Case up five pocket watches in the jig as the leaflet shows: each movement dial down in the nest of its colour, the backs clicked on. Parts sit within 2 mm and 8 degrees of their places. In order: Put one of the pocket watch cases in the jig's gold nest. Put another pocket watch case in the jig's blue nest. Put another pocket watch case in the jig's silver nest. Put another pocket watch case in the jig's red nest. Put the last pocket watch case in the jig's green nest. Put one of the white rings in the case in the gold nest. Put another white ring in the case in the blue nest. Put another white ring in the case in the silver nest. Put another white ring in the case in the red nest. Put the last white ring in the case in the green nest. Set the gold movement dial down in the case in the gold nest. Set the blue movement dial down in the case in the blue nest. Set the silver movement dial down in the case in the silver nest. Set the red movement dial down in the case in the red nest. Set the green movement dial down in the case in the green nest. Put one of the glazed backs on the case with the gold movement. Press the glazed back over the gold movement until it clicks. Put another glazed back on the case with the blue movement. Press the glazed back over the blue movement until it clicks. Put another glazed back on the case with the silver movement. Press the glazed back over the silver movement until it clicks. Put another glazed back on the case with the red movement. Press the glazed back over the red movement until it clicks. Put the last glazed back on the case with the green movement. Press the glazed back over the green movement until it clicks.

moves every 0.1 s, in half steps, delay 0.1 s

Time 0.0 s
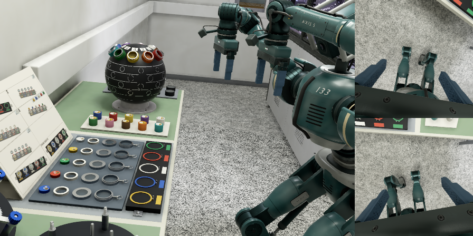C521 R546584581500600500475500597110e575542648 L573575517501600500477500597110e620534459

hold
B501501500
B505504501
B511509503
B517514505
B521518506
B526521507
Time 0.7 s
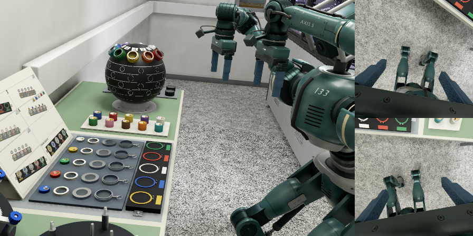C521 R543584575500600500475500597110e571542643 L571575512501600500476500597110e618534455

B530525508
B533528509
B537531509
B540534510
B542536511
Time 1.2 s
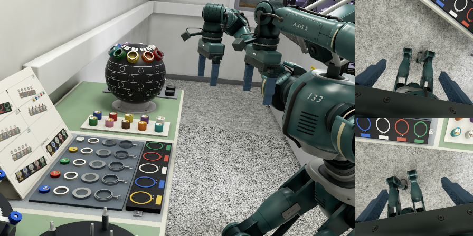C521 R530584554500600500472500596110e555542623 L559575492501600500473500596110e608534436

B543537512
B544537512
B545538512
B545537512
B544537512
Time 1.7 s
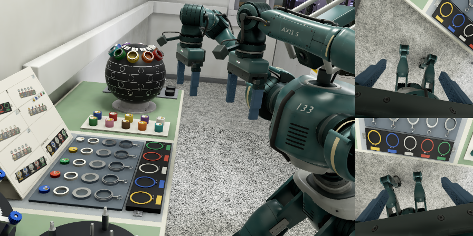C521 R512584523500600500467500595110e535542593 L544575462501600500469500595110e595534408

B542536511
B540534511
B537531510
B534528509
B530526508
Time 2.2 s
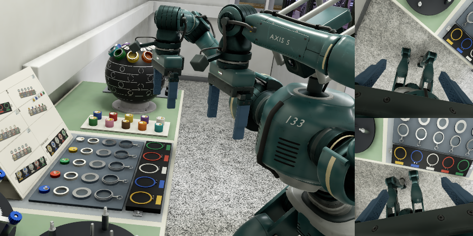C521 R496584493500600500463500593110e516542564 L531575433501600500465500594110e585534382

B526522507
B522518506
B517514505
B512510503
B506505501
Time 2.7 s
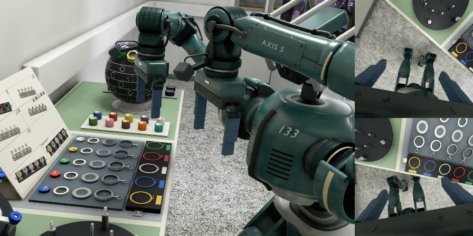C521 R487585475500600500461500592110e505542546 L524575416501600500462500593110e579534366

hold
hold
hold
hold
R488516502500508500460
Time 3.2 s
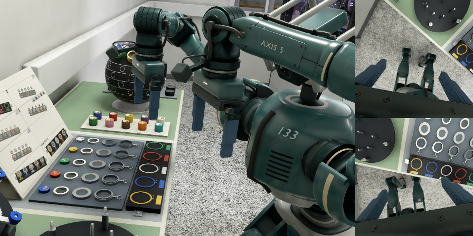C521 R487584473500600500461500592110e505542545 L523575414501600500462500593110e578534364

R475534505500516500460
R466550505500522500460
R462558506500524500462
R460564507500524500500e488518502
R460568507500524500500
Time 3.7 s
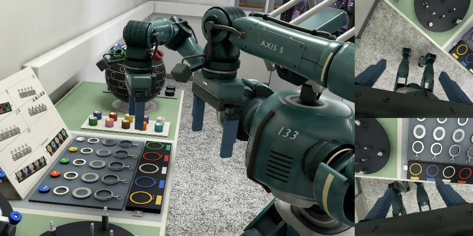C521 R480594474500600500475500597083e501546545 L523575414501600500462500593110e578534364

R460572507500526500500
R460578507500526500500
R462584506501524502500e480524497
R462590506501524502500
R462594506498524501500e471548498
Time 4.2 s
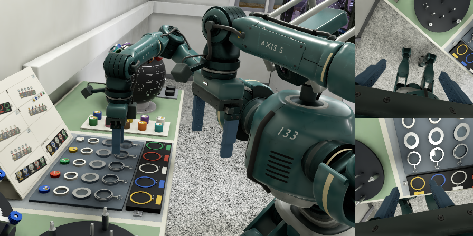C521 R469615476501600500499500600063e496552545 L523575414501600500462500593110e578534364

R460596507498524501500e471554498
R466584505500522500500
R477566504500516500500
R488536502499508503500e491524500
hold
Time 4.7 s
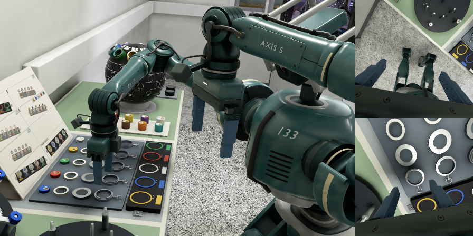C521 R460639478501600500519499598063e490563543 L523575414501600500462500593110e578534364

R500500500500500500500
hold
hold
R505532502
R509562504
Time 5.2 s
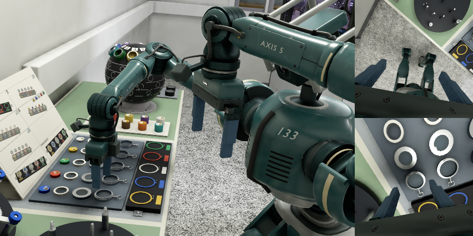C521 R460640478500600500520500598063e489565543 L523575414501600500462500593110e578534364

R505558504e489538504
R501538502e491532505
R500520500
R499508498
R502504499
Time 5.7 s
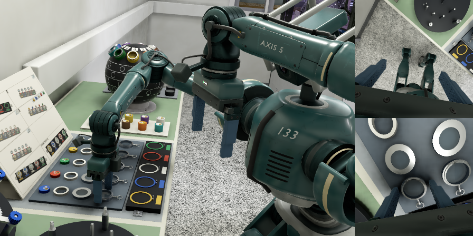C521 R461652478500600500520500598063e487572543 L523575414501600500462500593110e578534364

hold
R500500500
R500498500500500500480
R500500500
R500500500
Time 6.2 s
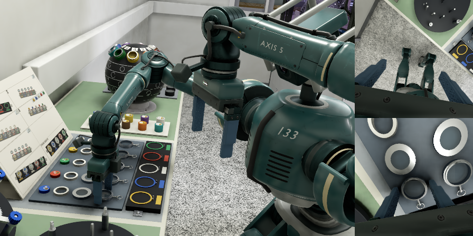C521 R461652478500600500520500598060e487572543 L523575414501600500462500593110e578534364

hold
hold
hold
R503480501
R509462500
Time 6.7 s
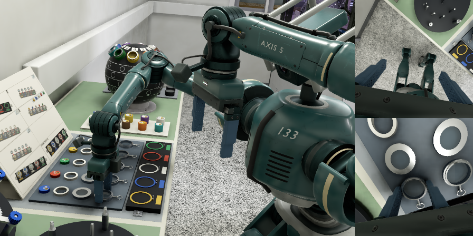C521 R461652478500600500520499598051e487572543 L523575414501600500462500593110e578534364

R533464497498498501500
R559478499500496500500
R577488498500494500500
R583496497500494500500
R574500497500496500500e507486505
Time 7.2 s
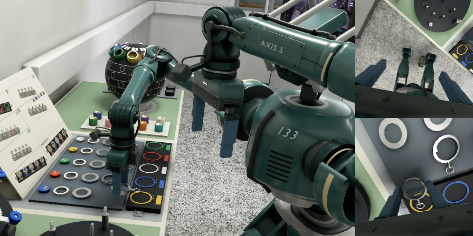C521 R475645478500600500516500599051e490569547 L523575414501600500462500593110e578534364

R558500497500496500500
R531500498
hold
R500500500
R500500500
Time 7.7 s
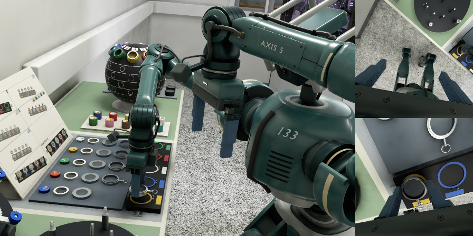C521 R485645477500600500514500599051e491567548 L523575414501600500462500593110e578534364

R502502499
R509514500
R515526498
R511524499
R502516499
R500508500
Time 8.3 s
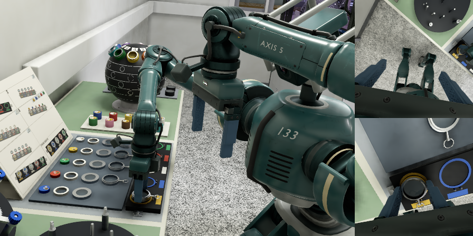C521 R488649477500600500514500599051e490568547 L523575414501600500462500593110e578534364

hold
hold
R500502500502500499510
R500502500502500499506
hold
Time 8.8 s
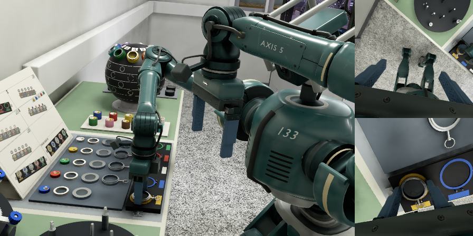C521 R488650477500600501514499599058e489569547 L523575414501600500462500593110e578534364

R499502498
hold
hold
R497482502
R492464507500500500506
R476470523500502500500
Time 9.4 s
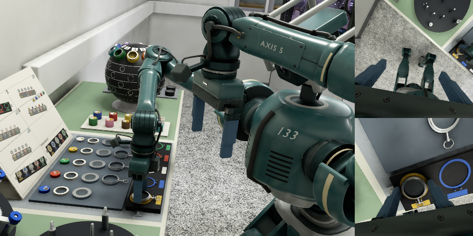C521 R487648477500600500514500599057e490568547 L523575414501600500462500593110e578534364

R456486541500504500500
R443496553500504500500e521510545
R437500559500504500500e522512543
R433500561500504500500
R433504561500504500500e516530537
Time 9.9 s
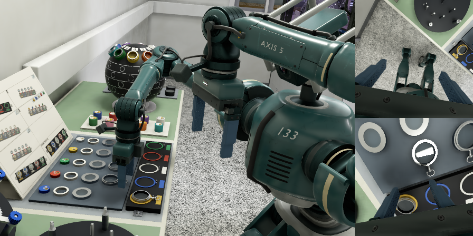C521 R474645490500600500517500599063e495570557 L523575414501600500462500593110e578534364

R445508552500504500500e511530528
R458508540e507520517
R477504520501502502500
R492502507
hold
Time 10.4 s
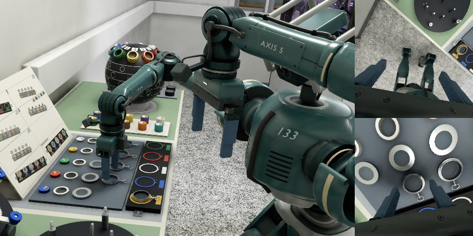C521 R462646500500600500520500598063e498576564 L523575414501600500462500593110e578534364

hold
R501522497
R502540496
R501534497
R501514497
hold
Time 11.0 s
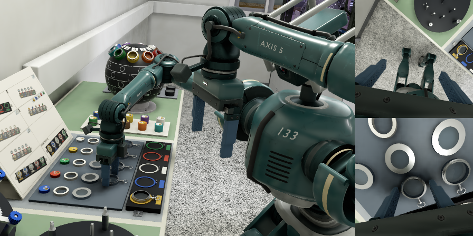C521 R463652499500600500520500598063e497577563 L523575414501600500462500593110e578534364

R500500500
R500500500500500500480
hold
R500500500
hold
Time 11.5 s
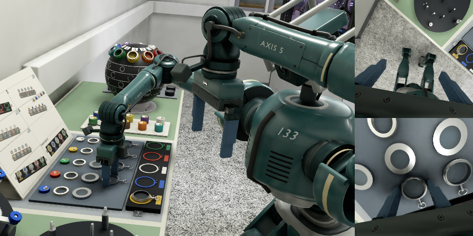C521 R463652499500600500520500598051e497578563 L523575414501600500462500593110e578534364

hold
hold
R503480501
R510462501
R534464499
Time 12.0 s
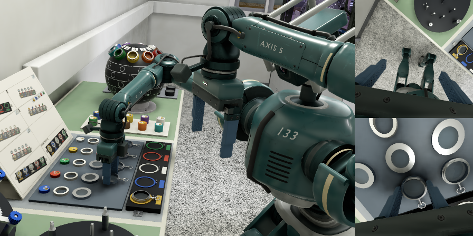C521 R463650499500600500520500598050e497577563 L523575414501600500462500593110e578534364

R559476499
R575488499501502502500
R584496498e519498521
R574500497500502500500
R556500498
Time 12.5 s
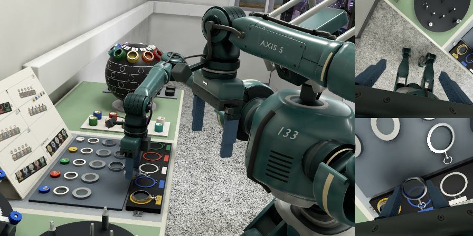C521 R481645499499600500521500598050e502577569 L523575414501600500462500593110e578534364

R532502500
hold
hold
R500500500
R502502499
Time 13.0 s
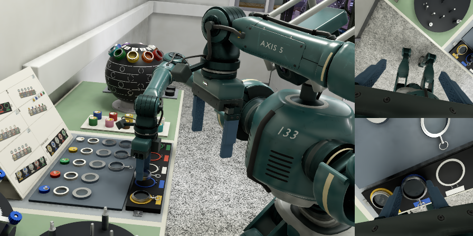C521 R487645499499600500521500598050e503577571 L523575414501600500462500593110e578534364

R507514496
R513526495
R511524496
R505516497
R500508500
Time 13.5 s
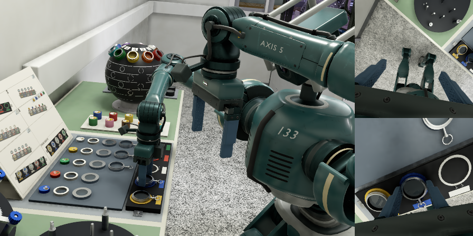C521 R489650498499600500521500598050e502578570 L523575414501600500462500593110e578534364

hold
hold
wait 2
R500502500500500500510
R500502500500500500507
hold
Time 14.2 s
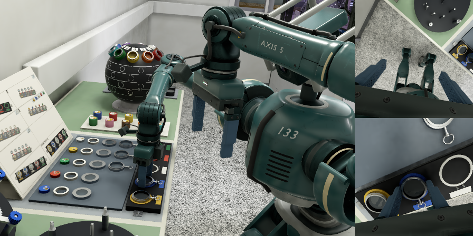C521 R489650498500600499521501598055e502578570 L523575414501600500462500593110e578534364

hold
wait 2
R499482503
R493464508500500500505
R476470523
R458486540
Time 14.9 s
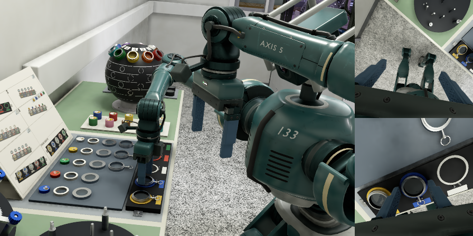C521 R489646498500600500521500598059e503578571 L523575414501600500462500593110e578534364

R443494553
R435498560502498499500
R433502561e519508517
R435504560e514510513
R445506552500498500500e510514510
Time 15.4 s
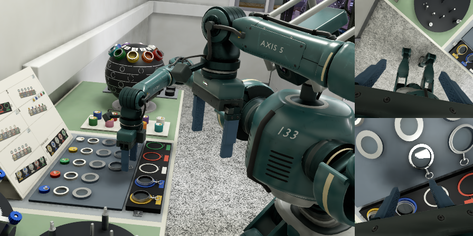C521 R473645512500600500520500598062e510582577 L523575414501600500462500593110e578534364

R458508540e506512506
R475506521
R492502507
hold
hold
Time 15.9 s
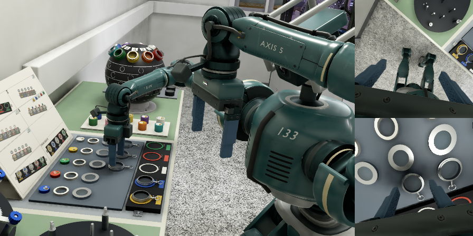C521 R464646521500600500519500598062e511584579 L523575414501600500462500593110e578534364

R499522498
R498540497
R498534497
R499514498
hold
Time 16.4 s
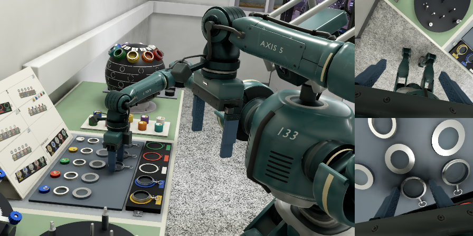C521 R464652521500600500519500598062e510585578 L523575414501600500462500593110e578534364

hold
R500500500500500500480
hold
hold
hold
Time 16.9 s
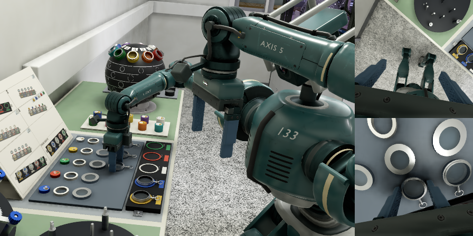C521 R464652521500600500519500598051e510585578 L523575414501600500462500593110e578534364

hold
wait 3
R504482500
R511464499
R534464499501504502500
R559474499501508502500
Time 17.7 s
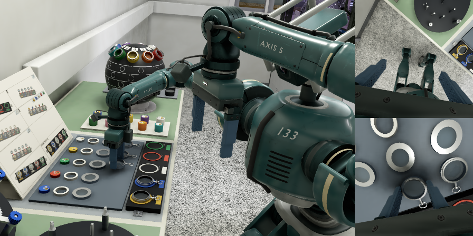C521 R465649520500600500519500598050e511585579 L523575414501600500462500593110e578534364

R578488500500508500500
R585496500500508500500
R575500499500508500500
R559500499502506499500
R532502500501504497500
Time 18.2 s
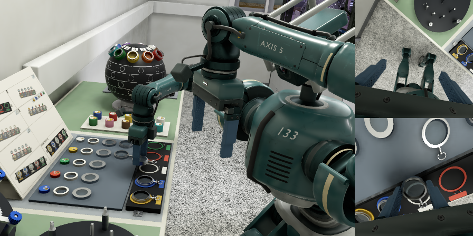C521 R484645520498600500526500596050e521590585 L523575414501600500462500593110e578534364

R512502500
hold
hold
R504514495
R509526492
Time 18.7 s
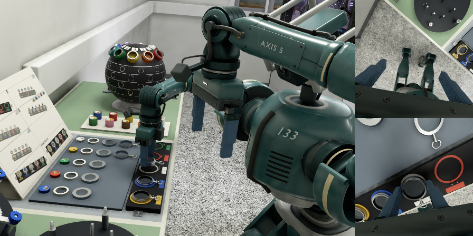C521 R489645520500600500528500596050e523591586 L523575414501600500462500593110e578534364

R509526495
R503518498
R500508500
hold
hold
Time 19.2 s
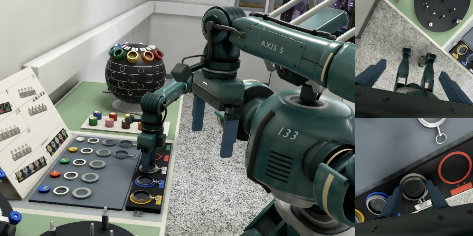C521 R490650519500600500528500596050e522591586 L523575414501600500462500593110e578534364

R500502500500500500510
R500502500500500500507
hold
hold
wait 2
R497482502
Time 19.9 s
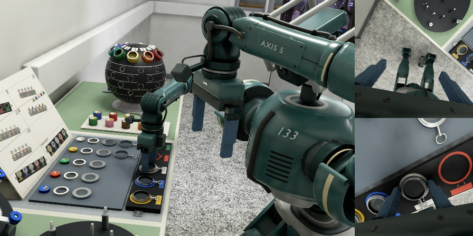C521 R490650519500600500528500596057e523592586 L523575414501600500462500593110e578534364

R492464507500500500505
R476470523
R458486540
R445496552
R437498559
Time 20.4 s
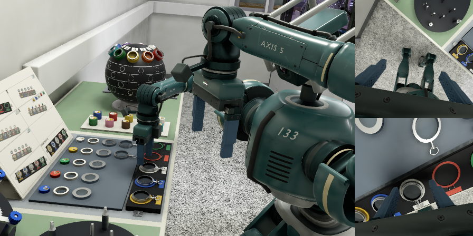C521 R485645523499600500528500596062e525592587 L523575414501600500462500593110e578534364

R436500562502500499500
R437504559
R445506549500500500500
R457508538
R477506520
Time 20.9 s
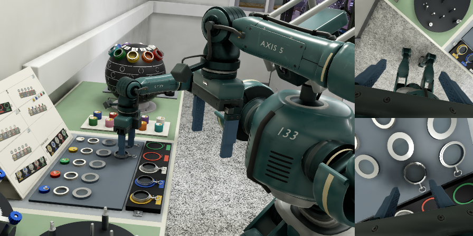C521 R468646539500600500528500596062e525592587 L523575414501600500462500593110e578534364

R492502507
hold
hold
R499522498
R497540499
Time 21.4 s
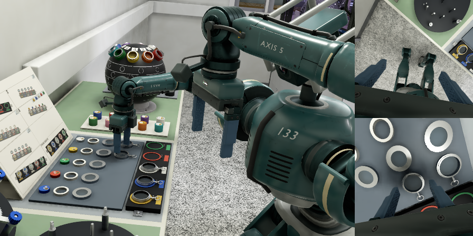C521 R465647542500600500528500596062e525592587 L523575414501600500462500593110e578534364

R497532499
R499514498
hold
hold
R500500500500500500480
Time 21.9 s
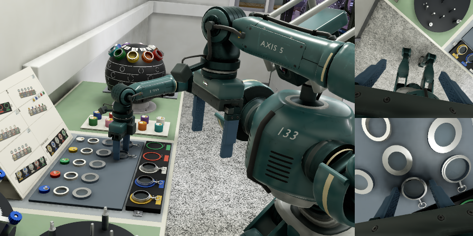C521 R465652542500600500528500596062e524592587 L523575414501600500462500593110e578534364

hold
hold
hold
hold
hold
R503480501
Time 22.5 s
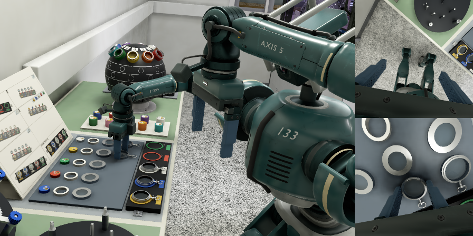C521 R465652542500600500528500596050e524592587 L523575414501600500462500593110e578534364

R512464500
R534464499500498500500
R559476499500496500500
R580488499500496500500
R589496498502496499500
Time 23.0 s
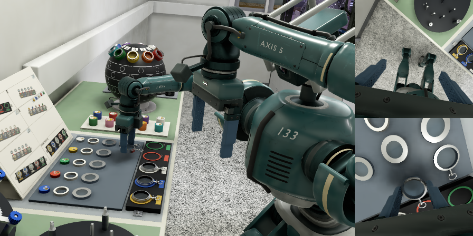C521 R472646541499600500527500596050e530594589 L523575414501600500462500593110e578534364

R578500500e556528514
R559502499499498498500e543526508
R534502499499498498500
hold
hold
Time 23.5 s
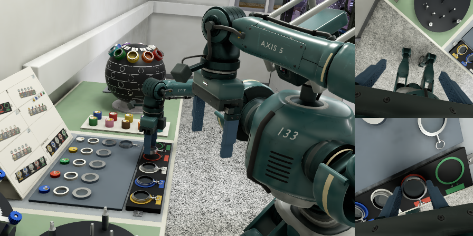C521 R490645541499600500524500597050e543601592 L523575414501600500462500593110e578534364

hold
R505514497
R509526495
R507526496
R503516498500498500500
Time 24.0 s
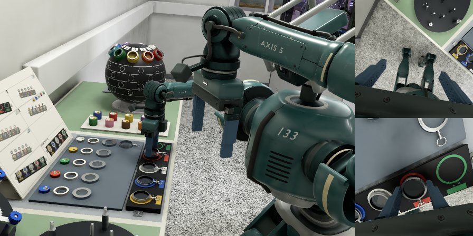C521 R491648540500600500524500597050e544600593 L523575414501600500462500593110e578534364

R500508500
hold
hold
R500502500500500500510
R500502500501500502507
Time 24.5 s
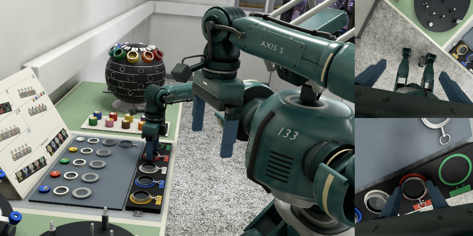C521 R491650540500600500523500597050e544600593 L523575414501600500462500593110e578534364

hold
hold
hold
hold
hold
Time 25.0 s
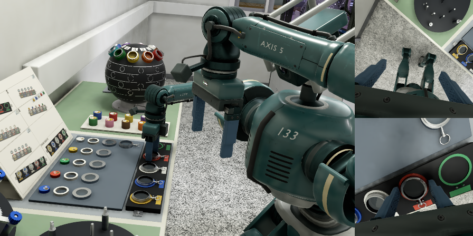C521 R491650540499600500523500597059e544600593 L523575414501600500462500593110e578534364

hold
hold
R497480502
R492464507501502497505
R476470523
R457486538500502500500
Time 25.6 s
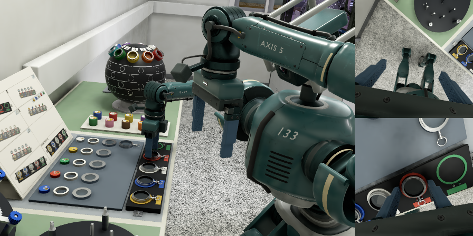C521 R490646541500600500524500597058e543600593 L523575414501600500462500593110e578534364

R445496549500502500500e490502499
R438498556500504500500
R433500561500504500500
R435504560500504500500
R445506549
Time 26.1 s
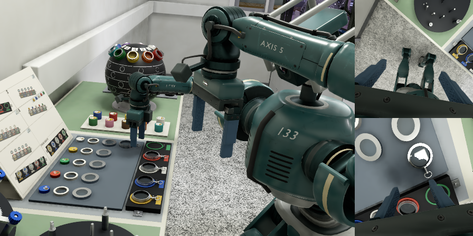C521 R475645554500600500526500596062e539599592 L523575414501600500462500593110e578534364

R459508537501502502500
R478506522
hold
hold
R500500500
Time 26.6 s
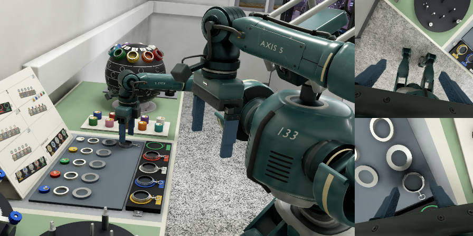C521 R466646563500600500528500596062e535596591 L523575414501600500462500593110e578534364

R500504500
R497524499
R497540499
R498532501
R498514501
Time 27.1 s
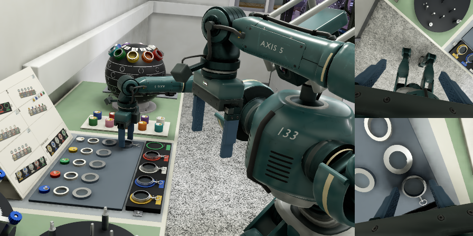C521 R466652563500600500528500596062e535596591 L523575414501600500462500593110e578534364

hold
hold
R500500500500500500480
hold
hold
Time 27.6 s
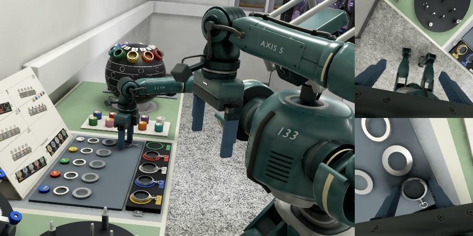C521 R466653563500600500528500596056e535596591 L523575414501600500462500593110e578534364

hold
hold
hold
R504480500
R511464499
R534464499e529520507
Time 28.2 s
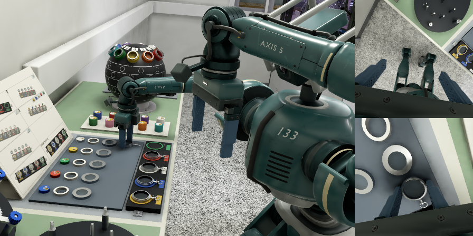C521 R466651563500600500528500596051e535596591 L523575414501600500462500593110e578534364

R561476498500502500500
R580488499500504500500
R587496499
R579500497499502498500
R561502498499502498500
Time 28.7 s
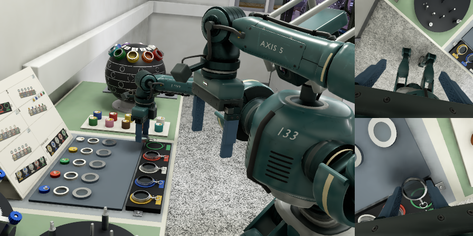C521 R482645562499600500529500596051e550603593 L523575414501600500462500593110e578534364

R534502499e531496501
hold
hold
hold
R503514498
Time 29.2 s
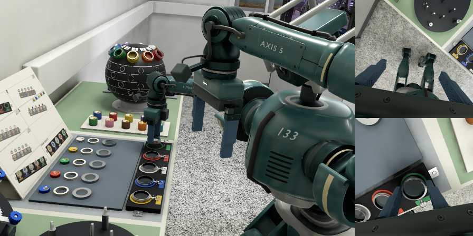C521 R491645562500600500530500595051e557603594 L523575414501600500462500593110e578534364

R505526497502500499500
R503526498
R502516499
R500508500
hold
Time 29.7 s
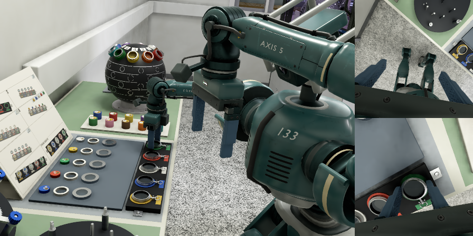C521 R491650561500600500530500595051e558603594 L523575414501600500462500593110e578534365

R500504500500500500500
hold
R500502500
R500496500
R500488500
R494476501497500495500
R489472501494498490500
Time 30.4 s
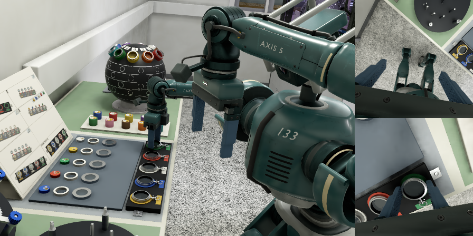C521 R491649561500600500530500595051e558603594 L523575414501600500462500593110e578534364

R492482502
hold
hold
hold
hold
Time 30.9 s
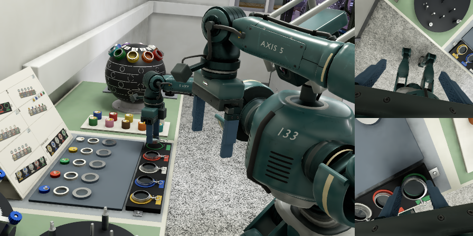C521 R490645562505600498530501596051e555602594 L523575414501600500462500593110e578534364

hold
R506516499
R511528499
R509526500
R503516501
R500508500
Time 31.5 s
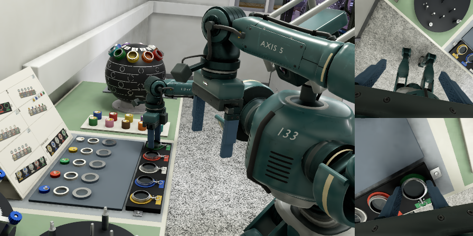C521 R492650561505600498529501596051e557602594 L523575414501600500462500593110e578534364

hold
hold
R500502500501500497510
R500502500501500497507
R499502498500500500500
hold
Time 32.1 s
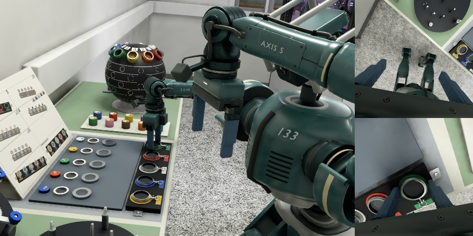C521 R492650561505600498530500596058e556601594 L523575414501600500462500593110e578534364

hold
hold
R498482497
R492466493
R470472480
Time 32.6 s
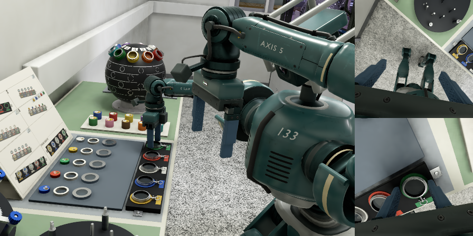C521 R491648561505600498530500596058e556601594 L523575414501600500462500593110e578534364

R447486463501502502494
R428496451
R421500446499502503500
R417500443499504503500
R416500442
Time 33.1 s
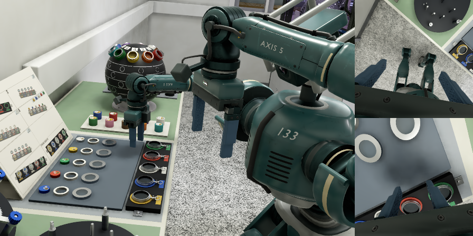C521 R475645550504600499531500595052e538596592 L523575414501600500462500593110e578534365

R416500442501502502500
R417500443500502504500
R417500443500504504500e420474449
R419500442e425472444
R416502442500502504500e429476439
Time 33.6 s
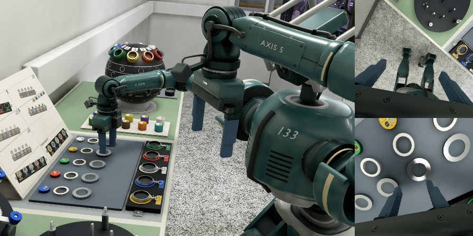C521 R452645535502600500534500594052e513589580 L523575414501600500462500593110e578534364

R420506444
R432510453501502502500
R448512465
R471508482499502503500
hold
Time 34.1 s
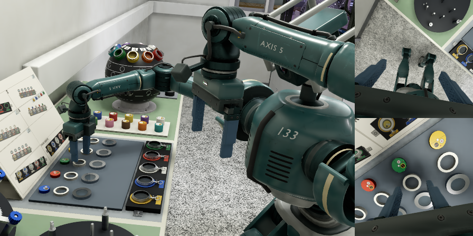C521 R433647522501600500536499593052e496585564 L523575414501600500462500593110e578534364

R500500500
hold
R500504500
R499516503
R500528504
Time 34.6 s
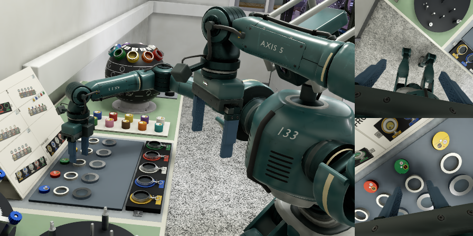C521 R433648522500600500536500593052e495585563 L523575414501600500462500593110e578534364

R502524503
R501512502
hold
hold
R499500498500500500480
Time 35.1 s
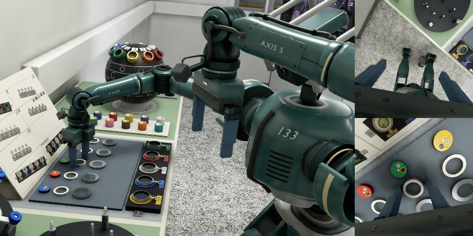C521 R433652523500600500536500593052e495587563 L523575414501600500462500593110e578534364

hold
hold
hold
hold
hold
R503480498
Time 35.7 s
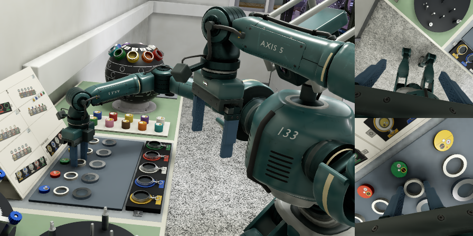C521 R433652523500600500536500593040e495587563 L523575414501600500462500593110e578534364

R509462495
R527458478501500502500
R548466459502502503500
R563480446503504505500
R572490441503504505500e506490506
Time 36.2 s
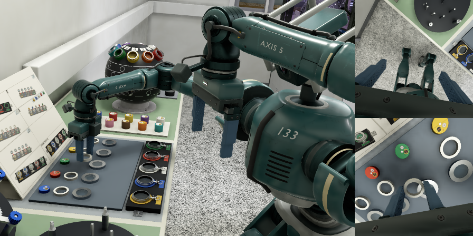C521 R441644516497600501537500593040e497585565 L523575414501600500462500593110e578534364

R575498437503504505500e504486502
R575500437503504505500
R575500437503502505500
R575500434501502506500
R575502434501504506500
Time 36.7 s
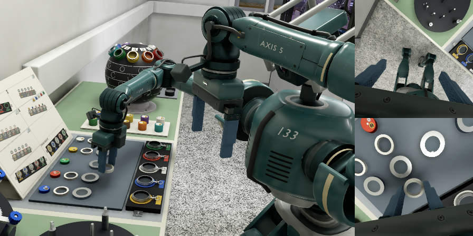C521 R461643499492600504540500592040e497582565 L523575414501600500462500593110e578534364

R574500435503504505500
R575500434503504505500
R575500437501504506500e471482445
R563500446500502504500e475482448
R548500459499502503500e481488454
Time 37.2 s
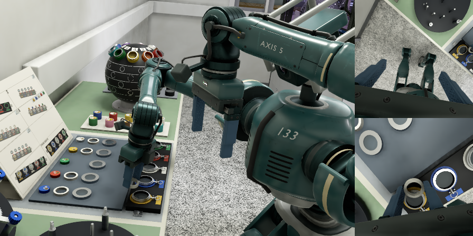C521 R482643482486599507543500590040e490579553 L523575414501600500462500593110e578534364

R527500478
hold
hold
hold
R503516498
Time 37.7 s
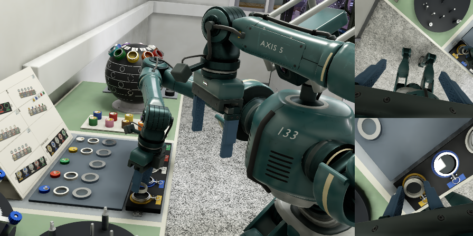C521 R487643478485599507544501590040e487577547 L523575414501600500462500593110e578534364

R507530496
R507524496499500498500
R503512498497500495500
R500506500492500486500
R498504501491500480500
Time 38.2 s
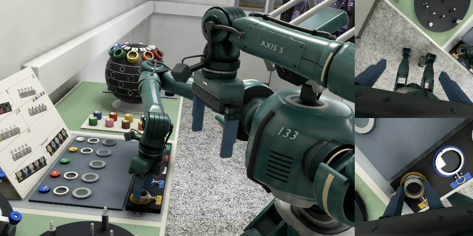C521 R488648477488599505544501590040e487580547 L523575414501600500462500593110e578534364

R498504501492500482500
R498504501493500488500
R498502501497500495500
hold
hold
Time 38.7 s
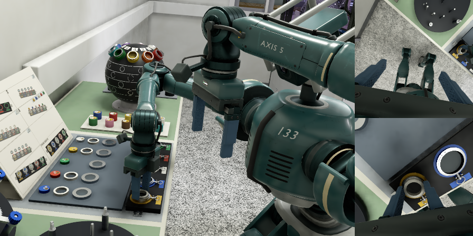C521 R488648477500600499544500590040e488582551 L523575414501600500462500593110e578534364

R500502500500500500510
R500502500500500500506
hold
hold
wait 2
R498482501
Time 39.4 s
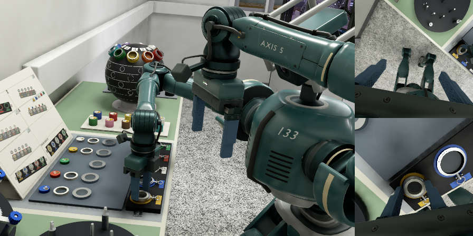C521 R487648477500600500544500590046e488582551 L523575414501600500462500593110e578534364

R490466503500500500505
R465470504
R440486504
R421496503
R411500505e494496485
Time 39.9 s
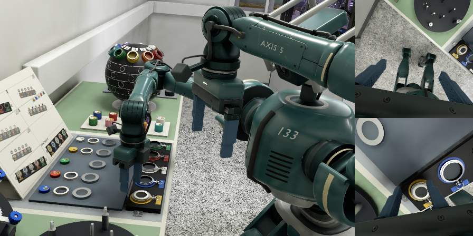C521 R478643478500600500544500590051e489581552 L523575414501600500462500593110e578534364

R406500505
R406500505500500500500
R408500504
R408502504
R405506503
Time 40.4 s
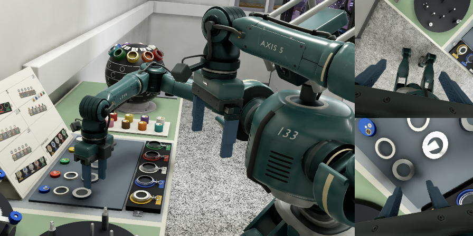C521 R452643479501600500544500590051e486581546 L523575414501600500462500593110e578534364

R408512504
R422518505
R442524503
R468516500
R488506500
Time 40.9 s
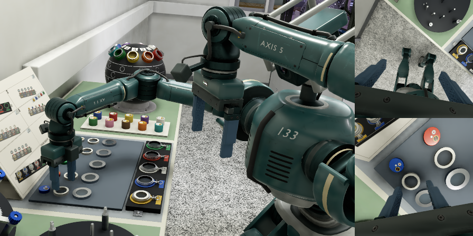C521 R432647480500600500544500590051e482585535 L523575414501600500462500593110e578534364

hold
R500500500500500500500
hold
hold
R499516498
R498530497
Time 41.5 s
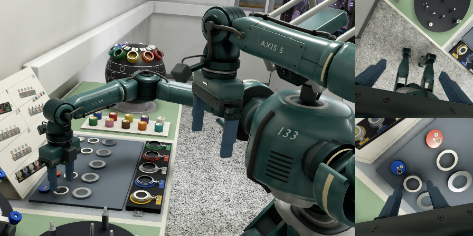C521 R431647480500600500544500590051e482585534 L523575414501600500462500593110e578534364

R496526498
R499512498
hold
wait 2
R500500500500500500480
hold
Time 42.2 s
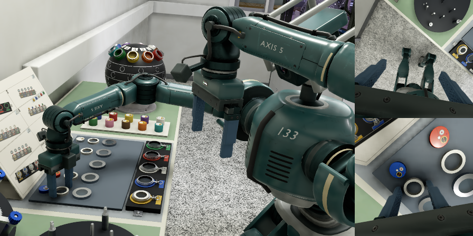C521 R431652480500600500544500590051e482588533 L523575414501600500462500593110e578534364

hold
hold
hold
hold
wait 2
R503480501
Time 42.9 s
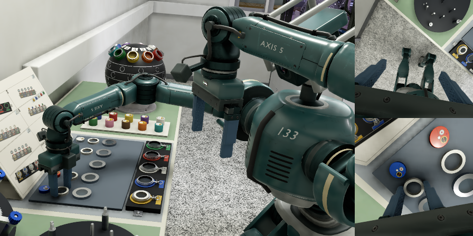C521 R431652480500600500544500590040e482588533 L523575414501600500462500593110e578534364

R509462504
R533458514502500503500e511474535
R558468522503500505500e518474556
R579480529501500506500e526478570
R589492532504500507500
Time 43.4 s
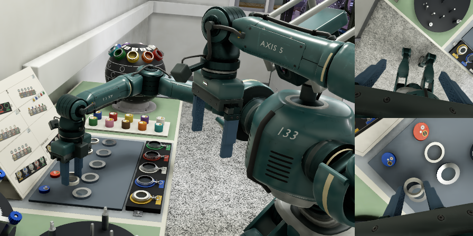C521 R440643483497600501544500590040e484583541 L523575414501600500462500593110e578534364

R595498534504500507500
R595500534504500507500
R595500534506500506500
R595500534506500506500
R595502534504500507500
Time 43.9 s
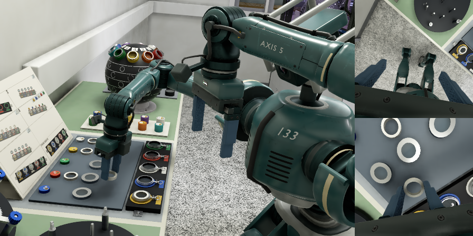C521 R466643491490599504544501590040e493581559 L523575414501600500462500593110e578534364

R592500533503502505500
R580500528503502505500
R560502521e520498523
R534502511503500501500
hold
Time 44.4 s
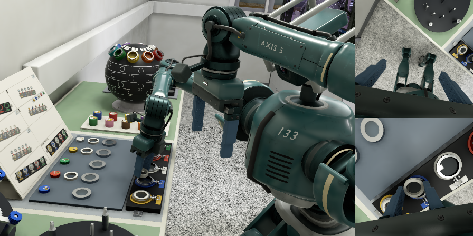C521 R487643498485599506544501590040e501583569 L523575414501600500462500593110e578534364

hold
hold
R506516499
R511528496
R509524495498500497500
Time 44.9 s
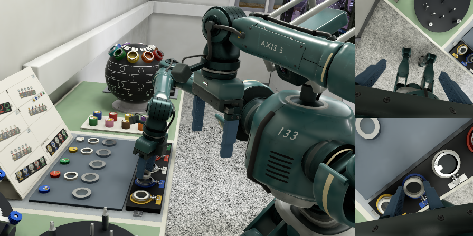C521 R488645498485599507544500590040e501583569 L523575414501600500462500593110e578534364

R505512497496500493500
R503506501494500485500
R500504500491500480500
R498504501490500483500
R498504501493500488500
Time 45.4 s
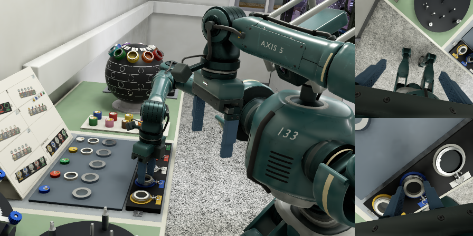C521 R489648498497600502544500590040e501585570 L523575414501600500462500593110e578534364

R498502501
hold
hold
R500502500500500500510
R500502500500500500506
hold
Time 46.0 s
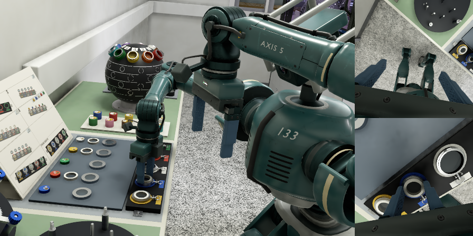C521 R489648498501600499544500590041e503585571 L523575414501600500462500593110e578534364

hold
hold
hold
R498482501
R491466500500500500505
R466470501
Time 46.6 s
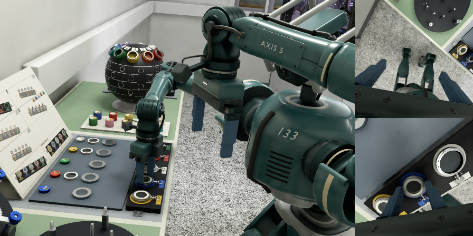C521 R489647498501600500544500590046e503585571 L523575414501600500462500593110e578534364

R439484502
R420496504
R409500506
R406500505e478492473
R405500503e475488468
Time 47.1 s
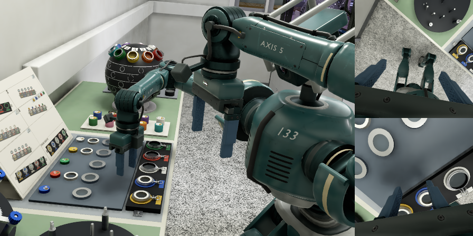C521 R472643499501600500544500590051e500584568 L523575414501600500462500593110e578534364

R403500504
R403500504
R405504503
R408510504
R421520503
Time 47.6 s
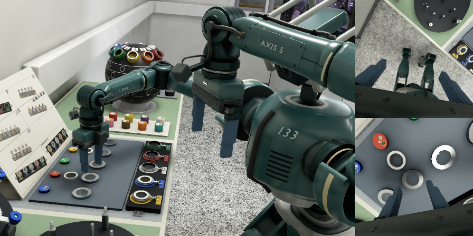C521 R445643500501600500544500590051e492583558 L523575414501600500462500593110e578534364

R439524502
R466516501
hold
hold
R500500500500500500500
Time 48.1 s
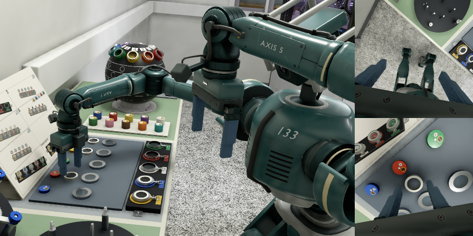C521 R432647501500600500544500590051e488585550 L523575414501600500462500593110e578534364

hold
hold
R500518500
R500532500
R500526500
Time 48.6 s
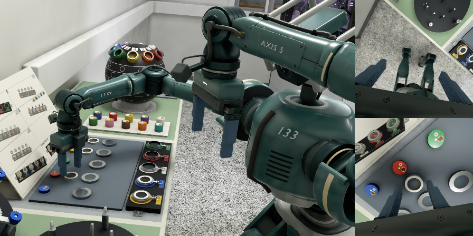C521 R432648501500600500544500590051e488585550 L523575414501600500462500593110e578534364

R500512500
hold
hold
R498500501500500500480
hold
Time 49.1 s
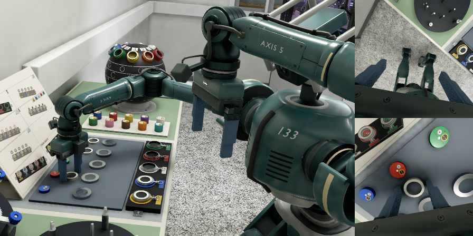C521 R432652501500600500544500590051e487587550 L523575414501600500462500593110e578534364

hold
hold
hold
hold
R503480501
R511462503
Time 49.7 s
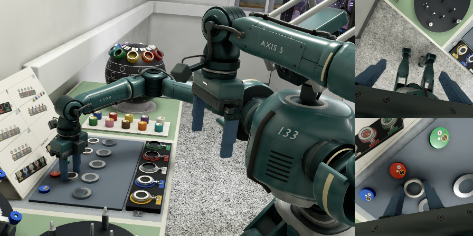C521 R432652501500600500544500590040e487587550 L523575414501600500462500593110e578534364

R535458513500500504500e520476535
R560466521503500505500
R579480529503500505500
R589492532503500505500
R595498534504500507500
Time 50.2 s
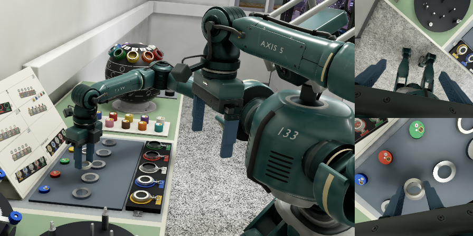C521 R444643505496600501544500590040e494583561 L523575414501600500462500593110e578534364

R595500534504500507500
R593500535504500507500
R595500534504500507500
R595500534506500506500
R592502533506500506500
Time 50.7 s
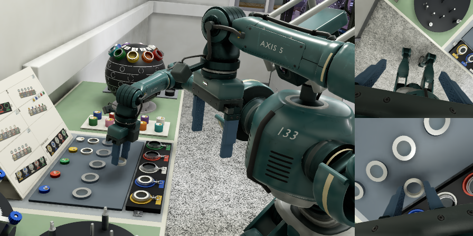C521 R470643514489599504544501590040e510587578 L523575414501600500462500593110e578534364

R579502529503500505500
R563500522502502503500
R534500511
R511502503502500499500
hold
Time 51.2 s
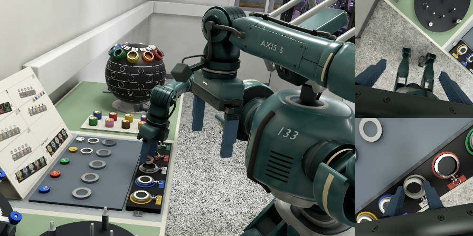C521 R489643520484599507544501590040e523591586 L523575414501600500462500593110e578534364

hold
R505516497
R510528494
R509524495501500497500
R504512495499500494500
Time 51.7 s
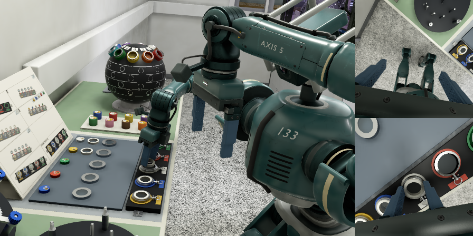C521 R490646519485599507544500590040e523591586 L523575414501600500462500593110e578534364

R502506499492500486500
R500504500488500479500
R497504502489500481500
R497504502493500488500
hold
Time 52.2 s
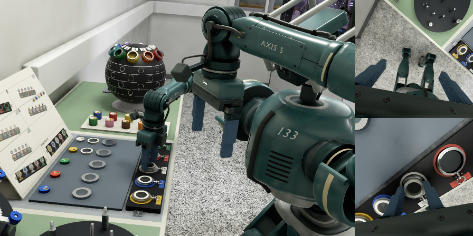C521 R490648519498600500544500590040e523592586 L523575414501600500462500593110e578534364

hold
R500502500502500499510
R500502500502500499506
hold
hold
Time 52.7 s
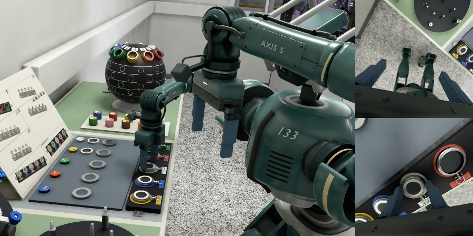C521 R490648519501600500544500590046e523591586 L523575414501600500462500593110e578534364

hold
hold
R498484504
R491466505500500500505
R467470514
R440486525
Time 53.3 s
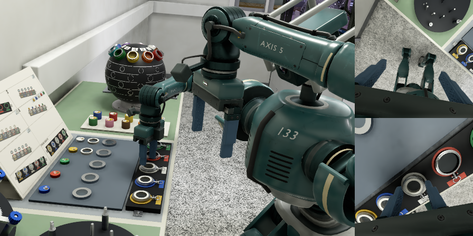C521 R488644520501600500544500590051e523591586 L523575414501600500462500593110e578534364

R420496534
R412498539
R408498541
R405500540e471486482
R405500540e467482478 Le499496498
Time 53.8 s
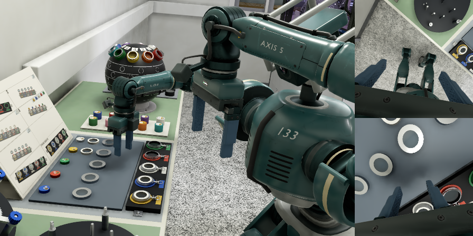C521 R465643530501600500544500590051e518590584 L523575414501600500462500593110e578534364

R405500540
R405506540
R408512536
R421518531
R440522525499498503500
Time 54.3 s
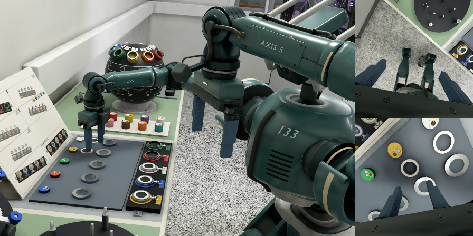C521 R440644541501600500544499590051e507587576 L523575414501600500462500593110e578533364

R467516514
hold
hold
hold
R501516502500502500500
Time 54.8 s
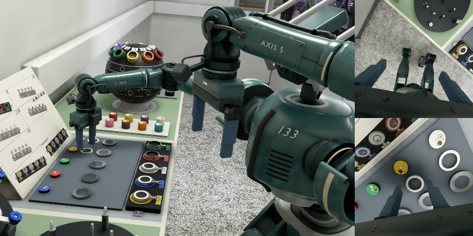C521 R434647543500600500544500590051e503587572 L523575414501600500462500593110e578533364

R502532503
R502528503
R500512500
hold
hold
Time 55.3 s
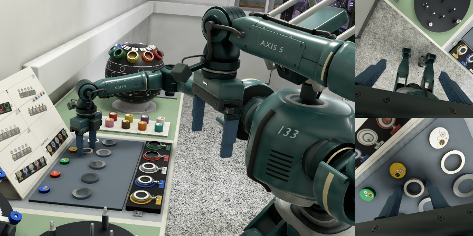C521 R434652544500600500544500590051e503588572 L523575414501600500462500593110e578533364

R500502500500500500480
hold
hold
hold
hold
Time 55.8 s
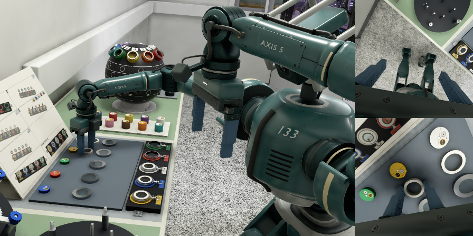C521 R434652544500600500544500590040e503588572 L523575414501600500462500593110e578533364

hold
R504480500e506488503
R512462500
R534456499501500502500
R559466499503500505500
R578480500504500507500
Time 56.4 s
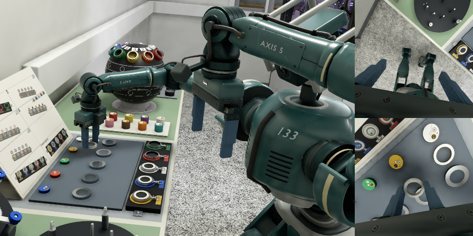C521 R440645543498600501544500590040e506586575 L523575414501600500462500593110e578534364

R587492499503500505500
R590498497503500505500
R593500498504500507500
R593500498504500507500
R595500497503500505500
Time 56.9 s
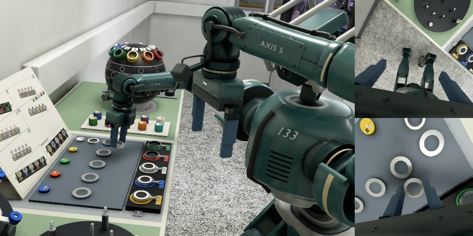C521 R464643542491600503544501590040e524592587 L523575414501600500462500593110e578534364

R593502498505500504500e566532520
R590502497505500504500e568532519
R576500496503500505500
R559500499502500503500
R534502499
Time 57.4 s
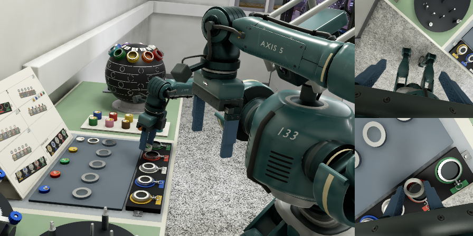C521 R487643541485599506544501590040e543599593 L523575414501600500462500593110e578534364

hold
hold
hold
R505516497
R509528495502500499500
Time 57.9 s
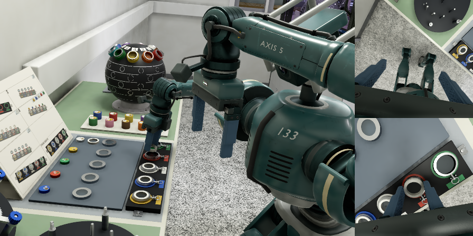C521 R490643541485599506544501590040e546600593 L523575414501600500462500593110e578534364

R507522496
R504512495497500495500
R502506499492500486500
R498504501488500479500
R497504499492500482500
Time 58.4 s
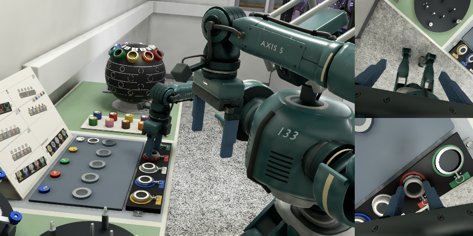C521 R491648540492600503544500590040e546599593 L523575414501600500462500593110e578534364

R497504499496500489500
R498502501497500495500
hold
hold
hold
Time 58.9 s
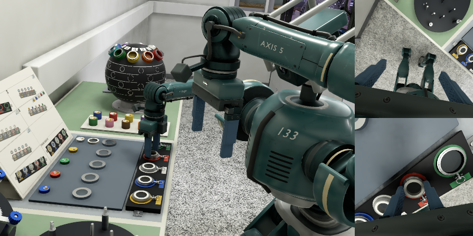C521 R491648540500600499544500590040e544598593 L523575414501600500462500593110e578534364

R500502500500500500510
R500502500500500500506
hold
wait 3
R498482501
R490466503502500499505
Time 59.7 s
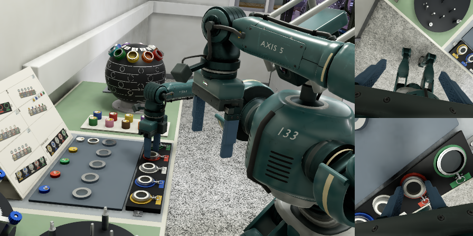C521 R491648540500600499544501590046e544598593 L523575414501600500462500593110e578534364

R467470514
R440484525500500500500
R422496533
R412498539
R406500542
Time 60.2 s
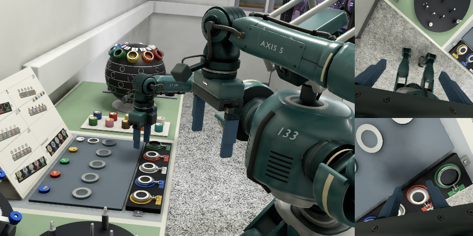C521 R479643545500600500544500590051e537596591 L523575414501600500462500593110e578534364

R405500540
R407500539498500501500
R407502539
R405506540
R407510539e439478461
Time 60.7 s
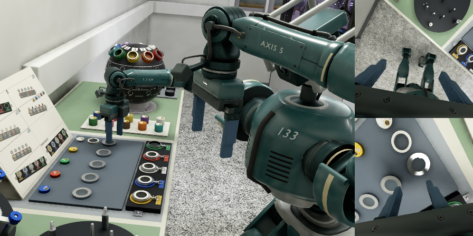C521 R454643557501600499544500590051e522591586 L523575414501600500462500593110e578534364

R422518533e446480462
R440522525
R467516514
R490506506
hold
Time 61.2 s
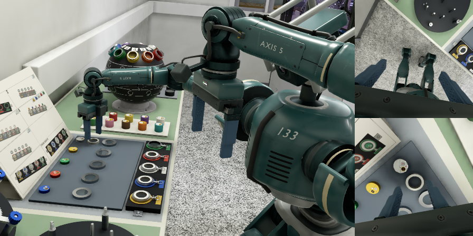C521 R435647565501600500544500590051e509587577 L523575414501600500462500593110e578534364

hold
R501518502
R500534504
R500528504
R501512502
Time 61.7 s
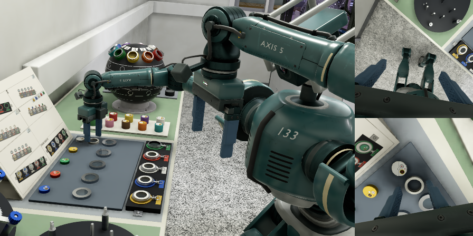C521 R435650565500600500544500590051e509588577 L523575414501600500462500593110e578534364

hold
hold
hold
R500500500500500500480
hold
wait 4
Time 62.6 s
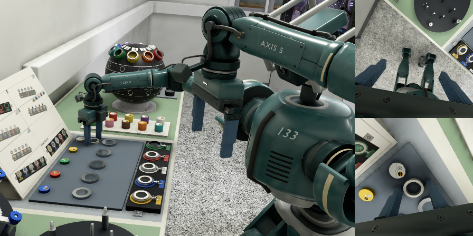C521 R436652566500600500544500590049e509588577 L523575414501600500462500593110e578534364

hold
hold
hold
hold
R502480499
R509462500
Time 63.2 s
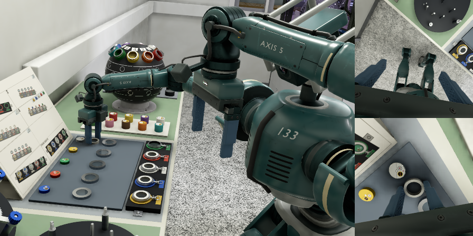C521 R436652566500600500544500590040e509588577 L523575414501600500462500593110e578534364

R534458499502500503500
R559466499503500505500
R580480499503500505500
R590490497503500505500
R593498498504500507500
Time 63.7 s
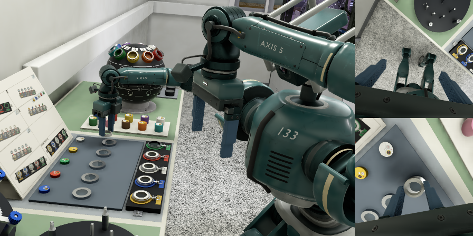C521 R450643565496600502544500590040e521590585 L523575414501600500462500593110e578534364

R593500498504502507500
R592502496503502505500e584538522
R595502497503500505500
R594502495503500505500
R594502495503500505500
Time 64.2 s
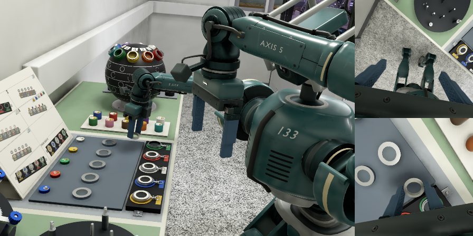C521 R475643563488599505544501590040e545600593 L523575414501600500462500593110e578534364

R579500497503500505500e577530498
R561500498502500503500
R534502499
hold
hold
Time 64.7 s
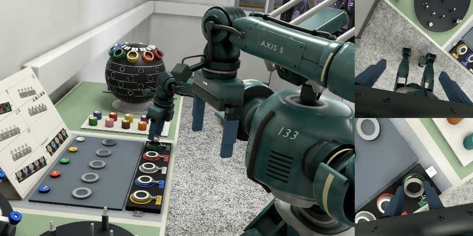C521 R491643562484599507544501590040e564606593 L523575414501600500462500593110e578534364

hold
R501514497
R502528496
R503524498499500498500
R503512498497500495500
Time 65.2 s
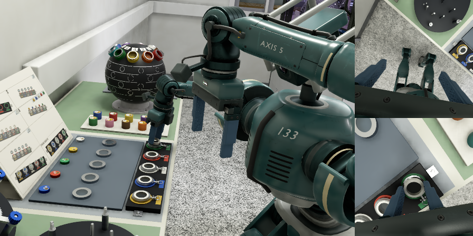C521 R491647561485599507544501590040e564606593 L523575414501600500462500593110e578534364

R501504497492500486500
R499504498488500479500
R497504499492498482500
R499504498496500489500
R502502499497500495500e493504499
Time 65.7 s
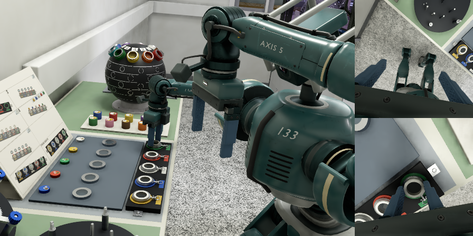C521 R491648561498600500544501590040e559604593 L523575414501600500462500593110e578534364

R500502500e496510498
Re500502500
hold
hold
R500502500500500500510
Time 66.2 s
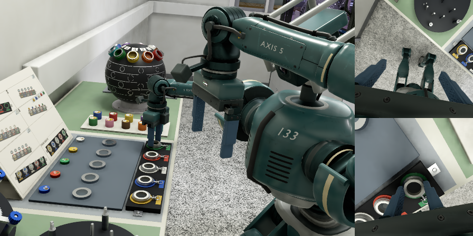C521 R491648561500600499544501590040e558604593 L523575414501600500462500593110e578534364

R500502500500500500506
hold
hold
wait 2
R497482499
R489466497e483478503
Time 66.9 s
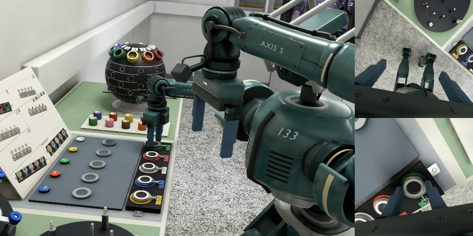C521 R492648561500600499544501590046e558604593 L523575414501600500462500593110e578534364

R465470490500498500500
R437486483500498500494
R416496478500498500500
R406498475500496500500
R402500473500496500500
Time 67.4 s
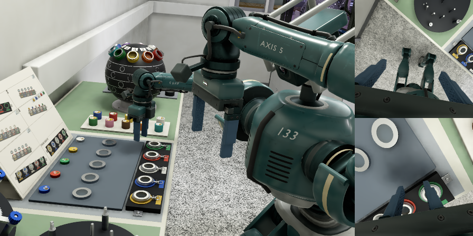C521 R477643558500600499543501590040e545598593 L523575414501600500462500593110e578534364

R402500473500496500500
R403500475
R401500476501496502500
R400500474499496503500
R402502473499496503500e419476442
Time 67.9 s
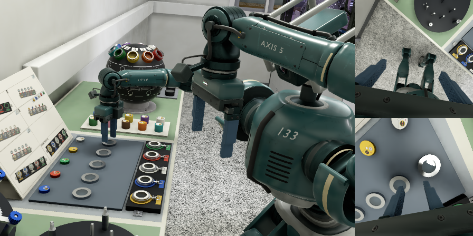C521 R449643551501600500539500592040e519590584 L523575414501600500462500593110e578534364

R403506475501496502500e420478435
R404508476501496502500e426486430
R419518479500496500500e438494432
R438520484
R467512494
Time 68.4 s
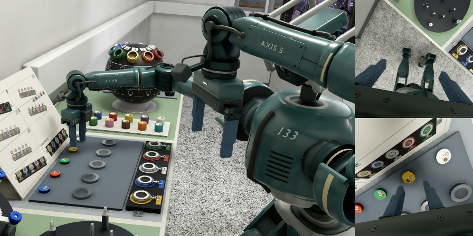C521 R425646545501600500537500593040e498586566 L523575414501600500462500593110e578534364

R487504498
hold
hold
R501500502
hold
R499508503
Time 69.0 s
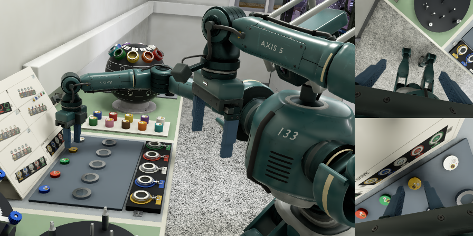C521 R422647544500600500536500593040e494587562 L523575414501600500462500593110e578534364

R499526503
R499530503
R499518503
R500506500
R500502500
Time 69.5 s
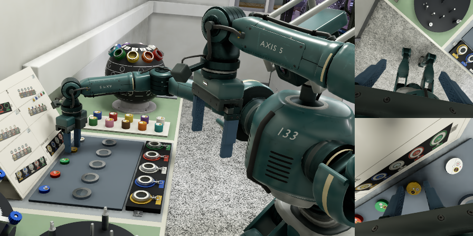C521 R422651545500600500536500593040e494588562 L523575414501600500462500593110e578534364

R500500500498500501480
R500500500
R500500500500500500500
hold
hold
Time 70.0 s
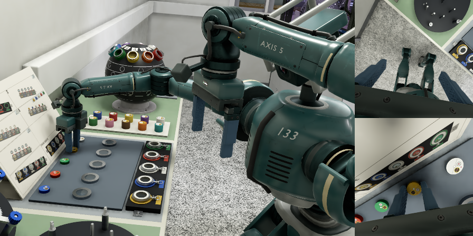C521 R422651545500600500536500593029e494588562 L523575414501600500462500593110e578534364

hold
R502480499
R508462493
R525458475501500502500
R543466455502500503500
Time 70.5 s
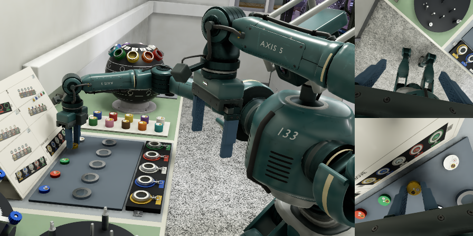C521 R423646544500600500536500593029e495587563 L523575414501600500462500593110e578534364

R559478439503500505500
R567490432502500503500
R570498428502500503500
R570500428502500503500
R570500428500502504500e506496506
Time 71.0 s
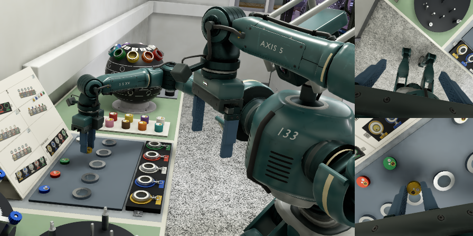C521 R440643526495600502536500593029e502586570 L523575414501600500462500593110e578534364

R569500427500502504500e499492498
R570500426502500503500e493492492
R569500427502500503500e488494486
R569502427500500504500e484490479
R569502427500500504500e478490473
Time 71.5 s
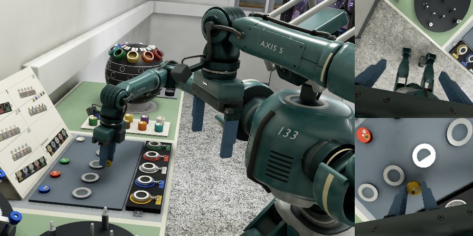C521 R460642506490599504537500593029e501584570 L523575414501600500462500593110e578534364

R569500427500500504500
R570500426502500503500
R570500426502500503500
R567500428500502504500
R559500439
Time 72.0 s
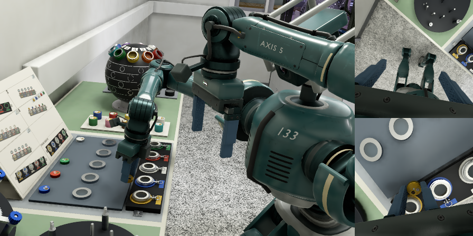C521 R479642486486599506537500593029e493581559 L523575414501600500462500593110e578534364

R545500454501500502500e476484449
R525500475
hold
hold
hold
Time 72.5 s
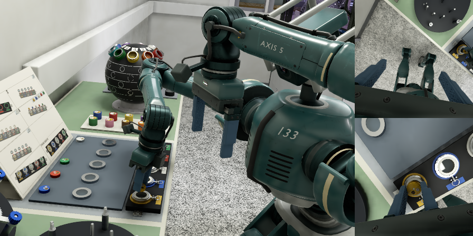C521 R487643478484599506538500593029e487579548 L523575414501600500462500593110e578534364

R503514498498500501500
R506528499
R506522499499500498500
R505510497497500495500
R502506499494500485500
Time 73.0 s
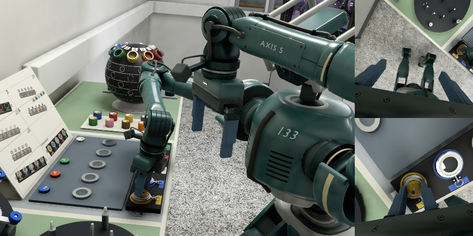C521 R488647477485599505538501593029e487580548 L523575414501600500462500593110e578534364

R498506501490500478500
R496506500491500480500
R497506499495500487500
hold
hold
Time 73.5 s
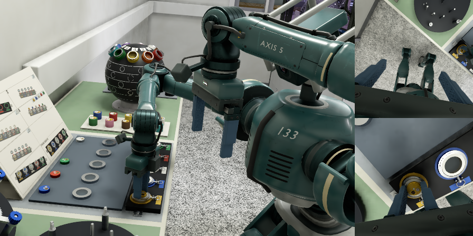C521 R488648477500600499538501592029e489583552 L523575414501600500462500593110e578534364

R500500500500500500510
R500500500500500500506
hold
hold
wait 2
R498482501
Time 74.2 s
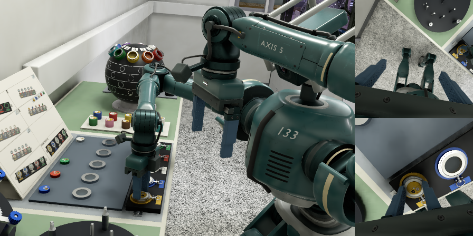C521 R488648477500600499538501592035e489583552 L523575414501600500462500593110e578534364

R489464501500500500506
R464470502
R437486503
R420496504
R409498506500498500500e494498485
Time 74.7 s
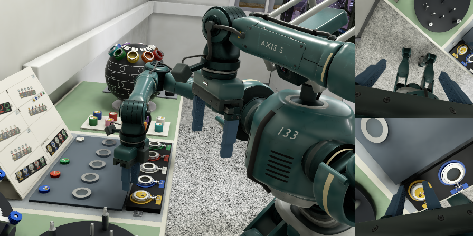C521 R478642478500600499538501592040e489582552 L523575414501600500462500593110e578534364

R404500506e492496482
R403500504500498500500
R403502504
R405502503
R406500505
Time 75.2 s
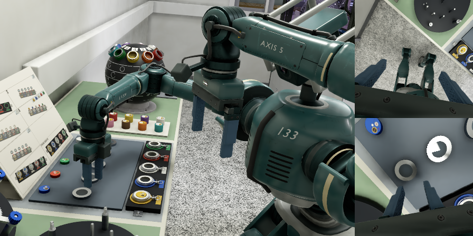C521 R451643479501600499537501593041e486582546 L523575414501600500462500593110e578534364

R404500506
R403506504
R407512502500498500500
R421520503
R439524502
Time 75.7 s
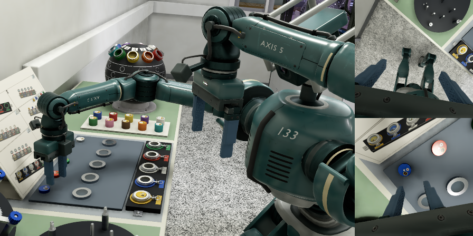C521 R425644481501600499536500593041e482585532 L523575414501600500462500593110e578534364

R466516501
hold
hold
hold
R497508499
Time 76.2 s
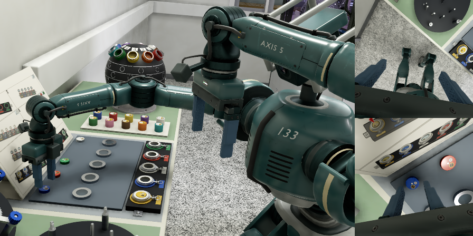C521 R419646481500600500536500593041e480588524 L523575414501600500462500593110e578534364

R495516496
R495520496
R499520498
R500514500
R500508500
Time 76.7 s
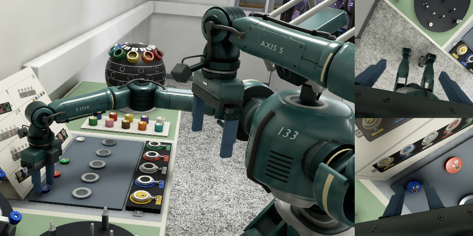C521 R418650481500600500536500593041e480589522 L523575414501600500462500593110e578534364

R500504500
hold
hold
R500500500500500500479
hold
hold
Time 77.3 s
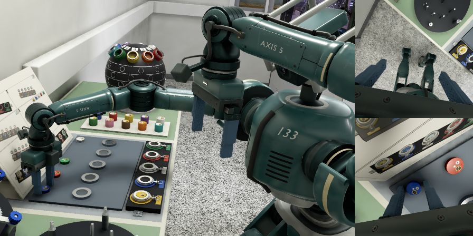C521 R418651481500600500536500593036e480590523 L523575414501600500462500593110e578534364

hold
hold
hold
R503480501
R510462501501502502500
R533456509504508502500
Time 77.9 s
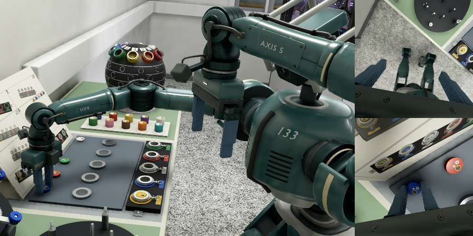C521 R418650481500600500536500593029e480589523 L523575414501600500462500593110e578534364

R561464518504512502500e514466573
R581480525504516502500
R594492527505518504500
R596498528505518504500
R598500527505518504500
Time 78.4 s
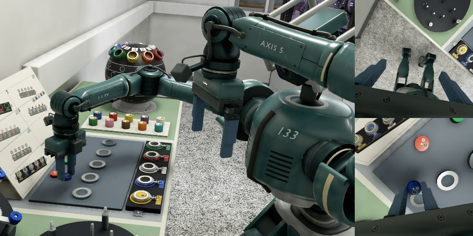C521 R436642485496600503547499588029e484582542 L523575414501600500462500593110e578534364

R598500527505520504500
R598500527505520504500
R599500529503518505500
R599502529503518505500e530496545
R598500527503520505500
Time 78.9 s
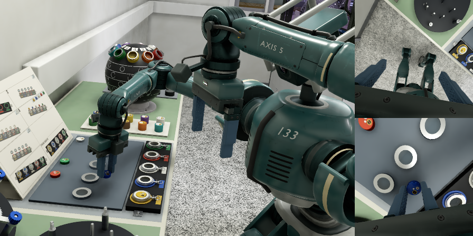C521 R463643492492599507561499579029e493582558 L523575414501600500462500593110e578534364

R595500526503520505500
R580500524503516505500
R561500518504512502500
R535500510
hold
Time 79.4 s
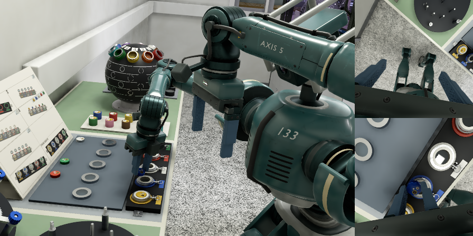C521 R486642499488599511573501569029e499582567 L523575414501600500462500593110e578534364

hold
hold
R505516497498500501500
R510528494
R508524493497500499500
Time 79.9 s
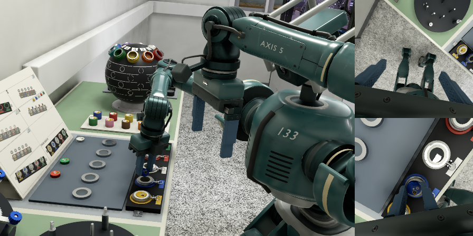C521 R488644499488599511573501568029e499583567 L523575414501600500462500593110e578534364

R504512495495500496500
R502506499487500489500
R498504501482500485500
R498504501485500486500
R500506500490500490500
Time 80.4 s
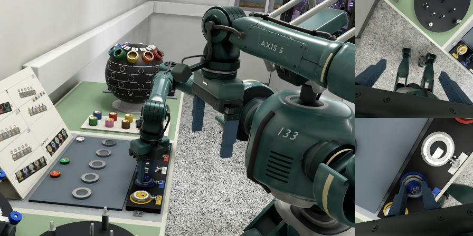C521 R489648498495600503573501568029e501586570 L523575414501600500462500593110e578534364

hold
hold
hold
hold
R499502503500500500510
R499502503500500500506
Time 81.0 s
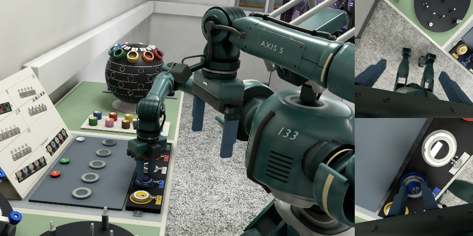C521 R489648498500600498574501568029e503586572 L523575414501600500462500593110e578534364

hold
R500502500
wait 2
R498482501
R493466508500498500506
R475470525
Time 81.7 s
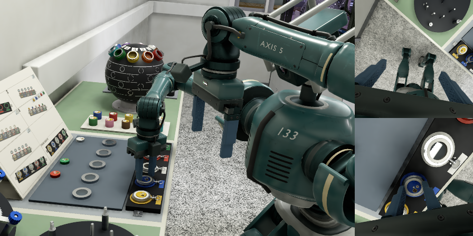C521 R489646499500600498573501568036e504586572 L523575414501600500462500593110e578534364

R455484546500496500500
R439496562500496500500
R432500571500494500500
R431500573502494499500
R430498574502494499500
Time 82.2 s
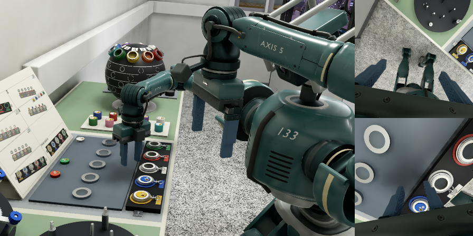C521 R474643513500600498570501571041e511588579 L523575414501600500462500593110e578534364

R429500573501494502500
R429500573501494502500e508496502
R429500573503494501500
R428498571501494502500
R429500570500494500500
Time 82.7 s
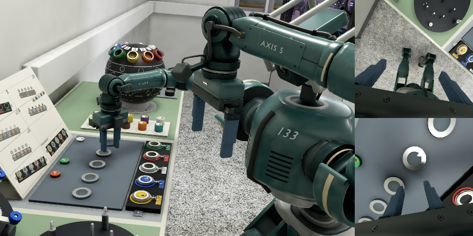C521 R455643534500600499566501575041e513588581 L523575414501600500462500593110e578534364

R429500570500494500500
R429500570501494502500
R428502571501494502500
R428506571501494502500
R430512567501494502500e457492460
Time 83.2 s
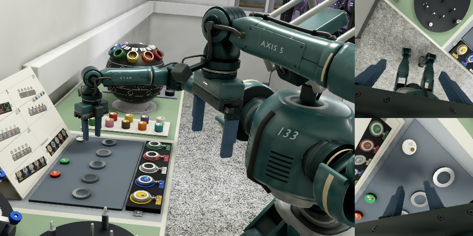C521 R435643554500600499562501578041e508587576 L523575414501600500462500593110e578534364

R440518557501494502500
R454520540
R473516522
hold
hold
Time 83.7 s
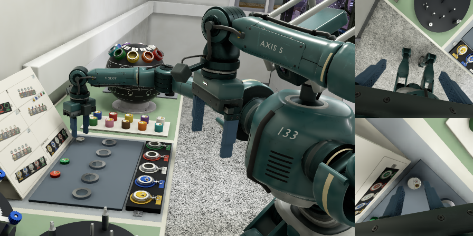C521 R423647566500600499559500580041e498587566 L523575414501600500462500593110e578534364

hold
R499516503
R499532503
R501526502
R500512500
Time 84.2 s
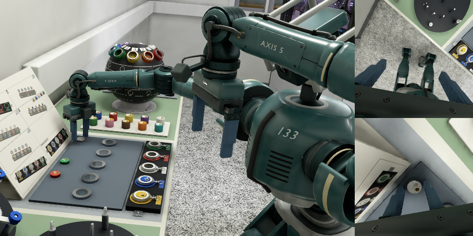C521 R423651566500600500559500580041e498589566 L523575414501600500462500593110e578534364

hold
hold
R500500500502498499480
hold
R500500500500500500500
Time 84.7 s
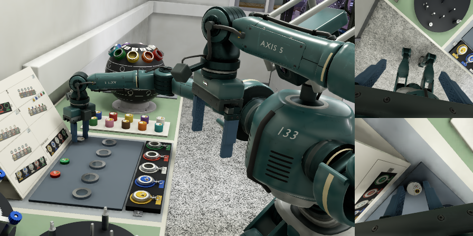C521 R423651566500600501559500581034e498589566 L523575414501600500462500593110e578534364

hold
hold
hold
R503480498
R509462495500504500500
R529456481503512501500
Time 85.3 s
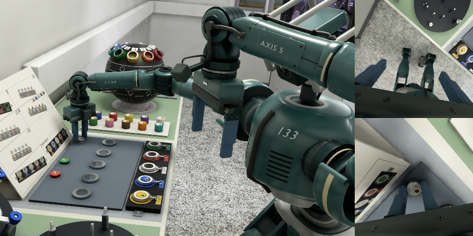C521 R423650566500600500559500581029e498589567 L523575414501600500462500593110e578534364

R552466466504520500500
R569478456504526500500
R579490448505530502500
R582498446507532501500
R582500446505532502500
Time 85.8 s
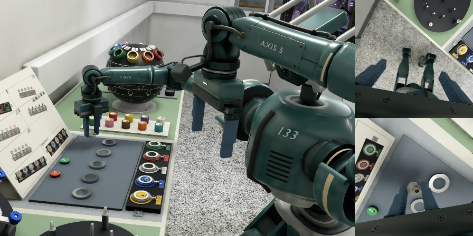C521 R438643556499600504574498568029e509587578 L523575414501600500462500593110e578534364

R584500445505532502500
R583500444505532502500
R581500445505532502500
R581502445504532502500
R582502446504532502500
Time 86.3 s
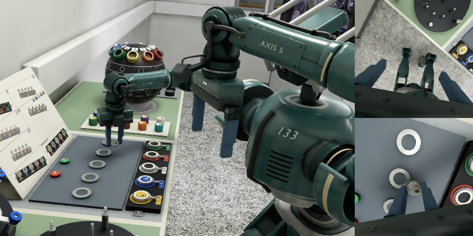C521 R461642541498599510590497543029e518590584 L523575414501600500462500593110e578534364

R583502444506532503500
R583500444506532503500
R581500445505530504500
R569502452502526503500
R553502463501520502500
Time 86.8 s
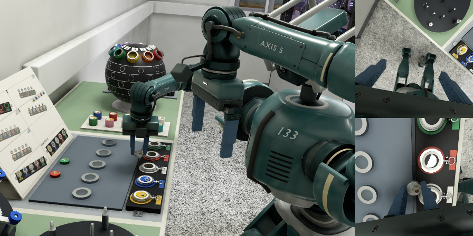C521 R483642526498599516599500515029e518590584 L523575414501600500462500593110e578534364

R530502480502512499500
hold
R501500497500500500500
hold
R499502498
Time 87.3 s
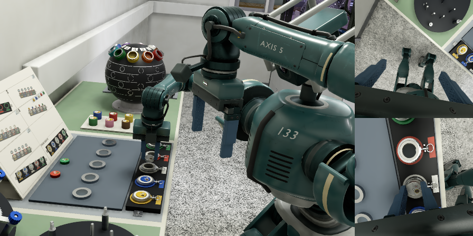C521 R490643521498599517600501505029e516589582 L523575414501600500462500593110e578534364

R499514494
R499526487501498497500
R500522488
R499512494495500498500
R499506498484500500500
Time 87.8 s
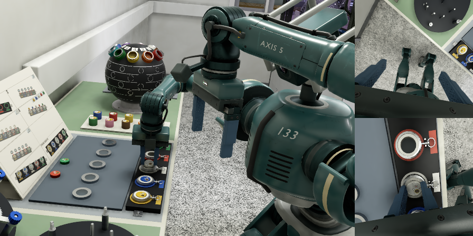C521 R490646519499598518600500506029e513590581 L523575414501600500462500593110e578534364

R499506503477500499500
R500506504479500500500
R502506503486500499500
hold
hold
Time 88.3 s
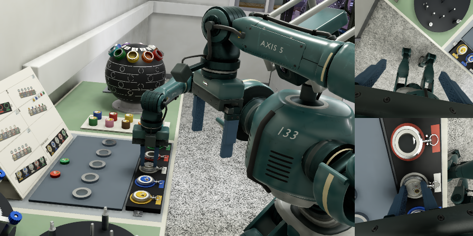C521 R490648519500600501600500506029e522591586 L523575414501600500462500593110e578534364

hold
R501502502500500500510
R501502502500500500506
hold
hold
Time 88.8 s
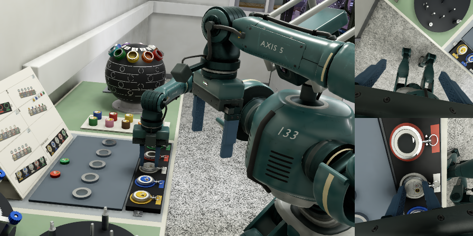C521 R491648519500600501600500506035e523591586 L523575414501600500462500593110e578534364

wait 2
R497482499
R489464497500494500505
R465470490500480500500
R437486483500466500500
R415496477500454500500
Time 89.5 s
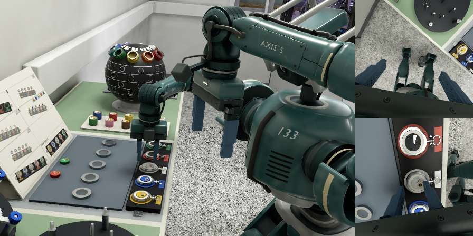C521 R487643519500600501599500512040e520591585 L523575414501600500462500593110e578534364

R406498475500448500500
R400500474499446498500e437488450
R400500474500446500500e440486447
R402500473498446501500e447486447
R400500474498446501500
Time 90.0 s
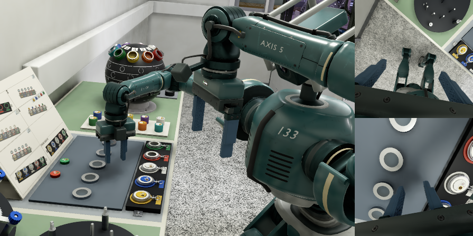C521 R461643512501600501583499556040e504588573 L523575414501600500462500593110e578534364

R400500474498446501500
R403502475498446501500
R403506475498446501500
R403510475499448503500
R416518478499456503500
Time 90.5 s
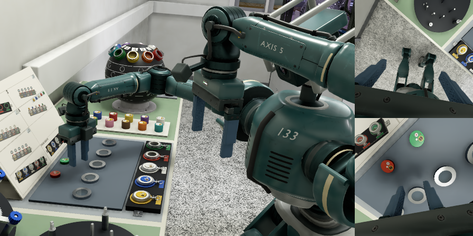C521 R434643505501600500544500590040e490586555 L523575414501600500462500593110e578534364

R437522483501466502500
R466516492501480502500
hold
R498500501
hold
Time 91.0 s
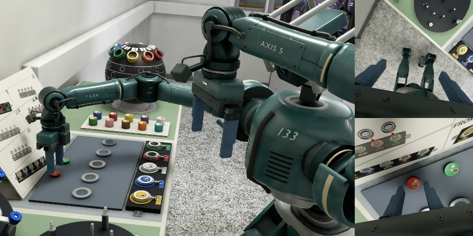C521 R420646502500600500519500598040e484589541 L523575414501600500462500593110e578534364

R500502500
R497516499
R497530499
R497526499
R498512501
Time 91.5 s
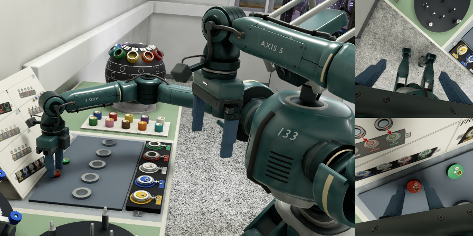C521 R420650502500600500519500598040e484590540 L523575414501600500462500593110e578534364

hold
hold
R500500500500500500480
hold
hold
hold
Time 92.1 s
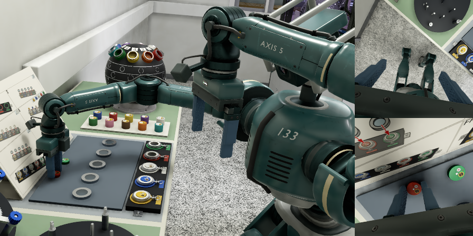C521 R419651502500600500519500598029e483591540 L523575414501600500462500593110e578534364

hold
hold
R503480501
R510462506500504500500
R531458519503518501500
R554466531504530500500
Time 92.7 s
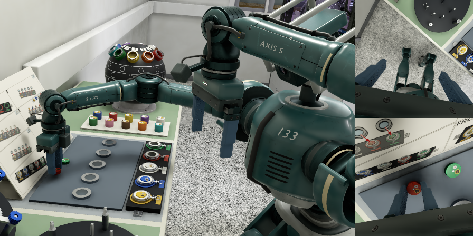C521 R420647502500600500521500598029e484589542 L523575414501600500462500593110e578534364

R573480544504538500500
R583492549505544502500e545492583
R587498552506548503500e549492578
R587498552505548502500
R587500552505548502500
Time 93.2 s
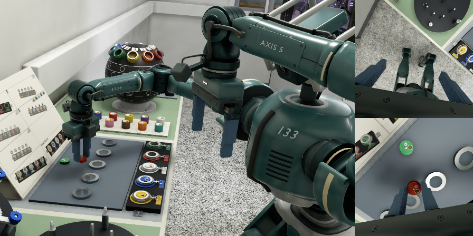C521 R440642514498600505554497584029e495586562 L523575414501600500462500593110e578534364

R587500552506548503500
R589500551505548504500
R589500551505546504500
R589502551506546503500
R589502551507548505500
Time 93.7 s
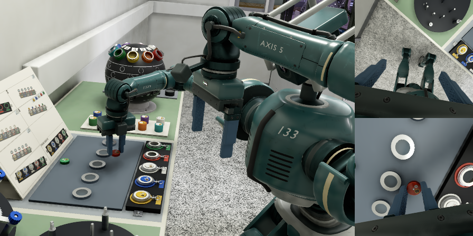C521 R464642527498599510585497552029e512589580 L523575414501600500462500593110e578534364

R589500551506548506500
R586500550506546506500e585520537
R574502545505540504500e575522527
R556502535502530503500e560520517
R530500517501516502500
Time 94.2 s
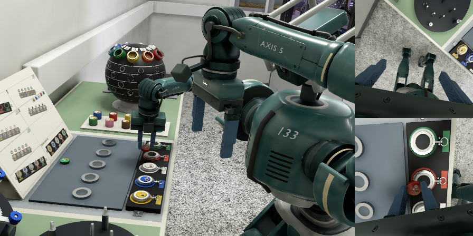C521 R487642540497599516599501513029e534594591 L523575414501600500462500593110e578534364

R510500506
R501500502502502499500
R500500500
hold
R499502498
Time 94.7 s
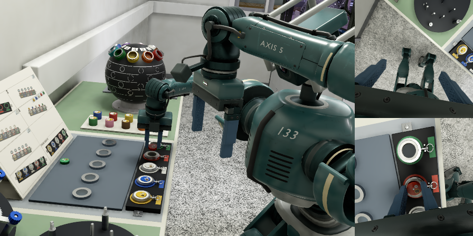C521 R491642542498599517600501505029e538595592 L523575414501600500462500593110e578534364

R501514493
R499526487499500498500
R499522489496500498500
R499512494495500498500
R500506500486500499500
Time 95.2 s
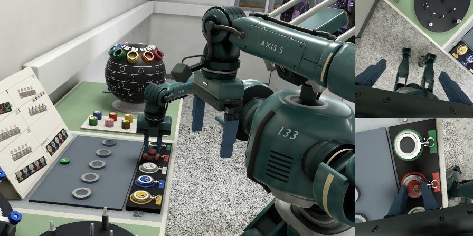C521 R491646540499599516600500505029e536594591 L523575414501600500462500593110e578534364

R501504502477500499500
R500506504479500500500
R500506504487500501500
R501504502493500499500
R500502500
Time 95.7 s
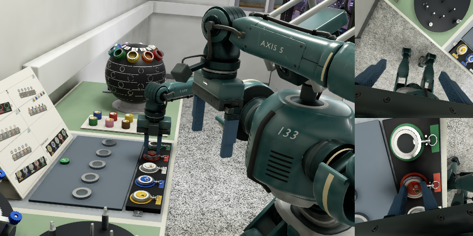C521 R491648540499600501600500505029e544596593 L523575414501600500462500593110e578534364

hold
hold
R500500500500500500510
R500500500500500500506
hold
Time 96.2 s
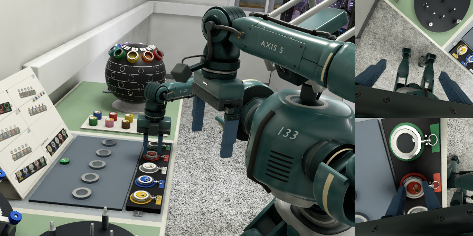C521 R491648540500600500600500505039e544596593 L523575414501600500462500593110e578534364

hold
hold
hold
R497482499
R490464499500496500505
R465470490500482500500
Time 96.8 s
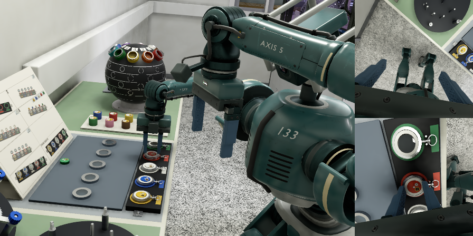C521 R491646540500600500600500505035e544596593 L523575414501600500462500593110e578534364

R437486483500466500500
R415496477500456500500
R405498474500452500500
R402500473500450500500
R400500474500450500500
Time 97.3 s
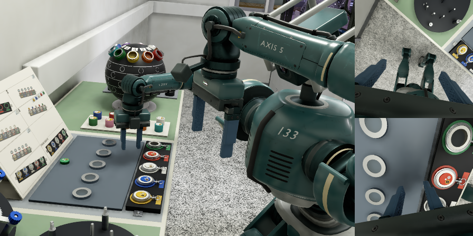C521 R470642535500600500592500540040e527592588 L523575414501600500462500593110e578534364

R400500474500448500500
R399500472498448501500e426480446
R402500473498450501500e430478441
R400500474499450503500
R402504473499448503500
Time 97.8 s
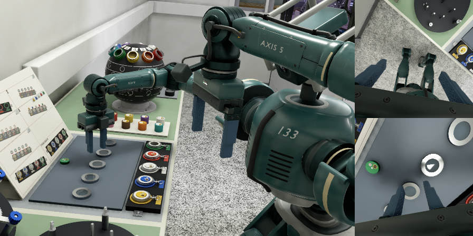C521 R443643529501600500563500578040e505587574 L523575414501600500462500593110e578534364

R405510474501450502500
R419518479501458502500
R437522485498468501500
R464514493498482501500
R487504498501494502500
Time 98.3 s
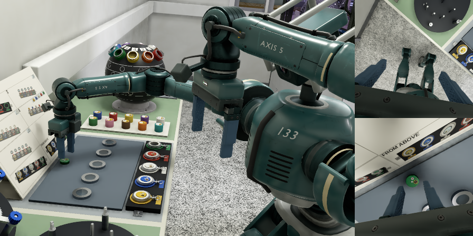C521 R421646523501600499529500596040e490587555 L523575414501600500462500593110e578534364

hold
hold
hold
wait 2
R501500502
hold
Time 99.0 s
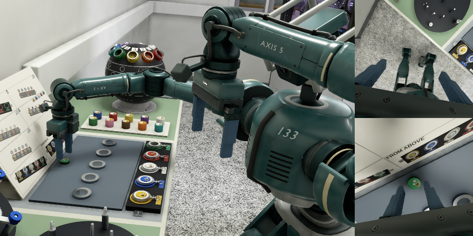C521 R421646523500600500528500596040e489587553 L523575414501600500462500593110e578534364

hold
hold
R498518501
R498534501
R500528500
R500512500
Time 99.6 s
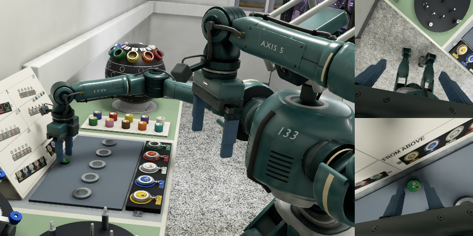C521 R421650523500600500528500596040e489589553 L523575414501600500462500593110e578534364

hold
hold
R500500500500500500480
hold
hold
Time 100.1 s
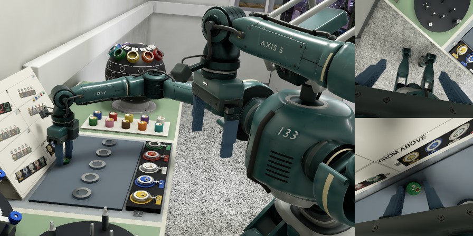C521 R421651523500600500528500596036e489589553 L523575414501600500462500593110e578534364

hold
hold
hold
R503480501500502500500
R509462504500506500500
R531458519502522499500
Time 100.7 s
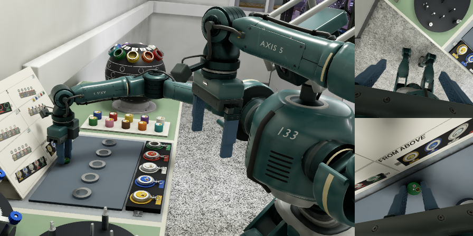C521 R421650524500600500528500596029e489589554 L523575414501600500462500593110e578534364

R555466533503540498500
R573480544506552499500
R583492549506558499500
R589498551506562499500
R589498551506564499500
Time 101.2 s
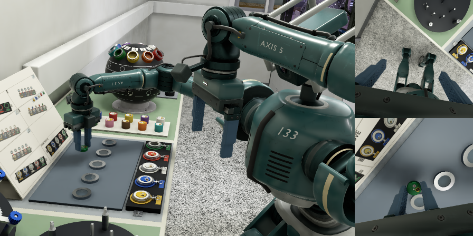C521 R437643532501600503562497579029e500587569 L523575414501600500462500593110e578534364

R589498551509562500500
R589500551509562500500
R589500551508564502500
R589500551508564502500
R591500552508562502500
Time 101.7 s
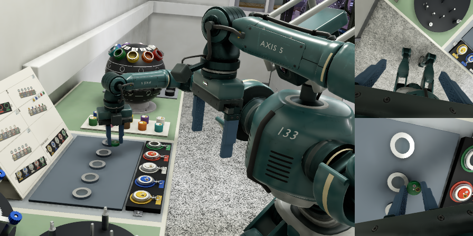C521 R461642545503600509595495530029e520590585 L523575414501600500462500593110e578534364

R591502552508562502500e587524531
R589500551509562504500e588532526
R585500548509560504500e584522519
R574502541507552505500e582502515
R557502532506540503500e562488508
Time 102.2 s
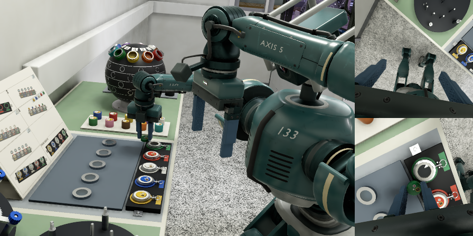C521 R486642559505599514596499472029e544597593 L523575414501600500462500593110e578534364

R530500517503522501500e531488503
R510500506502506499500
hold
hold
R493514495
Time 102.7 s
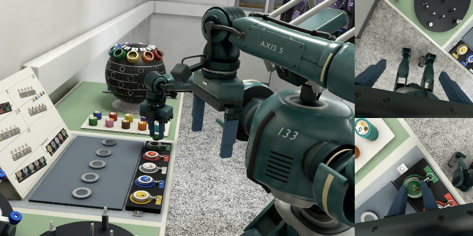C521 R494643563507599516589501454029e553595594 L523575414501600500462500593110e578534364

R488528491498502501500
R491524492
R497510495495500503500
R499504498486500508500
R501506502478500510500
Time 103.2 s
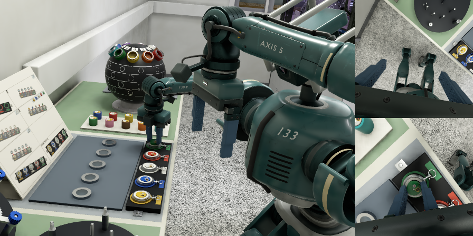C521 R492647561506599514589501454029e551594594 L523575414501600500462500593110e578534364

R502506503482500508500
R502506503488500507500
R503504501
hold
R501500502
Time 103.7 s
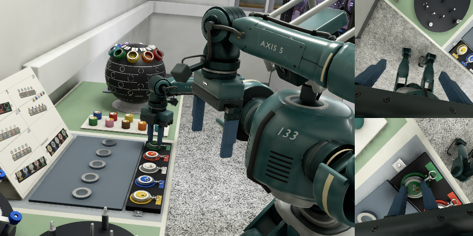C521 R492648562499600500588501453029e560596594 L523575414501600500462500593110e578534364

hold
R500500500500500500510
R500500500500500500506
hold
hold
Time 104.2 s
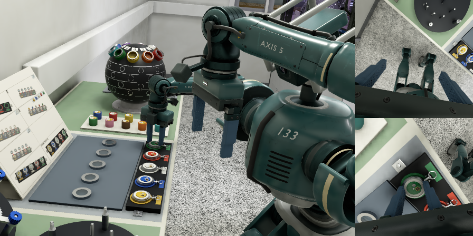C521 R492648562499600500589501454035e560596594 L523575414501600500462500593110e578534364

hold
hold
R499480498500498500500
R493464492500496500527
R474472474500492500500e459500500
R452488456500486500500e429498497
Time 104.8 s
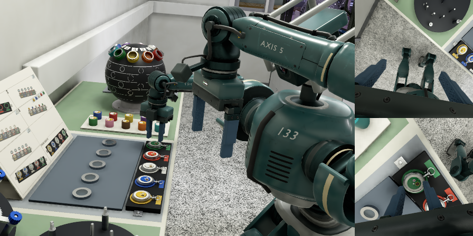C521 R491644561499600500589501455042e559596594 L523575414501600500462500593110e578534364

R435496442500482500500e407492491
R429498435500480500500
R427500431499478498500
R426500430497478499500
R427500429498478501500
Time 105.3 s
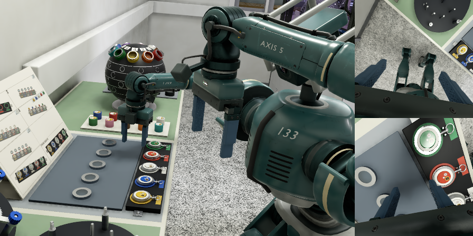C521 R473643544500600500596500473062e534593591 L523575414501600500462500593110e578534364

R426500430499476503500
R427504431500478500500
R430510434500478500500
R440516442498482501500
R453520458498486501500e457492460
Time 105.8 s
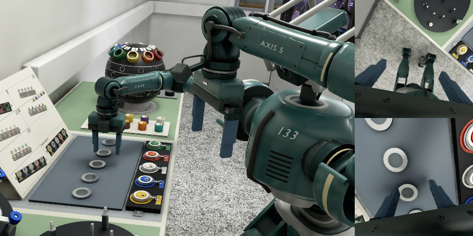C521 R453644526500600500600500493062e510590578 L523575414501600500462500593110e578534364

R474514478
hold
hold
hold
R502524499500498500500
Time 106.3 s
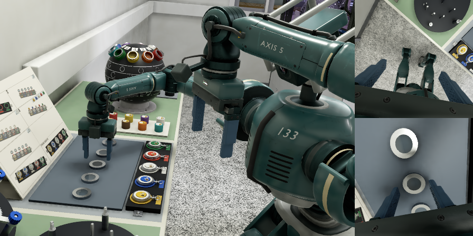C521 R448646522500600500600500498062e503589572 L523575414501600500462500593110e578534364

R501542497
R500534500
R500514500
hold
hold
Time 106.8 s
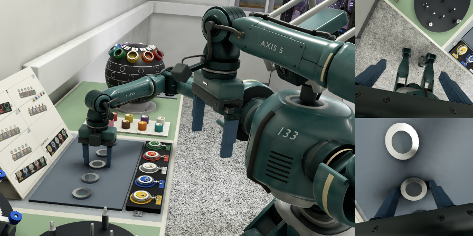C521 R448653522500600500600500498062e503590572 L523575414501600500462500593110e578534364

R500500500500500500480
hold
hold
hold
hold
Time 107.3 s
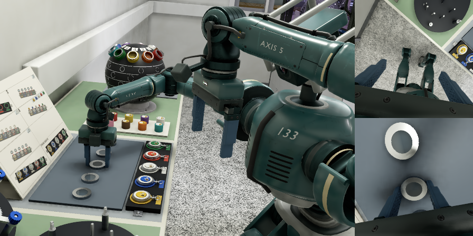C521 R448653522500600500600500498051e503590572 L523575414501600500462500593110e578534364

hold
R502480499
R508462493
R525458475
R542466453
R555478439
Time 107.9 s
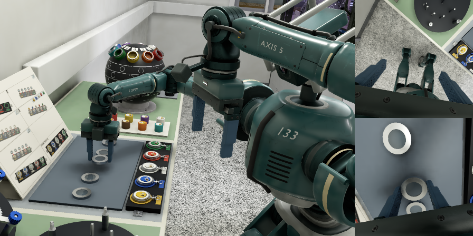C521 R452646518500600500600500498051e503589572 L523575414501600500462500593110e578534364

R564488431500500500500
R568496429
R567500428500500500500
R566500426e473490469
R567500428e470490464
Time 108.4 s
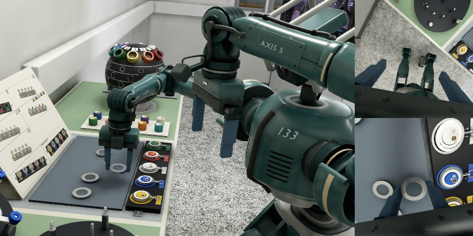C521 R470643499499600500600501498051e500588568 L523575414501600500462500593110e578534364

R567500428e467490454
R564502431
R556500441
R542500453
R523500476
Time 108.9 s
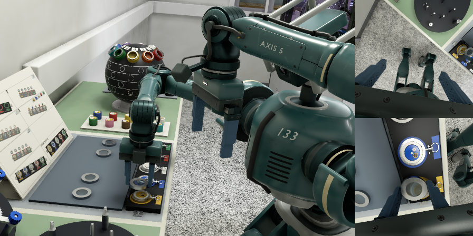C521 R487643481500600500600500498051e491586556 L523575414501600500462500593110e578534364

R507500492
R502500499
hold
R500502500
R499514494
R498526488
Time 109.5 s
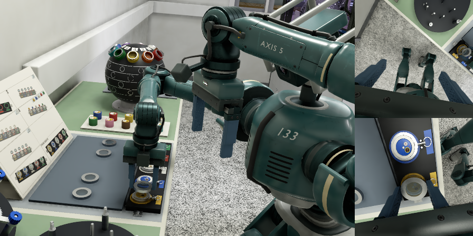C521 R489644479500600500600500498051e489586553 L523575414501600500462500593110e578534364

R499526489501500502500
R498516497
R499506498500500500500
hold
hold
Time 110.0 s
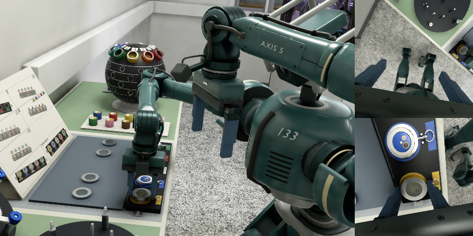C521 R488648477499600500600501498051e488588551 L523575414501600500462500593110e578534364

hold
R499500498
hold
hold
R500500500500500500510
R500500500500500500506
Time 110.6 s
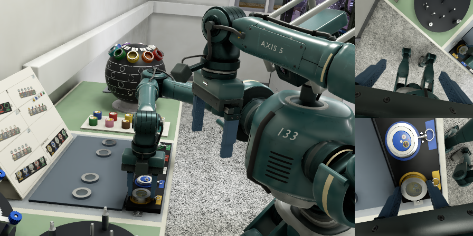C521 R488648477500600501600500498051e488588551 L523575414501600500462500593110e578534364

hold
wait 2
R500492500
R500484500
R500488500
R500496500499500498500
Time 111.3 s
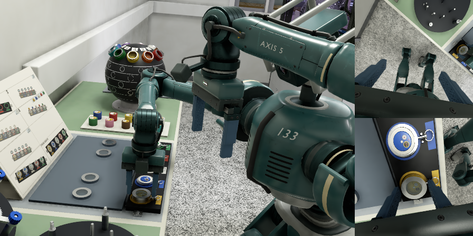C521 R488647477499600501600501498057e488587551 L523575414501600500462500593110e578534364

R500498500
R500500500500500500483
R500500500
hold
hold
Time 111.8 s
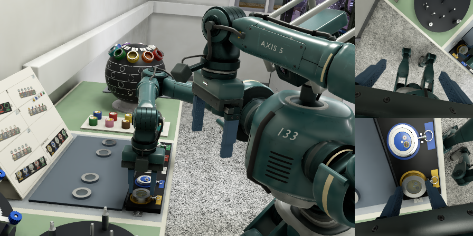C521 R488646477500600500600500498042e488587551 L523575414501600500462500593110e578534364

R500506500
R500516500
R500522500
R500526500
R500510500
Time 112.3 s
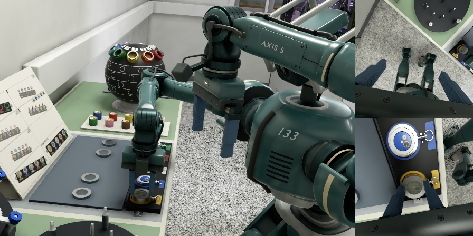C521 R488647477499600500600501498040e488587551 L524575414500600500462500593110e578534364

R500480500
R502464499
R502472499
R500492500
hold
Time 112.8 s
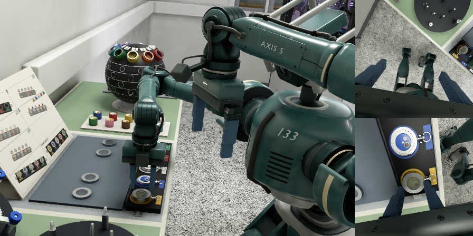C521 R488642476500600500600500498040e488586551 L523575414501600500462500593110e578534364

hold
R500500500500500500520
hold
hold
hold
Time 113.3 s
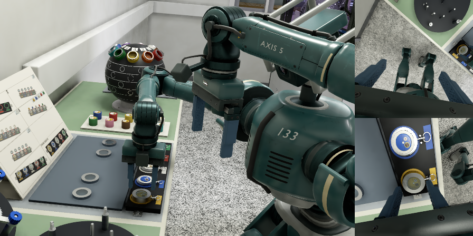C521 R488642476500600500600500498055e488586551 L523575414501600500462500593110e578534364

R500512500
R501534502
R501540502e499512503
R500524500e499504498
R500508500e500500500
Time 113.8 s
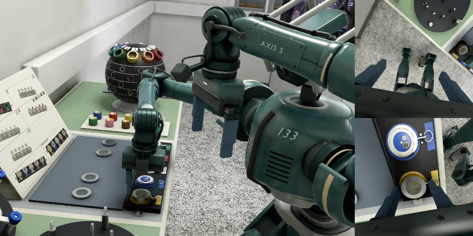C521 R488648477500600500600500498060e488588551 L523575414501600500462500593110e578534364

hold
R500500500
R500500500500500500482
hold
hold
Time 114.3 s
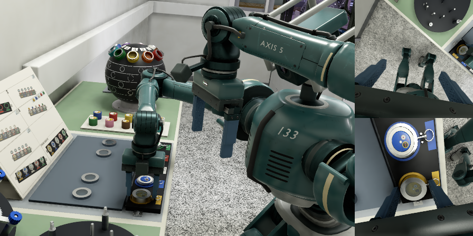C521 R488649477500600500600500498060e488588551 L523575414501600500462500593110e578534364

hold
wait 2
R500500500
R497500499
hold
R498500501500500500510
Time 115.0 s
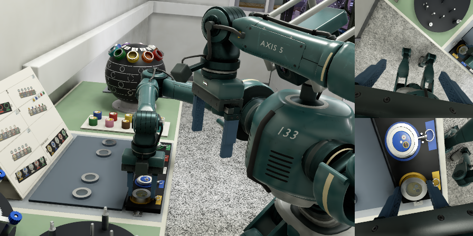C521 R488649477500600500600500498051e488588551 L523575414501600500462500593110e578534364

R500500500500500500506
hold
hold
hold
hold
R500500500500500500485
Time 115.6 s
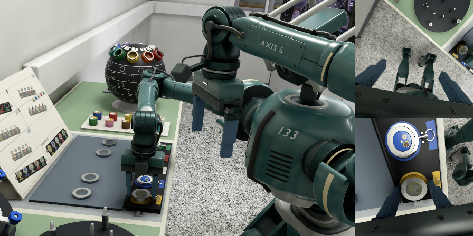C521 R488649477500600500600500498057e488588551 L523575414501600500462500593110e578534364

R503500501
hold
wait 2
R498500501
R497500499
R497500499
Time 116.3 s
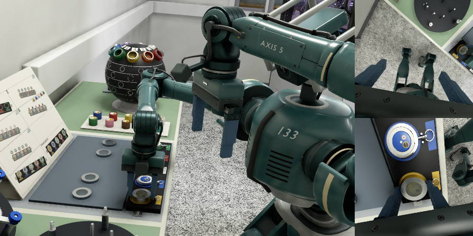C521 R488649477500600500600500498051e488588551 L523575414501600500462500593110e578534364

R498500501498500501510
R500500500498500501506
R500500500
hold
hold
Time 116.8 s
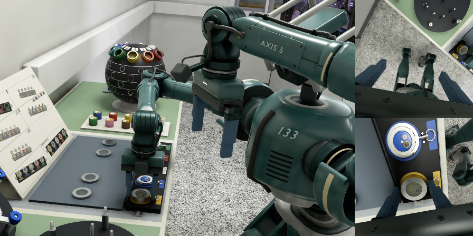C521 R488649477500600499600500498057e488588552 L523575414501600500462500593110e578534364

hold
R498482501
R491464500502500499505
R469470502
R446486503500500500500
R429496504
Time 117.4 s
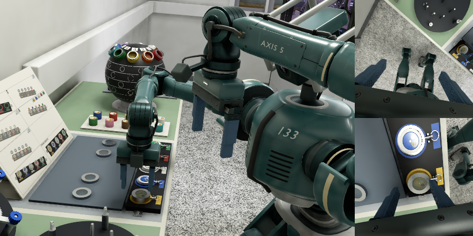C521 R483643477500600500600500498062e488586551 L523575414501600500462500593110e578534364

R418498505
R416500506
R416502506
R418506505e491498480
R420510504e490496474
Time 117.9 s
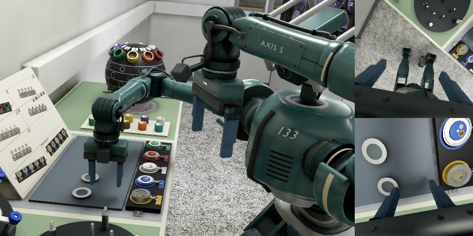C521 R460643479500600500600500498062e487587549 L523575414501600500462500593110e578534364

R430516503
R445518504500500500500
R470510503
hold
hold
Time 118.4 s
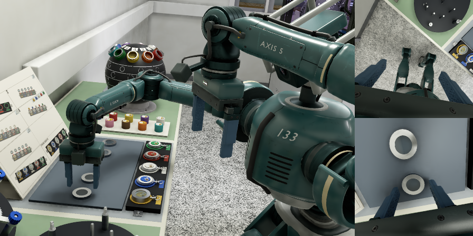C521 R446646480500600500600500498062e485588543 L523575414501600500462500593110e578535365

hold
R498522497
R497540495
R498534497
R500514500
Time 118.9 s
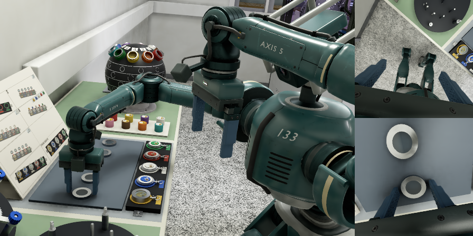C521 R446652479500600500600500498062e484589543 L523575414501600500462500593110e578535365

R500504500
hold
hold
R500500500500500500480
hold
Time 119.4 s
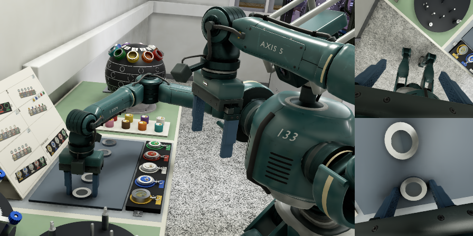C521 R446653479500600500600500498062e484590542 L523575414501600500462500593110e578535365

hold
hold
hold
hold
R503480501
R509462504
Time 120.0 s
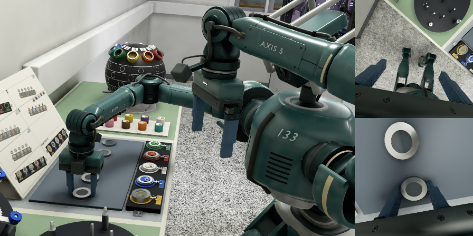C521 R446653479500600500600500498051e484590542 L523575414501600500462500593110e578535365

R532458516
R555466528500500500500
R574476536
R584490542
R589496544
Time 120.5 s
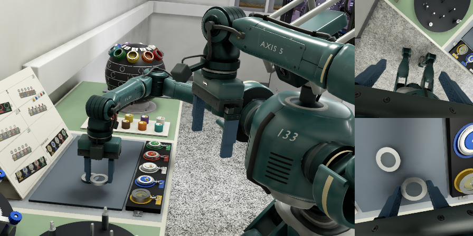C521 R459644485499600500600501498051e489587552 L523575414501600500462500593110e578535365

R589500544
R587500545e542500559
R586502543502500499500e543496551
R574502536
R558502529
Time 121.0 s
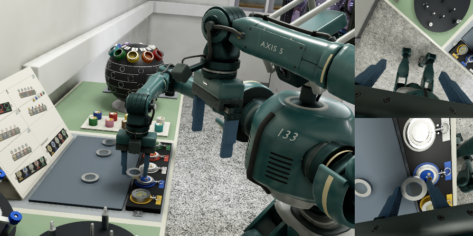C521 R483644497499600500600501498051e500587568 L523575414501600500462500593110e578535365

R532500516
hold
hold
hold
R501514493
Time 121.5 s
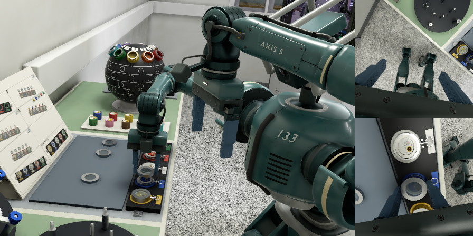C521 R489644500500600500600500498051e504588573 L523575414501600500462500593110e578535365

R501526486
R501526490
R498516497
R500506500
hold
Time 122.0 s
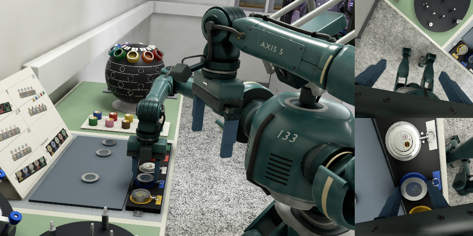C521 R489649498500600500600500498051e502589571 L523575414501600500462500593110e578535365

hold
R500502500500500500510
R500502500500500500506
hold
hold
R500496500
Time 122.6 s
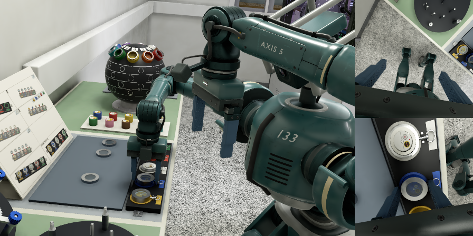C521 R489649498501600500600499498057e502590571 L523575414501600500462500593110e578535365

R500486500
R500484500
R500490500
hold
hold
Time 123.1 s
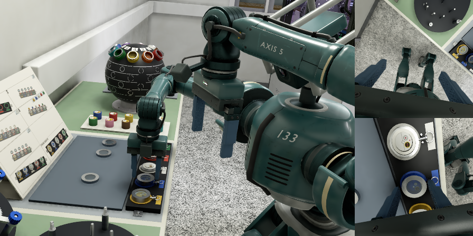C521 R489646498500600500600500498057e502589571 L523575414501600500462500593110e578535365

R500500500501500502483
hold
hold
hold
R499502498
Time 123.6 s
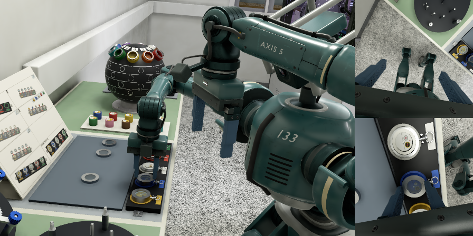C521 R489646498500600500600500498040e502589571 L523575414501600500462500593110e578535365

R499512498
R500522500
R501524502
R501522502499500498500
R501496502
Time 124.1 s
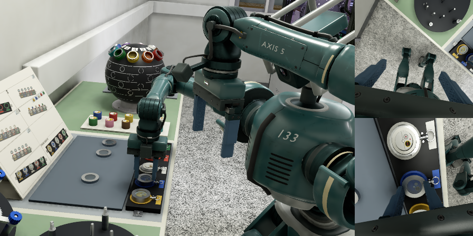C521 R489647498499600500600501498040e502589571 L524575414500600500462500593110e578535365

R501470502
R500466500
hold
R500498500
hold
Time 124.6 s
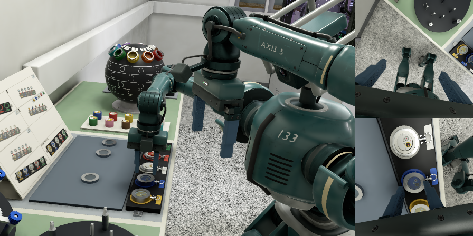C521 R489642498500600500600500498040e502588571 L523575414501600500462500593110e578535365

R496500500500500500522
R473502501
R446504503
R427504505
R415506504e485496486
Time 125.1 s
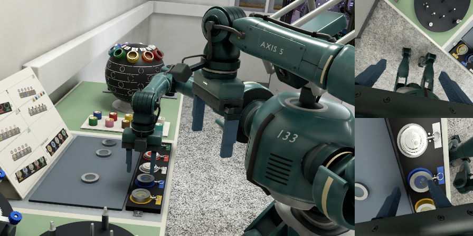C521 R483643498500600500600500498062e502588571 L523575414501600500462500593110e578535365

R413508505e483496482
R413510505500500500500e480498477
R413512505e477502472
R415510504e475502468
R429508504e479502471
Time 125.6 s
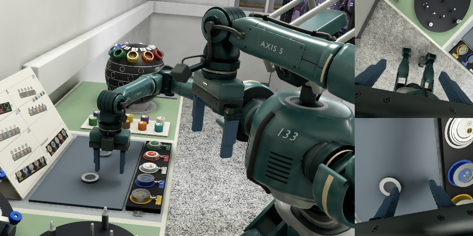C521 R459645500500600500600500498062e496588564 L523575414501600500462500593110e578534365

R444506502e485500478
R469504502
hold
hold
R500500500
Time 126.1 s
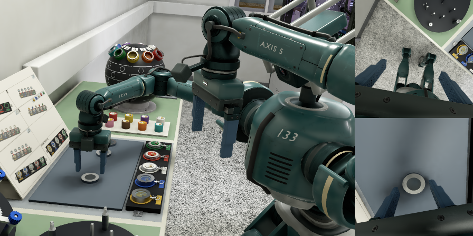C521 R447646501500600500600500498062e493588559 L523575414501600500462500593110e578535365

R500504500
R499522498
R499538498
R499532498
R500514500
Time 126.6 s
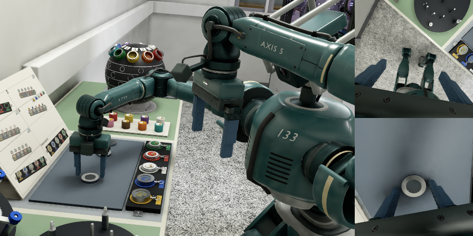C521 R447651500500600500600500498062e493590559 L523575414501600500462500593110e578535365

R500504500
hold
hold
R500500500499500498480
hold
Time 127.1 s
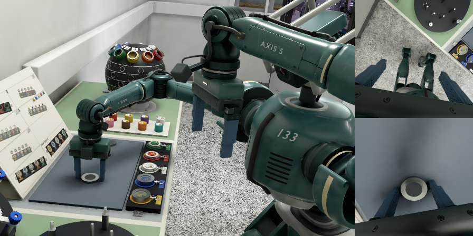C521 R447653500500600500600500498062e492590559 L523575414501600500462500593110e578535365

hold
hold
hold
hold
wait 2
R503480501
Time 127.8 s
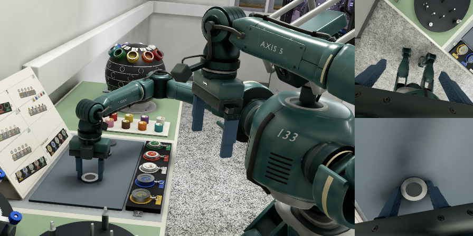C521 R447653500500600500600500498051e492591559 L523575414501600500462500593110e578535365

R509462504
R532458516
R556466530
R575478538501502502500
R583490540
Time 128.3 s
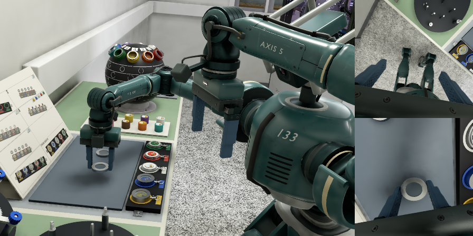C521 R456644505500600500600500498051e497589565 L523575414501600500462500593110e578535365

R586498543
R587500545
R587500545
R586502543
R575502538
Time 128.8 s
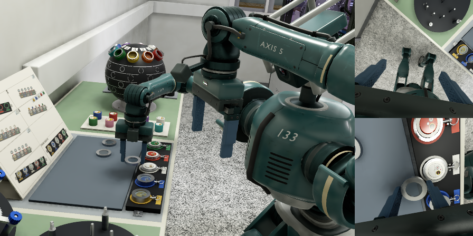C521 R480643516499600499600501498051e514591581 L523575414501600500462500593110e578535365

R558502529502500499500
R532500516
hold
hold
hold
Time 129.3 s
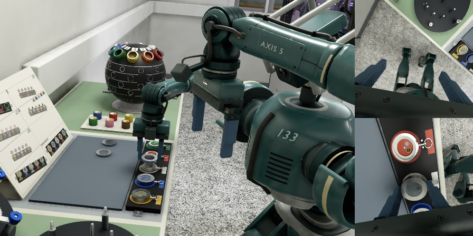C521 R490644521499600500600501498051e525592587 L523575414501600500462500593110e578535365

R502516492
R501530486499500498500
R500526488
R500516496
hold
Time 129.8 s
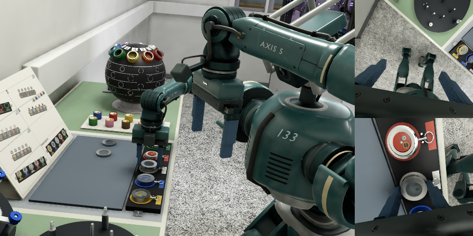C521 R490648519500600500600500498051e523593586 L523575414501600500462500593110e578535365

R500502500
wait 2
R498502501500500500510
R498502501500500500506
R500502500
hold
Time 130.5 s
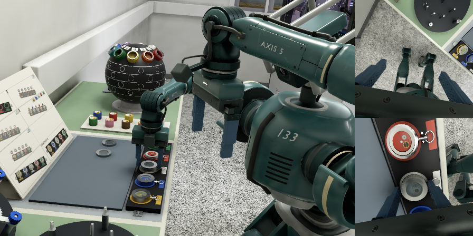C521 R490649519500600500600500498057e523593586 L523575414501600500462500593110e578535365

R500496500
R500488500
R500486500
R500490500
hold
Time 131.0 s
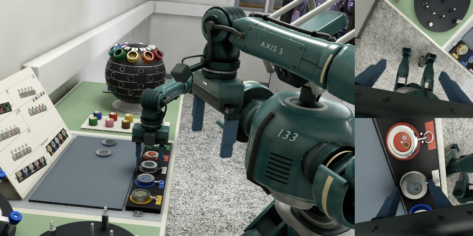C521 R490647519501600500600499498057e523592586 L523575414501600500462500593110e578535365

hold
R500500500501500502483
hold
hold
hold
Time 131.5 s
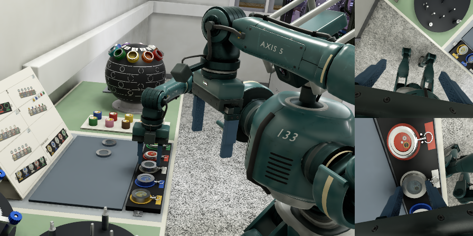C521 R490646519500600500600500498042e523592586 L523575414501600500462500593110e578535365

R500502500
R500510500
R500520500
R500526500
hold
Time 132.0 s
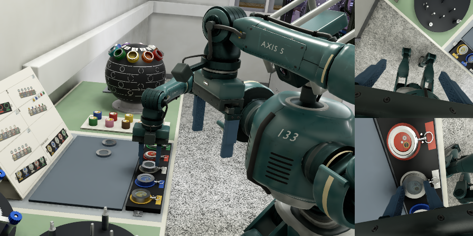C521 R490647519499600500600501498040e523592586 L524575414501600500462500593110e578535365

R500498500
R500470500
R500466500
hold
R500498500
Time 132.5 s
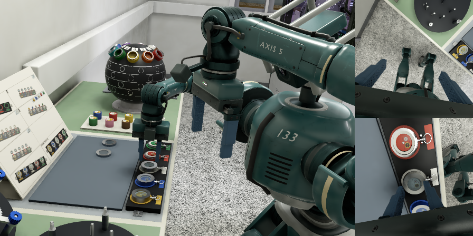C521 R490643519500600500600500498040e523592586 L523575414501600500462500593110e578535365

hold
R497500502500500500522
R472502516
R446504531499500498500
R428506543
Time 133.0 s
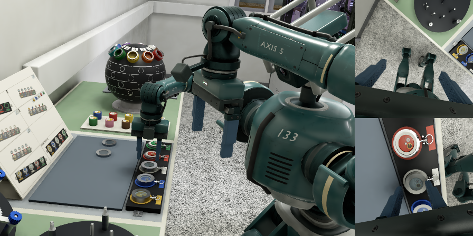C521 R488643520500600500600500498052e523592586 L523575414501600500462500593110e578535365

R419506548
R415508548
R415510548
R415510548
R416510547e472492484 Le499500498
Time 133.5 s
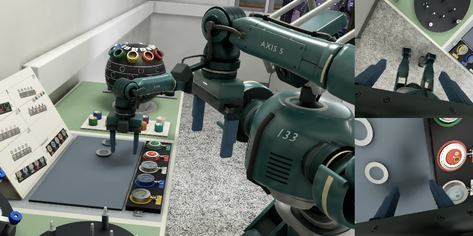C521 R466645533501600500600499498062e520592585 L523575414501600500462500593110e578535365

R429508540
R444506532
R470506517
hold
R498498501
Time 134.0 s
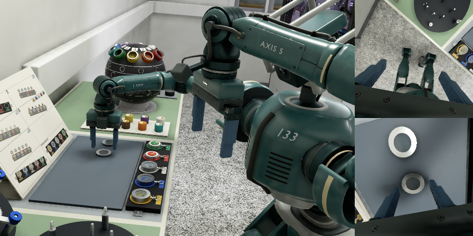C521 R449647543500600500600500498062e513591581 L523575414501600500462500593110e578535365

hold
R500504500
R500522500
R501536502
R500530500
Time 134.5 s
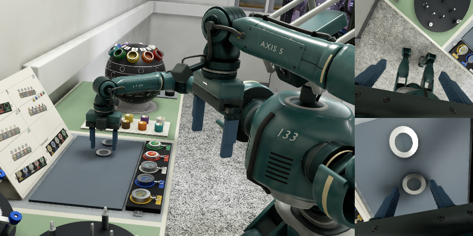C521 R449649543500600500600500498062e513591581 L523575414501600500462500593110e578535364

R500514500
R500504500
hold
R500500500500500500480
hold
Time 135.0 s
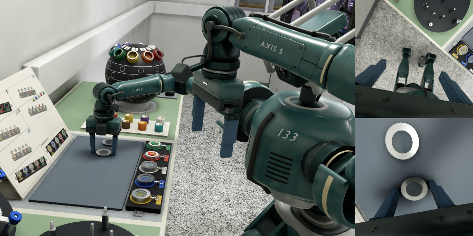C521 R449653543500600500600500498062e513592581 L523575414501600500462500593110e578535365

hold
hold
hold
hold
R504480500
R512462500
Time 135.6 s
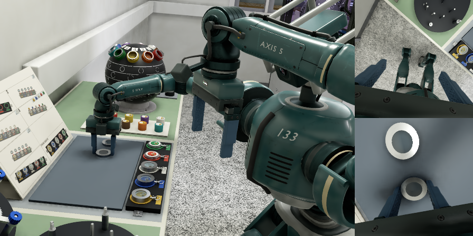C521 R449653543500600500600500498051e513592581 L523575414501600500462500593110e578535365

R532460500
R555466499
R572478501
R581488500
R585496500
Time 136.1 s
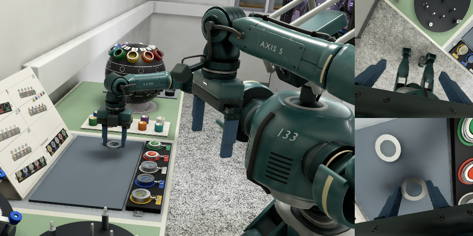C521 R460644543499600500600501498051e522592586 L523575414501600500462500593110e578535365

R588500501
R587502499e565516521
R585502500e564520516
R572500501
R555500499
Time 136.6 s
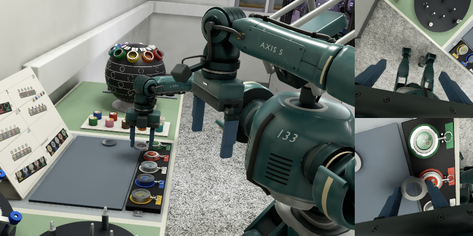C521 R484644542499600500600501498051e539596592 L523575414501600500462500593110e578535365

R530502499502500499500
hold
R500500500
R500500500
R500502500
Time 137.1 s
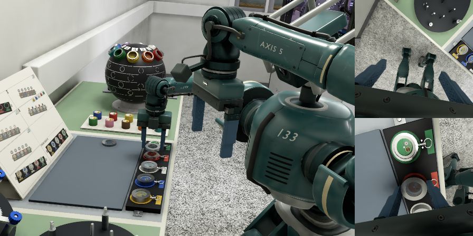C521 R491644542500600500600500498051e545596593 L523575414501600500462500593110e578535365

R500514491
R498526485
R499524489
R500516496
R500506500
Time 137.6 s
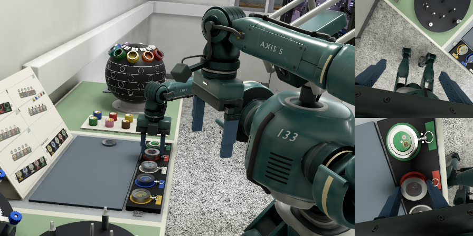C521 R491648540500600500600500498051e544596593 L523575414501600500462500593110e578535365

hold
hold
R500502500498500501510
R500502500498500501506
hold
hold
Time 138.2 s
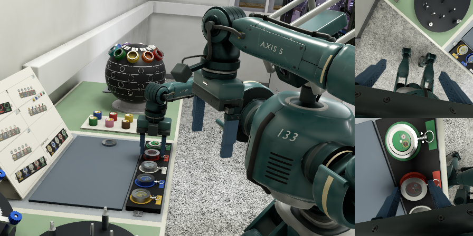C521 R491649540499600499600501498057e544596593 L523575414501600500462500593110e578535365

R500496500
R500488500
R500486500
R500490500
hold
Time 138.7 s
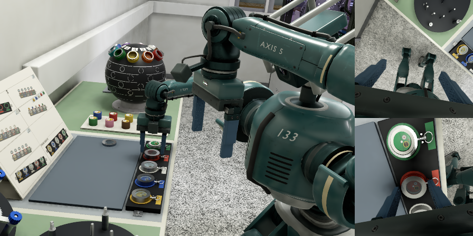C521 R491646540499600499600501498057e544596593 L523575414501600500462500593110e578535365

hold
R500500500501500497483
hold
R500500500500500500500
hold
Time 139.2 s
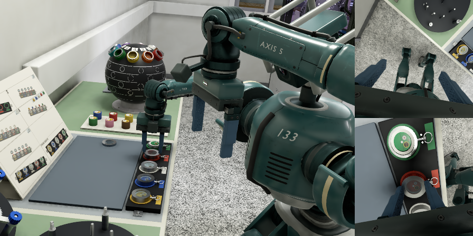C521 R491646540501600500600499498040e544596593 L523575414501600500462500593110e578535365

R500502500
R500512500
R500522500
R500524500
hold
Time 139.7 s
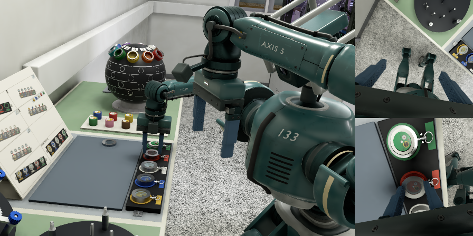C521 R491647540500600500600500498040e544595593 L524575414500600500462500593110e578535365

R500496500
R500470500
R500466500e496510498
Re496508498
R500498500
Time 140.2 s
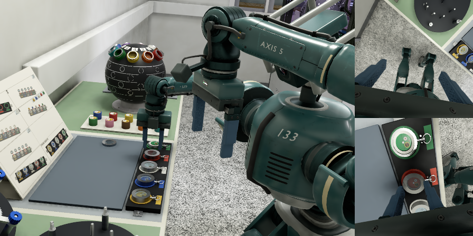C521 R491642540500600500600500498040e543596593 L523575414501600500462500593110e578535365

hold
R497500502500500500522
R472502516
R446504531
R430506542
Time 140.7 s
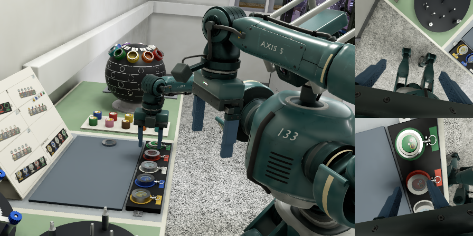C521 R487643542500600500600500498057e542596593 L523575414501600500462500593110e578535364

R419506548
R413508549
R415510548
R415510548
R416510547498500501500
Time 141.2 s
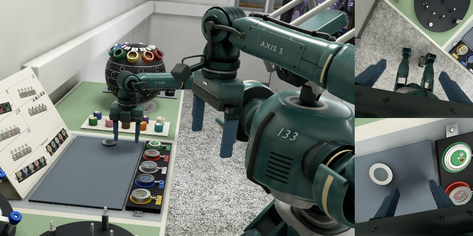C521 R465645556501600500600499498062e532593590 L523575414501600500462500593110e578535364

R429510540
R446508531
R470504517
R490500506
hold
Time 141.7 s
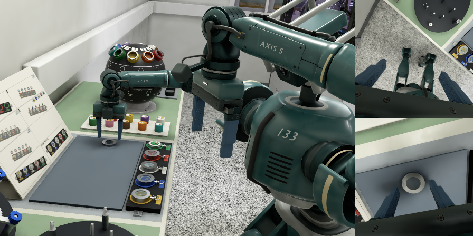C521 R450647564501600499600499498062e522592586 L523575414501600500462500593110e578535364

hold
hold
hold
R500522500
R501540502
R501532502
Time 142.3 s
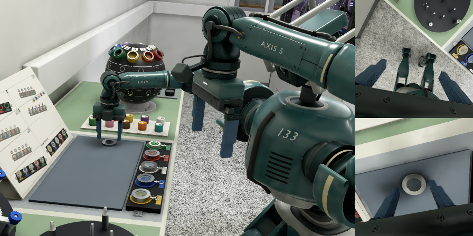C521 R450650564500600500600500498062e522592586 L523575414501600500462500593110e578535364

R500514500
hold
hold
R500500500500500500480
hold
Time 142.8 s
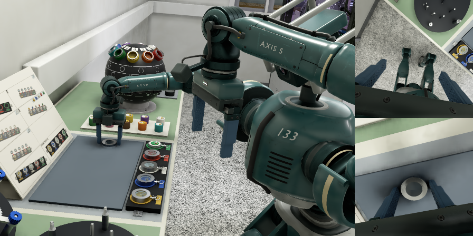C521 R450653564500600500600500498062e522592586 L523575414501600500462500593110e578535364

hold
hold
hold
hold
R504480500
R512462500
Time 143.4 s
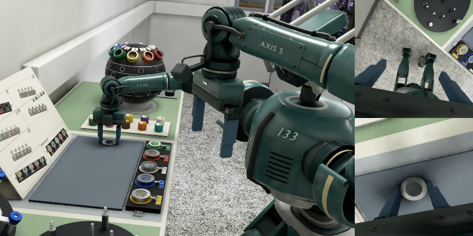C521 R451653564500600500600500498051e522592586 L523575414501600500462500593110e578535364

R532458500
R553466500
R572478501e562512525
R582490499502500499500e573518523
R587496499e574520520
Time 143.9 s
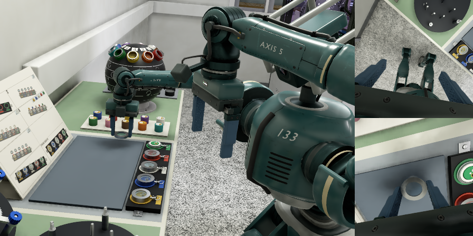C521 R464644564499600500600501498051e532593590 L523575414501600500462500593110e578535364

R587498499
R588502501
R587502499
R573500500
R556500501e550516499
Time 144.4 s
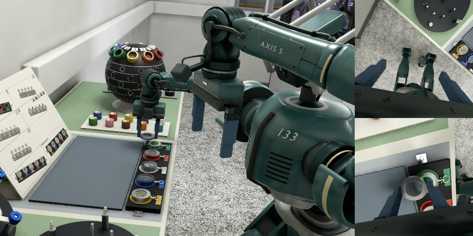C521 R487644563499600500600501498051e553597594 L523575414501600500462500593110e578535365

R530500499e524512498
hold
R502502499
hold
R500502500
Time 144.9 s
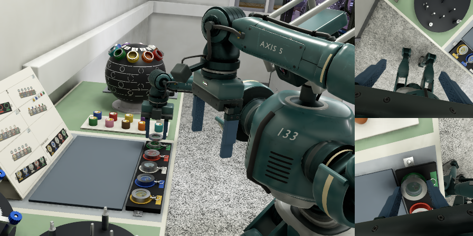C521 R493644563500600500600500498051e560599594 L523575414501600500462500593110e578534364

R496514493
R495528487
R497526490501500502500
R501516497
R502506499
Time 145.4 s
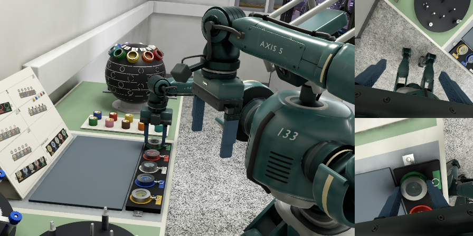C521 R492648561500600500600500498051e559599594 L523575414501600500462500593110e578534364

hold
hold
R499502498500500500510
R499502498500500500506
hold
hold
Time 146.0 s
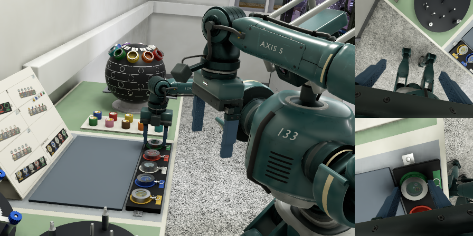C521 R492649561499600500600501498057e559599594 L523575414501600500462500593110e578534364

R500500500
R500492500
R503484501499500498500
R502486499
R498494501
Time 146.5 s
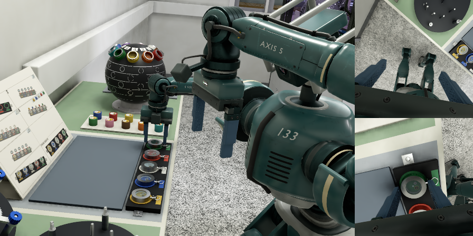C521 R492647561500600500600500498057e559599594 L523575414501600500462500593110e578534364

hold
R500500500
R500500500500500500483
hold
hold
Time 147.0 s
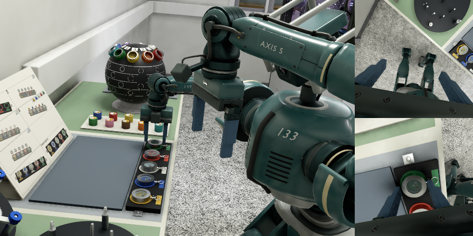C521 R492646561500600500600500498050e559599594 L523575414501600500462500593110e578534364

hold
R500502500
R500512500
R500520500
R500524500
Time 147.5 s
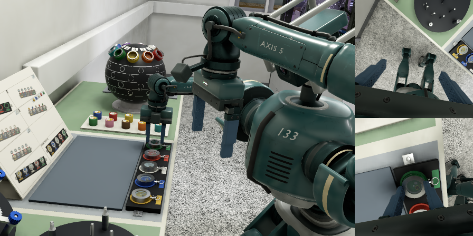C521 R492647561500600500600500498040e559598594 L523575414501600500462500593110e578534364

hold
R502496499e500508500
R502470499e498506501
R500466500e498502501
R502482499e497500499
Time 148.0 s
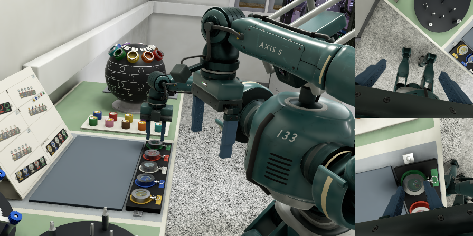C521 R492643561500600500600500498040e558599594 L523575414501600500462500593110e578535365

hold
hold
R500500500500500500520
hold
hold
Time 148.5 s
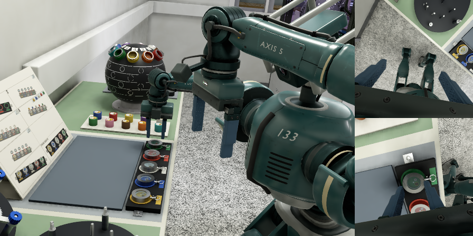C521 R492642561500600500600500498046e558599594 L523575414501600500462500593110e578535365

hold
R500504500
R501524502
R501540502
R501532502
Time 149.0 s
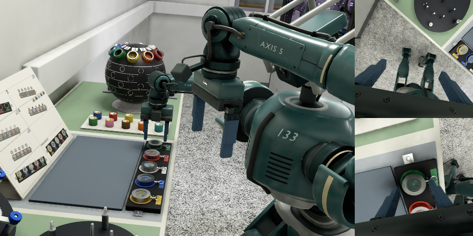C521 R492646561500600500600500498060e559599594 L523575414501600500462500593110e578535365

R501514502
R501504502
R500502500
R500502500500500500482
hold
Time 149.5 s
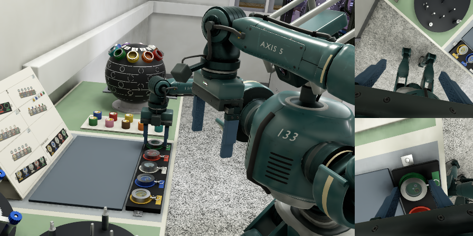C521 R493649561500600500600500498060e560598594 L523575414501600500462500593110e578535365

hold
hold
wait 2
R499500498
R497500499
hold
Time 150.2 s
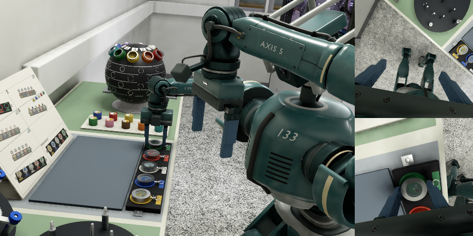C521 R492649561500600500600500498051e559598594 L523575414501600500462500593110e578535365

R500500500501500502510
R500500500501500502506
hold
hold
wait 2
R500478500
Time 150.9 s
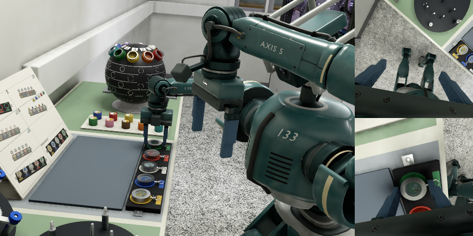C521 R492649561500600500600500498057e559598594 L523575414501600500462500593110e578535365

R497452499500500500540e494506501
R490428499500500500540e480494502
R479414500500500500540e463472500
R474418499499498498540e459464500
R471432498497498499532e462466498 Le499498498
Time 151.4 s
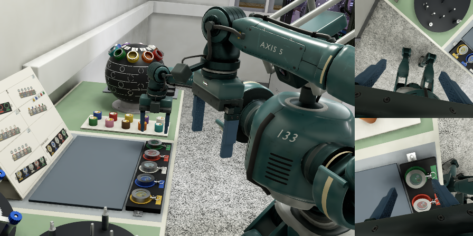C521 R490634561500600500600500498078e555596594 L523575414501600500462500593110e578535365

R481462499e477482497
Re493494499
hold
R500500500
hold
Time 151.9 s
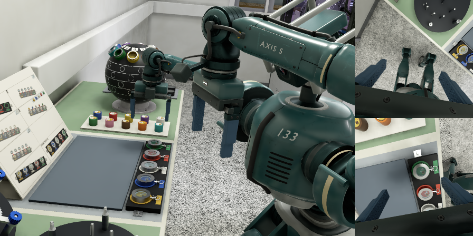C521 R486625561500600499600500498110e550591594 L523575414501600500462500593110e578535364

hold
hold
hold
hold
hold
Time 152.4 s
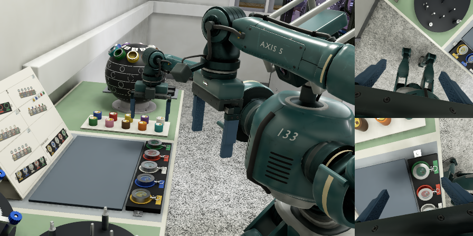C521 R486625561500600499600500498110e550591594 L523575414501600500462500593110e578535364

hold
hold
hold
hold
hold
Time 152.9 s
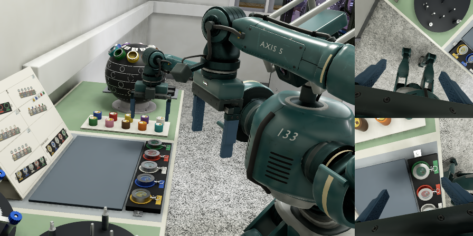C521 R486625561500600499600500498110e550591594 L523575414501600500462500593110e578535364

done
